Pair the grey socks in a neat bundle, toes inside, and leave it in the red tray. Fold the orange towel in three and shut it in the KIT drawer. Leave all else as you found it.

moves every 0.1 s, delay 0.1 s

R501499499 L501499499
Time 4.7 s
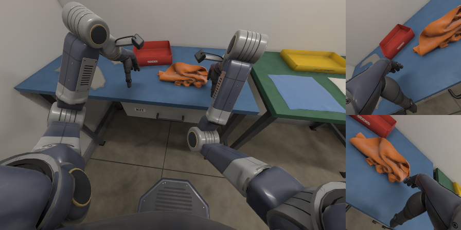C553 R544584354500600500509500600096t515488623i521606624m504606625r487607622l472604602e528599297 L458575359500600500491500400096t515512623i521394624m504394625r487393622l472396602e410581308

R501498499 L501498499
R501494499e500495500 L501494499e500495500
R501489499e500489499 L500488499e500489500
R500483499e500484499 L500483498e500484500
R500479499e500480500 L501479498e500480500
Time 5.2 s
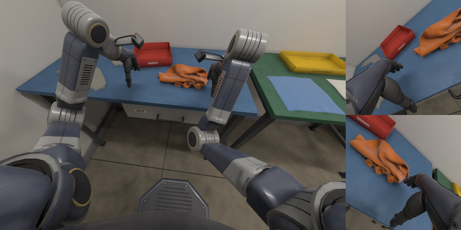C553 R544584354500600500509500600096t515488623i521606624m504606625r487607622l472604602e528600297 L458574359500600500491500400096t515512623i521394624m504394625r487393622l472396602e410582308

R501475499e500476502 L501475499e501476501
R501473499e501475503 L501472499e501475502
R501476499e501477502 L501475499e501477501
R501479498e500479500 L501479499e500480500
R501479498e500480500 L500480499e500480500
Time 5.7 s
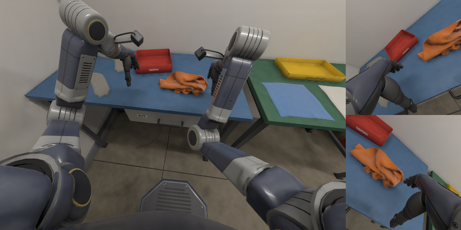C553 R544582354500600500509500600096t515488623i521606624m504606625r487607622l472604602e528598298 L458573359500600500491500400096t515512623i521394624m504394625r487393622l472396602e410580309

R500480499e500481500 L500480499e500481500
R501480499e500480500 L501479499e501481500
R501479499e500479500 L501478499e501479500
R501478499e500479500 L501478498e500479500
R501480499e501481500 L501480498e500480500
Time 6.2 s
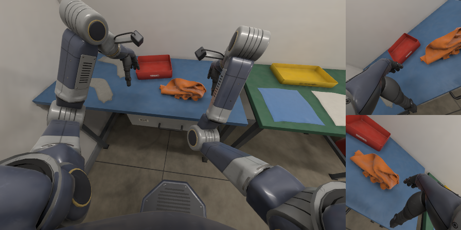C553 R544582354500600500509500600096t515488623i521606624m504606625r487607622l472604602e528599297 L458573359500600500491500400096t515512623i521394624m504394625r487393622l472396602e411581309

R501480499e501481500 L501480499e500481500
R501480499e500480500 L501479499e501480500
R500480498e500480499 L501479499e501480500
R500479498e500480499 L500479499e500480500
R501478499e500479500 L500478498e500479500
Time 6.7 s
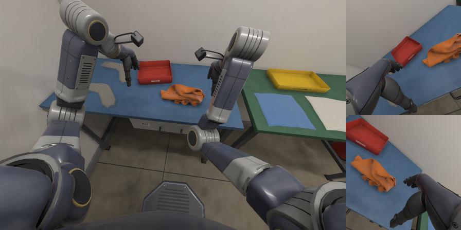C553 R544582354500600500509500600096t515488623i521606624m504606625r487607622l472604602e528598297 L458573359500600500491500400096t515512623i521394624m504394625r487393622l472396602e411580309

R501479499e500479500 L501478498e500479500
R501479499e500479500 L501479499e500479500
R501481499e501481499 L501481499e500482499
R501485499e501485497 L501485499e500485498
R501491498e500491498 L501491499e500491499
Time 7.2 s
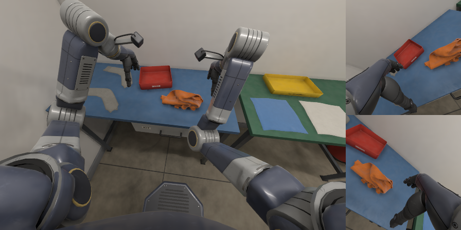C553 R544583354500600500509500600096t515488623i521606624m504606625r487607622l472604602e528600297 L458574359500600500491500400096t515512623i521394624m504394625r487393622l472396602e410581309

hold
hold
L501498499
hold
hold
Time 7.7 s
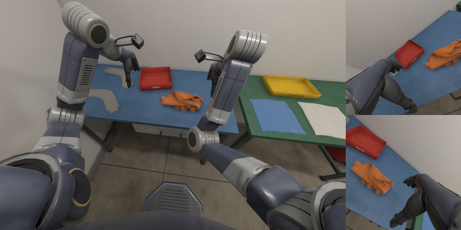C553 R544584354500600500509500600096t515488623i521606624m504606625r487607622l472604602e528599296 L458575359500600500491500400096t515512623i521394624m504394625r487393622l472396602e410581308

hold
B503504500
B507510499
B511517498
B515524497
B520530497
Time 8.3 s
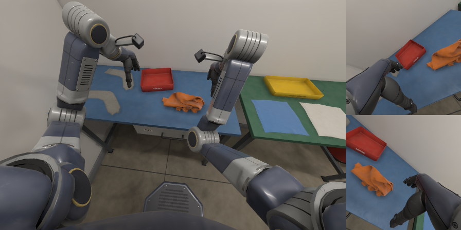C553 R543584354500600500509500600096t515488623i521606624m504606625r487607622l472604602e528599296 L458574359500600500491500400096t515512623i521394624m504394625r487393622l472396602e410581308

B524535497
B527540496
B530545495
B533549495
B535553495
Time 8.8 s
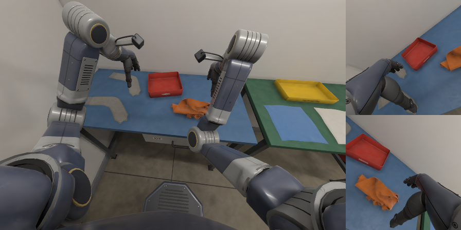C553 R543584354500600500509500600096t515488623i521606624m504606625r487607622l472604602e530599295 L458574359500600500491500400096t515512623i521394624m504394625r487393622l472396602e412581306

B537556494
B538557494
B539558494
B539558494
B539558494
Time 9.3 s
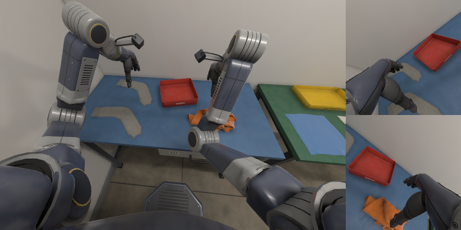C553 R544584354500600500509500600096t515488623i521606624m504606625r487607622l472604602e528599296 L458574359500600500491500400096t515512623i521394624m504394625r487393622l472396602e410581308

B538557494
B537555494
B535552494
B532549495
B529544495
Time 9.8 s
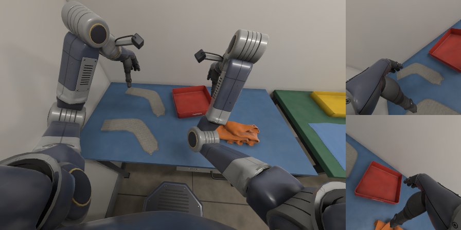C553 R544584354500600500509500600096t515488623i521606624m504606625r487607622l472604602e531599294 L458575359500600500491500400096t515512623i521394624m504394625r487393622l472396602e413581306

B527539496
B523535497
B519529497
B515522497
B511516498
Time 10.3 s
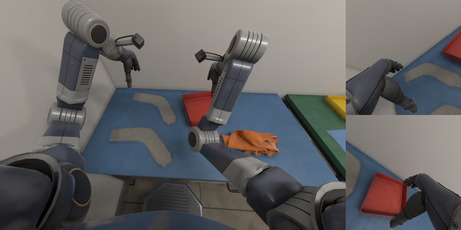C553 R544584354500600500509500600096t515488623i521606624m504606625r487607622l472604602e530599295 L459575358500600500491500400096t515512623i521394624m504394625r487393622l472396602e412581307

B506510499
R502499498
hold
hold
hold
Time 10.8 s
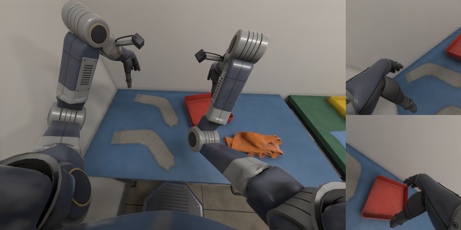C553 R544583354500600500509500600096t515488623i521606624m504606625r487607622l472604602e528599297 L459574359500600500491500400096t515512623i521394624m504394625r487393622l472396602e410581309

hold
hold
hold
hold
R494507497t500501500i500499500m500498500r500498500l500499501 L498508504500502500500t500499500i500501500m500502500r500502500l500501501e493503494
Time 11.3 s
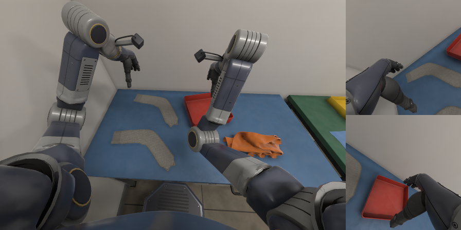C553 R544583354500600500509500600096t515488623i521606624m504606625r487607622l472604602e528599296 L458575359500600500491500400096t515512623i521394624m504394625r487393622l472396602e410581308

R486517497t500510501i500490501m500490500r500490500l500493504 L493519511500505500500t500490501i500510501m500510500r500510500l500507504e486507487
R477525496500499500500t500511501i500487501m500488500r500488500l500492504 L488530517500507500500t500489501i500513501m500512500r500512500l500508504e487515484
R471531495t500515501i500486501m500488500r500488500l501492504 L485536522501508500500t500485501i500514501m500512500r500512500l501508504e493522484
R469534495500499500500t500513500i500488500m500488500r500488500l501491504 L485539524501509500500t500487500i500512500m500512500r500512500l501509504e496524484
R470534495t500512500i500489500m500488500r500488500l500492503 L485539524501509500500t500487500i500511500m500512500r500512500l500508503
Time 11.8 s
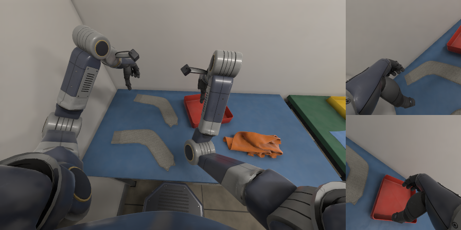C553 R532596353500600500508500600075t515502624i521591626m504593625r488593622l472596607e526607288 L453589368500600499480499402075t515498624i521409626m504407625r488407622l472404607e406587302

R470533494t500512500i500489500m500488500r500488500l500490502 L486539523501509500500t500488500i500511500m500512500r500512500l500510502
R470533494501499500500t500512500i500488500m500488500r500488500l500487501 L486539524501509500500t500488500i500512500m500512500r500512500l500513501e507520492
R470534495501498500500t500510500i500488500m500488500r500488500l500489500 L485539524501509500500t500490500i500512500m500512500r500512500l500511500
R470534495t500509500i500494500m500489500r500489500l500490500 L486539524501509500500t500491500i500506500m500511500r500511500l500510500
R470533495500499501500t500507500i500494500m500495500r500495500l500492500 L486539524501509500500t500497500i500506500m500505500r500505500l500508500
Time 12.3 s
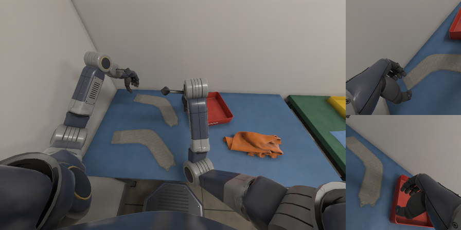C553 R515615350501600500506500600039t515519624i521572626m504574625r488574622l472578610e525618273 L444611382500600500463500407039t515480624i521428626m504426625r488426622l472422610e407597296

R470534495t500503500m500496500r500497500l500496500 L486539524501509500500t500498500m500504500r500504500l500504500
R471534495t500499500i500498500m500499500l500497500 L486539523501509500500t500501500i500501500m500501500l500503500
R474534496500499500500t500506499i500496499m500497499 L488538522501509500500t500492498i500504499m500503499r500501500
R481531499t500502500i500499500m500499500 L492534518501507500500t500497500i500501500m500501500
R489527501t500506499i500497499m500498500 L497528513t500494499i500504499m500502499
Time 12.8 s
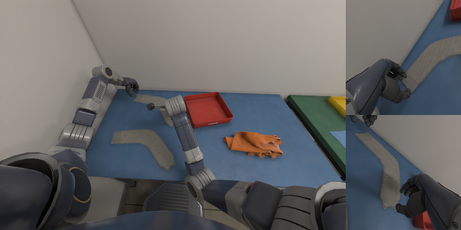C553 R500633349501600500504500600027t515525624i521567625m504568625r488569622l472571610e527624264 L436633395500600500448500415028t515475624i521432625m504432625r488431622l472429610e411599298

R496524503t500499500i500502500m500501500 L502524509t500501501i500499500m500499500
R499523505 L504523506
R501519505m500501500 L504519504
R501514503 L503514502t500501500e504499504
R501507501 L503507501
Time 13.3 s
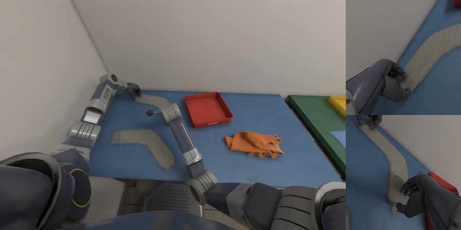C553 R497646351500600500504500600027t515526624i521568625m504569625r488569622l472571610e530626261 L437646399500600500447500415028t515474624i521432625m504431625r488431622l472429610e416600301

R501502500
hold
hold
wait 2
R501498498 L501498498
L501497497
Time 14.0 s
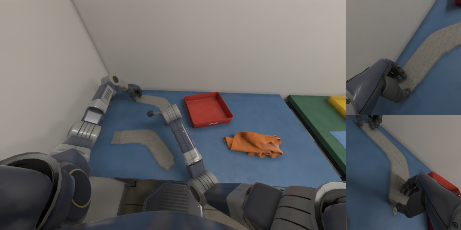C553 R497648352500600500505500600028t515526624i521569625m504569625r488569622l472571610e530626261 L437647399500600500447501415028t515475624i521432625m504431625r488431622l472429610e416600301

hold
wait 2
R501500499
R501501499 L502500499
R501502499 L501501499
R501503499
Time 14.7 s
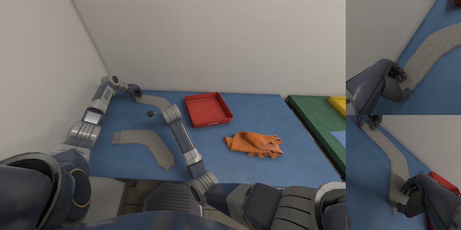C553 R497648351500600500504500600028t515526624i521569625m504569625r488569622l472571610e530626261 L437647399500600500447501415028t515475624i521432625m504431625r488431622l472429610e416600301

R501503499 L501500499
R501503499
R501502499 L501500499
R501502499 L501500499
R501502499 L501501499
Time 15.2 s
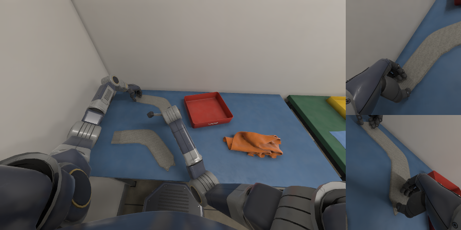C553 R497649352500600500504500600028t515526624i521568625m504568625r488569622l472571610e531626260 L437648399500600500447500415028t515475624i521432625m504431625r488431622l472429610e417600301

R501502498
hold
R501503499 L501500499
Rt500499501
Ri500500501 L500500498
L500500499
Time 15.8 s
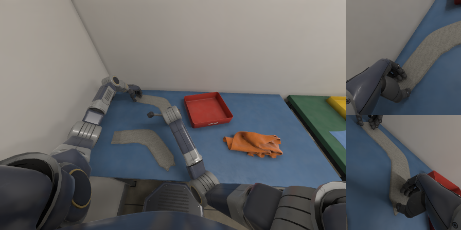C553 R497649352500600500505500600028t515526624i521568625m504568625r488569622l472571610e531627260 L437649399500600501447501415028t515475624i521432625m504431625r488431622l472429610e417600301

Rm500501501
hold
L501499499
R501503498 L501501499
L501502499
Rt500499500i500501500 L501502499
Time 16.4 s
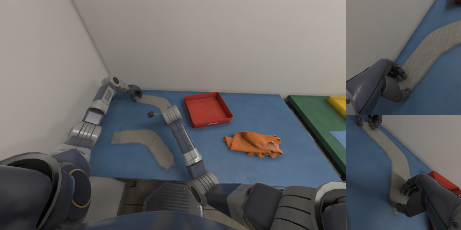C553 R497649352500600500505500600027t515526625i521568626m504568625r488569622l472571610e531626260 L437649399500600501447501415028t515475624i521432625m504431625r488431622l472429610e417601301

hold
Li500499501m500500501
L501502499
Ri501501500 Li500498501
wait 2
Rt500505500i500495500m500495500r500495500l500495500 Lt500495500i500505500m500505500r500505500l500505500
hold
Rt500505500i499494500m500495500r500495500l500495500 Li500506500m500505500r500505500l500505500
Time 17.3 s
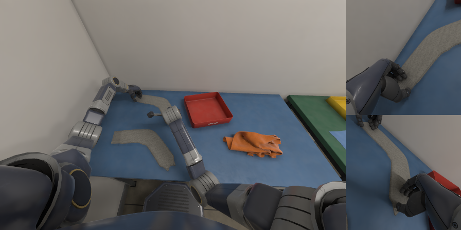C553 R497649352500600501505499600024t515527625i521566626m504566625r488567622l472569610e531627261 L437650400501600501447501415023t515473624i521435626m504434625r488433622l472431610e417601302

Rt500505500i500494500m500495500r500495500l500494499 Lt500496500i500506500m500505500r500505500l500506500
Rt500505500i500494500m500495500r500495500l500494500 Lt500496500i500506500m500505500r500505500l500506500
Rt500505500i500494500m500495500r500495500l500494500 Lt500496500i500506500m500505500r500505500l500506499
Rt500506500i500494500m500495500r500494500l500495500 L500502498499501501500t500496500i500506500m500505500r500505500l500507499
Rt500506500i500494500m500495500r500495500l501494500 Lt500496500i500506500m500505500r500505500l500506500
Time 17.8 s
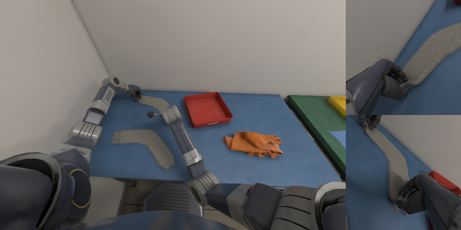C553 R497649352500600500505500600010t515534625i521558626m504559625r488559622l472560610e531627261 L437649400500600501447501415009t515467624i521444626m504442625r488441622l472440609e417601302

Rt500506500i500493500m500495500r500494500l501494500 Lt500496500i500506499m500505500r500505500l500505500
Rt500507500i500493499m500495500r500494500l500494500 Lt500495500i500506499m500505500r500506500l501505500
Rt500508499i500493498m500494499r500494500l500494500 Lt500495500i500505499m500505500r500506500l501506500
Rt500507499m500494499r500494500 Lt500494500m500505500r500506500
Rt500503499i499497499m500494500 Lt500497499i500502499r500505500
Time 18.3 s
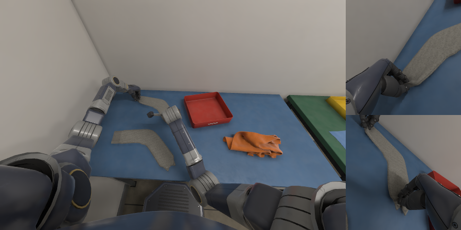C553 R497649352500600500504500600000t515539626i522552626m504552626r487550622l472551610e531626261 L437649400500600501446501416000t515464625i521449626m504449626r487449622l472449609e417600302

Rt500507498i499496499m500499499 L500503498t500490497i499506498m500502499
Rt501513496i499493498m500498498 Lt501484495i499509497m500504498
Rt502519493i499490496m500497497 Lt501480493i499511495m500504497
Rt502520493i499490496 Li499511496
hold
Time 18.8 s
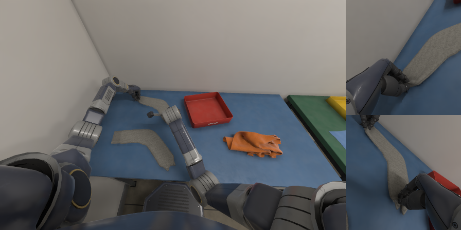C553 R497649352500600500504500600000t515540625i521551626m504551625r487547622l472549610e531626261 L437650400500600501446501416000t516463625i522450626m503450625r487453622l473451609e417600302

Rm501495498
hold
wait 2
R502492496501499500500 L501491493502498500500
R503478492502498500500 L500477488504496500500
R502463489504498500500 L500462483506495500500m501504499
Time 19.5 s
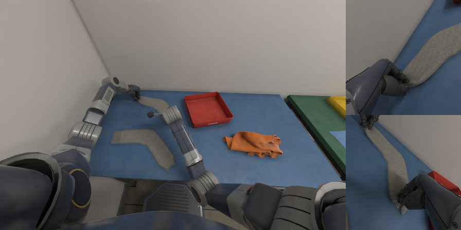C553 R498648351500600501504499600000t515541625i522551626m504552626r487547622l472549610e531627260 L437648398500600501447501415000t515462625i522450626m503451625r487453622l473451609e416601300

R503453486505497500500 L500452479508495500500
R503449485505497500500 L500449477508494500500
R503450485505497500500 L500450477508493499500e488504484
R504454484505496500500 L500454474508493500500
R504459480503496500500 L499460468507494501500
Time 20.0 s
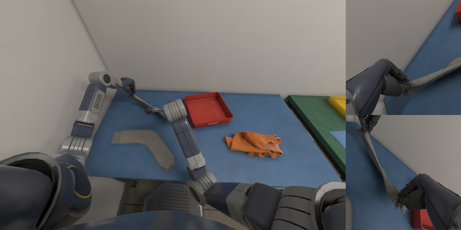C553 R499624345500600510499490600000t515541625i522551626m504552626r487547622l472549610e529625262 L436624389499599516457514411000t516462625i522450626m504451625r487453622l473451609e409607289

R505472474499494500500 L499471459503494502500
R506485469496493499500 L498483451499495503500
R506493467494492499500 L498492447498495504500
R505497467493492499500 L498497447497495504500e500513473
R505505468494493499500 L498505450496496503500e503514473
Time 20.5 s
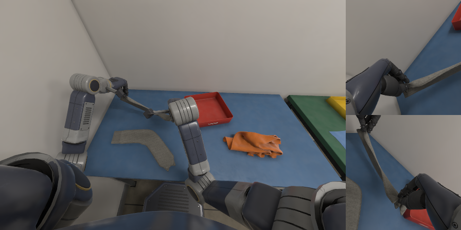C553 R501611331499600508487492599000t515541625i522551626m504552626r487547622l472549610e527625262 L435610366493597522466518408000t516462625i522450626m504451625r487453622l473451609e407614276

R504514471495494499500 L497513456495497503500e508516473
R502524478496496500500 L497523469492498501500e511514478
R499531485 L498531482490500499500e511510484
R497534488 L497535487490501499500
R496533487 L495534487491500499500
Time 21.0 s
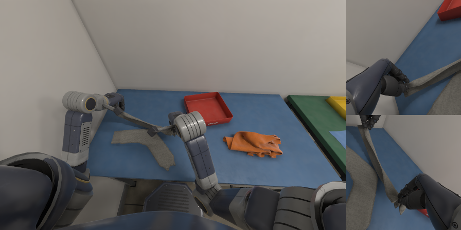C553 R502620317500600500478500598000t515541625i522551626m504552626r487547622l472549610e535630253 L433619347489599511471507405000t516462625i522450626m504451625r487453622l473451609e412622263

R493530481 L493531482494500498500
R492528477 L491527477497500497500
R491524474 L490523474499500497500
R490521473 L489520473499500497500
R490518474 L490517475499500497500
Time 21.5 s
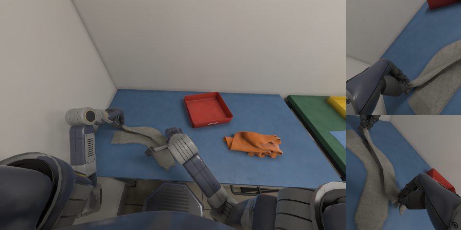C553 R498636307500600500478500598000t515541625i522551626m504552626r487547622l472549610e550633241 L428636336494600502471500404000t516462625i522450626m504451625r487453622l473451609e426630250

R491515476 L491515477499500498500e541507492
R491513477 L491513477499500498500e540505498
R491512477 L491512477499500498500e534503500
R493510480 L492510480499500499500e525501501
R495508485 L494507485499500499500
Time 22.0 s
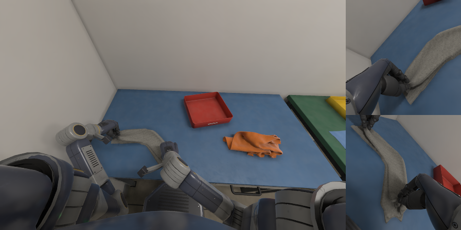C553 R492645294500600500478500598000t515541625i522551626m504552626r487547622l472549610e558633237 L423644323499600501471500404000t515462625i522450626m504451625r487453622l473451609e448633245

R497504492 L498504491
hold
L500499499
hold
hold
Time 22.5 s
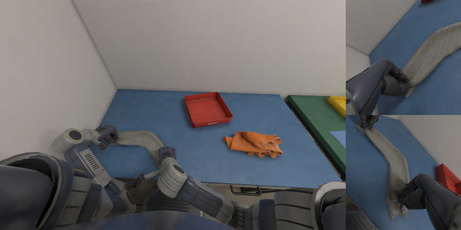C553 R490647290500600500478500598000t515541625i522551626m504552626r487547622l472549610e560633237 L421647319500600500471500404000t515462625i522450626m504451625r487453622l473451609e453633245

Rt502517494m500495498 Lm500503498r500499500
Rt501509496i499496498m500501498r499506500l499505500 Lt501490496i499503498m500498499r499494500l498495501
Rt500494499i500510501m500511500r500513500l498512501 Lt500504499i499490500m500488500r499483502l498486501
Rt500484500i499516501m500514500r499520500l499523500 Lt500513499i499485499m500484500r500483500l499478501
Rt501481500i499518500m500514500r500515500l501517500 Lt500516500i499483500m500487500r500483499l501482500
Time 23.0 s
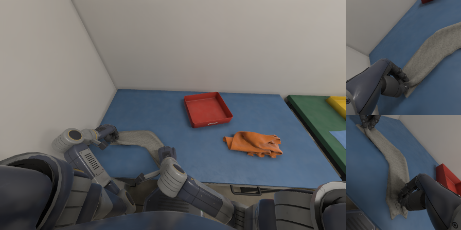C553 R490647291500600500478500598002t514540624i521556626m504557625r487555622l471557610e560633237 L421647319500600500471500404002t515462624i522445625m504444625r486443623l471442610e452633245

Rt500486500i500512499m500510500r501509499 Li500487500m500489500r501490499l502491499
Ri500505499r501505500l501503499 Ll501496499
Rt500499500 Lt500501500i500498500
Lr500499500
Rr500501500
hold
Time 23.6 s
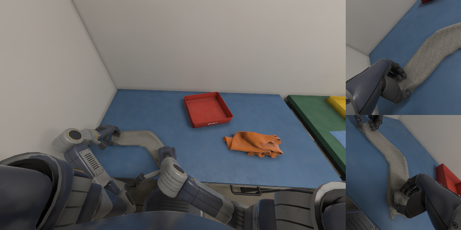C553 R490647291500600500478500598032t515523625i521570626m504570625r488570622l472572609e560633237 L421647319500600500471500404031t515476624i521430625m504430625r487429622l472427610e452633245

hold
R501488499t500492500i500508500m500508500r500508500l500508500 L500487499
R500476499500499500500t500487500i500513500m500513500r500512500l500513500 L500475499
R497473503500496499500m500511500r500512500 L500469499501500500500e474499505
R493476507500492499500 L501469498503500499500
R491485510500487500500 L501475498504500498500
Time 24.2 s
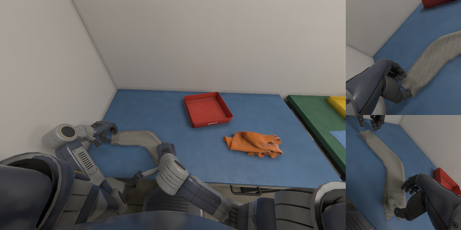C553 R489638292500600500474500597055t515512625i521582626m504582625r488582622l472584609e554634240 L421636320500600501471501404031t515476624i521430625m504430625r487429622l472427610e445633246

R491494512500484500500 L500482498505499498500
R490499513501483500500 L501486498505499499500
R489500513501482501500 L501487498506499499500
R489501514500482501500 L500488498506499498500
R489501514500482500500 L500488498505499498500
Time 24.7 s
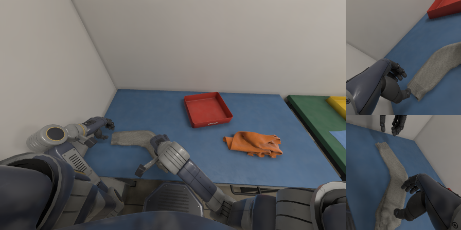C553 R483635299500600500445500584057t515511625i521583626m504583625r488583622l472585609e548633243 L421627319503599511472511405031t515476624i521430625m504430625r487429622l472427610e441633247

R489502513501482500500 L501489498505499498500
R491505511501483500500 L501490498505499499500
R493510508500488500500 L501491498504499499500
R495515507500493501500 L501493499503500499500
R497520504500496501500 L500496499
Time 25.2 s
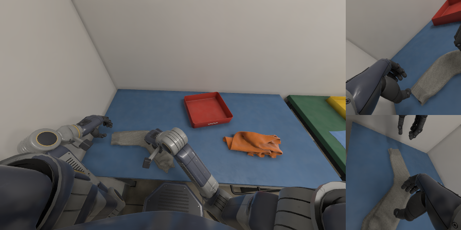C553 R478639306501600500424501565057t515511625i521583626m504583625r488583622l472585609e544632247 L421622319505598519475520405031t515476624i521430625m504430625r487429622l472427610e442633247

R500522501
R501518499 L501499499
R501513498
R501507498
hold
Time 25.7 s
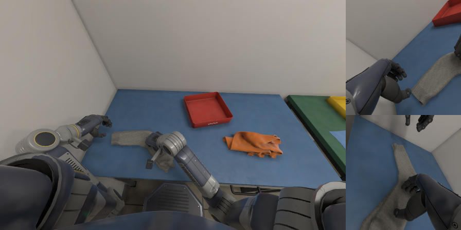C553 R477649306500600500422500563057t515511625i521583626m504583625r488583622l472585609e547633244 L421621319506598520474521406031t515476624i521430625m504430625r487429622l472427610e442633247

hold
R501501499
hold
hold
R501501499
R501502499
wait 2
Rm501501500
Ri500500499
Rt501500499
hold
Rt500505500i500494500m500495500r500495500l501495500
Ri500494501
Rt500505501r500495500l500495500
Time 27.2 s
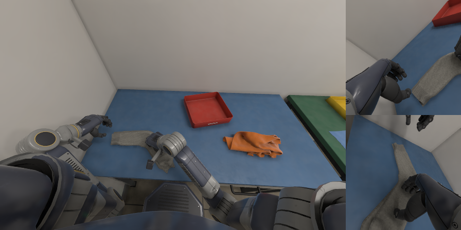C553 R477649307500600500422500563054t515512624i521581625m505581625r488581622l473582609e548633244 L421621319506598520474521406031t515476624i521430625m504430625r487429622l472427610e442633247

Rt500505500i500495500m499495500r500495500l500495500
Ri500495500r500495500l500495500
Rt500504500i500495500m500496500r500495500l500495500
Rt500504500i500495500m500496500r500494500l500495500
Rt500504500i500495500m500496500r500494500l500495500
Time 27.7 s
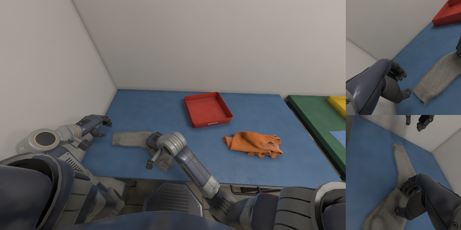C553 R477649307500600500422500563043t515517624i521574625m504574625r488574622l472574609e548633244 L421621319506598520474521406031t515476624i521430625m504430625r487429622l472427610e442633247

Rt500505500i500495500m500496500r500494500l500495500
Rt500505500i500495500m500496500r500494500l500495500
Rt500505500i500494500m500496501r500494500l500495500
Rt500505500i500494500m500496501r500494500l500495500
Rt500505500i500494500m500496500r500494500l500495500
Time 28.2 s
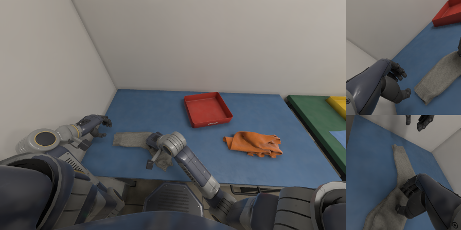C553 R477649307500600500422500563031t515522624i521567626m504568625r488564622l472567609e548633244 L421621319506598520474521406031t515476624i521430625m504430625r487429622l472427610e442633247

Rt500506500i500494500m500495500r500494500l500495500
R501502499t500506500i500494500m500495500r500494500l500495500
Rt500506500i500493500m500495500r500494499l500495500
Rt500506500i500493500m500495500r500494499l500495500
Rt500506500i500493499m500495500r500494500l500495500
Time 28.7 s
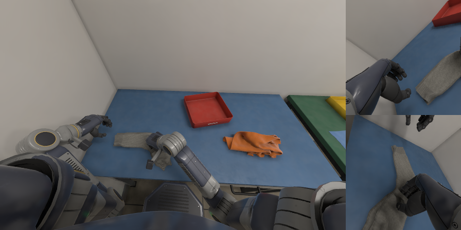C553 R477649307500600500422500563016t514528625i521559626m504561625r488555622l472559609e548633244 L421621319506598520474521406031t515476624i521430625m504430625r487429622l472427610e442633247

Rt501507499i500492499m500495500r500495500l500495500
Rt501507499i500493499m500495500r500495500l501495500
Rt501507499i500494499m500495500r500496500l501495500
Rt500507500i500493498m500495500l500495500
Rt500502500m500495500l500497500
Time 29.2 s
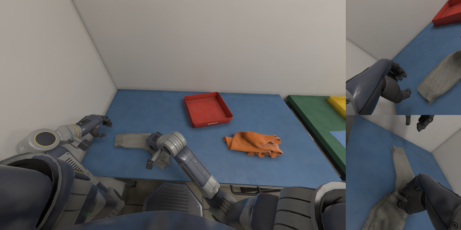C553 R477649307500600500422500563005t515533625i521552626m504554626r487548622l473551609e548633244 L421621319506598520474521406031t515476624i521430625m504430625r487429622l472427610e441633247

Ri500498499m500494499
Rt501509498i499497499m500498499
Rt501516496i499494498m500497498
Rt502522493i499490496m501496497
Rt502524492i499489496
Rm501494497
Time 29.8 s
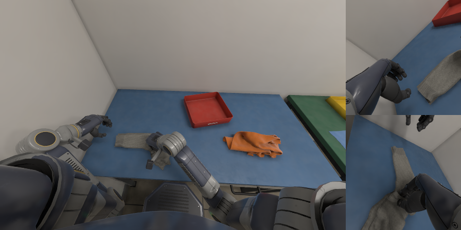C553 R477649307500600500422500563002t515534625i522551626m504552626r487547622l472549609e548633244 L421621319506598520474521406031t515476624i521430625m504430625r487429622l472427610e441633247

hold
hold
Ri498489496
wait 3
R499488500501502501500
R497475502502505502500
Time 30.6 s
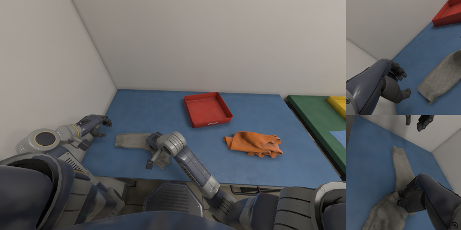C553 R477648307500600500423500563002t514534625i521550626m504552626r487547622l472549609e548633244 L421621319506598520474521406031t515476624i521430625m504430625r487429622l472427610e442633247

R495461503504507503500
R495451504504508504500
R497446505504508504500
R502446507505509504500
R509447509505510504500
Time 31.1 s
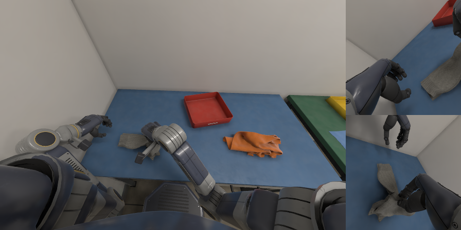C553 R475624310494600508433490573001t514535625i521550626m504552626r487547622l472549609e539631251 L421621319506598520474521406031t515476624i521430625m504430625r487429622l472427610e442633247

R516450511505510504500
R524453513505510503500
R529456514504510502500e478485521
R532459515504510502500e479483523
R534461516504510502500
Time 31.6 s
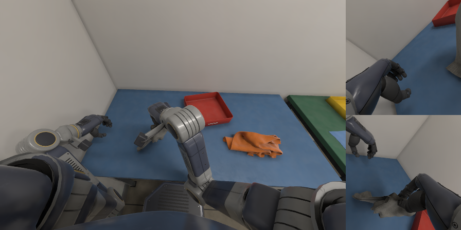C553 R486598317490598518449480583001t513535625i521550626m504552626r487547622l472549609e526624262 L421621319506598520474521406031t515476624i521430625m504430625r487429622l472427610e442633247

R534461516505510502500
R534460516505510502500e483475528
R535460516505510502500e470469518
R535462516504510502500e463464511
R537468516504510501500e473465513
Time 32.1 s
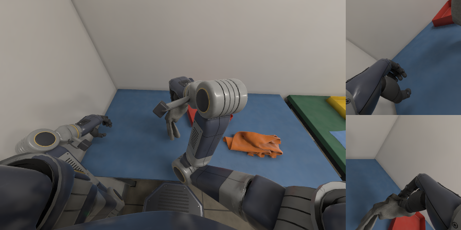C553 R505577327490595528467470589001t513535625i521550626m504552626r487547622l472549609e514611275 L421621319506598520474521406031t515476624i521430625m504430625r487429622l472427610e441633247

R541473519504510501500e488470520
R546479522502508500500e497472525
R548486524500505500500e502471526
R548492524500504500500e500471521
R549496524500504499500e498469517
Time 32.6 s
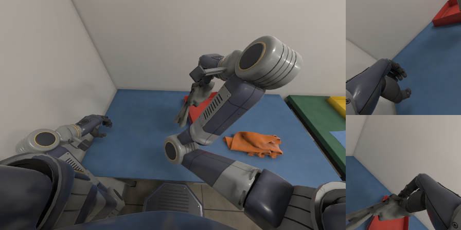C553 R528565339493594532480467592001t513535625i521550626m504552626r487547622l472549609e508593287 L421621319506598520474521406031t515476624i521430625m504430625r487429622l472427610e442633247

R548497523500504499500e498466516
R548498524500504499500e502465517
R549499524499503499500e516472523
R548498523499503500500e525482525
R541498520500504500500e525489520
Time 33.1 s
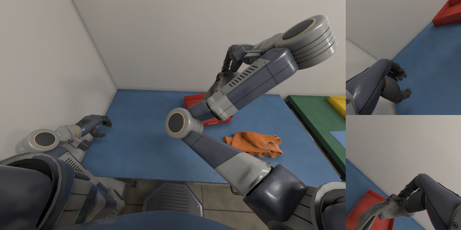C553 R555564353495595530485469594001t513535625i521550626m504552626r487547622l472549609e510576297 L421621319506598520474521406031t515476624i521430625m504430625r487429622l472427610e442633247

R530499514e518494513
R515499506
R504498500
hold
hold
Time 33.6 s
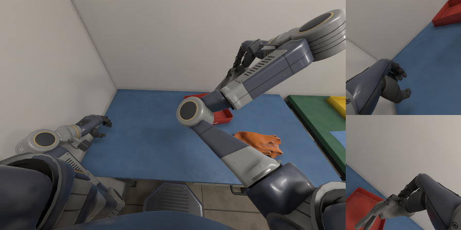C553 R565564358496595531487469594001t513535625i521550626m504552626r487547622l472549609e518572304 L421621319506598520474521406031t515476624i521430625m504430625r487429622l472427610e442633247

hold
R501500499
hold
hold
hold
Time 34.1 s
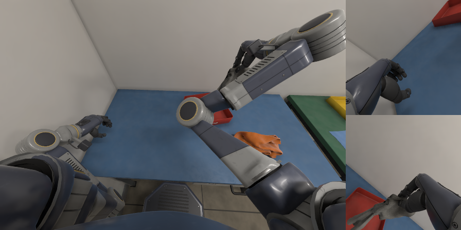C553 R565564358496595531488469594001t513535625i521550626m504552626r487547622l472549609e518572304 L421621319506598520474521406031t515476624i521430625m504430625r487429622l472427610e442633247

hold
hold
hold
hold
hold
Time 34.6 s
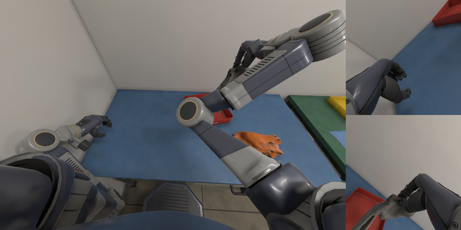C553 R565564358496595531488469594001t513535625i521550626m504552626r487547622l472549609e518572304 L421621319506598520474521406031t515476624i521430625m504430625r487429622l472427610e442633247

hold
hold
hold
hold
hold
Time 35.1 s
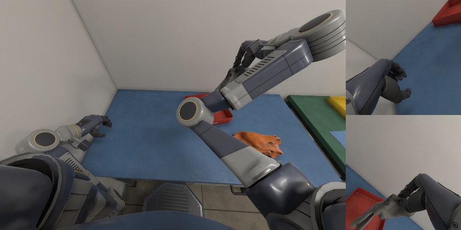C553 R565564358496595531488469594001t513535625i521550626m504552626r487547622l472549609e518572304 L421621319506598520474521406031t515476624i521430625m504430625r487429622l472427610e442633247

hold
hold
hold
hold
hold
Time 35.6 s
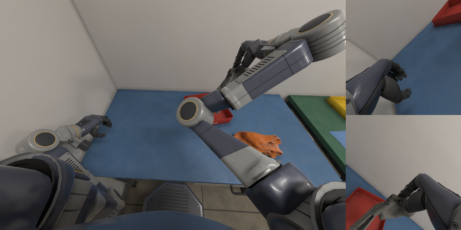C553 R565564358496595531488469594001t513535625i521550626m504552626r487547622l472549609e518572304 L421621319506598520474521406031t515476624i521430625m504430625r487429622l472427610e442633247

hold
hold
hold
hold
hold
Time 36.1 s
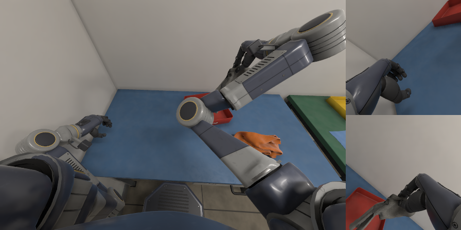C553 R565564358496595531488469594001t513535625i521550626m504552626r487547622l472549609e518572304 L421621319506598520474521406031t515476624i521430625m504430625r487429622l472427610e442633247

hold
hold
hold
hold
hold
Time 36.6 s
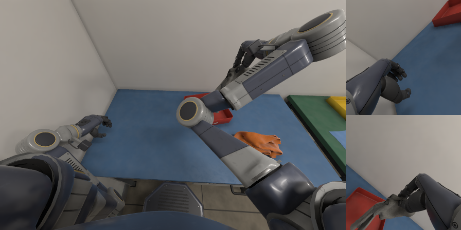C553 R565564358496595531488469594001t513535625i521550626m504552626r487547622l472549609e518572304 L421621319506598520474521406031t515476624i521430625m504430625r487429622l472427610e442633247

hold
hold
hold
R501511502500501500500
R501524505
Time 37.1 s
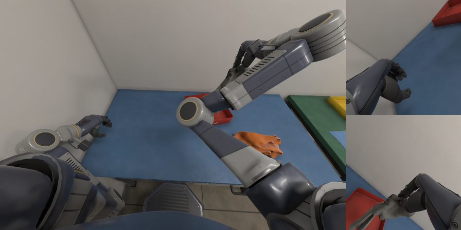C553 R565564359496595531488469594001t513535625i521550626m504552626r487547622l472549609e518572304 L421621319506598520474521406031t515476624i521430625m504430625r487429622l472427610e442633247

R501536508
R501542510
R500539511499500500500e496523489
R499531511498500499500e497515492
R499526512497500499500e499512494
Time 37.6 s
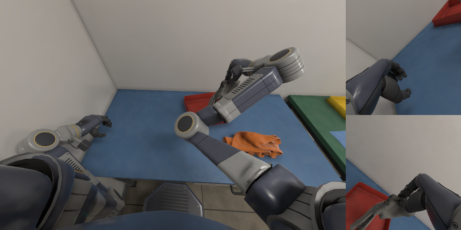C553 R565584364496596529488471595001t513535625i521550626m504552626r487547622l472549609e517584299 L421621319506598520474521406031t515476624i521430625m504430625r487429622l472427610e441633247

R500525515497500500500e502510496
R501524518498500500500e504508498
R501523519498500499500
R501521520498501499500
R501521521498501500500
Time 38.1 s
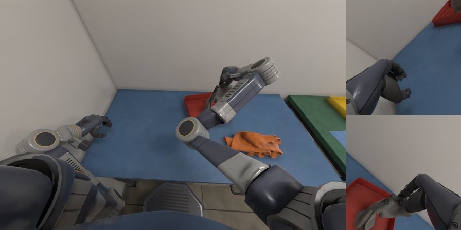C553 R565598374498597524488476596001t513535625i521550626m504552626r487547622l472549609e518590297 L421621319506598520474521406031t515476624i521430625m504430625r487429622l472427610e442633247

R502521520498500500500
R502521520498500500500
R502521520498500500500
R501521520498500499500
R501517516498500499500e507498505
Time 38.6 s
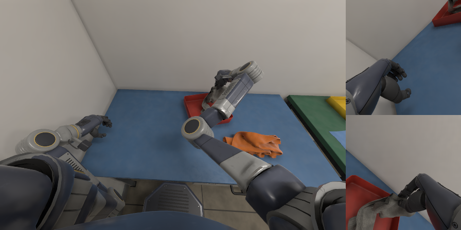C553 R565610386498598519488481597001t513535625i521550626m504552626r487547622l472549609e523592299 L421621319506598520474521406031t515476624i521430625m504430625r487429622l472427610e442633247

R501512512e505497504
R501505506
hold
hold
hold
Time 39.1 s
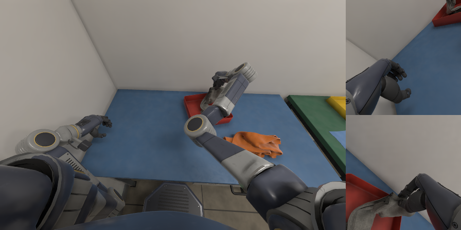C553 R565615390498598518488482598001t513535625i521550626m504552626r487547622l472549609e525591300 L421621319506598520474521406031t515476624i521430625m504430625r487429622l472427610e442633247

hold
hold
hold
hold
R497503494499501500500
R494508489499502500500
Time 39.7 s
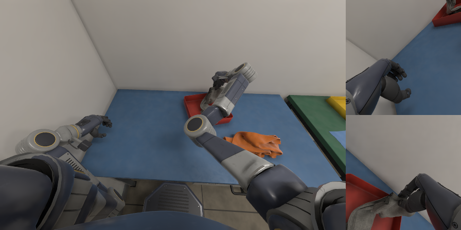C553 R565615390498598518488482598001t513535625i521550626m504552626r487547622l472549609e525591300 L421621319506598520474521406031t515476624i521430625m504430625r487429622l472427610e442633247

R491513484499502500500
R489516480498502500500
R488517479498503500500
R488517479498503500500
R489517478498503500500e487513480
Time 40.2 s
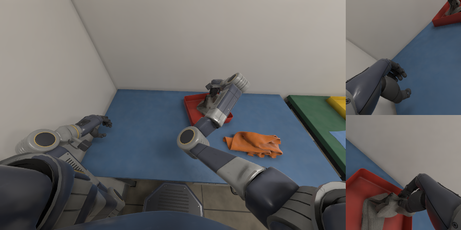C553 R559623381499599515493485599001t513535625i521550626m504552626r487547622l472549609e519598292 L421621319506598520474521406031t515476624i521430625m504430625r487429622l472427610e442633247

R492518478498504500500e487512480
R496518477498506501500
R499518476497507500500
R501517476497507500500
R501518477497506500500
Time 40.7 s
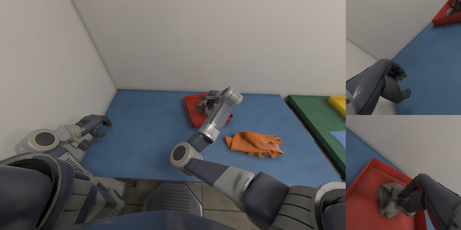C553 R556633369500599511503489599001t512535625i521550625m504552626r487547622l472549609e513606281 L421621319506598520474521406031t515476624i521430625m504430625r487429622l472427610e441633247

R501518481498504500500
R501517485499503500500
R501514490e499505490
R501511495
R501506498
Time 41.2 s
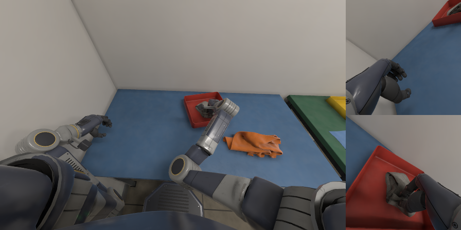C553 R557642361501600509509491599001t512535625i521550625m504552626r487547622l472549609e512612271 L421621319506598520474521406031t515476624i521430625m504430625r487429622l472427610e441633247

hold
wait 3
Rt504519493i499493497m500496497r500502500l499503500
Rt503504498i500509502m499508500r499511501l498511502
R500499499t503487499i500522501m500518500r499529502l498523501
Rt503481499i500527500m500522500r499527500l500524500
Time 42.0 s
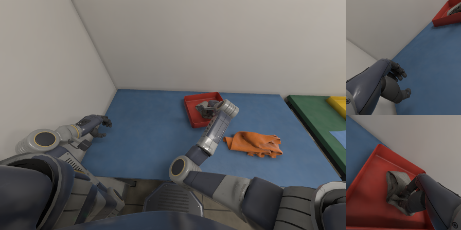C553 R557643361501600508509492599004t513535625i521552626m504557626r487554623l471556611e512612270 L421621319506598520474521406031t515476624i521430625m504430625r487429622l472427610e442633247

Rt501479500i500523498m500517499r501518498
R501499499t500489500i500512498m500510499r501507498l501509499
Rm500504500r501503499l501506499
Rl501504499
Rt500501500
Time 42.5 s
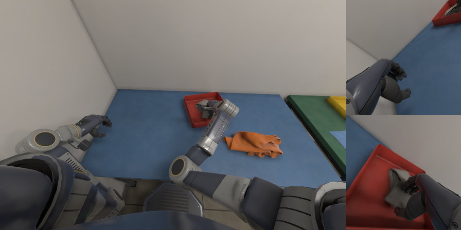C553 R557643361501600508509492599048t515515624i521578625m504578625r487578622l472579609e512612270 L421621319506598520474521406031t515476624i521430625m504430625r487429622l472427610e442633247

hold
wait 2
R501494499
R501483499
R501470498
R502459497i500499500
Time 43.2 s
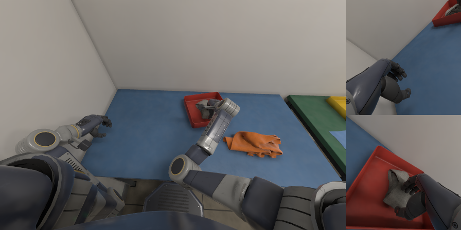C553 R557639361501600508509492599047t515516624i521578625m504578625r487578622l472580609e512611272 L421621319506598520474521406031t515476624i521430625m504430625r487429622l472427610e442633247

R506459493502500500500e495485514
R512467487507499500500e497494505
R517478480512497500500
R521487475514496500500
R523493473515496500500
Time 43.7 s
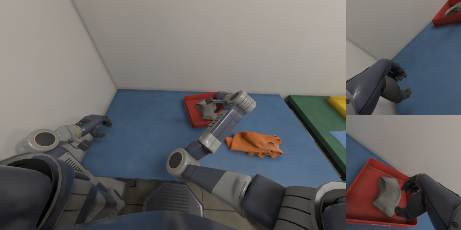C553 R561621356501598519507481598046t515516624i521577625m504578625r487578622l472580609e511608274 L421621319506598520474521406031t515476624i521430625m504430625r487429622l472427610e442633247

R524495473516497500500
R522495475515497500500
R517496480512497500500e510513485
R511498487507498500500
R505499494503500500500
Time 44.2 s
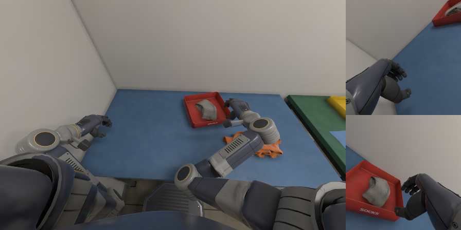C553 R572618344500590544500456590046t515516624i521577625m504578625r487578622l472580609e517619264 L421621319506598520474521406031t515476624i521430625m504430625r487429622l472427610e441633247

hold
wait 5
R500500499
hold
hold
hold
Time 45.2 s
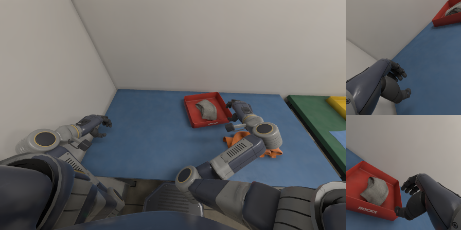C553 R573618343500588547500453588046t515516624i521577625m504578625r487578622l472580609e518620263 L421621319506598520474521406031t515476624i521430625m504430625r487429622l472427610e442633247

B499499500
B494496500
B488491501
B482486501
B476482501
B470477501
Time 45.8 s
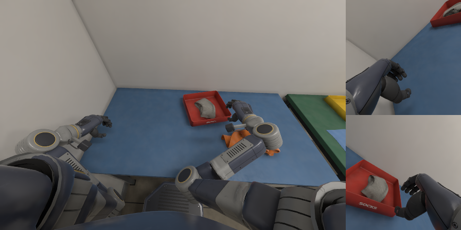C553 R574618342500589546500454589046t515516624i521577625m504578625r487578622l472580609e518620262 L421622319506598520474521406031t515476624i521430625m504430625r487429622l472427610e442633246

B465473502
B461470502
B456467502
B452464502
B450462502
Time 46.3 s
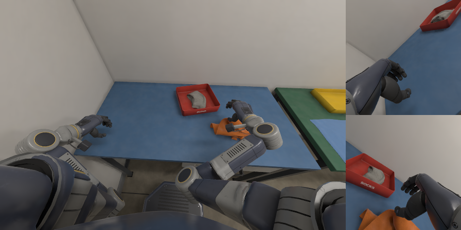C553 R574618342500589547500453589046t515516624i521577625m504578625r487578622l472580609e518620262 L421621319506598520474521406031t515476624i521430625m504430625r487429622l472427610e442633246

B448460502
B445458502
B444457503
B444457503
B444458502
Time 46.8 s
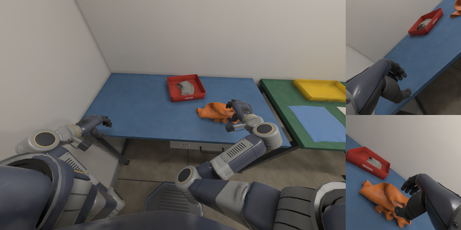C553 R573618342500588547500453588046t515516624i521577625m504578625r487578622l472580609e518620263 L421621319506598520474521406031t515476624i521430625m504430625r487429622l472427610e442633247

B445459502
B447460503
B449461503
B452463502
B456466502
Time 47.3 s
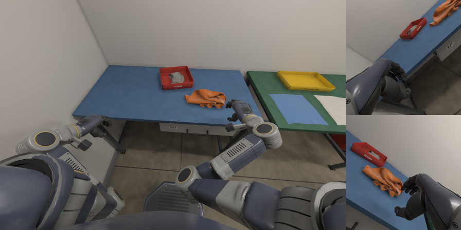C553 R573618343500588547500453588046t515516624i521577625m504578625r487578622l472580609e518620263 L421621319506598520474521406031t515476624i521430625m504430625r487429622l472427610e441633247

B460470502
B464473501
B469477501
B475481501
B481486501
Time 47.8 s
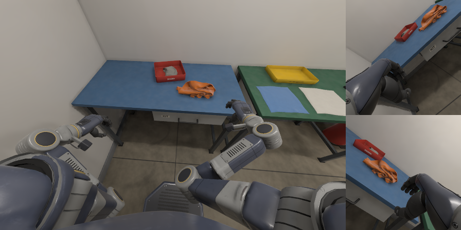C553 R573618343500588547500453588046t515516624i521577625m504578625r487578622l472580609e517620264 L421621320505598520474521406031t515476624i521430625m504430625r487429622l472427610e441633248

B487490501
B493495500
hold
hold
hold
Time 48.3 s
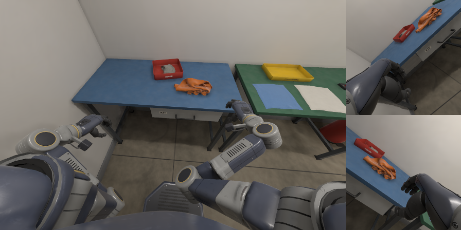C553 R573618343500588547500453588046t515516624i521577625m504578625r487578622l472580609e517620264 L421621320505598520474521406031t515476624i521430625m504430625r487429622l472427610e441633248

hold
hold
hold
Re511509491
Re522517483
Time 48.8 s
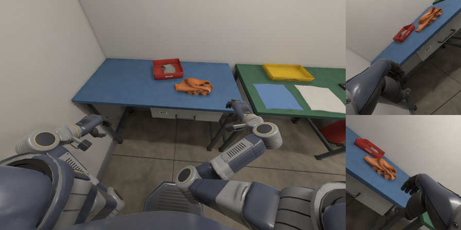C553 R573618343500588547500453588046t515516624i521577625m504578625r487578622l472580609e517620263 L421621319506598520474521406031t515476624i521430625m504430625r487429622l472427610e441633247

Re526519480
Re527517480
Re528514481
Re527512483
Re525510485
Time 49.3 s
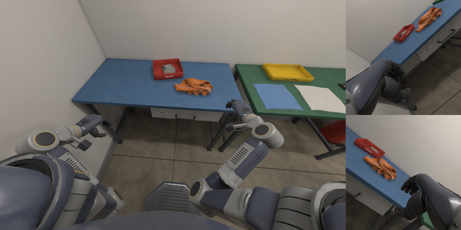C553 R573618343500589546500454589046t515516624i521577625m504578625r487578622l472580609e531629253 L421621319506598520474521406031t515476624i521430625m504430625r487429622l472427610e441633247

Rt500501500m500499500r500499500l500498500e523507486
R494504500502500500500t500502500r500496500l500497500e532508471
R484512502504501500500t500508499i500497500m500498499e549508451
R474518504506502500500t500502500i500499500m500499500e566501443
R467522505508502499500t500508499i500496500m500497500
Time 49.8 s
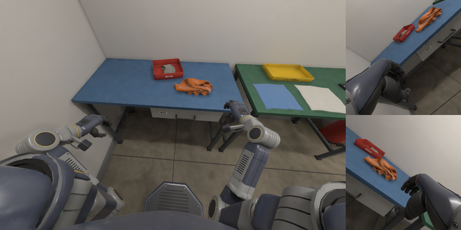C553 R570620343500588548501452588043t515518624i521577625m504577625r487575622l472578609e549633238 L421621319506598520474521406031t515476624i521430625m504430625r487429622l472427610e441633247

R462527505508502500500t500499500i501500500m500500501
R459528505509501500500t500506500i500496500m500498500
R459527506509501500500t500496501i500500501
R460526505508501500500
R462524505508502500500i500501500e487502500
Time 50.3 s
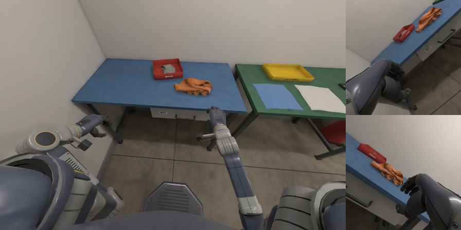C553 R550634347503579561503439579035t515524624i521573625m504575625r487574622l472577609e568630222 L421621319506598520474521406031t515476624i521430625m504430625r487429622l472427610e441633247

R464523505508501500500e486503504
R464523505508501500500
R464524505508501500500
R466529510508502500500
R469535515508502500500
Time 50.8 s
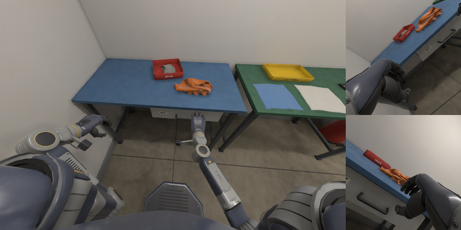C553 R530648351506570571504428570040t515519625i521574625m504574625r487574622l472577609e562632226 L421621319506598520474521406031t515476624i521430625m504430625r487429622l472427610e441633247

R479538522
R491539527502499500500
R500536527
R502531524500500501500
R503524521
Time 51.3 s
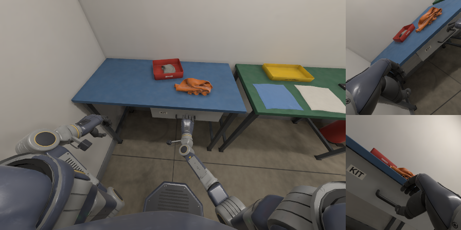C553 R521668364507564577505423564040t515519625i521574625m504574625r487574622l472577609e552634242 L421621319506598520474521406031t515476624i521430625m504430625r487429622l472427610e442633247

R503517518
R502512514
R502509510
R501505505
hold
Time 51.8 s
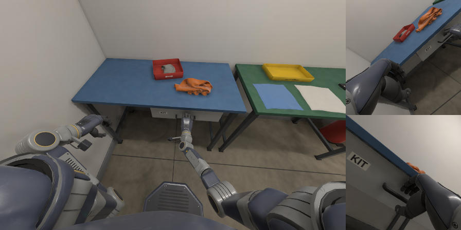C553 R522678373506564577505423564040t515519625i521574625m504574625r487574622l472577609e547632253 L421621319506598520474521406031t515476624i521430625m504430625r487429622l472427610e442633247

hold
hold
R501503502t500506500i500495500m500495500r500495500l500494500
R501506505
Ri500495500m500495500r500495500l500494500
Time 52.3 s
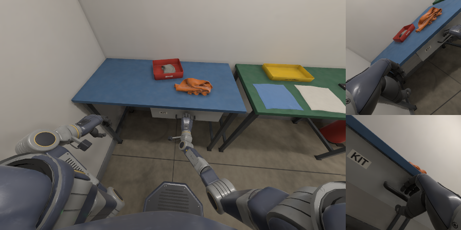C553 R522679375506564577505423564035t515522625i521572625m504572625r487572622l472574609e547632255 L421621319506598520474521406031t515476624i521430625m504430625r487429622l472427610e442633247

Rt500505500i500495500m500495500r500495500l500495500
Rt500505500i500495500m500495500r500495500l500495500
Rt500505500i500495500m500495500r500495500l501495500
Rt500505500i500495500m500495500r500495500l501495500
Rt500505500i500495500m500495500r500495500l500495500
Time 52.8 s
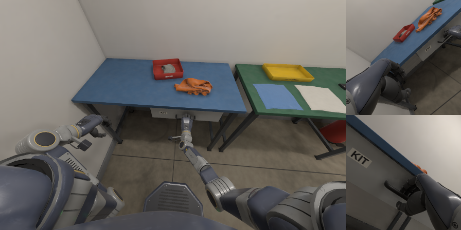C553 R522680375506564577506423564019t515530625i521564625m504564625r488564622l472566609e546631257 L421621319506598520474521406031t515476624i521430625m504430625r487429622l472427610e442633247

Rt500505500i500495500m500495500r500495500l500496500
Rt500505500i500495500m500495500r500495500l500496500
Rt500505500i500495500m500495500r500495500l500495500
Rt500505500i500495500m500495500r500495500
Rt499505500i500494500m500495500r500499500l500501500
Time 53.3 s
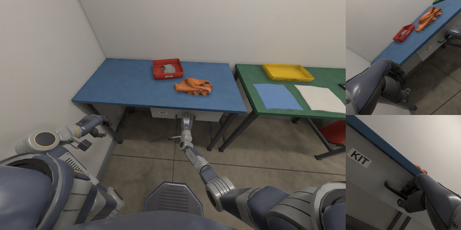C553 R522680375506564577506423564004t516537625i521557626m504556626r487557622l472560609e546631257 L421621319506598520474521406031t515476624i521430625m504430625r487429622l472427610e442633247

Rt499505500i500494500m500495500
Rt501509496i500494497m500498498r500497499l501499500
Rt503522489i499487493m500496496r501496498l500499500
Rt505534481i498480489m501493495r501494498l500498500
Rr501494498l500497499
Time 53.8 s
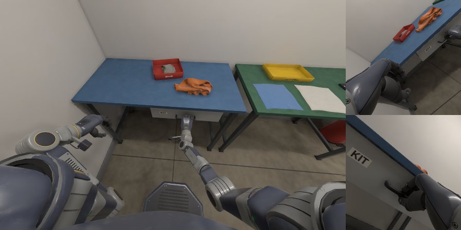C553 R522680375506564576505423564000t515543623i521553625m504551624r488555621l472560609e546631257 L421621319506598520474521406031t515476624i521430625m504430625r487429622l472427610e442633247

Rt504529484r500495498
Rl501496499
R500497497t504530483m500494497l500497500
R499497489
R498497479
R497497467
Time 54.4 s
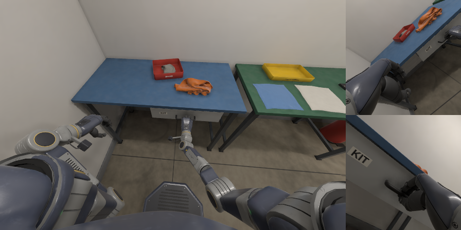C553 R522680373507564576505424564000t516545623i523553624m505550623r487554621l472561610e547631255 L421621319506598520474521406031t515476624i521430625m504430625r487429622l472427610e442633246

R497497459
R496498456
R496498456
R496498457
R496498457
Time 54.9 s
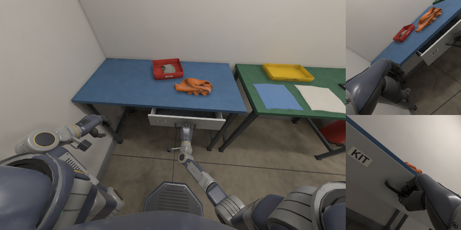C553 R520680354507564576505423564000t516545622i523553624m505550623r487554621l472561610e554634239 L421621319506598520474521406031t515476624i521430625m504430625r487429622l472427610e442633247

R496498456
R496498456
R496498456
R496498456
R496498456
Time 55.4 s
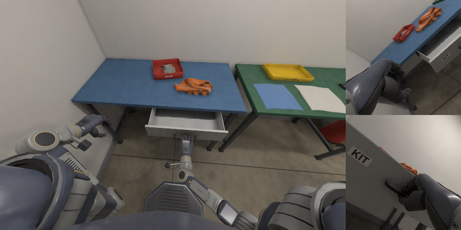C553 R518680334507564576505423564000t516545622i523553624m505550623r487554621l472561610e564632228 L421621319506598520474521406031t515476624i521430625m504430625r487429622l472427610e441633247

R496498456
R496498456
R497498457
R497498464
R498498473
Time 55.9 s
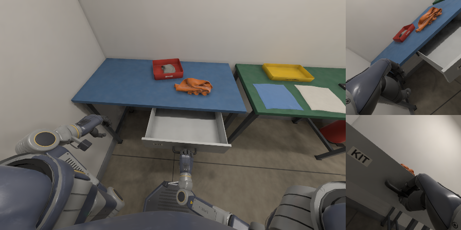C553 R516680310507564576505423564000t516545622i523553624m505550623r487554621l472561610e572629222 L421621319506598520474521406031t515476624i521430625m504430625r487429622l472427610e441633247

R499498485
hold
R500498498
hold
Rt503523488i497487494m500496498r501497499
Rt501508496i499495498m500499499r500499500l500499500
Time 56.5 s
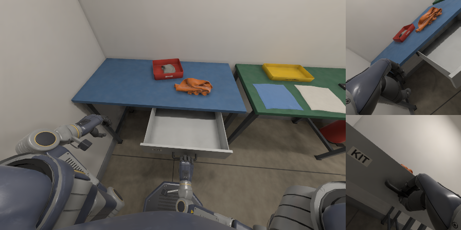C553 R516680303506564576505423564000t516545622i522553625m505550623r488554621l472561610e574629221 L421621319506598520474521406031t515476624i521430625m504430625r487429622l472427610e441633247

R500498497t500499500i501501500m500501500r500501500l500501500
Rt500498500i501502500m500502500r500502500l500502500
R500498498t500497500i501503500m500503500r500503500l500503500
Rt500496500i500504500m500504500r500504500l501503500
Rt500485501i500513500m500516501r500514500l501508499
Rt500478501i499518500m500522501r500518500l499515499
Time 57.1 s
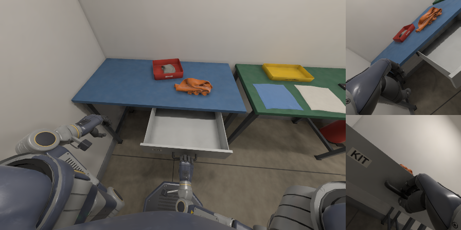C553 R516680303506564576505423564001t516540623i523557625m505554624r487558621l473565610e574629221 L421621319506598520474521406031t515476624i521430625m504430625r487429622l472427610e441633247

Rm500517501l499512499
Ri498508501m500510501
Ri499503501
hold
hold
Rt500500501
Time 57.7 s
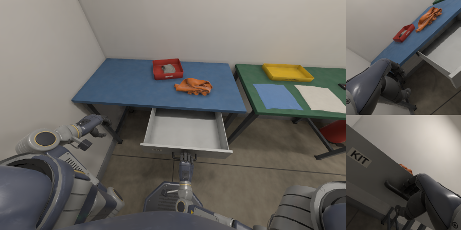C553 R516680303506564576506423564042t515518624i521575626m505575625r487575622l472578609e574629221 L421621319506598520474521406031t515476624i521430625m504430625r487429622l472427610e441633247

hold
R500495494
R500489488 L501499500
R500482484499500500500 L504499503
R500474483498500500500 L509498507
R504462489496500500500 L520497517
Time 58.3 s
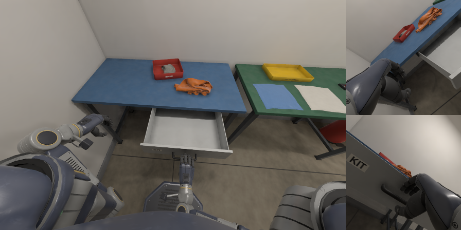C553 R515674298506565576505424565042t515518625i521575626m505575625r487575622l472578609e576627219 L422621321506598520474521406031t515476624i521430625m504430625r487429622l472427610e441633247

R507453496493500501500 L531495528
R509449503492501501500 L536494533
R513451508492501501500 L535494532
R521460517492499501500 L527496525
R528468526491496500500 L520497518502500499500
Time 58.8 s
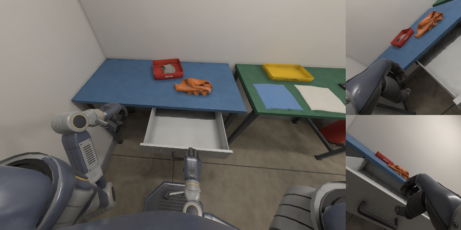C553 R520649298506575565507434575042t515518625i521575626m505575625r487575622l472578609e584620209 L439619336505598519474520406031t515476624i521430625m504430625r487429622l472427610e434632252

R532473531491496500500 L515497513502501499500
R533475531492496500500 L513497511
R532477530492496500500 L512498510502501500500
R530478529493496500500e498508512 L511498509
R528480528493497500500e500512521 L510498509
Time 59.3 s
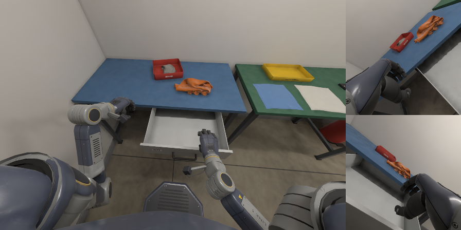C553 R538636315501585552501448585042t515518625i521575626m505576625r487576622l472578609e585616203 L446618343506597522473523406031t515476624i521430625m504430625r487429622l472427610e430631257

R528481527493497500500e495516527 L510498509501500500500
R527481526493497500500e480522529 L510498508
R526481525493497499500e461528533 L510498508501501499500
R525482524493497499500e442529542 L509498508
R523483522494497500500e429525553 L508498507501500500500
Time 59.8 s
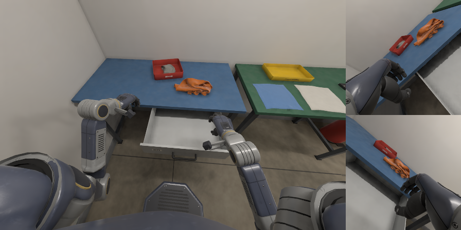C553 R552626329499592540495460592042t515518625i521575626m505576625r487576622l472578609e576627217 L452617349507597523472524407031t515476624i521430625m504430625r487429622l472427610e427629261

R520486519495497500500e423514561 L507498506502500500500
R517489516495498500500e429500565 L507499505
R518488516495498499500e449490567 L507499505
R518486518495498499500e471485565 L507498505501501500500
R520486518495498499500e486482559 L507498505
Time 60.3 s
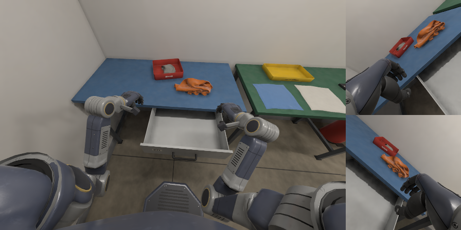C553 R563619339497595530491470595042t515518625i521575626m505576625r487576622l472578609e540632250 L456617352507597524472525407031t515476624i521430625m504430625r487429622l472427610e426628264

R514490512 L506498503
R506495504499499500500
hold
hold
hold
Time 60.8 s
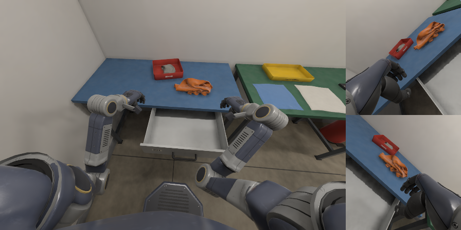C553 R567616343496597526489474596042t515518625i521575626m505576625r487576622l472578609e537626267 L458616354507597525471526408031t515476624i521430625m504430625r487429622l472427610e425628266

hold
L500500500
L499501500
hold
hold
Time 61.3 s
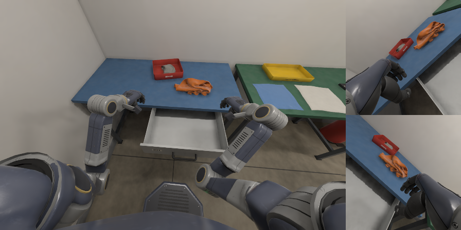C553 R567616343496597526489474596042t515518625i521575626m505576625r487576622l472578609e537626266 L457617354508597525471526408031t515476624i521430625m504430625r487429622l472427610e425628265

hold
Rt499498500i499503500m499498499
Rt499491501i498511501m500485492r500492498l501497500
Rt500480501i496521501m501475476r501477484l503480495
Rt500474499i495523499m502472460r503465460l506464478
Rt501478497i496519496m501484461r502474452l505466461
Rt500488497m501493474r502489463l502481459
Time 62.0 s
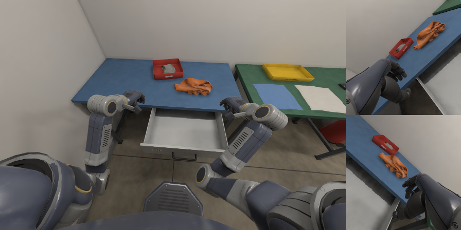C553 R567616343496597526489474596058t515500626i518595627m505550601r488551604l476557603e537626266 L457617354508597525471526408031t515476624i521430625m504430625r487429622l472427610e426628265

Rm501498491l501496476
Rm500499496l500501489
Rt500499500r500500498l501500498
Rl501500498
Rl501500498 B503498500
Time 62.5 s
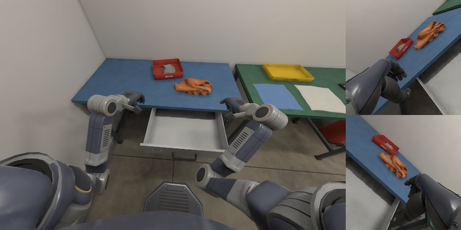C553 R567616343496597526489474596070t515488623i515602625m506543575r490540567l479538562e537626266 L457617354508597525471526408031t515476624i521430625m504430625r487429622l472427610e426628265

B510493500
R501500501 B519486501
B528480501
B536475501
B542470500
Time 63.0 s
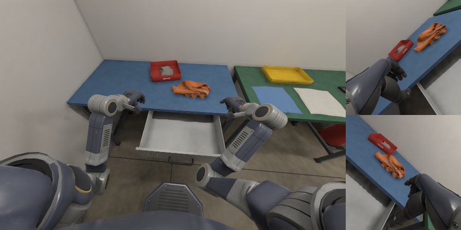C553 R568616344497597526489474596070t515488623i515602625m506543575r490540566l479539560e536626266 L458617354508597525472526408031t515476624i521430625m504430625r487429622l472427610e425628265

B547466501
B550464501
B553462501
B553462501
B552463501
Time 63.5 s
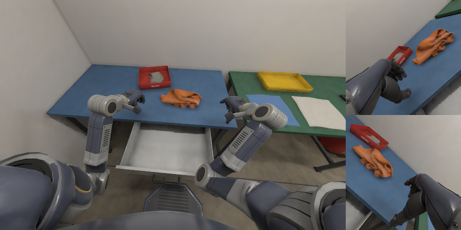C553 R567616344496597526489474596070t515488623i515602625m506543575r490540566l479539560e534626264 L457617354508597525471526408031t515476624i521430625m504430625r487429622l472427610e423628263

B550464501
B546467501
L500499498 B540472501
B532477500
B525482500
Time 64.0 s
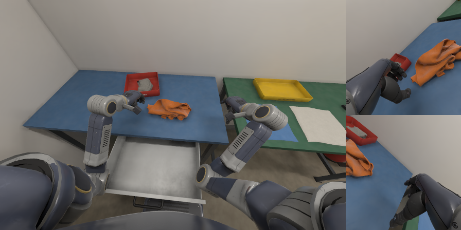C553 R567616343496597526489474596070t515488623i515602625m506543575r490540566l479539560e534626264 L457617353507597525471526408031t515476624i521430625m504430625r487429622l472427610e423628263

B516488501
B507494501
hold
hold
hold
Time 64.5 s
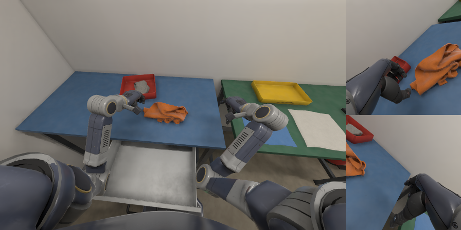C553 R567616343496597526489474596070t515488623i515602625m506543575r490540566l479539560e536626266 L457616353507597525471526408031t515476624i521430625m504430625r487429622l472427610e425628265

hold
hold
hold
hold
hold
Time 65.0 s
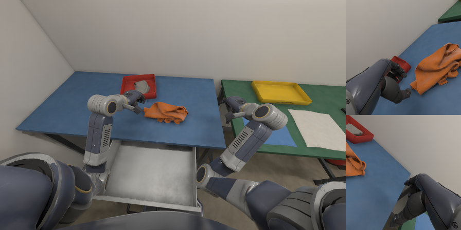C553 R567616343496597526489474596070t515488623i515602625m506543575r490540566l479539560e536626266 L457617354507597525471526408031t515476624i521430625m504430625r487429622l472427610e425628265

hold
R489502499500496498500t500502501i500498501 L500501502499500500500t500503500i500497500m500497500r500497500l500498500
R477504500501492496500t500511501i500490500 L499503505498500499500t500507500i500494500m500493500r500493500l500494500
R465505500501488495500t500511501i500489500 L497504508497500499500i500494500
R456506499501485494500t500513501i500490499 L496505510496501499500
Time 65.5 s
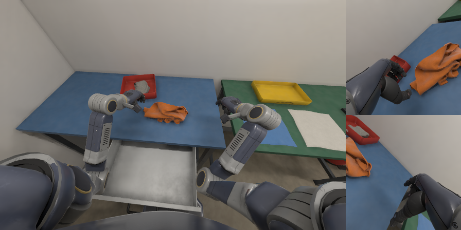C553 R560617344498597526480474594062t515492624i515594626m506543575r490540566l479539560e536627264 L457618355508597523472524407040t515480624i521426625m504426625r487425622l472423610e425627266

R453508499501483493500i499489500 L497506511496501499500
R453508500501483493500i500487500 L497506511496500499500
R453508500501483493500t500503498i500489500e496501492 L497506511495500498500
R453508499501483493500t500508499i500495500 L497506511495500498500
R453507500501484493500t500510500i500498500 L497505511496500499500
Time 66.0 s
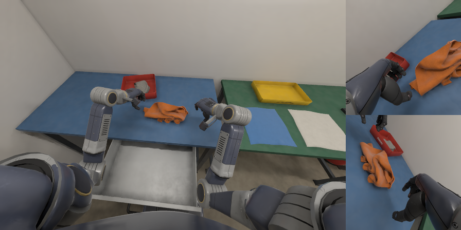C553 R535622344503596528448478582041t515505625i515577625m506543575r490540566l479539560e536630256 L455621362511598514471516406045t515483624i521423625m504423625r487422622l472421610e421624273

R454507500501484493500t500511500 L497505511496501499500
R453507499501483493500t500507500i501490499m500500499r500501499l500501499 L497506511496501499500
R454508499501483493500t500501500i500499500r500501500 L497506511496500499500
R454508500501483493500t500504500i500496500 L498506511496500499500
R454507500501483493500t500501500i499505500e486494507 L497505511496500498500
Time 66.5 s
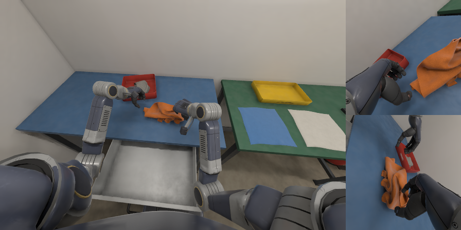C553 R509626345507595530422486562027t515516624i516573625m506543574r490540566l479539559e534629256 L453625368513599505471509405045t515483624i521423625m504423625r487422622l472421610e419620279

R453507499501484494500t500502500e484492507 L497505511496501498500
R454507499501484494500m500500501 L497506511496501499500
R458509500501483493500i500501500 L498508510496500499500
R463511501501484494500 L500511508496500499500
R474515503501489496500 L502517506
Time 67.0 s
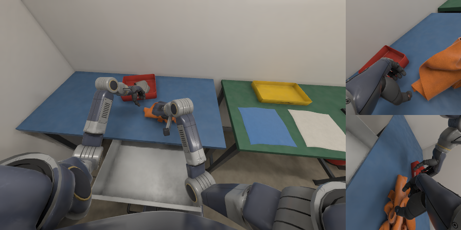C553 R484631345510593534406498534027t515517625i515576625m506543575r490541566l479539559e526625261 L452629374516599496470501405045t515483624i521423625m504423625r487422622l472421610e418616285

R485519506501495498500 L503522502499500500500
R495521507 L505526499
R501520507 L505526498
R503517506 L505522498e503506492
R502513504 L504515498
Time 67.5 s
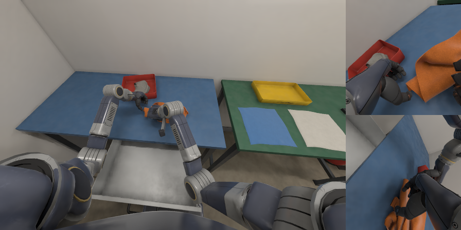C553 R478642349510593536404500527027t515517625i515576625m506543575r490541566l479539559e526624262 L454643375516598494470500405045t515483624i521423625m504423625r487422622l472421610e421619283

R502507502 L502508498
hold
hold
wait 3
R501499498 L501498499
hold
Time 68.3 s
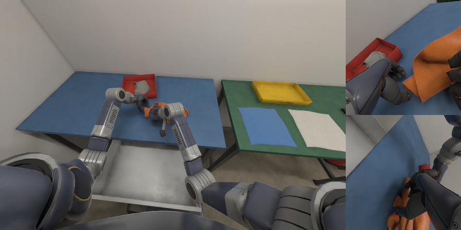C553 R479645350510593536404500527027t515517625i515576625m506543575r490541566l479539559e527624262 L454646375516598495470500405045t515483624i521423625m504423625r487422622l472421610e421620281

hold
hold
R501504502 L502502499
R502510505 L502506499
R502512507 L502508499
R502511506 L502507499
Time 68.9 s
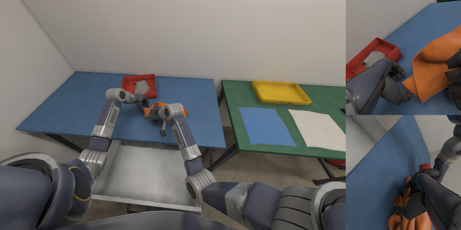C553 R479647351510593536404500527027t515517625i515576625m506543575r490541566l479539559e527624262 L454647375516598495470500405045t515483624i521423625m504423625r487422622l472421610e421620281

R501506503 L502504499
R501502500
hold
hold
hold
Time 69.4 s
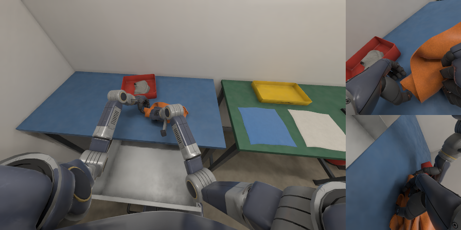C553 R479650353510593536404500527027t515517624i515576625m506543575r490541566l479539559e527624263 L455649375516599495470500405045t515483624i521423625m504423625r487422622l472421610e422621280

Rt500505500i500496500 Lt500494500i500505500m500505500r500506500l500503500
hold
Rt500505500i500495500 Li500505500r500506500l500503500
Rt501505500i500496500 Lt500496500i500505500m500505500r500506500l500504500
Rt501505500i500496500 Lt500497500i500505500r500506500
Rt501505500i500495500 Lt500497500i500506500m500504500r500506500l500504500
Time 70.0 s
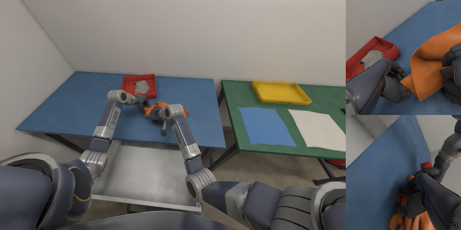C553 R479650353510593536404500527020t514522625i515572625m506543575r490541566l479539559e527624263 L455649375516599495470500405032t515477624i521430626m504430625r487431622l472426610e422621280

Rt501505500i500495500 Lt500497500i500506500m500505500r500506500l500505500
Rt501505500i500495500 Lt500496500i500506500r500506500l500505500
Rt501506500i500495500 Li500506500m500505500r500506500l501506500
Rt501506500i500495500 Lt500496500i500506500m500505500r500506500l501506500
Rt501506500i501494500 Lt500496500i500506500m500505500r500506500l500506500
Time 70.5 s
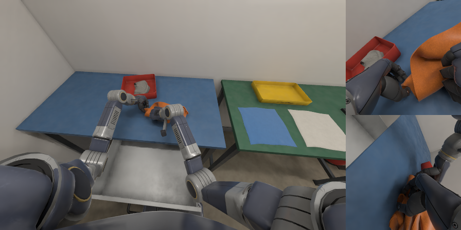C553 R479650353510593536404500527012t514528625i515566626m506543575r490541566l479539559e527624263 L455649375516599495470500405019t515472624i521439626m504437625r487440622l472434610e422621280

Rt501506500i501494500 Lt500496500i500506500m500505500r500506499l500506500
Rt501507500i501494500 Lt500496500i500507499m500505500r500506499l500506500
Rt500507499i500493499 Lt499495500i500507499m500505500r500506500l500506500
Rt500507499i500492499 Lt499495500i500506499m500505500r500505500l500506499
Rt500507499i501493499 Lt500494500i500505499m500505500r500505500l500506499
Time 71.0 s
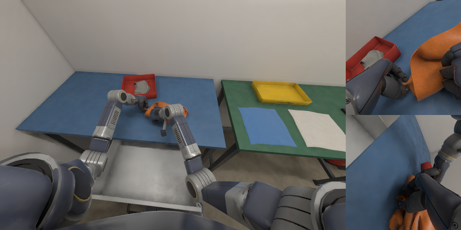C553 R479650353510593536404500527001t515536625i516559626m506543575r490541566l479539559e527624263 L455649375516599495470500405007t515467625i521447626m504444625r487449622l472443610e422621280

Ri501494500 Lt500493500i500506499m500505500l500506500
Rt500506499i501493499 Lt500496499m500506499l500505500
Rt500507500i501492499 Lt500497499i499503499m500506499
Ri501491498 Lt500490497i498505498m500502499
Rt501504499i501494499 Lt501483495i498508497m500502498
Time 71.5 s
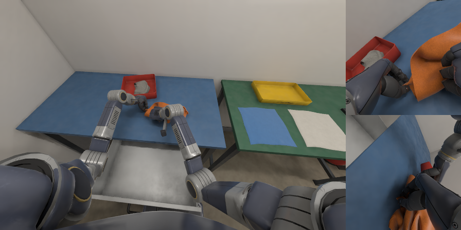C553 R479649353510593536404500527000t514539626i516557627m506543575r490541566l479539559e527624263 L455649375516599495470500405003t515467625i522448626m504450626r487453622l472451609e422620281

Rt501511496i502487496m500500498r500500499 Lt502478493i499511496m501503497
Rt502517493i503481493m500500497r500500497l500500497 Lt502478493i499512496
Rt503521492i504479492m500500497
Rm500500497r500500497
Rt502522492m500500497r500500497l501501498
Rm500500497l501501498
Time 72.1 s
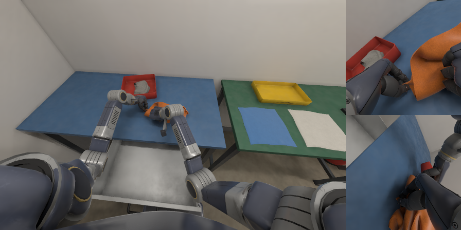C553 R479649353510593536404500527000t515538626i516553626m506543571r490541563l479540556e527624263 L455649375516598495470500405001t515464625i522447626m504449625r487453622l472451609e422620281

R505496498501500500500m500500497r500500497l501501498 L501494497501500500500
R511486497502501500500m500500497r500500497l500500498 L503485494503499500500
R518473495505502500500t502519493i503484494m500500497l500500498e501503495 L506474491505498500500
R524462493507503500500t501515495i502489496m500500497r500501497l500500498e502503494 L508465488506498501500
R527457492508503499500t501514496i502490497l500501498e503502497 L508459486507497501500
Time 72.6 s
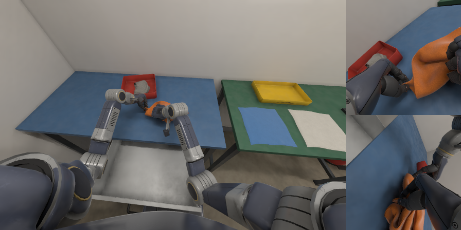C553 R485641352511591541404498529000t515538626i517552626m506543566r490540559l479541553e528625261 L456641372516599500472505404001t515464625i522447626m504449625r487453622l472451609e422621278

R528456493508503499500t501515495i502488496m500501498 L508458486507497501500
R527456494508503500500t501516495i502485495r499501499 L509459487507497501500
R527456496507503500500t501518494i502483494 L510458489507498501500
R528456499507504499500t502520493i503482493m500501499r499501499 L512457491506498501500e494491513
R528456501508504499500t503521492i504481492r500501499 L514457494506498501500e493487518
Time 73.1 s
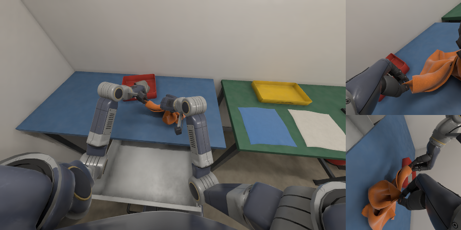C553 R499617350514584553406494534000t514539626i516553626m506544564r490542557l478542551e529626261 L461618367514598515476518404001t515464625i522447626m504449625r487453622l472451609e422622279

R529456504508503499500 L516458496507499500500e496486521
R529457507508502500500t502517494i503486495 L519457499507499500500e498484525
R529458510508502500500t502513496i502491497 L521457502507499500500
R529458512508503500500t501513496 L522457505507499500500m500505498
R528459513508503500500m500500501r500500501e494481527 L522457506507500500500
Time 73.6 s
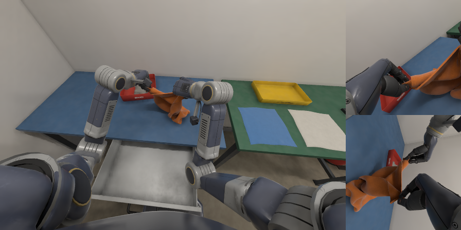C553 R515593355517574564408489538000t515538626i518552626m506545563r490543556l478542551e527620272 L470595367513595528479530407001t515463625i522447627m504449625r487453622l472451609e420613291

R528459513509503499500l500500501e496479528 L523456506507500500500
R528459513509503499500e500478529 L523457506508499500500
R528459513508502500500e503477529 L523457506508499500500
R528459513508502500500e505475528 L523457505507500500500
R529459513508503500500t501514496i501490497e507475526 L523457505507500499500
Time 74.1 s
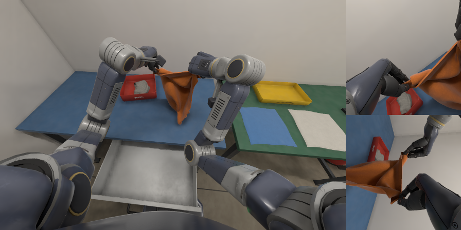C553 R530570363521564574410483540000t515538626i517552626m506545564r490543557l478542552e526608287 L482571372513591540480542412001t515463625i522446627m504449626r487453622l472451609e425598307

R528460515509503500500t501513496e509475524 L523457507508499499500i498514495
R527460517509503500500t501514496e510475523 L522458510508499500500
R525463522509503500500i501489496e510476520 L520461516508500500500
R523466528509503500500t502515495i502487495 L518464523509500499500
R519471535509503500500t502516495i502485495m500500499r500500499l500500499 L515470531509499499500
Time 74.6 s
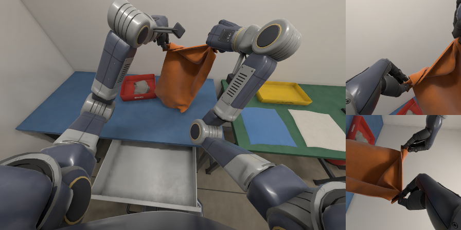C553 R544549374525551582412477541000t514539625i517554626m506545564r490543557l478542552e530594300 L494548379513584552481554418000t514463625i521446627m504449626r487453622l472451609e433581318

R514477541508503500500t502517494i502483494 L512476538508500499500
R509483546508503500500t502518494i502481493 L508482544508500498500e508488504
R506487548507503500500t503520493i503480492 L505487547509500498500e507491503
R504489549507503500500 L503490549509500498500e510492503
R504490549507503500500 L503490549508500498500e511489503
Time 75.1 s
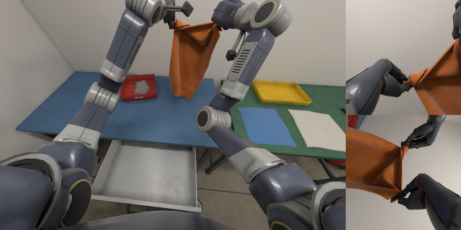C553 R550539396529541586414472542000t515540625i518553626m506545563r490542556l478542551e536585307 L499538400515576563482565426000t514463625i521446627m504449626r487453622l472451609e440572321

R504491549507502500500 L503491549508500498500
R504491549508502500500 L503491549508500498500
R504492543507503500500 L503492544508500498500
R503493534506502500500e510476507 L502493535507499499500
R501495521504501500500e506482504 L500496521505499499500
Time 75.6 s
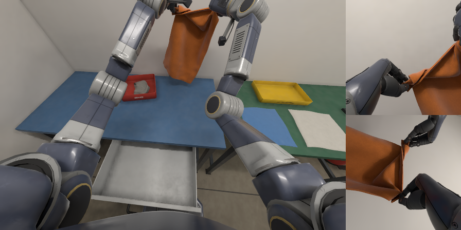C553 R553533425534531589416467543000t513541625i516554626m506545563r490542556l478542551e542573311 L502532429518566573485575435000t514463625i521445627m504449626r487453622l472451609e448563323

L499498507
R499499499
Rt503514495i503485495r500501499
Rt503510497i502489497 L498501499
Rr499500500
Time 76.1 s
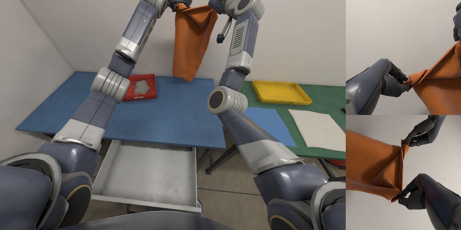C553 R553532429534529590416466543000t514540625i517554626m506545563r490543556l478542551e543568312 L502531433518564575486577438000t514463625i521445627m504449626r487453622l472451609e452560323

Rm500500501l501500501
R500500498r500500501 L498500499
Rr500500501 L498500498
hold
hold
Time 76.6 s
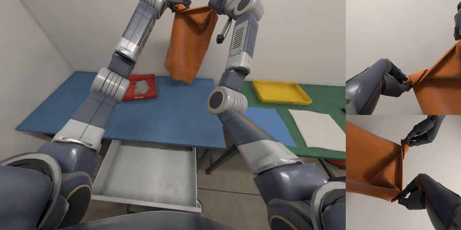C553 R553533429534529590416466543000t513540625i517554626m506545564r490543557l478542552e543569312 L502532433518564575486577438000t514463625i521445627m504449626r487453622l472451609e451561323

hold
hold
hold
hold
hold
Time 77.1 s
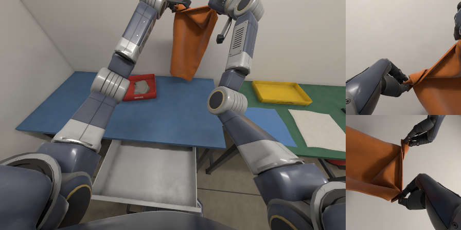C553 R553533429534529590416466543000t513540625i517554626m506545564r490543557l478542552e543569312 L502532433517564575486577438000t514463625i521445627m504449626r487453622l472451609e451561323

hold
hold
hold
hold
hold
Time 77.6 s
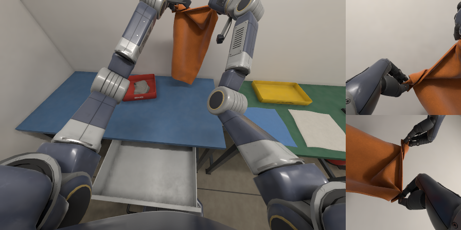C553 R553533429534529590416466543000t513540625i517554626m506545564r490543557l478542552e543569312 L502532433517564575486577438000t514463625i521445627m504449626r487453622l472451609e451561323

hold
hold
hold
hold
hold
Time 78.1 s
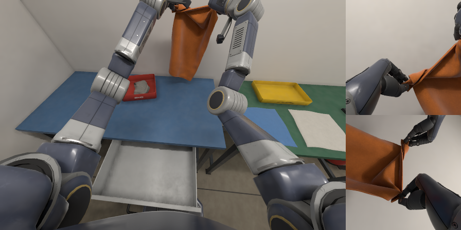C553 R553533429534529590416466543000t513540625i517554626m506545564r490543557l478542552e543569312 L502532433517564575486577438000t514463625i521445627m504449626r487453622l472451609e451561323

hold
hold
hold
hold
hold
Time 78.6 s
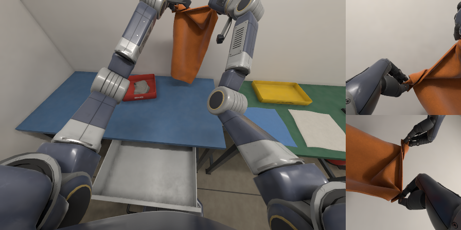C553 R553533429534529590416466543000t513540625i517554626m506545564r490543557l478542552e543569312 L502532433517564575486577438000t514463625i521445627m504449626r487453622l472451609e451561323

hold
hold
hold
hold
hold
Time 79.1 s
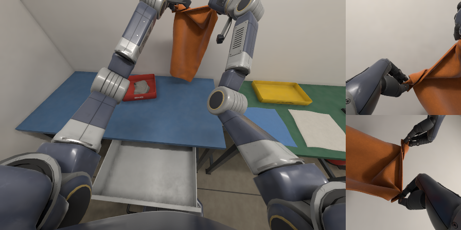C553 R553533429534529590416466543000t513540625i517554626m506545564r490543557l478542552e543569312 L502532433517564575486577438000t514463625i521445627m504449626r487453622l472451609e451561323

hold
hold
hold
hold
hold
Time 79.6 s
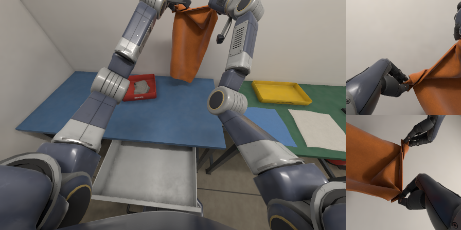C553 R553533429534529590416466543000t513540625i517554626m506545564r490543557l478542552e543569312 L502532433517564575486577438000t514463625i521445627m504449626r487453622l472451609e451561323

hold
hold
hold
hold
hold
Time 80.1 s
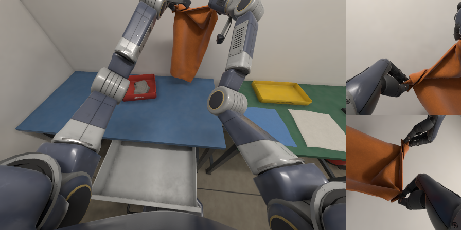C553 R553533429534529590416466543000t513540625i517554626m506545564r490543557l478542552e543569312 L502532433517564575486577438000t514463625i521445627m504449626r487453622l472451609e451561323

hold
hold
hold
hold
hold
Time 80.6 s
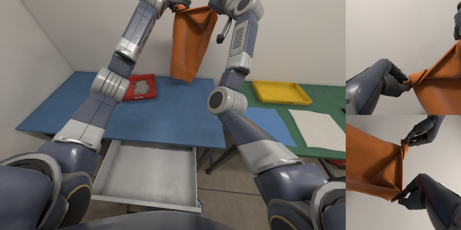C553 R553533429534529590416466543000t513540625i517554626m506545564r490543557l478542552e543569312 L502532433517564575486577438000t514463625i521445627m504449626r487453622l472451609e451561323

hold
hold
hold
hold
hold
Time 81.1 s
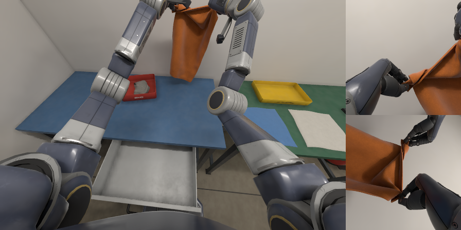C553 R553533429534529590416466543000t513540625i517554626m506545564r490543557l478542552e543569312 L502532433517564575486577438000t514463625i521445627m504449626r487453622l472451609e451561323

hold
hold
hold
hold
hold
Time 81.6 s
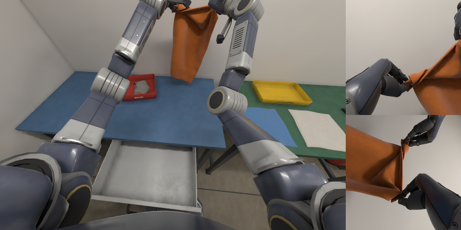C553 R553533429534529590416466543000t513540625i517554626m506545564r490543557l478542552e543569312 L502532433517564575486577438000t514463625i521445627m504449626r487453622l472451609e451561323

hold
hold
hold
hold
hold
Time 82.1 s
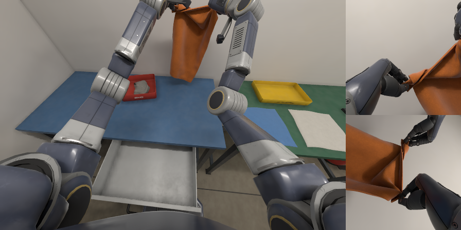C553 R553533429534529590416466543000t513540625i517554626m506545564r490543557l478542552e543569312 L502532433517564575486577438000t514463625i521445627m504449626r487453622l472451609e451561323

hold
hold
hold
hold
hold
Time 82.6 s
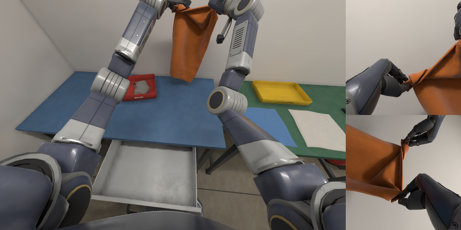C553 R553533429534529590416466543000t513540625i517554626m506545564r490543557l478542552e543569312 L502532433517564575486577438000t514463625i521445627m504449626r487453622l472451609e451561323

hold
hold
hold
hold
hold
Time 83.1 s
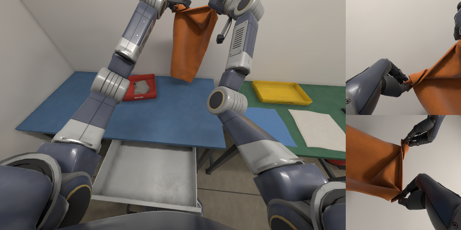C553 R553533429534529590416466543000t513540625i517554626m506545564r490543557l478542552e543569312 L502532433517564575486577438000t514463625i521445627m504449626r487453622l472451609e451561323

hold
hold
hold
hold
hold
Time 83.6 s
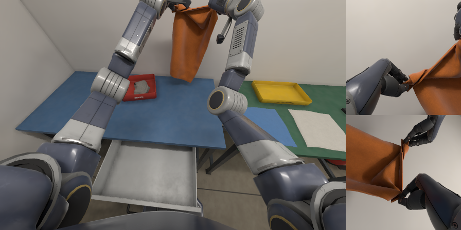C553 R553533429534529590416466543000t513540625i517554626m506545564r490543557l478542552e543569312 L502532433517564575486577438000t514463625i521445627m504449626r487453622l472451609e451561323

L501506498
R501499498 L504513498
R503499498 L506519498
R504499498 L507524498
R504499497 L508526497
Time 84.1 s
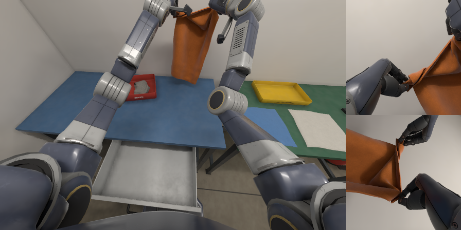C553 R554533429534529590416466543000t513540625i517554626m506545564r490543557l478542552e544569312 L504538433517564575486577438000t514463625i521445627m504449626r487453622l472451609e451564323

R503499497 L508526497
R503499497 L508526498
R503498497501501500500 L508526498
R503498498t502512496i501488496 L506522498
Ri501489496 L504516498e500505499
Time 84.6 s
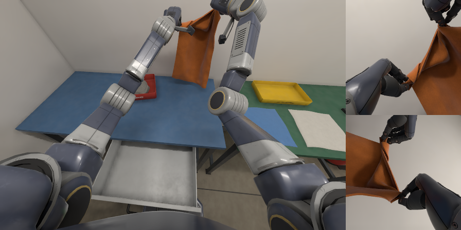C553 R555533429535528590417466543000t513540625i517554626m506545564r490543557l478542552e544569312 L508553433517564575486577438000t514463625i521446627m504449626r487453622l472451609e453574321

R501498498t503513496i502488496 L502507498e499500500
Rt503515495i502486495m500500499r500500499l500500499 L499502498e502499501
Rt504517495i502485495
Rt504519494i502484494
R501499498t504520493i503483493
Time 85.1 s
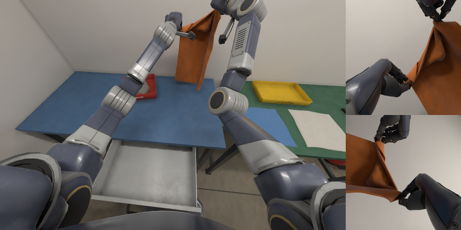C553 R556532429535528590417466543000t512539626i517551626m506545563r490543556l478542551e544569312 L509556433518564575486577438000t515463625i521446627m504449626r487453622l472451609e452576321

Rt505521492i503483493
hold
hold
hold
hold
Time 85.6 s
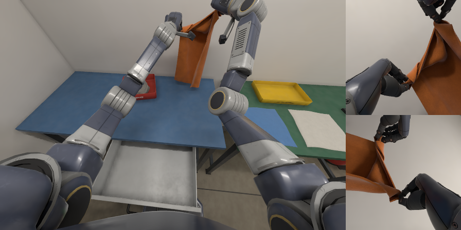C553 R556532429535528590417466543000t513540625i518552626m506545563r490543556l478542551e544569312 L509556433518564575486577438000t514463625i521446627m504449626r487453622l472451609e452576321

hold
hold
hold
hold
hold
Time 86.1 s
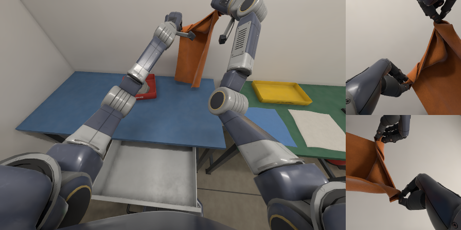C553 R556533429535528590417466543000t513540625i518552626m506545563r490543556l478542551e544569312 L509556433518564575486577438000t514463625i521446627m504449626r487453622l472451609e452576321

hold
hold
hold
hold
hold
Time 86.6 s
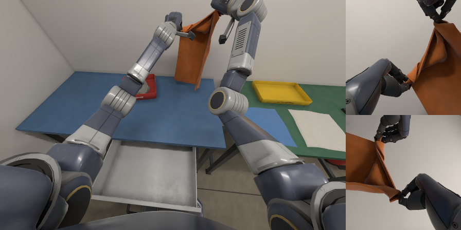C553 R556533429535528590417466543000t513540625i518552626m506545563r490543556l478542551e544569312 L509556433518564575486577438000t514463625i521446627m504449626r487453622l472451609e452576321

hold
hold
hold
hold
hold
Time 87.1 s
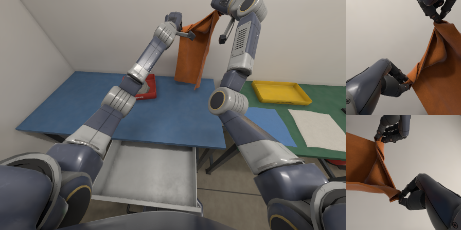C553 R556533429535528590417466543000t512540625i518552626m506545563r490543556l478542551e544569312 L509556433518564575486577438000t514463625i521446627m504449626r487453622l472451609e452576321

hold
hold
hold
hold
hold
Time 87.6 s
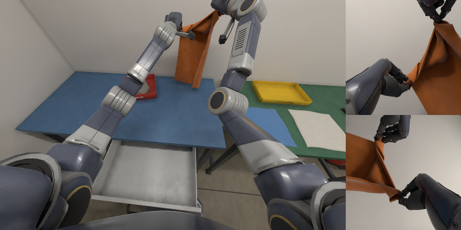C553 R556533429535528590417466543000t512540625i518552626m506545563r490543556l478542551e544569312 L509556433518564575486577438000t514463625i521446627m504449626r487453622l472451609e452576321

hold
hold
hold
hold
hold
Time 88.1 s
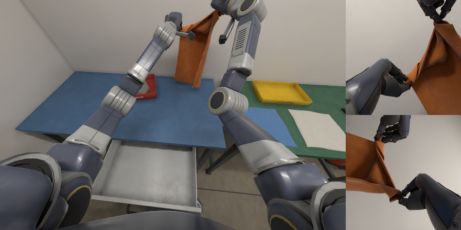C553 R556533429535528590417466543000t512540625i518552626m506545563r490543556l478542551e544569312 L509556433518564575486577438000t514463625i521446627m504449626r487453622l472451609e452576321

hold
hold
hold
hold
hold
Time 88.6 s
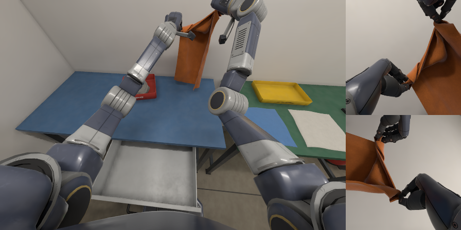C553 R556533429535528590417466543000t512540625i518552626m506545563r490543556l478542551e544569312 L509556433518564575486577438000t514463625i521446627m504449626r487453622l472451609e452576321

hold
hold
hold
hold
hold
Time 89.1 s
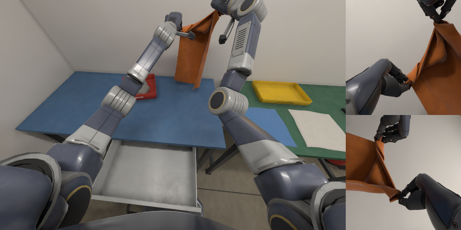C553 R556533429535528590417466543000t512540625i518552626m506545563r490543556l478542551e544569312 L509556433518564575486577438000t514463625i521446627m504449626r487453622l472451609e452576321

hold
hold
hold
hold
hold
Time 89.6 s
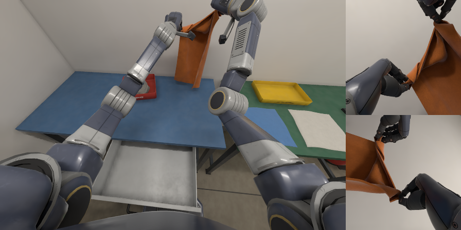C553 R556533429535528590417466543000t512540625i518552626m506545563r490543556l478542551e544569312 L509556433518564575486577438000t514463625i521446627m504449626r487453622l472451609e452576321

hold
hold
R507499497 L506496497
R516499495 L513492495
R525499492 L520487493
R530500491 L524484492499500501500
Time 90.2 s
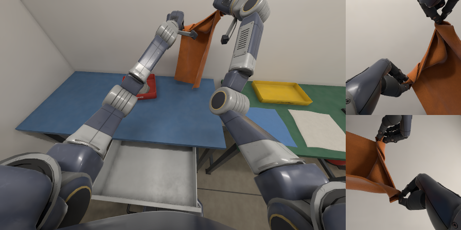C553 R559532428535528590417466543000t512540625i518552626m506545563r490543556l478542551e546569312 L512554432518564575486577438000t514463625i521446627m504449626r487453622l472451609e455575321

R532500491 L526483492
R531500491 L526483492
R530500492t504518494i501485494r500501499 L525483491
R529499492t503513496i500489496e516494502 L524483491
R525499493t503511497i500491497e514495501 L520486493
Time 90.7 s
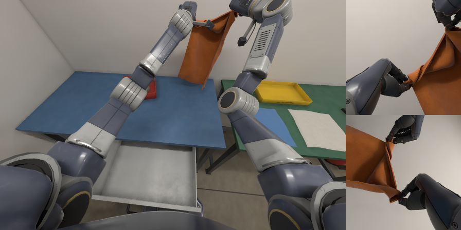C553 R575533424535528590417466543000t512540625i518552626m506545563r490543556l478542551e554570313 L525546429517565574485576437000t514463625i521446627m504449626r487453622l472451609e465567321

R518499494m500500501r500500501e510495501 L514490494
R509500496l501500501 L507494496
Rr500499501
hold
hold
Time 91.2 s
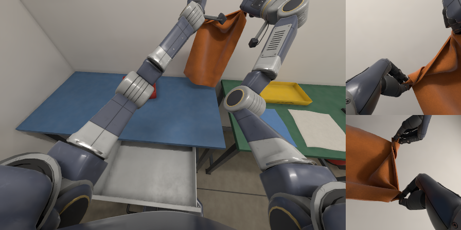C553 R584533422534528590417465543000t511539625i516552626m506545564r490543557l478542551e557569313 L533542427517565574485576437000t514463625i521446627m504449626r487453622l472451609e470562320

hold
hold
R498498498 L498499497
R498497498 L498498497
hold
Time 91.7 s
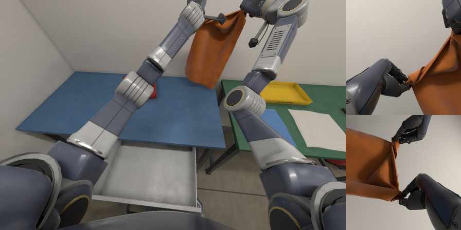C553 R584533422535528590417465543000t511539625i516552626m506545564r490542557l479542552e557569313 L532542427517565574485576437000t514463625i521446627m504449626r487453622l472451609e470562320

hold
R499499498
hold
hold
R499499498
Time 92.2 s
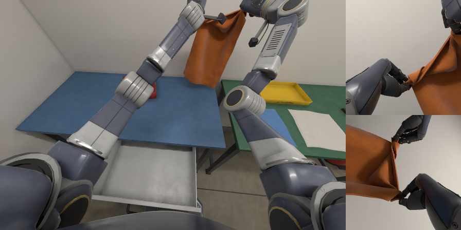C553 R584533422535528590417466543000t511539625i516552626m506545564r490542557l479542552e557569313 L532542427517565574485576437000t514463625i521446627m504449626r487453622l472451609e470562320

hold
hold
R491502499 L490502498
R482506499500499500500 L481505498
R472511498499499499500 L472510499
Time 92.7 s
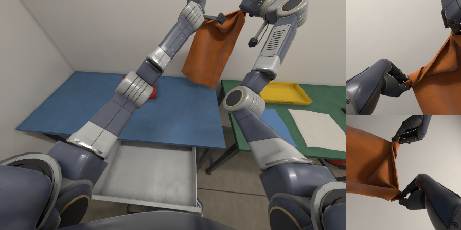C553 R582533422535528590417465543000t511539625i516552626m506545564r490542557l479542552e556570313 L531542427517565574485576437000t514463625i521446627m504449626r487453622l472451609e469563320

R467513497 L467513498500500499500
R466516495499500500500 L465515496e471521502
R467517493498499501500 L466515493498500500500
R469517491497499501500 L468516491
R470516490497499500500t505513496i502490496 L470517490498500501500
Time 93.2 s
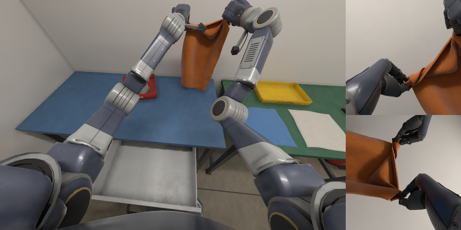C553 R566541421533530589416467542000t511539625i516552626m506545564r490542557l479542552e547579310 L515549425517565574485576436000t514463625i521446627m504449626r487453622l472451609e455575321

R471515487497499500500t505512497i502491497e481514492 L471519487497500501500
R472512484497499501500e480513491 L473519484497500501500
R473510481496499501500t504511497 L474519482497500501500
R475510479496499500500t504513496i501488496 L477520480497500501500
R480510477496499500500t504512496i501489496 L482521477496500501500
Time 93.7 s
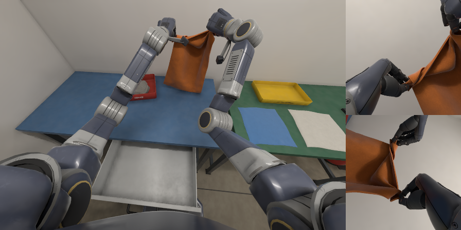C553 R550550414531536588415468543000t512540625i518553626m506545564r490542557l479542552e537588306 L499560418516569571485572433000t514463625i521446627m504449626r487453622l472451609e442587317

R485510475494499501500t504514496i501487496 L488522474495500501500
R489509473494498501500t504516495i501487495m500500499r500501499l500500499 L493523473495500501500e488518488
R493508472494498501500t504519494i502485494 L497522473495500501500
R496507477495499501500t505520494i503482493 L498518477496500501500
R497505483496499501500t505521493i503481492 L499513482497500501500
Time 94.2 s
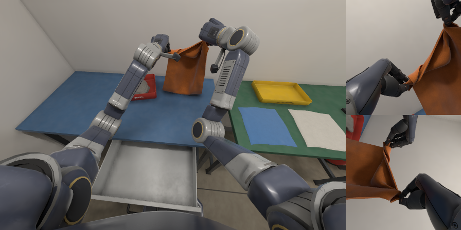C553 R542555400528545585414472543000t511540625i516552626m506545563r490543556l478542551e532594301 L493572405515575565484567427000t514463625i521446627m504449626r487453622l472451609e434599310

R498503490e496499499 L500508490
R500500496499500500500i500481492
Rt504515495i499487495
Rt504507498i498495498
Rt506508498i499494497
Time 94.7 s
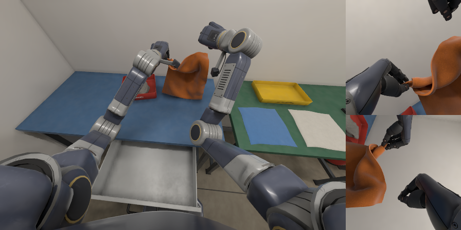C553 R541557396527548583414473543000t510547624i519546624m506545563r490543556l478541551e530596300 L493576401515576563483565425000t514463625i521446627m504449626r487453622l472451609e434602307

Rt507510497i500492496
R501499499t507498501i499505502m500499502r500499501l500500501 L501498498
Rt508506498i501497499m500499504r500499503l501499503 L502498499
Rt508507497i501495498
Rt507498501i499503501m500499504r500499504l501499503
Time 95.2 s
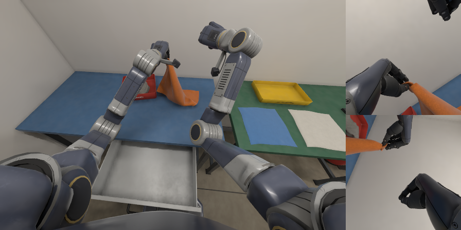C553 R541557396527548583414473544000t508545624i517547624m506545564r490542557l478541552e531595300 L493576401515576563483564425000t514463625i521446627m504449626r487453622l472451609e434602308

Rm500499505r500499504l500499504
Rt507498501m500499505r500498505l500499504
Rm500500505r500499504l500499504
hold
Rr500500502
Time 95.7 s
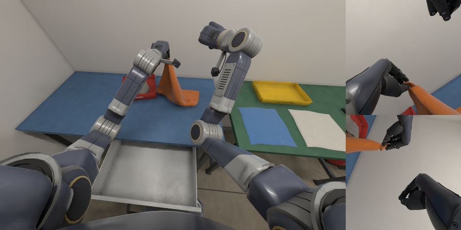C553 R541557396527548583414473544000t508544623i517547624m506543572r490540564l479539558e531595300 L493576401515576563483564425000t514463625i521446627m504449626r487453622l472451609e434602308

Rt508501501i500503501m500500501
hold
hold
Rt507499501i499504501
hold
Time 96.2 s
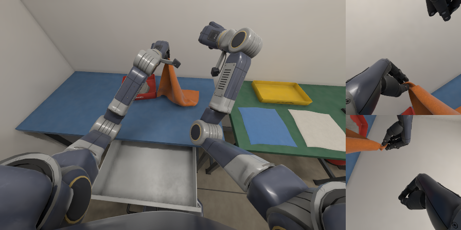C553 R541557396527548583414473544000t508544624i518547624m506543574r490540566l479539559e531595300 L493576401515576563483564425000t514463625i521446627m504449626r487453622l472451609e434602308

Rt508511496i501491496
Rt508515495i502487495m500500497r500500497l501500497
hold
Ri502490496m500500497r500500497
Rt507497502i499506502m500500497r500500497l500501498
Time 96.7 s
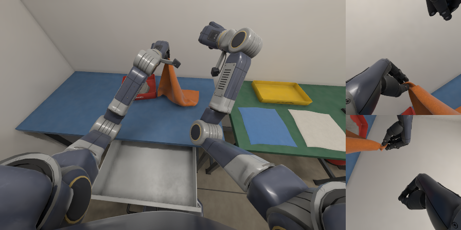C553 R541557396527548583414473544000t508547623i518545623m506543572r490540563l479539557e531595300 L493576401515576563483564425000t514463625i521446627m504449626r487453622l472451609e434602308

Rm500500499r500501499l500501500
Rm500500502r500500502l500500502
Rm500500503
Rm500500503r500500503l500499503
Rm500500502l500500502
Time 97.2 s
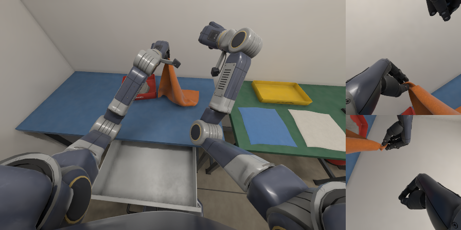C553 R541557396527548583414473544000t508544624i518548624m506543572r491540564l479539557e531595300 L493576401515576563483564425000t514463625i521446627m504449626r487453622l472451609e434602308

hold
Rm500500501r500500501
hold
hold
hold
hold
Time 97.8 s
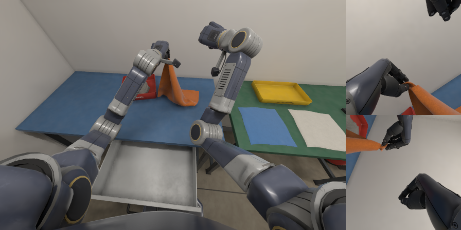C553 R541557396527548583414473544000t508544624i518548624m506543574r491540566l479539559e531595300 L493576401515576563483564425000t514463625i521446627m504449626r487453622l472451609e434602308

hold
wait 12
Rt506498501i499506502m500500501
Rt507486503i498520504m500501510r499500503l500499501
Rt506471504i498539504m499509532r499502526l501497514
Rt502459501i500546500m498537547r497526551l499509538
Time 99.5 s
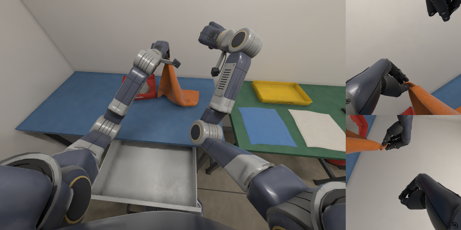C553 R541557396527548583414473544000t508544624i517548625m506543574r491540566l479539559e531595300 L493576401515576563483564425000t514463625i521446627m504449626r487453622l472451609e434602308

Rt503465499i504539497m498560539r496558551l494541547
Rt502470496m499553519r497559530l491562530
Rt502482496r500542506l494552507
Ri502507498m500510499l499526495
Rr501508498l501510495
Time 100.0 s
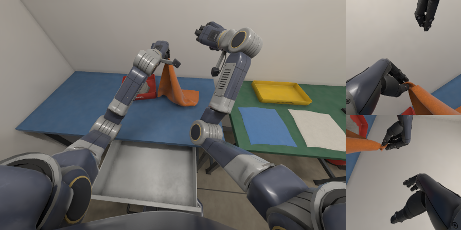C553 R541557396527548583414473544095t515492624i520601626m504603626r486599624l471593608e531595300 L493576401515576563483564425000t514463625i521446627m504449626r487453622l472451609e434602308

Rl500506497
R502501498499500501500t500510501i500495500m500494500r500497499l500495502 L501501497499500500500
R506504496497503503500t500517501i500488501m500488500r500489500l500490505 L501506490498500501500
R511507493495506504500t500516501i500487500m500488500r500488500l500491504 L503513481496500501500
R515512490492509506500t500514500i500488500m500488500r500488500l500492503 L504521472494500502500
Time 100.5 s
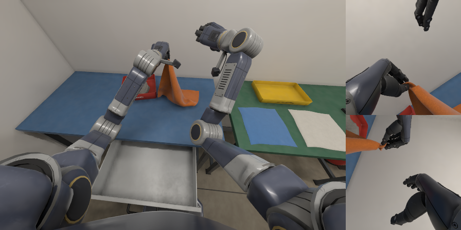C553 R542558395528550582416472546087t515497624i521599625m504600625r487601622l472596607e531595300 L493577399514577562483563424000t514463625i521446627m504449626r487453622l472451609e434602307

R518515488490511508500t500514500i500488500m500488500r500488500l500488501 L504527466493500502500
R520516488489512509500t500514500i500487500m500488500r500488500l500489500 L504529465492500502500
R520517488489513509500t500511500i500487500m500488500r500488500l500492499 L505529465492500502500e498514485
R520517489489513509500t500503500i500493500m500488500r500488500l500498499 L505529465492501502500
R519518489489512509500t500501500i500495500m500495500r500495500l500496500 L505529465491501502500
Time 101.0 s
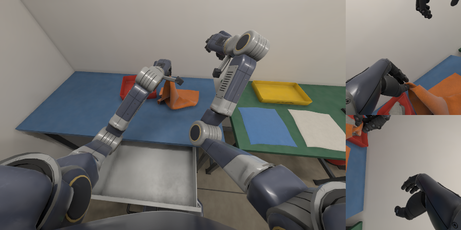C553 R552567389534568565431471567047t515518624i521578625m504581625r487582622l473579609e530596299 L495592382512585551481553417000t514463625i521446627m504449626r487453622l472451609e433612299

R519519489490511509500t500502500i500497500m500495500r500495500l500497500 L505530465491500503500
R517520488491511510500t500502500i500498500m500501500 L505531465491500503500
R515523488492511511500t500508499i500496500m500498500e497503497 L505531465491500502500
R513525489493511512500t500502500i500499500e496504496 L505532466491500502500
R512525489493510512500t500507499i500496500m500496500 L504533466491500503500
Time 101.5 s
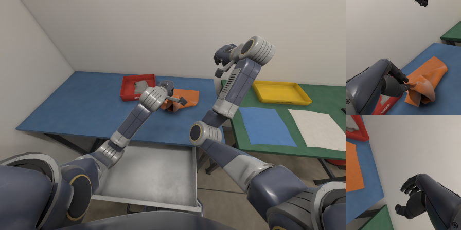C553 R562579383531585544453474584037t515522624i521573625m504574625r487574622l473575609e529597299 L498609362509593537479538410000t515464625i521447626m504450626r487453622l472451609e435621288

R513525488493510511500t500497500i500501500m500499500 L504532465491500503500
R513526488493511511500 L505532465491500502500
R512526489493511512500t500495501 L505531465491500502500
R510527489494510512500 L505529464491500502500
R509527489495510511500 L504526463491500502500e505508471
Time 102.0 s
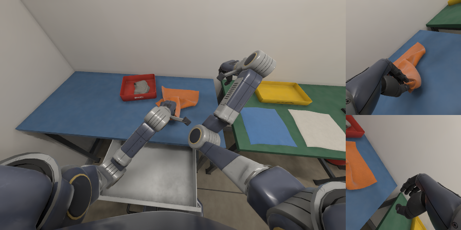C553 R568594377517595527477478595035t515522624i521572625m504572625r487573622l473575609e529600296 L500627343505598521477522405001t515464625i521447626m504450625r487453622l472451609e438629272

R507526489496509510500 L504523462492500502500e506507470
R505525489497508510500 L504520461493500502500e509507467
R503522491498507508500 L503517462493500502500
R502515493498505506500 L503513463494500502500
R501509495499503503500 L502510465495500501500
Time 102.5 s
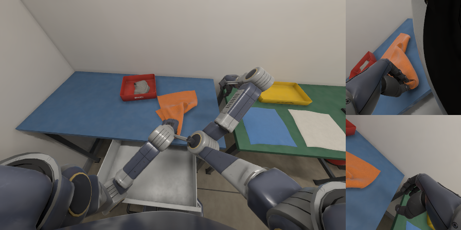C553 R571609371502598518497482598037t515521625i521572625m504572625r487573622l473575609e529606292 L502640322501600507477507403001t515464625i521447626m504450625r487453622l472451609e443633253

L502507468496500501500
R500501499500500500500e497498500 L501504474497500501500
L500502481498500501500
L500501490
hold
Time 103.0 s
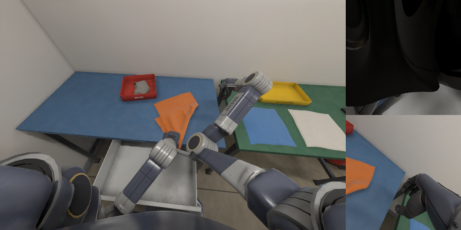C553 R571611371500599517500483599037t515521625i521572625m504572625r487573622l473575609e528606291 L503643307500600500477500403001t515464625i521447626m504450625r487453622l472451609e449632234

L500500499
hold
hold
hold
L499501499
hold
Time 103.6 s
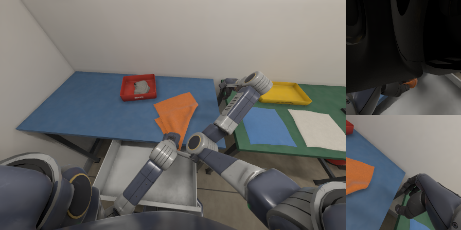C553 R571611371500599517500483599037t515521625i521572625m504572625r487573622l473575609e528606291 L503644306499600500477500403001t515464625i521447626m504450625r487453622l472451609e449632233

hold
R498500500 L500500498
R490504506499498500500 L499500495500503500500
R480509513498495500500 L497499491500505499500
R469513520497493499500 L495499487500507499500
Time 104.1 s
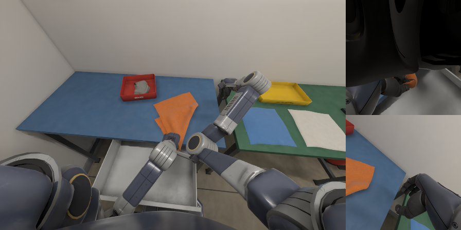C553 R569612372500599516499484599037t515521625i521572625m504572625r487573622l473575609e528606291 L503644306499600500475500403001t515464625i521447626m504450625r487453622l472451609e450631231

R461516526497491499500 L493500484500509500500
R458518529496491499500 L493500483500510500500
R459519528496491500500 L493500484500510500500
R466516523497492500500e497489507 L494500486500509500500
R476511516498494500500e497490506 L496500489500506500500
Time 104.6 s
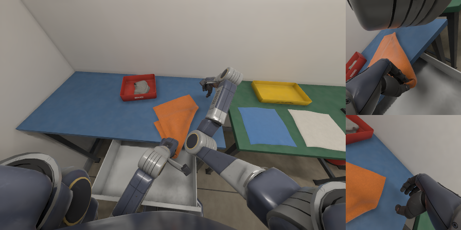C553 R549622386499600509483491598037t515521625i521572625m504572625r487573622l473575609e526603293 L500644298500600500460500408001t515464626i521447626m504450625r487453622l472451609e451626215

R487505508 L498499494500503500500
hold
hold
R500499499 L500500499
hold
hold
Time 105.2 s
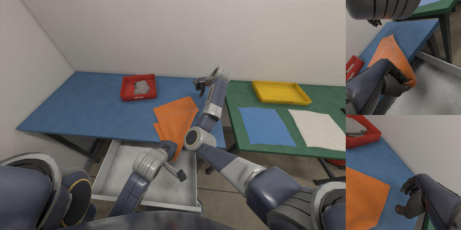C553 R543625390498600507478493597037t515521625i521572625m504572625r487573622l473575609e525601295 L498644295500600500454500411001t515464626i521447626m504450625r487453622l472451609e450624211

hold
R500499500
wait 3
Lt501482494i500510497m500502499r500497500l500498501
L500499499t500495497i500498499m500492500r500492500l498490501
Lt500509499i500485500m500485500r499482501l499480501
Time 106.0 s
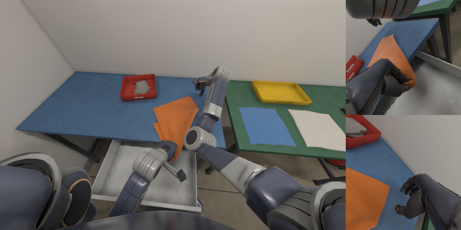C553 R542625391498600507478493597037t515521625i521572625m504572625r487573622l473575609e526600295 L498644295500600500454500411001t516464626i521447626m504450625r487452621l472450610e450623211

Lt499514499i500481499m500482500r499479501l500478500
Lt500516499i500481498m500487500r501486500l502485499
Lt500509499i500489498m500490500r501491499l501493499
Lt500503500i500497500r501495499l501497499
Lr500496500
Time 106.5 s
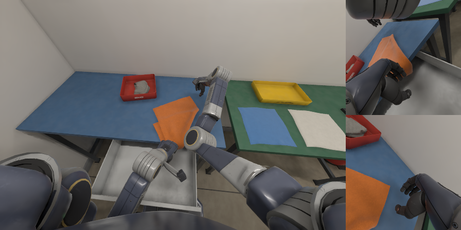C553 R542625391498600507478493597037t515521625i521572625m504572625r487573622l473575609e526600295 L498644295500600500454500411036t515479624i521427625m504429625r488430622l472426609e450624211

hold
hold
R499500499 L499494499
R498502500 L496483500
R496505501 L490472506
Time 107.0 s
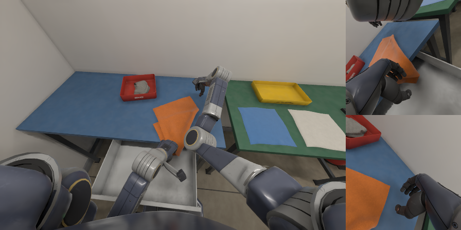C553 R542625391498600507478493597037t515521625i521572625m504572625r487573622l473575609e526600295 L498643295500600500454500411037t515479624i521428626m504427625r488427622l472425609e450624212

R494506502500499500500 L484465514501498499500
R493507503499498499500 L478469523502496499500
R494507503499497499500 L473482532503494499500
R494507502499497500500 L471491538503493499500
R494506502499497500500 L470494539503492499500
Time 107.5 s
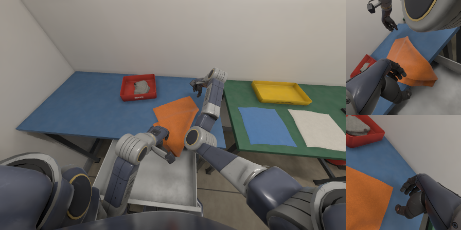C553 R539629392499600505474495597037t515521625i521572625m504572625r487573622l473575609e526600295 L487628308502600503461504408037t515479624i521428626m504427625r488427622l472425609e450632232

R494506502499497500500 L473496541503491499500
R494507502499497500500 L479500542503489499500
R494507502499497499500 L488504543501487500500
R495506502499497499500 L496507543499484500500e479496546
R495506502499497500500 L501508544498483500500e481493547
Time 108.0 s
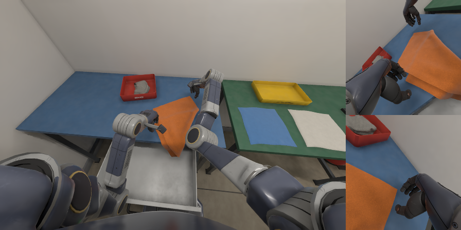C553 R536633394500600503469497595037t515521625i521572625m504572625r487573622l473575609e527600296 L476628332502600506481507402037t515479624i521428626m504427625r488427622l472425609e445633252

R495506502 L502510544498482500500e488490545
R494505502500498500500 L504510543499482500500
R494505502500497500500 L503509543499483500500
R495506502499497500500 L503510543498483500500
R496508501499497499500 L502512541498483500500
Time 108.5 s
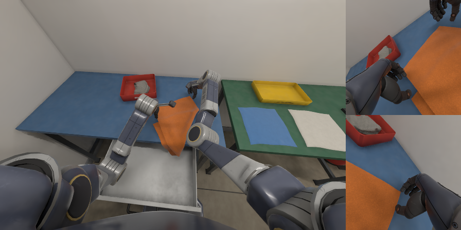C553 R533637396500600501464499593037t515521625i521572625m504572625r487573622l473575609e528598297 L477634356500600502514502401037t515479624i521428626m504427625r488427622l472425609e439627276

R496510502 L502514534499486500500
R497513501500499500500 L501517523500492500500
R498515501 L500520513500497500500
R499517501 L499521507
R499516501 L498520504
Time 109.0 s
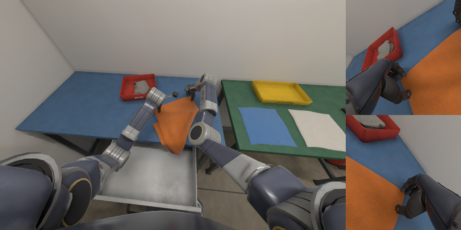C553 R531644397500600500462500592037t515521625i521572625m504572625r487573622l473575609e530598298 L477643370500600499531499405037t515479624i521428626m504427625r488427622l472425609e441622287

R500513500 L498516502
R500508499 L499510500
R500503499 L500504499
hold
hold
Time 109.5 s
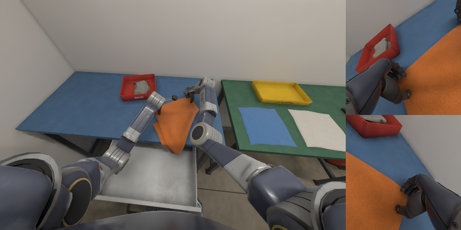C553 R531649398500600501462499592037t515521625i521572625m504572625r487573622l473575609e531599298 L476649372500600500531500405037t515479624i521428626m504427625r488427622l472425609e442624285

Ri501501500
Rt500501499
hold
Rt500501500 L500502499
R500502499 L500503499m500500501
Rr500497500l500497500 L500504499
Rt500505499i500498500m500499500r500494500l500494500 Lt501499500
Rt501509499i499496500m500497500
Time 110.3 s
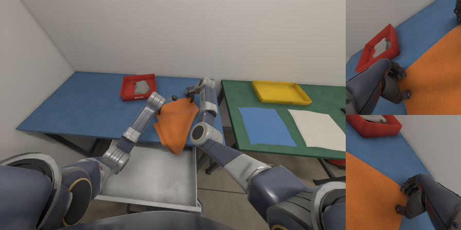C553 R531649398500600501462499592036t515521624i521572625m504572625r487573622l472575609e532599299 L476649372500600500531500405037t515479624i521428626m504428625r488427622l472425609e442624285

R500502499t500507499r500496500 Li500500499
Rt500503500i500498500r500498500l500498500
Ri500498500m500498500r500497500l500497500 Li500499500
R500502498t500499500i500499500l500497500
Rr500498500 Lm500499500
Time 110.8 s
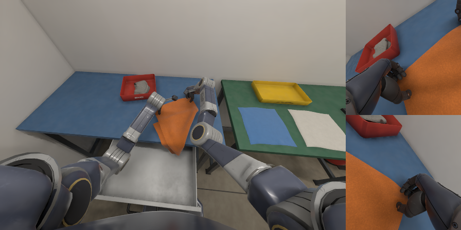C553 R531649398500600501462499592026t515527624i521569625m504569625r487566622l472568609e532599299 L476649372500600500531500405037t515479624i521428625m504428625r488427622l472425609e442624285

Rr500498500l500498500
hold
Rt500503500i500498500m500499500 Lt500494500i500504500m500504500r500505500l500505500
Rt501509498i500494499m500497499 Lt500495500
Rt501516496i500490498m500495499 Lt500495500i500504500m500505500r500505500l500505500
R500502499t501516496i500491498m500495499r500499500l500499500 Lt500495500i500504500m500504500r500505500l500505500
Ri500493498m500495499r500498500l500498500 Lt500495500i500504500m500504500r500505500l500505500
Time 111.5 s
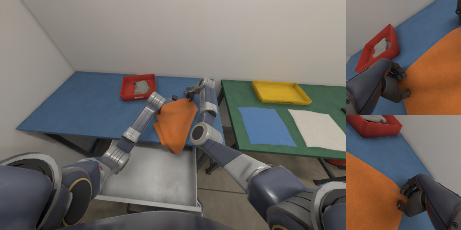C553 R530649398500600501462499592016t516534622i521564624m504566624r488563622l472565609e531599298 L476649372500600500531500405030t515476624i521431625m504432625r488432622l472430609e442624285

Rt500508497i500494498m500495499r500497500l500497500 Lt500495500i500504500m500504500r500505500l500505500
Rt500508498i500494499r500497500l500497500 Lt501495499i500504500m500504500r500505500l500505500
Rm500497500 Lt501494499i500504500m500504500r500505500l500505500
Rt500507498i500494499m500497500r500498500l500498500 Lt501495500i500504500m500504500r500505500l500505500
Rt500508497i500493498m500496500r500498500l500498500 Li500504500m500504500r500505500l500505500
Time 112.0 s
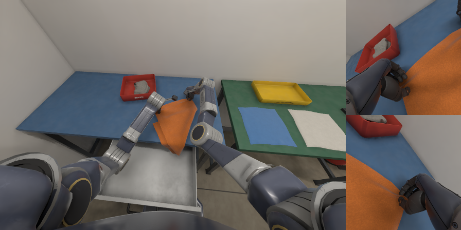C553 R530649398500600501462499592003t516542621i521560624m504561624r488560622l472562609e532599298 L476649372500600500531500405019t515470624i521437625m504437625r488440622l472438609e442624285

Rr500497500l500497500 Lt500497500i500504500m500504500r500505500l500505500
Rt500509497i499492498m500496499 Lt500495500i500504500m500504500r500505500l500505500
Rr500498500 Lt500495500i500504500m500504500r500506500l501505500
Rt500510497m501496499l501499500 Lt500495500i500504500m500504500r500506500l501505500
Rt501511496i500492497r500498500l501498500 Lt500494500i500505500m500505500r500506500l500505500
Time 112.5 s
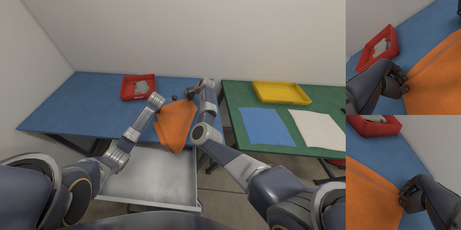C553 R530649398500600501462499592002t516542622i521559624m504559624r488557622l472558609e532599298 L476649372500600500531500405009t515466625i521442625m504442625r487447622l472445609e442624285

Ri500491497m500496499 Lt500497500i500505500m500505500l500504500
Lt500498499i500506500m500506500
Li500507499m500502499
Rm500496498 Li500508498
Rr500499500 Lt501487497i499505498m500504498
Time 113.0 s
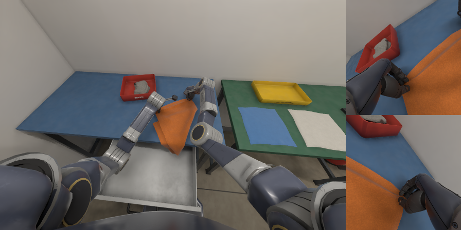C553 R530649398500600501462499592002t516542622i521559625m504558624r488555622l473557609e532599298 L476649373500600501531500405005t515467625i521447626m504446626r487453622l472451609e442624285

Rl500499500 Lt501480494i499508497m501506498
Lt502474491i499511495m501508497
Rt501512496m501496499 Lt502475491
Ri500490497
hold
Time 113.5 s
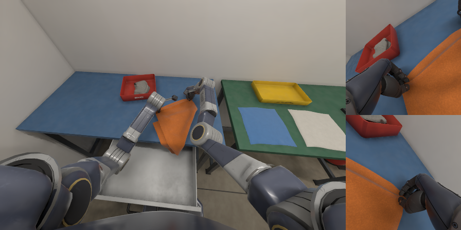C553 R530649398500600501462499592002t516542622i521559625m504558624r488554622l473556609e532599299 L476649372500600500531500405001t516464625i522448626m504448625r487453622l472451609e442624285

R501496498m500495498 L501498500501500500500i497512495
R503485496502502501500t500512495i499489497r500499500l500499500 L502487502502501501500
R506470495504503502500t500513495m500494498 L503471505504503502500
R508455493506504502500 L504455506506505502500
R510447492507505502500i499489496r500499500l500499500 L506447507507506501500
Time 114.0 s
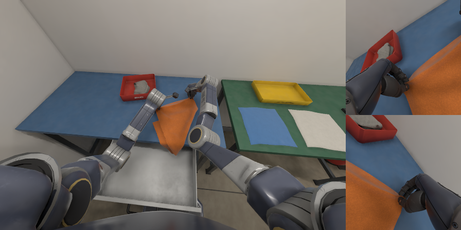C553 R532640396499600505465495593001t517541623i521558626m504557625r488553622l473555609e529600296 L477641374499600504528505404000t515463625i521447626m504448625r487453622l472451609e442622286

R510446492506505502500t501514494i499488496m500495498l500499500 L506446508507506501500
R510447494506505502500r500499500e491490503 L506447510507506502500e498481524
R510447496507505503500e492487505 L506448512508506502500e498479525
R511448499507505503500t501515494r500499500e496486508 L507449514508506502500
R511450503508505502500m501494498l500499500e499484510 L508450516508506501500
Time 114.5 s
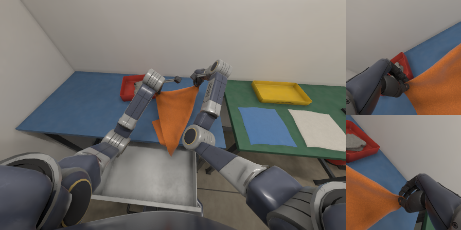C553 R537611394495598519475481595001t516541623i521558626m504556625r488552622l473554609e524598295 L480612380497598519517519403000t516462625i521446626m504448625r487453622l472451609e441614298

R512452507509504502500e500482511 L508452520510506501500
R512454510510503502500 L509454523511506500500
R512456514512503502500 L510456526512507499500
R512458518512504501500 L511458529513507499500
R512459520512504501500 L511460531513506499500
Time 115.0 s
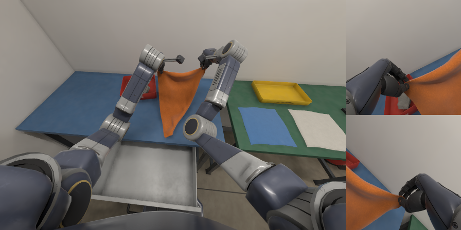C553 R544586401494593537482462591001t516542623i521558626m504556626r488551622l473553609e524590300 L485586394500593537505537407000t516462625i521446626m504448625r487453622l472451609e443601309

R512460521512503502500i499487495 L510460531513506499500
R511461521512503502500r500499500 L510460531513507499500
R512461521513503502500e508481510 L511461532512507499500
R512461521513504502500 L511461532512506499500
R512461521512504502500 L510461532513506499500
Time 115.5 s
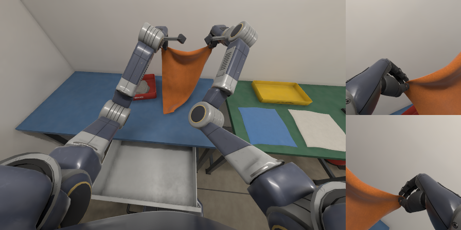C553 R550564414494582557489442581001t516542623i520559626m504556626r488550622l473553609e529580306 L491565413507582556495557418000t516462625i521445627m504448625r487453622l472451609e445589317

R511461521512503501500 L510461532513507499500e505472510
R511460521513503501500 L510461532513507499500e506470509
R511464519512503502500 L509464529512506499500e509471507
R509471515509503502500 L508471522510504499500e510475505
R505481509506502501500 L505481514507503499500
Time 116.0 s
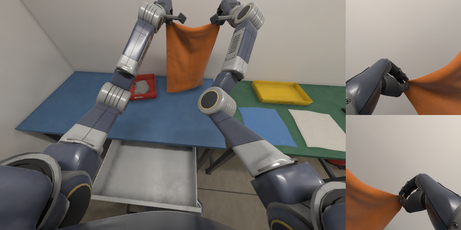C553 R556543427495568573496427568000t516542622i520559626m504556626r488550622l473553609e535569311 L497544431515568571487573433000t516461624i521445627m504447626r487453622l472451609e449573322

R502490503 L502491506504502500500
hold
R500499498501500500500
hold
hold
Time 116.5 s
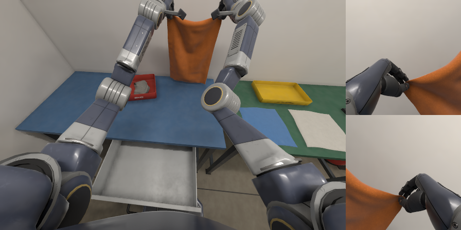C553 R557540429496565576497424565000t516542622i520559626m504557626r488550622l473553609e537566311 L498540434517565574485576437000t516461624i521445627m504447626r487453622l472451609e451569322

hold
hold
R500499497
hold
hold
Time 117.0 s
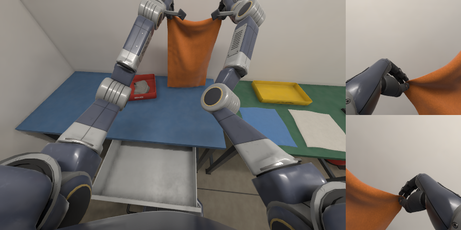C553 R557540429496565576497424565000t516542622i520559626m504557626r488550622l473553609e537566311 L498540434517565574485576437000t516461624i521445627m504447626r487453622l472451609e451569322

hold
hold
hold
hold
hold
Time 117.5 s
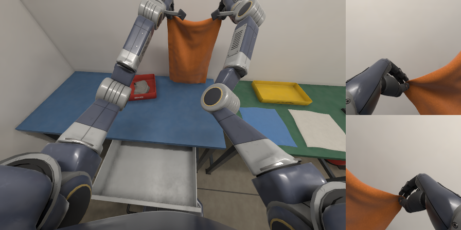C553 R557540429496565576497424565000t516542622i520559626m504557626r488550622l473553609e537566311 L498540434517565574485576437000t516461624i521445627m504447626r487453622l472451609e451569322

R499503487499500500500 L499503487499500500500
R498508475498500499500 L497507475498500500500
R496513464497500499500 L495511464497500501500
R496515456495500500500e478523488 L494514457495500501500
R496519454494500500500 L495519454494500501500
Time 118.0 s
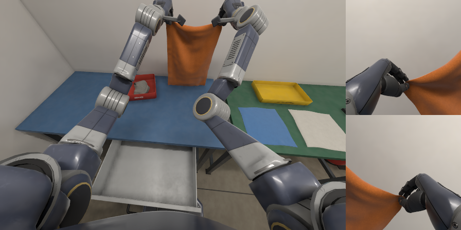C553 R556544417497567574496426567000t516542622i520559626m504557626r488550622l473553609e532573309 L497544423516567572485574434000t516461624i521445627m504447626r487453622l472451609e447577321

R497523456494500499500 L496522456494500502500
R498528459492500499500 L497526459492500502500
R498531462491500500500 L497530462491500502500
R497532463491500500500e489520485 L497532463491500502500e491522488
R496532463491500500500e489519484 L497532463492500502500e491521487
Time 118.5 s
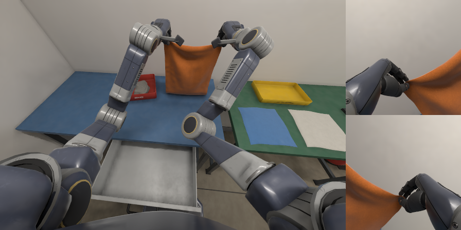C553 R554559395497576565496435576000t516542622i520559626m504556626r488550622l473553609e523587301 L495559400515576563483565425000t516461625i521445627m504447626r487453622l472451609e441592315

R497532462491500500500e492520483 L497532462491500502500
R497532462491500499500e494521483 L498533462491500502500
R498533463491500499500e495521482 L498532463491500502500
R498533463491500500500 L498533463491500503500
R497533463491500500500 L497532463491500503500
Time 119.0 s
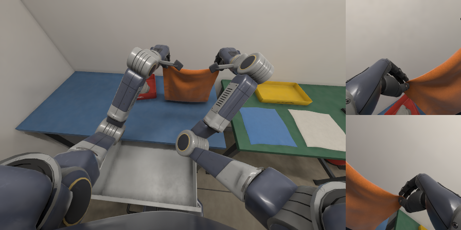C553 R553577375498585552496448585001t516542623i520558626m504556626r488550622l473553609e518599291 L493576380512585551481552417000t516461625i521445627m504447626r487453622l472451609e438604307

R497533463490500500500 L497532463491500502500
R497533463490500500500 L498533463491500502500
R497533464491500499500e500519475 L498534464491500502500
R497534465490500499500 L497534465491500503500
R498534466490500500500 L497534466490500503500
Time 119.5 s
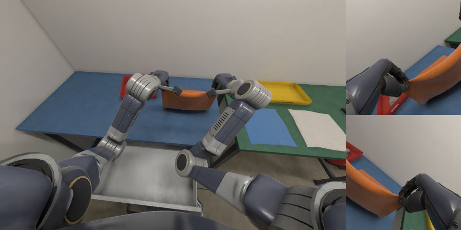C553 R551595355499593538495462593001t516542623i520558626m504556626r488550622l473553609e517612277 L491595360509593537480538410000t516462625i521445627m504448625r487453622l472451609e437616295

R498535466490500500500 L498534466490501502500
R497535466490500500500 L498534466490501502500e499516472
R497534466490499500500 L498534466490500503500
R497534467490499499500e516518464 L498534467491500503500
R497534468491500499500 L498533468491500502500
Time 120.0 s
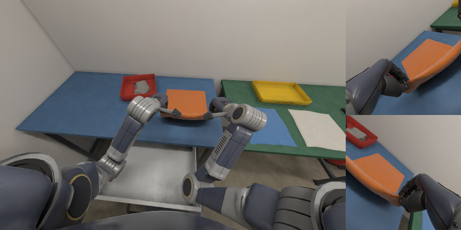C553 R549615336499598520495480598001t516541623i520558626m504556626r488550622l473553609e523624259 L490615341504598519478520404000t516462625i521446627m504448625r487453622l472451609e437626279

R497531470492500500500 L498531470492500501500
R498526475494500500500 L499525475495500501500
R499521480496500500500 L499520480497500502500
R499518483497500500500 L499518483497500501500
R499516484497500500500 L499517484497500501500
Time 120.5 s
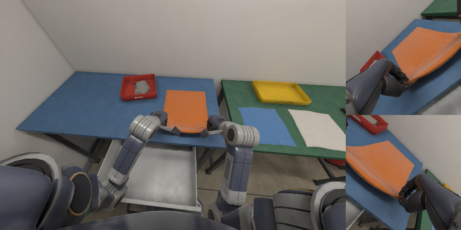C553 R548630323500600509495491599001t516541623i520558626m504556626r488550622l473553609e544633238 L489629328502600509478509403000t516462625i521446627m504448625r487453622l472451609e442633257

R499516484497500500500 L499516484497500501500
R499518483497500500500 L498517483497500501500
R498521479497500500500 L497521480497500501500
R498523476496500500500 L497523478497500501500
R498521479496500501500 L498520480497500501500
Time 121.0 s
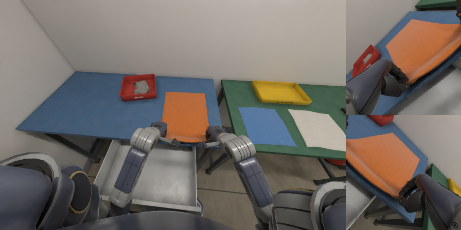C553 R547640313501600504495497600001t516541623i520558626m504556626r488550622l473553609e581627226 L488640318501600503478503403000t516462625i521446626m504448625r487453622l472451609e450632236

R498516485497500501500 L499516484497500501500
R499508492 L499509492
R499502497i500488496
L499500499
hold
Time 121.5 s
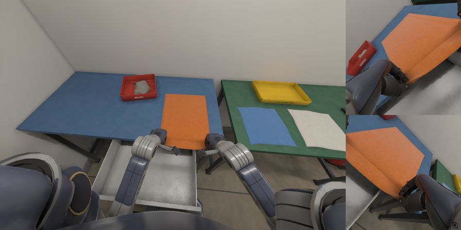C553 R547646308500600500495500600001t516541623i521558626m504556626r488550622l473553609e589622220 L487646313499600500478500403000t516462625i521446626m504448625r487453622l472451609e455629223

Rm500494497
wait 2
R499500500t501516494
R499500501
hold
Ri499487495l500499500
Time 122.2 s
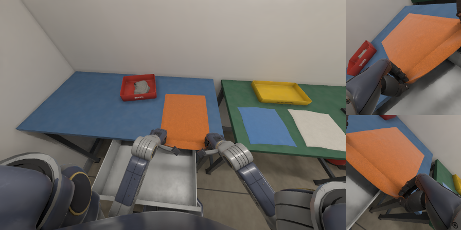C553 R546646308500600500495500600001t516541623i521558626m504556625r488550622l473553609e589622221 L487646313499600500478500403000t516462625i521446626m504448625r487453622l472451609e455629223

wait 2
Rt501513494i499490496m500496498r500502500l500502500 Lt501481492i499512495m500503498r500498500l499498500
R500498499t500501498i499499498m500504499r500509500l499509501 L499499500t500495497i500500499m500494500r500492500l499492501
Rt499486501i500510500m500513500r500517501l499517501 Lt499510499i500487499m500488499r499482501l499481501
R499499500t499481502i500513500m500513500r500520500l500517500 L500499499t499516500i500484500m500483500r500481500l500479500
Rt499481502i500513501m500512501r500513500l501512499 Lt499518500i500483499m500485500l501485499
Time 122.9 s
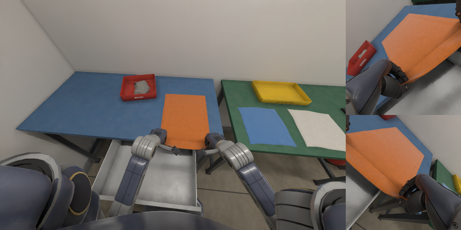C553 R547646308500600500495500600013t516535623i521562625m504563625r487562622l471564610e589622221 L487645313499600500478499403010t516465624i521440626m504440624r487441622l471438610e455629224

Rt500491500i500506500m500506500l501507499 Lt499510501i500492500m500491501r501491499l501493499
Rt500497500r500502500 Lt500503500r500494500l501496500
Lr500496500
hold
hold
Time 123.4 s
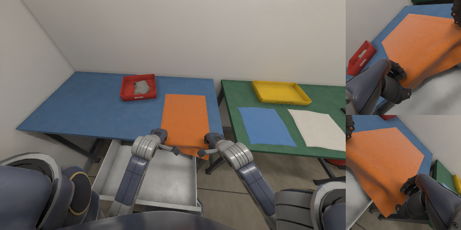C553 R546646308500600500495500600035t515522624i521571625m504572625r487572622l472574609e588622221 L487645313499600500478500403035t515478624i521428626m504428625r488428622l473426610e455629224

hold
R500500499
R499494499e500501503 L499494499
R499483499e493506508 L499483499
R500476505e479514515 L500476505501500499500
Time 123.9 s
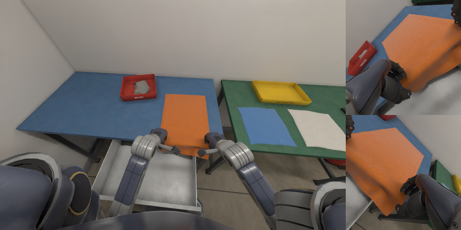C553 R546644308500600500495500600035t515522625i521571625m504572625r487572622l472574609e588623222 L487644313499600500478499403035t515478624i521428626m504428625r487428622l473426610e455629224

R501476514501501499500 L500477514500499499500
R501478521 L499481520
R501486523 L499487522500499500500
R501496521499501500500e407510522 L500494523500499500500
R502501520e414499522 L501498522500499500500e483496536
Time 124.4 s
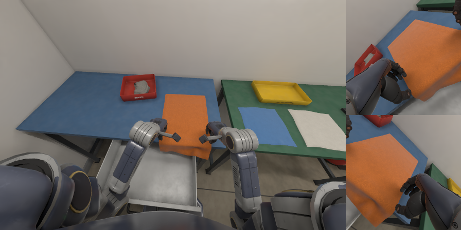C553 R547634317500600500496500600035t515522625i521571625m504572625r487572622l472574609e563633233 L488634322500600500479500402035t515478624i521428626m504428625r488428622l473426610e445633249

R502500522e437492526 L500499522
R503500529501501500500e456490532 L501501529500498500500
R505500540e463485541 L503501540
R506500548500502499500 L502501547501498499500
R505500550501502499500 L502501549501497499500
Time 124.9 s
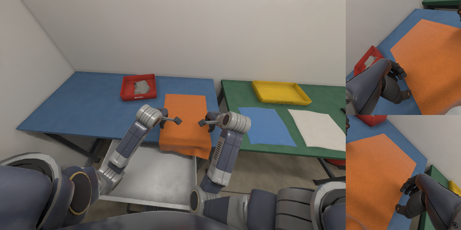C553 R549634335500600500498500600035t515522625i521571625m504572625r487572622l472574609e529629250 L488634340500600499482499402035t515478624i521428626m504428625r488428622l473426610e437630270

R505500549501502500500 L502501548
R505501547501502500500 L502500547501498500500
R505503546 L502503546501498500500
R504507544502502500500e498482530 L502507544501498499500
R503512535 L502512535501498499500
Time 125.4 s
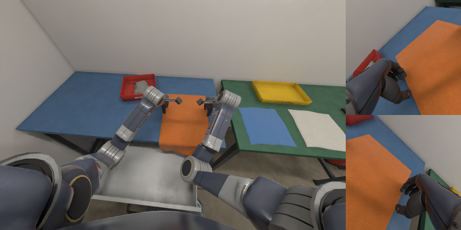C553 R552635361500600499501501600035t515522625i521571625m504572625r487572622l472574609e522618272 L489636366500600499486499401035t515478624i521428626m504428625r488428622l473426610e436621289

R501517521501501500500 L501516521
R500520510 L501519509
R499521504 L500520504e499502497
R500519502 L500519503
R500516502 L500516502
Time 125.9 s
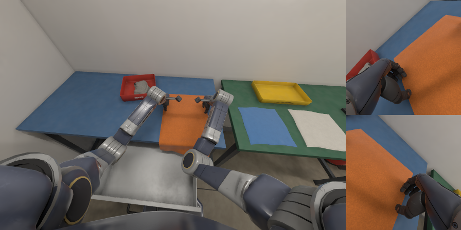C553 R553645371500600500502500600035t515522625i521571625m504572625r487572622l472574609e523615278 L490645376501600500487500401035t515478624i521428626m504428625r488428622l473426610e437618292

R500511501 L501511501
hold
hold
R500500499
Rt500501500
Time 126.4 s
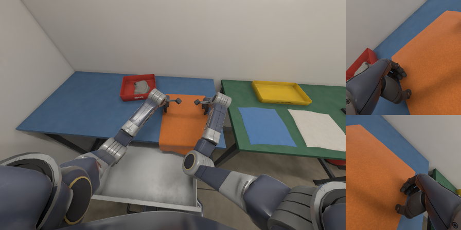C553 R553649372500600500502500600035t515522625i521571625m504572625r487572622l472574609e524616277 L490649376501600500487500401035t515478624i521429626m504428625r488428622l473426610e438619291

hold
hold
hold
Rm500499501 L500500499
L500501499
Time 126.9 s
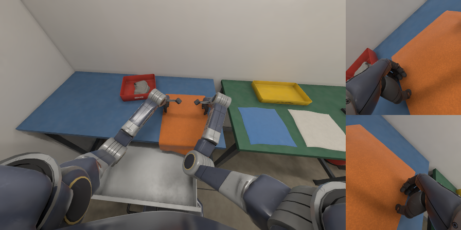C553 R553649372500600500502500600034t515522625i521571625m504572625r487572622l472574609e524616277 L490649376501600500487500401035t515478624i521429626m504428625r488428622l473426610e438619291

R500501499m501499500 L500502499
L500503499
L500503499
R500502499t500500499
L500503499t500499500
Rm499501500
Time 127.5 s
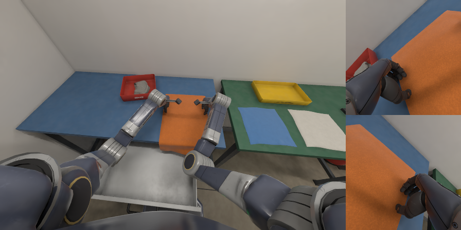C553 R553649372500600501502499600034t515522624i521571625m505571625r487572622l472574609e524616277 L490649377501600501487501401035t515478624i521429626m504428625r488428622l473426610e438619291

Lm499500500
L500504499
Rt500500501 Li499500499
hold
Lt500499501
Rt500504500i500495500m500496500r500494500l500495500 Lt500495500i500503500m500504500r500505500l500504500
Rt500505500
Ri500495500m500496500r500494500l500495500 Lt500494500i501503501m501504501r500506500
Rt500505500i500494500m500496500r500494500l500495500 Lt500494500i501503501m501504501r500506500l500505500
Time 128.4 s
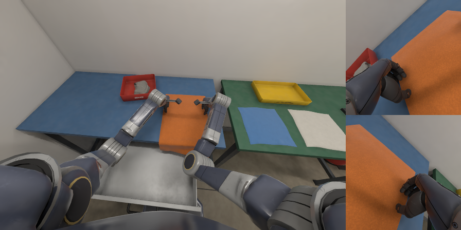C553 R553649372500600501502499600029t515524624i521568626m504569625r487568622l472570609e524616277 L490649377501600500487501401031t515477625i520431625m503431625r488432622l473429610e438619292

Rt500505500m500496500r500494500l500495500 Li500504500m500504500r500506500l500505500
Rt500505500i500494500m500496500r500494500l500495500 Lt500494500i500505500m500505500r500506500l500505500
Rt500505500i500494500m500496501r500494499l500495500 Lt500494500i500506500m500505500r500506500l500506500
Rt500505500i500494500m500496501r500494500l500495500 Lm500505500r500506500l500506500
Rt500506500i500493500m500495501r500494500l500495500 Lt501493500i500506500m500505500r500506500l500506500
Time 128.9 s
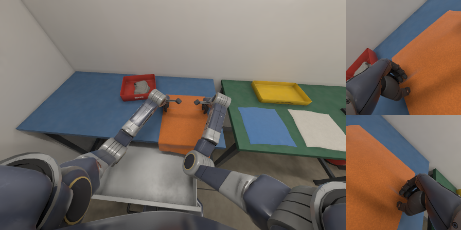C553 R553649372500600501502499600017t515530625i521561626m504563625r487559622l472563609e524616277 L490649377501600501487501401019t514471625i521436626m504438625r487440622l472435610e438619292

Rt501506500i500493500m500494500r500495500l500495500 Lt501493500i500506500m500505500r500506500l500507499
Rt501506500i500493500m500494500r500494500l500495500 Lt501493499i500506500m500505500r500506500l500506499
Rt500507500i500492499m500494500r500494500l501495500 Lt500492499i500506500m500505500r500506500l500506500
Rt500508499i500493498m500494499r500494500l501495500 Lt500493499i500507499m500505500r500505499l500505500
Rt500504499m500493499l500495500 Li500507499m500505500l500505500
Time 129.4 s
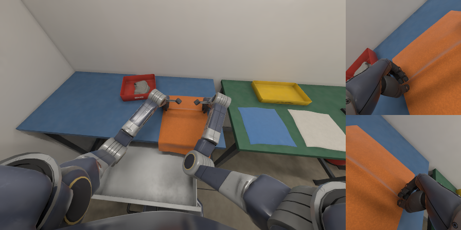C553 R553649372500600501502499600004t515535626i521553626m504555626r487550622l472555609e524616277 L490649377501600501487501401005t515464625i521444626m504445625r487449622l472445609e438619292

Ri499497499m500493499l500495500 L500504498t500498499i500507499m500506500l501504500
Rt500507498i499497499m500496499 Lt500494498i499503499m500502499r500501500
Rt501517495i499493497m501497498 Lt501483495i499508497m500504498
Rt503526491i499488495m501496496 Lt502474491i499510495m501505496
Rt503531488i498485494m501494496 Lt503469488i499512494m501507496
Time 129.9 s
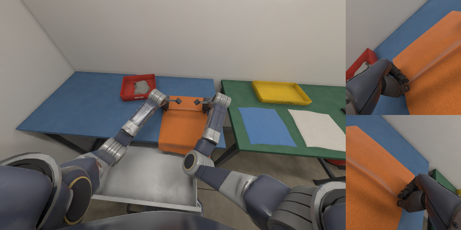C553 R553649372500600501502499600002t514534626i521550626m503551626r487546622l472549609e524616277 L490649377501600501487501401002t514465626i521449626m504448626r487453621l473451609e438619292

hold
Ri496487494
Ri493489495
Li498514494
R501502500 Lm500509496
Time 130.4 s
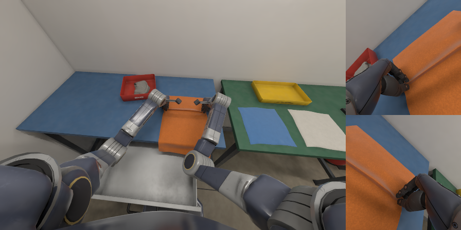C553 R553649372500600500502500600000t515537625i525549625m504551625r487546622l472549609e524616277 L490649377501600501487501401001t515463625i522448626m504447626r487453621l473451609e438619292

Ri500485493
hold
hold
Ri502484494
R502500499 L500503499
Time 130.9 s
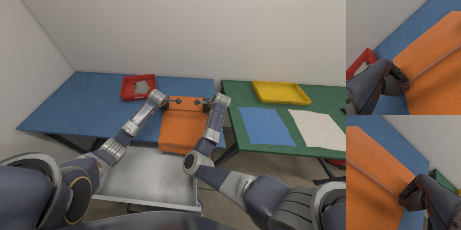C553 R553649372500600500502500600000t511539625i517551625m503551625r487546622l472549609e525616277 L490649377501600501487501401001t515463625i521448626m504447626r487453621l473451609e438619292

R501491498 L499493498501500501500
R500478497502500500500i495486494 L499479496
R500461495503500499500 L499462494502500500500
R500449493503500499500i493488495 L499450493503500500500
R499445494504500500500e491484514 L498445494504500500500
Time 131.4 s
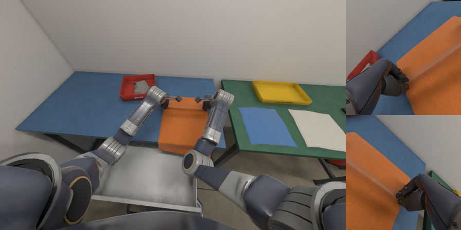C553 R553640370501600503502497600000t514539625i527548625m504551625r487546622l472549609e523615277 L490641375501600502487502401001t515463625i521447626m503447626r487453621l473451609e437618292

R499446496504500500500e490481517 L498445497504500500500
R498447500505500500500i496486494m501493497e492481517 L497447501505500500500
R497447503507500500500e493481516 L495447504507500499500
R495447505509500500500e493480515 L495447506509501499500
R494447506509500500500e494479514 L494447508509501499500
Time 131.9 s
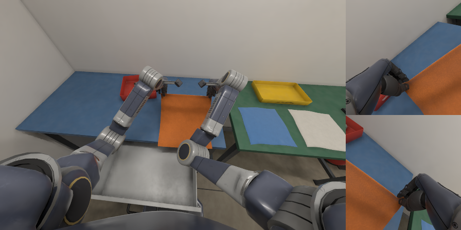C553 R552610370501599513502487599000t513539625i523549625m504552625r487546622l472549609e519606285 L488611375501599512488512402000t515462625i521447626m503447626r487453621l473451609e437610301

R494447507509501500500e495477515 L494447508509500499500
R494447507509501499500e495477515 L494447508509500499500
R494448507509500499500e496476514 L495448508509501499500
R494449507509500500500e497475513 L495449508508501499500
R495457505507501500500e498479511 L495457507507501499500
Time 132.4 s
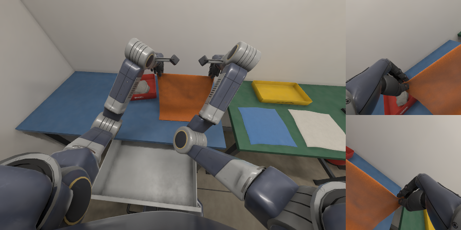C553 R548581375502596529503471596000t513539625i524549625m504552625r487546622l472549609e515594293 L485582381504596529487529405000t515462625i521447626m503446626r487453621l473451609e435598311

R497468503505501500500e498484508 L497467505506500499500
R498482502504500500500 L499481502
R500493500 L500493500
hold
hold
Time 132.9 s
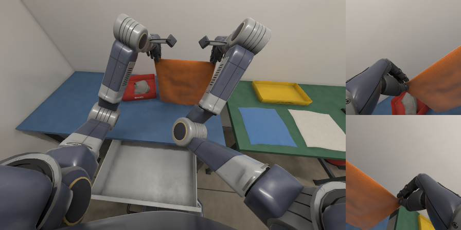C553 R547567378502593537504463593000t513539625i524549625m504552626r487546622l472549609e514586296 L483567384505593536487537408000t515462625i521446627m503446626r487453621l473451609e435590315

hold
hold
R501500498
hold
R501500498
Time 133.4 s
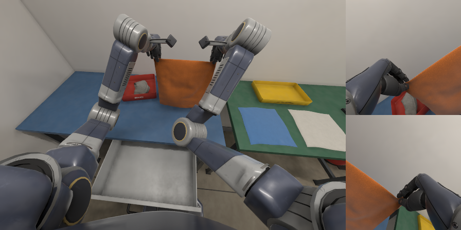C553 R547567378502593538504462593000t513539625i524549625m504552626r487546622l472549609e514586296 L483567384505593536487537408000t515462625i521446627m503446626r487453621l473451609e435590315

hold
hold
hold
hold
B496502500
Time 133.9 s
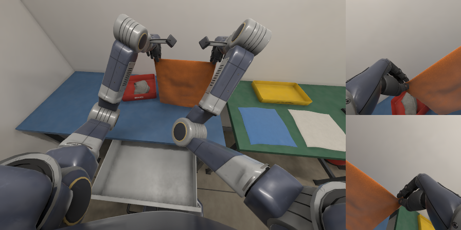C553 R547567378502593538504462593000t513539625i524549625m504552626r487546622l472549609e514587296 L483567384505593536487537408000t515462625i521446627m503446626r487453621l473451609e435590315

B487506500
B477510500
B468514500
B460518501
B453522501
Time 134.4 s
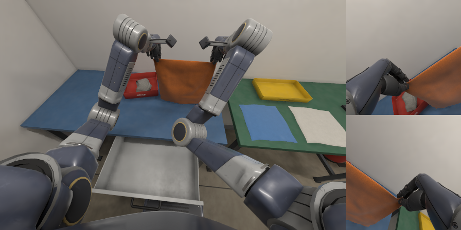C553 R547567377502593537504463593000t513539625i524549625m504552626r487546622l472549609e513586294 L483568383505593536487536408000t515462625i521446627m503446626r487453621l473451609e435590314

R499499499 B447524500
B443526500
B441527501
B440527501
B440527500
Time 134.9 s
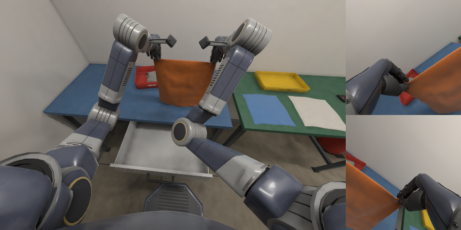C553 R547567377502593538504462593000t513539625i524549625m504552626r487546622l472549609e514586296 L483567384505593536487537408000t515462625i521446627m503446626r487453621l473451609e435590315

B443526500
L501500499 B447524500
B453521501
B459518501
B468514500
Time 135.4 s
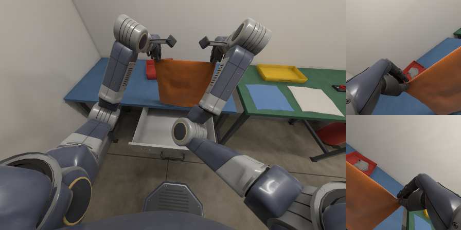C553 R547567378502593538504462593000t513539625i524549625m504552626r487546622l472549609e515587297 L483567384505593537487537408000t515462625i521446627m503446626r487453621l473451609e436590316

B477511500
B486507500
hold
hold
hold
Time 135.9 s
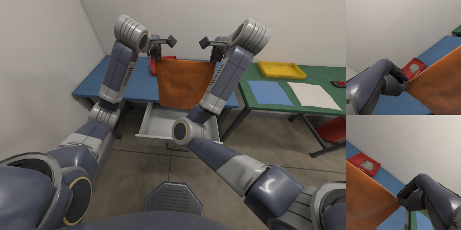C553 R547567379502593538504462593000t513539625i524549625m504552626r487546622l472549609e515587297 L484568385505593537487537408000t515462625i521446627m503446626r487453621l473451609e436590316

hold
hold
hold
hold
hold
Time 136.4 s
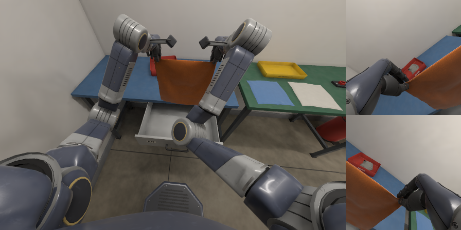C553 R547567378502593538504462593000t513539625i524549625m504552626r487546622l472549609e514587296 L483567384505593536487537408000t515462625i521446627m503446626r487453621l473451609e435590315

hold
hold
hold
hold
hold
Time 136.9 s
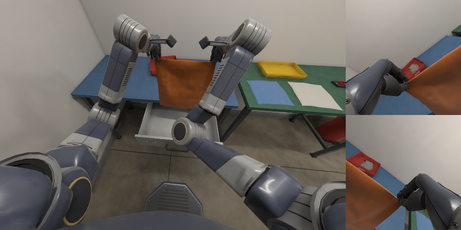C553 R547567378502593537504462593000t513539625i524549625m504552626r487546622l472549609e514586296 L483568384505593536487537408000t515462625i521446627m503446626r487453621l473451609e435590315

hold
hold
hold
hold
hold
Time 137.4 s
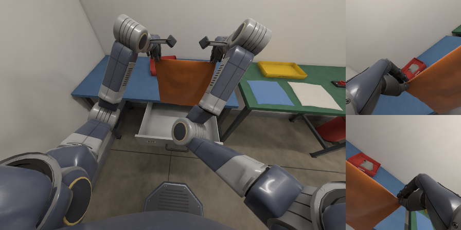C553 R547567378502593538504462593000t513539625i524549625m504552626r487546622l472549609e514586296 L483568384505593536487537408000t515462625i521446627m503446626r487453621l473451609e435590315

hold
hold
hold
hold
hold
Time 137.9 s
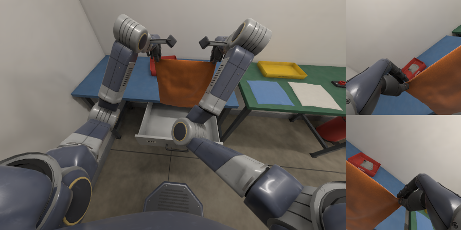C553 R547567378502593538504462593000t513539625i524549625m504552626r487546622l472549609e514587296 L483568384505593536487537408000t515462625i521446627m503446626r487453621l473451609e435590315

hold
hold
hold
hold
hold
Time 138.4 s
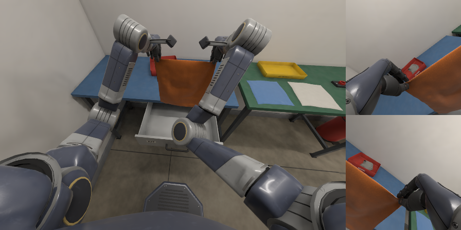C553 R547567378502593538504462593000t513539625i524549625m504552626r487546622l472549609e514587296 L483568384505593536487537408000t515462625i521446627m503446626r487453621l473451609e435590315

hold
hold
hold
hold
hold
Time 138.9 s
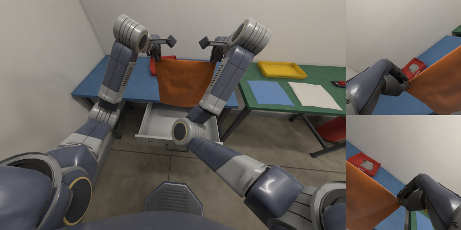C553 R547567378502593538504462593000t513539625i524549625m504552626r487546622l472549609e514587296 L483568384505593536487537408000t515462625i521446627m503446626r487453621l473451609e435590315

hold
hold
hold
hold
hold
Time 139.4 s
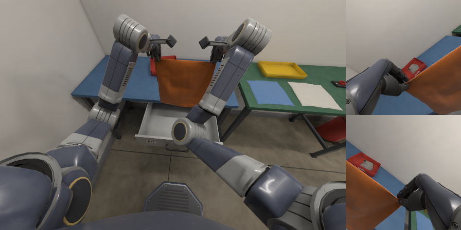C553 R547567378502593538504462593000t513539625i524549625m504552626r487546622l472549609e514587296 L483568384505593536487537408000t515462625i521446627m503446626r487453621l473451609e435590315

hold
hold
hold
hold
hold
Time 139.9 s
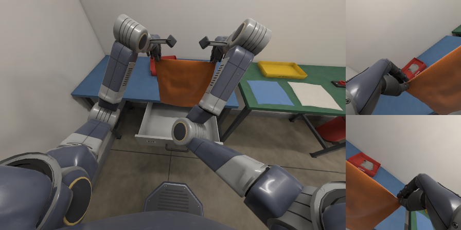C553 R547567378502593538504462593000t513539625i524549625m504552626r487546622l472549609e514587296 L483568384505593536487537408000t515462625i521446627m503446626r487453621l473451609e435590315

hold
hold
hold
hold
hold
hold
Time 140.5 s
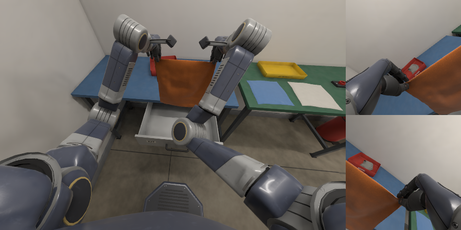C553 R547567378502593538504462593000t513539625i524549625m504552626r487546622l472549609e514587296 L483568384505593536487537408000t515462625i521446627m503446626r487453621l473451609e435590315

R500511498498500500500 L500511498498500500500
R500525498496500500500 L500525498496500501500
R499539499495500500500 L499538499495500501500
R499548499493500501500 L499546499494500501500
R499552499492500501500e502522487 L499550498493500501500
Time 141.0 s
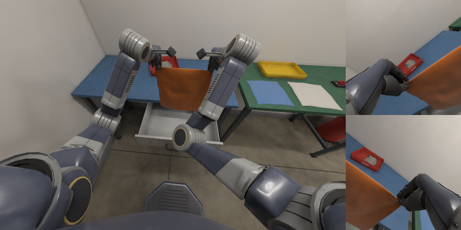C553 R546580378502595532504468595000t513539625i524549625m504552626r487546622l472549609e515592293 L483581384504595530487531406000t515462625i521446627m503446626r487453621l473451609e435595312

R500551499492500501500e502520487 L498550497493500501500
R499550496493500500500e504520486 L498550496493500501500
R499548493493500500500e504520485 L499547493493500501500
R499539485495500500500 L499538485495500501500
R499528478497500500500 L498527478497500501500
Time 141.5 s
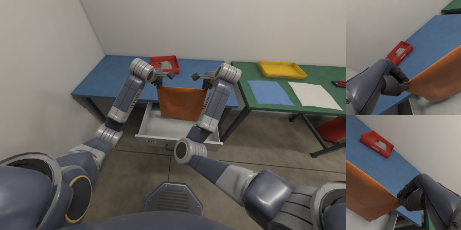C553 R546608375501598517504482598000t513539625i524549625m504552625r487546622l472549609e516604285 L482608381502598517486517403000t515462625i521447626m503446626r487453621l473451609e434608302

R498522473498500500500 L498521473498500500500
R498520472498500501500 L497520472498500500500e496516478
R498521474498500500500 L498522473498500500500
R498523475498499500500 L498523475498500501500
R499524475498500500500 L498524476498500501500
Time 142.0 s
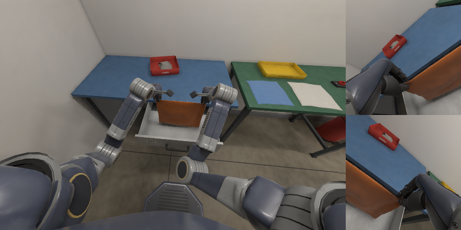C553 R544621362501599514504486599000t513539625i524549625m504552625r487546622l472549609e518615272 L481621367502599514486514402000t515462625i521447626m503446626r487453621l473451609e433619290

R499524475498500500500 L498523476
R499524475e510516471 L498523475498500500500
R498524475498500500500e513515469 L498524475
R498524475e520516469 L498524475
R498524475e526516467 L498524475498500501500
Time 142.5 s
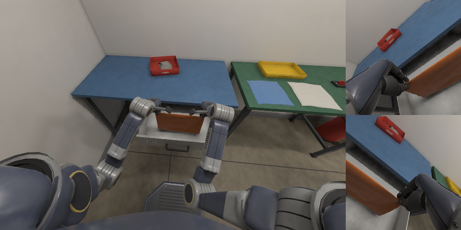C553 R543634348501599511504489599000t513539625i524549625m504552625r487546622l472549609e524626255 L479634354502599511486511402000t515462625i521447626m503446626r487453621l473451609e435628272

R499524475499500501500e533514467 L499524476
R499523477498500501500e540512469 L499523477
R499520480 L499519480499500500500
R499515485499500500500 L499514484
R499507492 L499507492
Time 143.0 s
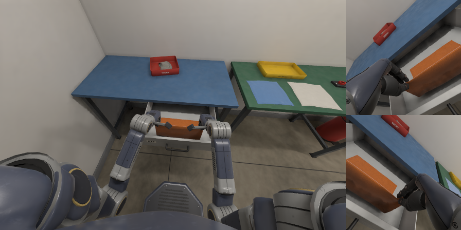C553 R542646337500600509504491599000t513539625i524549625m504552625r487546622l472549609e544633238 L478646343501600509486509401000t515462625i521447626m503446626r487453621l473451609e444633251

R499502497 L499502497
hold
hold
hold
L500499499
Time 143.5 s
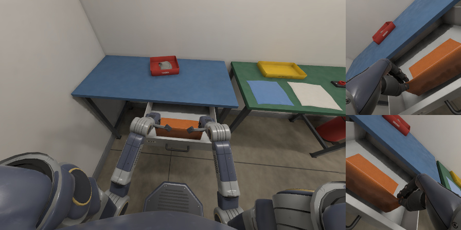C553 R542648336500600509504491600000t513539625i524549625m504552625r487546622l472549609e550633236 L478647341501600509486509401000t515462625i521447626m503446626r487453621l473451609e446633247

hold
hold
R501502506499500500500 L500503507499500500500
R502506515 L501506515
R502509523498500500500 L501509523498500501500
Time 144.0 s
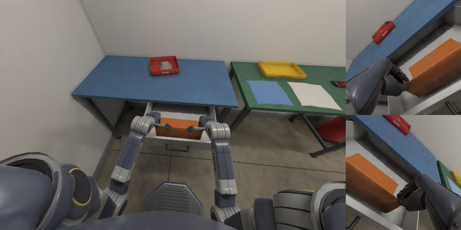C553 R542648338500600508504492600000t513539625i524549625m504552625r487546622l472549609e547633237 L478648344501600508486508401000t515462625i521447626m503446626r487453621l473451609e445633249

R502511528498500499500 L502511529
R502511531498500499500 L502512531498500500500
R503512530498500500500 L503512531498500500500
R503514528499500500500 L503514529498500500500
R503517526499499500500e487489525 L503517526
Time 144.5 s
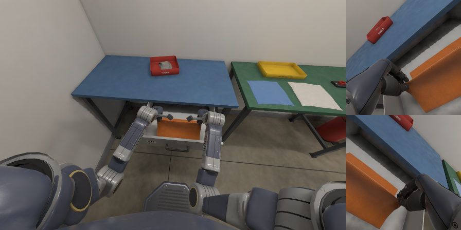C553 R543655353500600503504497600000t513539625i524549625m504552625r487546622l472549609e529628252 L480655359500600503486503401000t515462625i521447626m503447626r487453621l473451609e437630266

R503521522 L502521522499500500500
R502524519499500500500 L502524519e496493517
R502525517 L502525518500500500500
R502525517 L502525518500500500500
R502526517500501500500 L502525517499500500500
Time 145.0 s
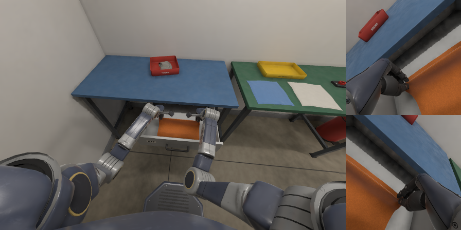C553 R544668365500600501503499600000t513539625i524549625m504552625r487546622l472549609e525623264 L481668371500600501486501401000t515462625i521447626m503447626r487453621l473451609e435626277

R502526516499500500500 L502525517
R502524514 L501525515
R501522511 L501523511500500500500
R501517507 L501518506
R501512503 L501512503
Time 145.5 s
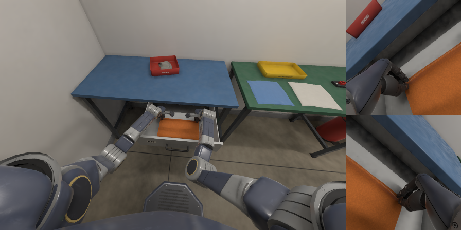C553 R545681373500600499503501600000t513539625i524549625m504552625r487546622l472549609e527620272 L481681379500600499486499401000t515462625i521447626m503447626r487453621l473451609e437623285

R500506500 L500506500
hold
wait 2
Ri496487494r500501500l500501500 Lt503473489m501508496
Rt504516493i497494497m500499498r500506500l499506501 Lt502482493i499508496m501502497r500494501l498495501
R501499499t503498498i498508500m500510499r499515501l498512501 L500499499t501500498i500492500m500492499r499484501l498485501
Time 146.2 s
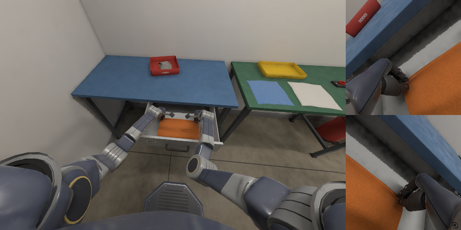C553 R545683374500600500503500600000t513539625i524549625m504552625r487547622l472549609e528620274 L481683380500600500486500401000t515462625i521447626m503447626r487453621l473451609e438622287

Rt502486499i499517501m500518500r500519501l500520500 Lt500513499i499490498m500488499r499480500l499478501
Rt503483500i499518500m500517500r500518500 Lt500517500i500485499m500486500r501486500l501483500
Rt502482501i498516499 Lt500518500i500487499r501491499l501493499
Rt501487500i499507499m500503500l501506499 Lt500512499i500493500r501495500l501497499
Rt501492501 Lt500508499l501498499
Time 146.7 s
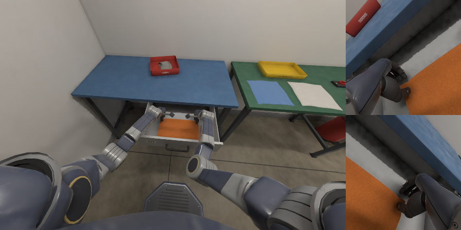C553 R545683374500600500503500600029t515525624i522568626m504570625r487569622l472569610e528620274 L481683380500600500486500401029t515475624i521432625m504431625r488433622l472430610e438622286

Rl500502500
R500500499 Lt500502501
R500499499t500501500 L501498499t500499501
R500488498t500502500 L500488498t500498501
R500475495t500503500e492498497 L499475496t500497501
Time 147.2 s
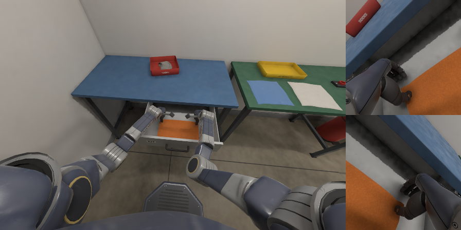C553 R545683374500600500503500600037t516518624i521570625m504570625r487570622l472572609e528620274 L481683380500600500486500401037t515482624i521430625m504430625r488430622l473428609e438622286

R499463488501501500500t499504500 L497462490501500500500t500496500
R498457479t499504500 L494455484502501500500t500496500
R498462466503502499500 L490457477504501499500e490508479
R498470457505503499500 L487463471505501499500
R499474452506503500500 L486467468506501500500
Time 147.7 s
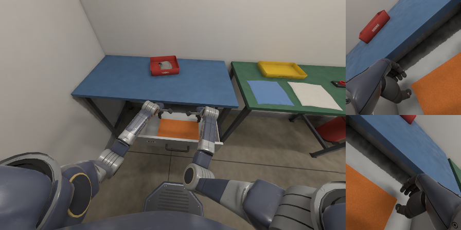C553 R545665365501600503505497600032t515523624i521570625m504570625r487570622l472572609e525623263 L479664374501600503485504401033t515477624i521430625m504430625r488430622l473428609e434625279

R499476452505502500500 L486469469506501500500
R499482457504501500500e540516455 L487475475504501499500
R499488462503501500500 L487481481503500499500
R499490466502501500500 L487483485503500500500
R499493464502501500500e586496480 L485484488503501500500
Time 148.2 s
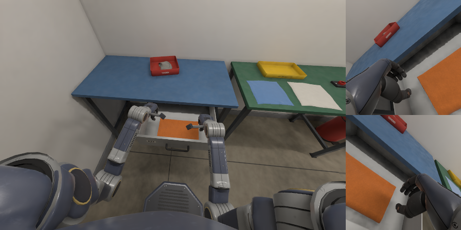C553 R544654343502599513509487599032t515524624i521570625m504570625r487570622l472572609e545633237 L471649361503599513484514402032t515477624i521430625m504430625r488430622l473428609e436631262

R498497460e577487480 L483486490504501500500
R498501454e564480479 L481486491504500500500
R497501449500500501500e558475478 L478484491504500499500
R497505447e552471477 L476484491504501499500
R497511449501500500500e542470478 L477484491505501499500
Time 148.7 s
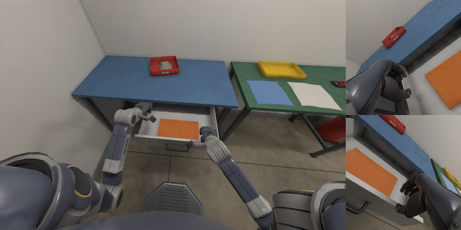C553 R542651321502599516509483598032t515524624i521570625m504570625r487570622l472572609e585625225 L461641356504598521484521404032t515477624i521430625m504430625r488430622l473428609e440633253

R497520460502500500500e530474483 L482487493
R499533477502500500500e516485489 L489493496502500500500
R500541491502500500500e505494495 L495497498
R500543498502500500500e498501498
R500540500502500500500e495504500
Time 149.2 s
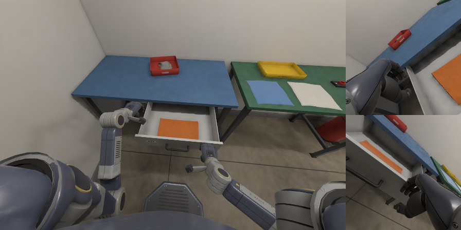C553 R541665304503598521509479597032t515524624i521570625m504570625r487570622l472572609e599614218 L453635353505596526483526405032t515477624i521430625m504430625r488430622l473428609e443633250

R500532500502500500500
R500520499502500500500
R500509499
hold
hold
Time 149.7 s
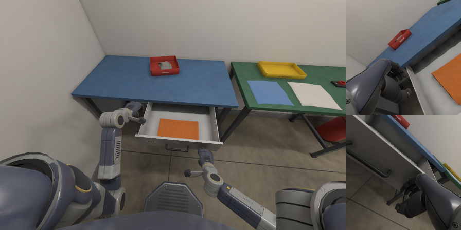C553 R542679305503597524510476597032t515524624i521570625m504570625r487570622l472572609e597616218 L453635353504596526483526405032t515477624i521430625m504430625r488430622l473428609e443633250

hold
hold
R500499500
hold
R499499500
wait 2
R501500506t500503500i500498500m500497500r500496500l500497500
R501500513t500511500i500490500m500489500r500489500l500489500
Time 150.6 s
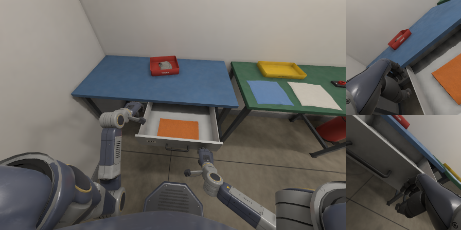C553 R541679305503597524510476597032t515524624i521570625m504570625r487570622l472572609e597616218 L453635353504597526483526405032t515477624i521430625m504430625r488430622l473428609e443633250

R501499519t500511500i500490500m500489500r500494500
R502499524t500501500i500497500m500499500r500496499l501496500e491509510
R503499532501500500500t501507498i500497499m500500499r500497499l501497500e488511513
R504500539502500500500t501515495i500493498m500500499e482514514
R504499544503499500500t502524492i499488497m500497499e477516515
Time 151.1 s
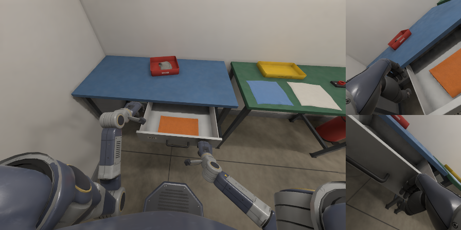C553 R543679317503597524510476597013t515532624i521562625m504558624r487562621l473563609e592621223 L453635353504596526483526405032t515477624i521430625m504430625r488430622l473428609e443633250

R504499545504499499500e473517516
R504499546504500499500m500500501e467517516
R504499545503500500500t501508497m500500501e461517517
R503498543503500500500t499488504i501502501m500507503
R503499539503500500500m500508503
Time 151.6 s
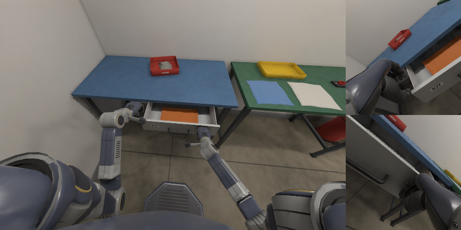C553 R545679344503595530509470595000t516547620i520557624m504552623r487560621l473561609e575630231 L453635353504596526483526405032t515477624i521430625m504430625r488430622l473428609e443633250

R503500537503499500500m500510503e419507516
R503500537504499499500i500501501m500509503e421499526
R505498541504500499500m500507502
R504498544504500499500m500507502
R505497541
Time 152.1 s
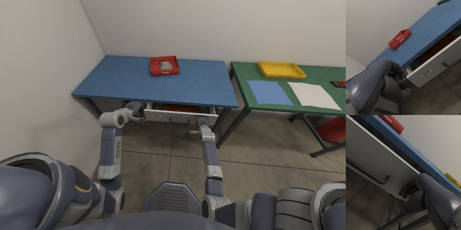C553 R547680365502594535509465593008t515536624i521559626m504558626r487559621l473561609e540632243 L454635353504596526483526405032t515477624i521430625m504430625r488430622l473428609e443633250

R504496530502500499500
R503498520 L500499499
R502499515m499503500
R502499514m499502500
R501499512
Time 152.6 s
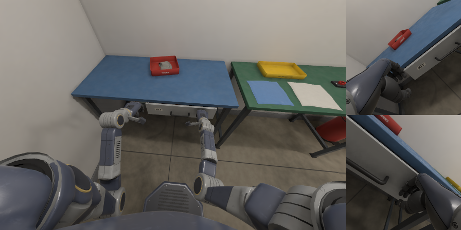C553 R548679379503593537509462592009t515536624i521559626m504561626r487559621l473561609e534628260 L453635353505596526483526405032t515477624i521430625m504430625r488430622l473428609e443633250

R501499508m500502500
Rm500501500
hold
Rm500501500
hold
R500500499
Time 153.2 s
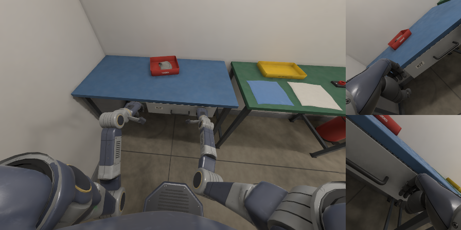C553 R548679382503593538509462592009t515536624i521559626m504560625r487559621l473561609e533626264 L453635353504597526483526405032t515477624i521430625m504430625r488430622l473428609e443633250

R500500500m500499500
R500501502
R501501503
R501500503
R501500503
R500500504m500502501
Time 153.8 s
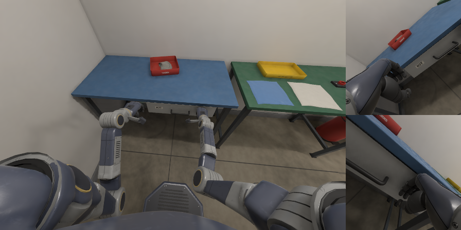C553 R549679384504592538509462592007t515536624i521559626m504557625r487559621l473561609e533626265 L453635353505596526483526405032t515477624i521430625m504430625r488430622l473428609e443633250

R500500503
R501500503m500503501
R500500499500500500500
hold
Rm500503500
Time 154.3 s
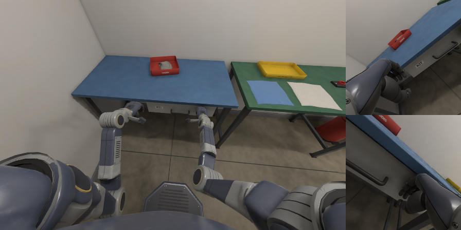C553 R549679385504592539509461592008t515536624i521559626m504558625r487559621l473561609e533626266 L453635353505596526483526405032t515477624i521430625m504430625r488430622l473428609e443633250

Rm500503500
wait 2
R500500490499499500500t500493501i500506500m500510501r500506500l500506500
R499500478t500485500i500514500m500520500r501510500l500511500
R497499466t500478500i500519500m500521499r501516501l500521500
R497494459t500474500i500525500m500520500r500521501l498523500
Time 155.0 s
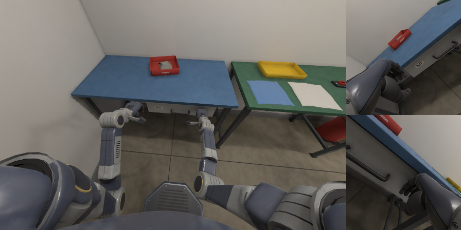C553 R548679378503592538508462592028t515526625i521568626m504572625r488567621l473569610e534628260 L453635353504597526483526405032t515477624i521430625m504430625r488430622l473428609e443633249

R497487459t500480500i500520500m500515500l500518499
R497479462r500514500
R498472466499500500500r500509499l501505498
R499469471
R498473476
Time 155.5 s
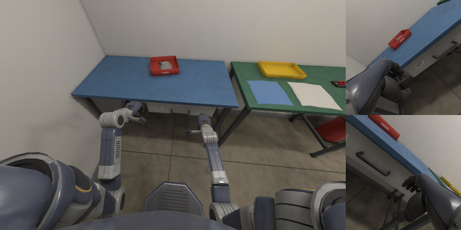C553 R547668358504592538508462592073t515503625i521591626m504590625r488590622l473590609e546633238 L453635353505597526483526405032t515477624i521430625m504430625r488430622l473428609e443633250

R498480482
R499489489
hold
hold
hold
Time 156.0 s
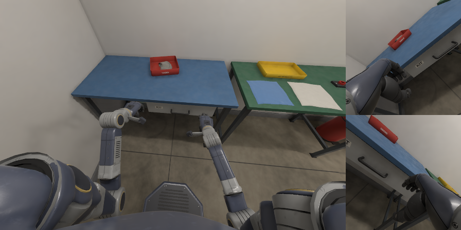C553 R546661352504593537508462592073t515503624i521591626m504591625r487591621l473590609e561633233 L453635353504597526483526405032t515477624i521430625m504430625r488430622l473428609e443633250

hold
hold
hold
hold
hold
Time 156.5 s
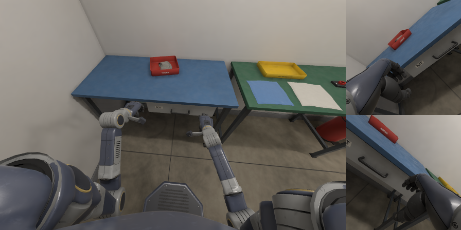C553 R546661352503593537508463592073t515503624i521591626m504591625r487591621l473590609e561633233 L453635353504597526483526405032t515477624i521430625m504430625r488430622l473428609e443633250

hold
hold
hold
hold
hold
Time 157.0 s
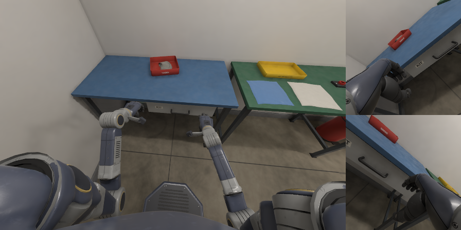C553 R546661352503593537508463592073t515503624i521591626m504591625r487591621l473590609e561633233 L453635353504597526483526405032t515477624i521430625m504430625r488430622l473428609e443633250

done
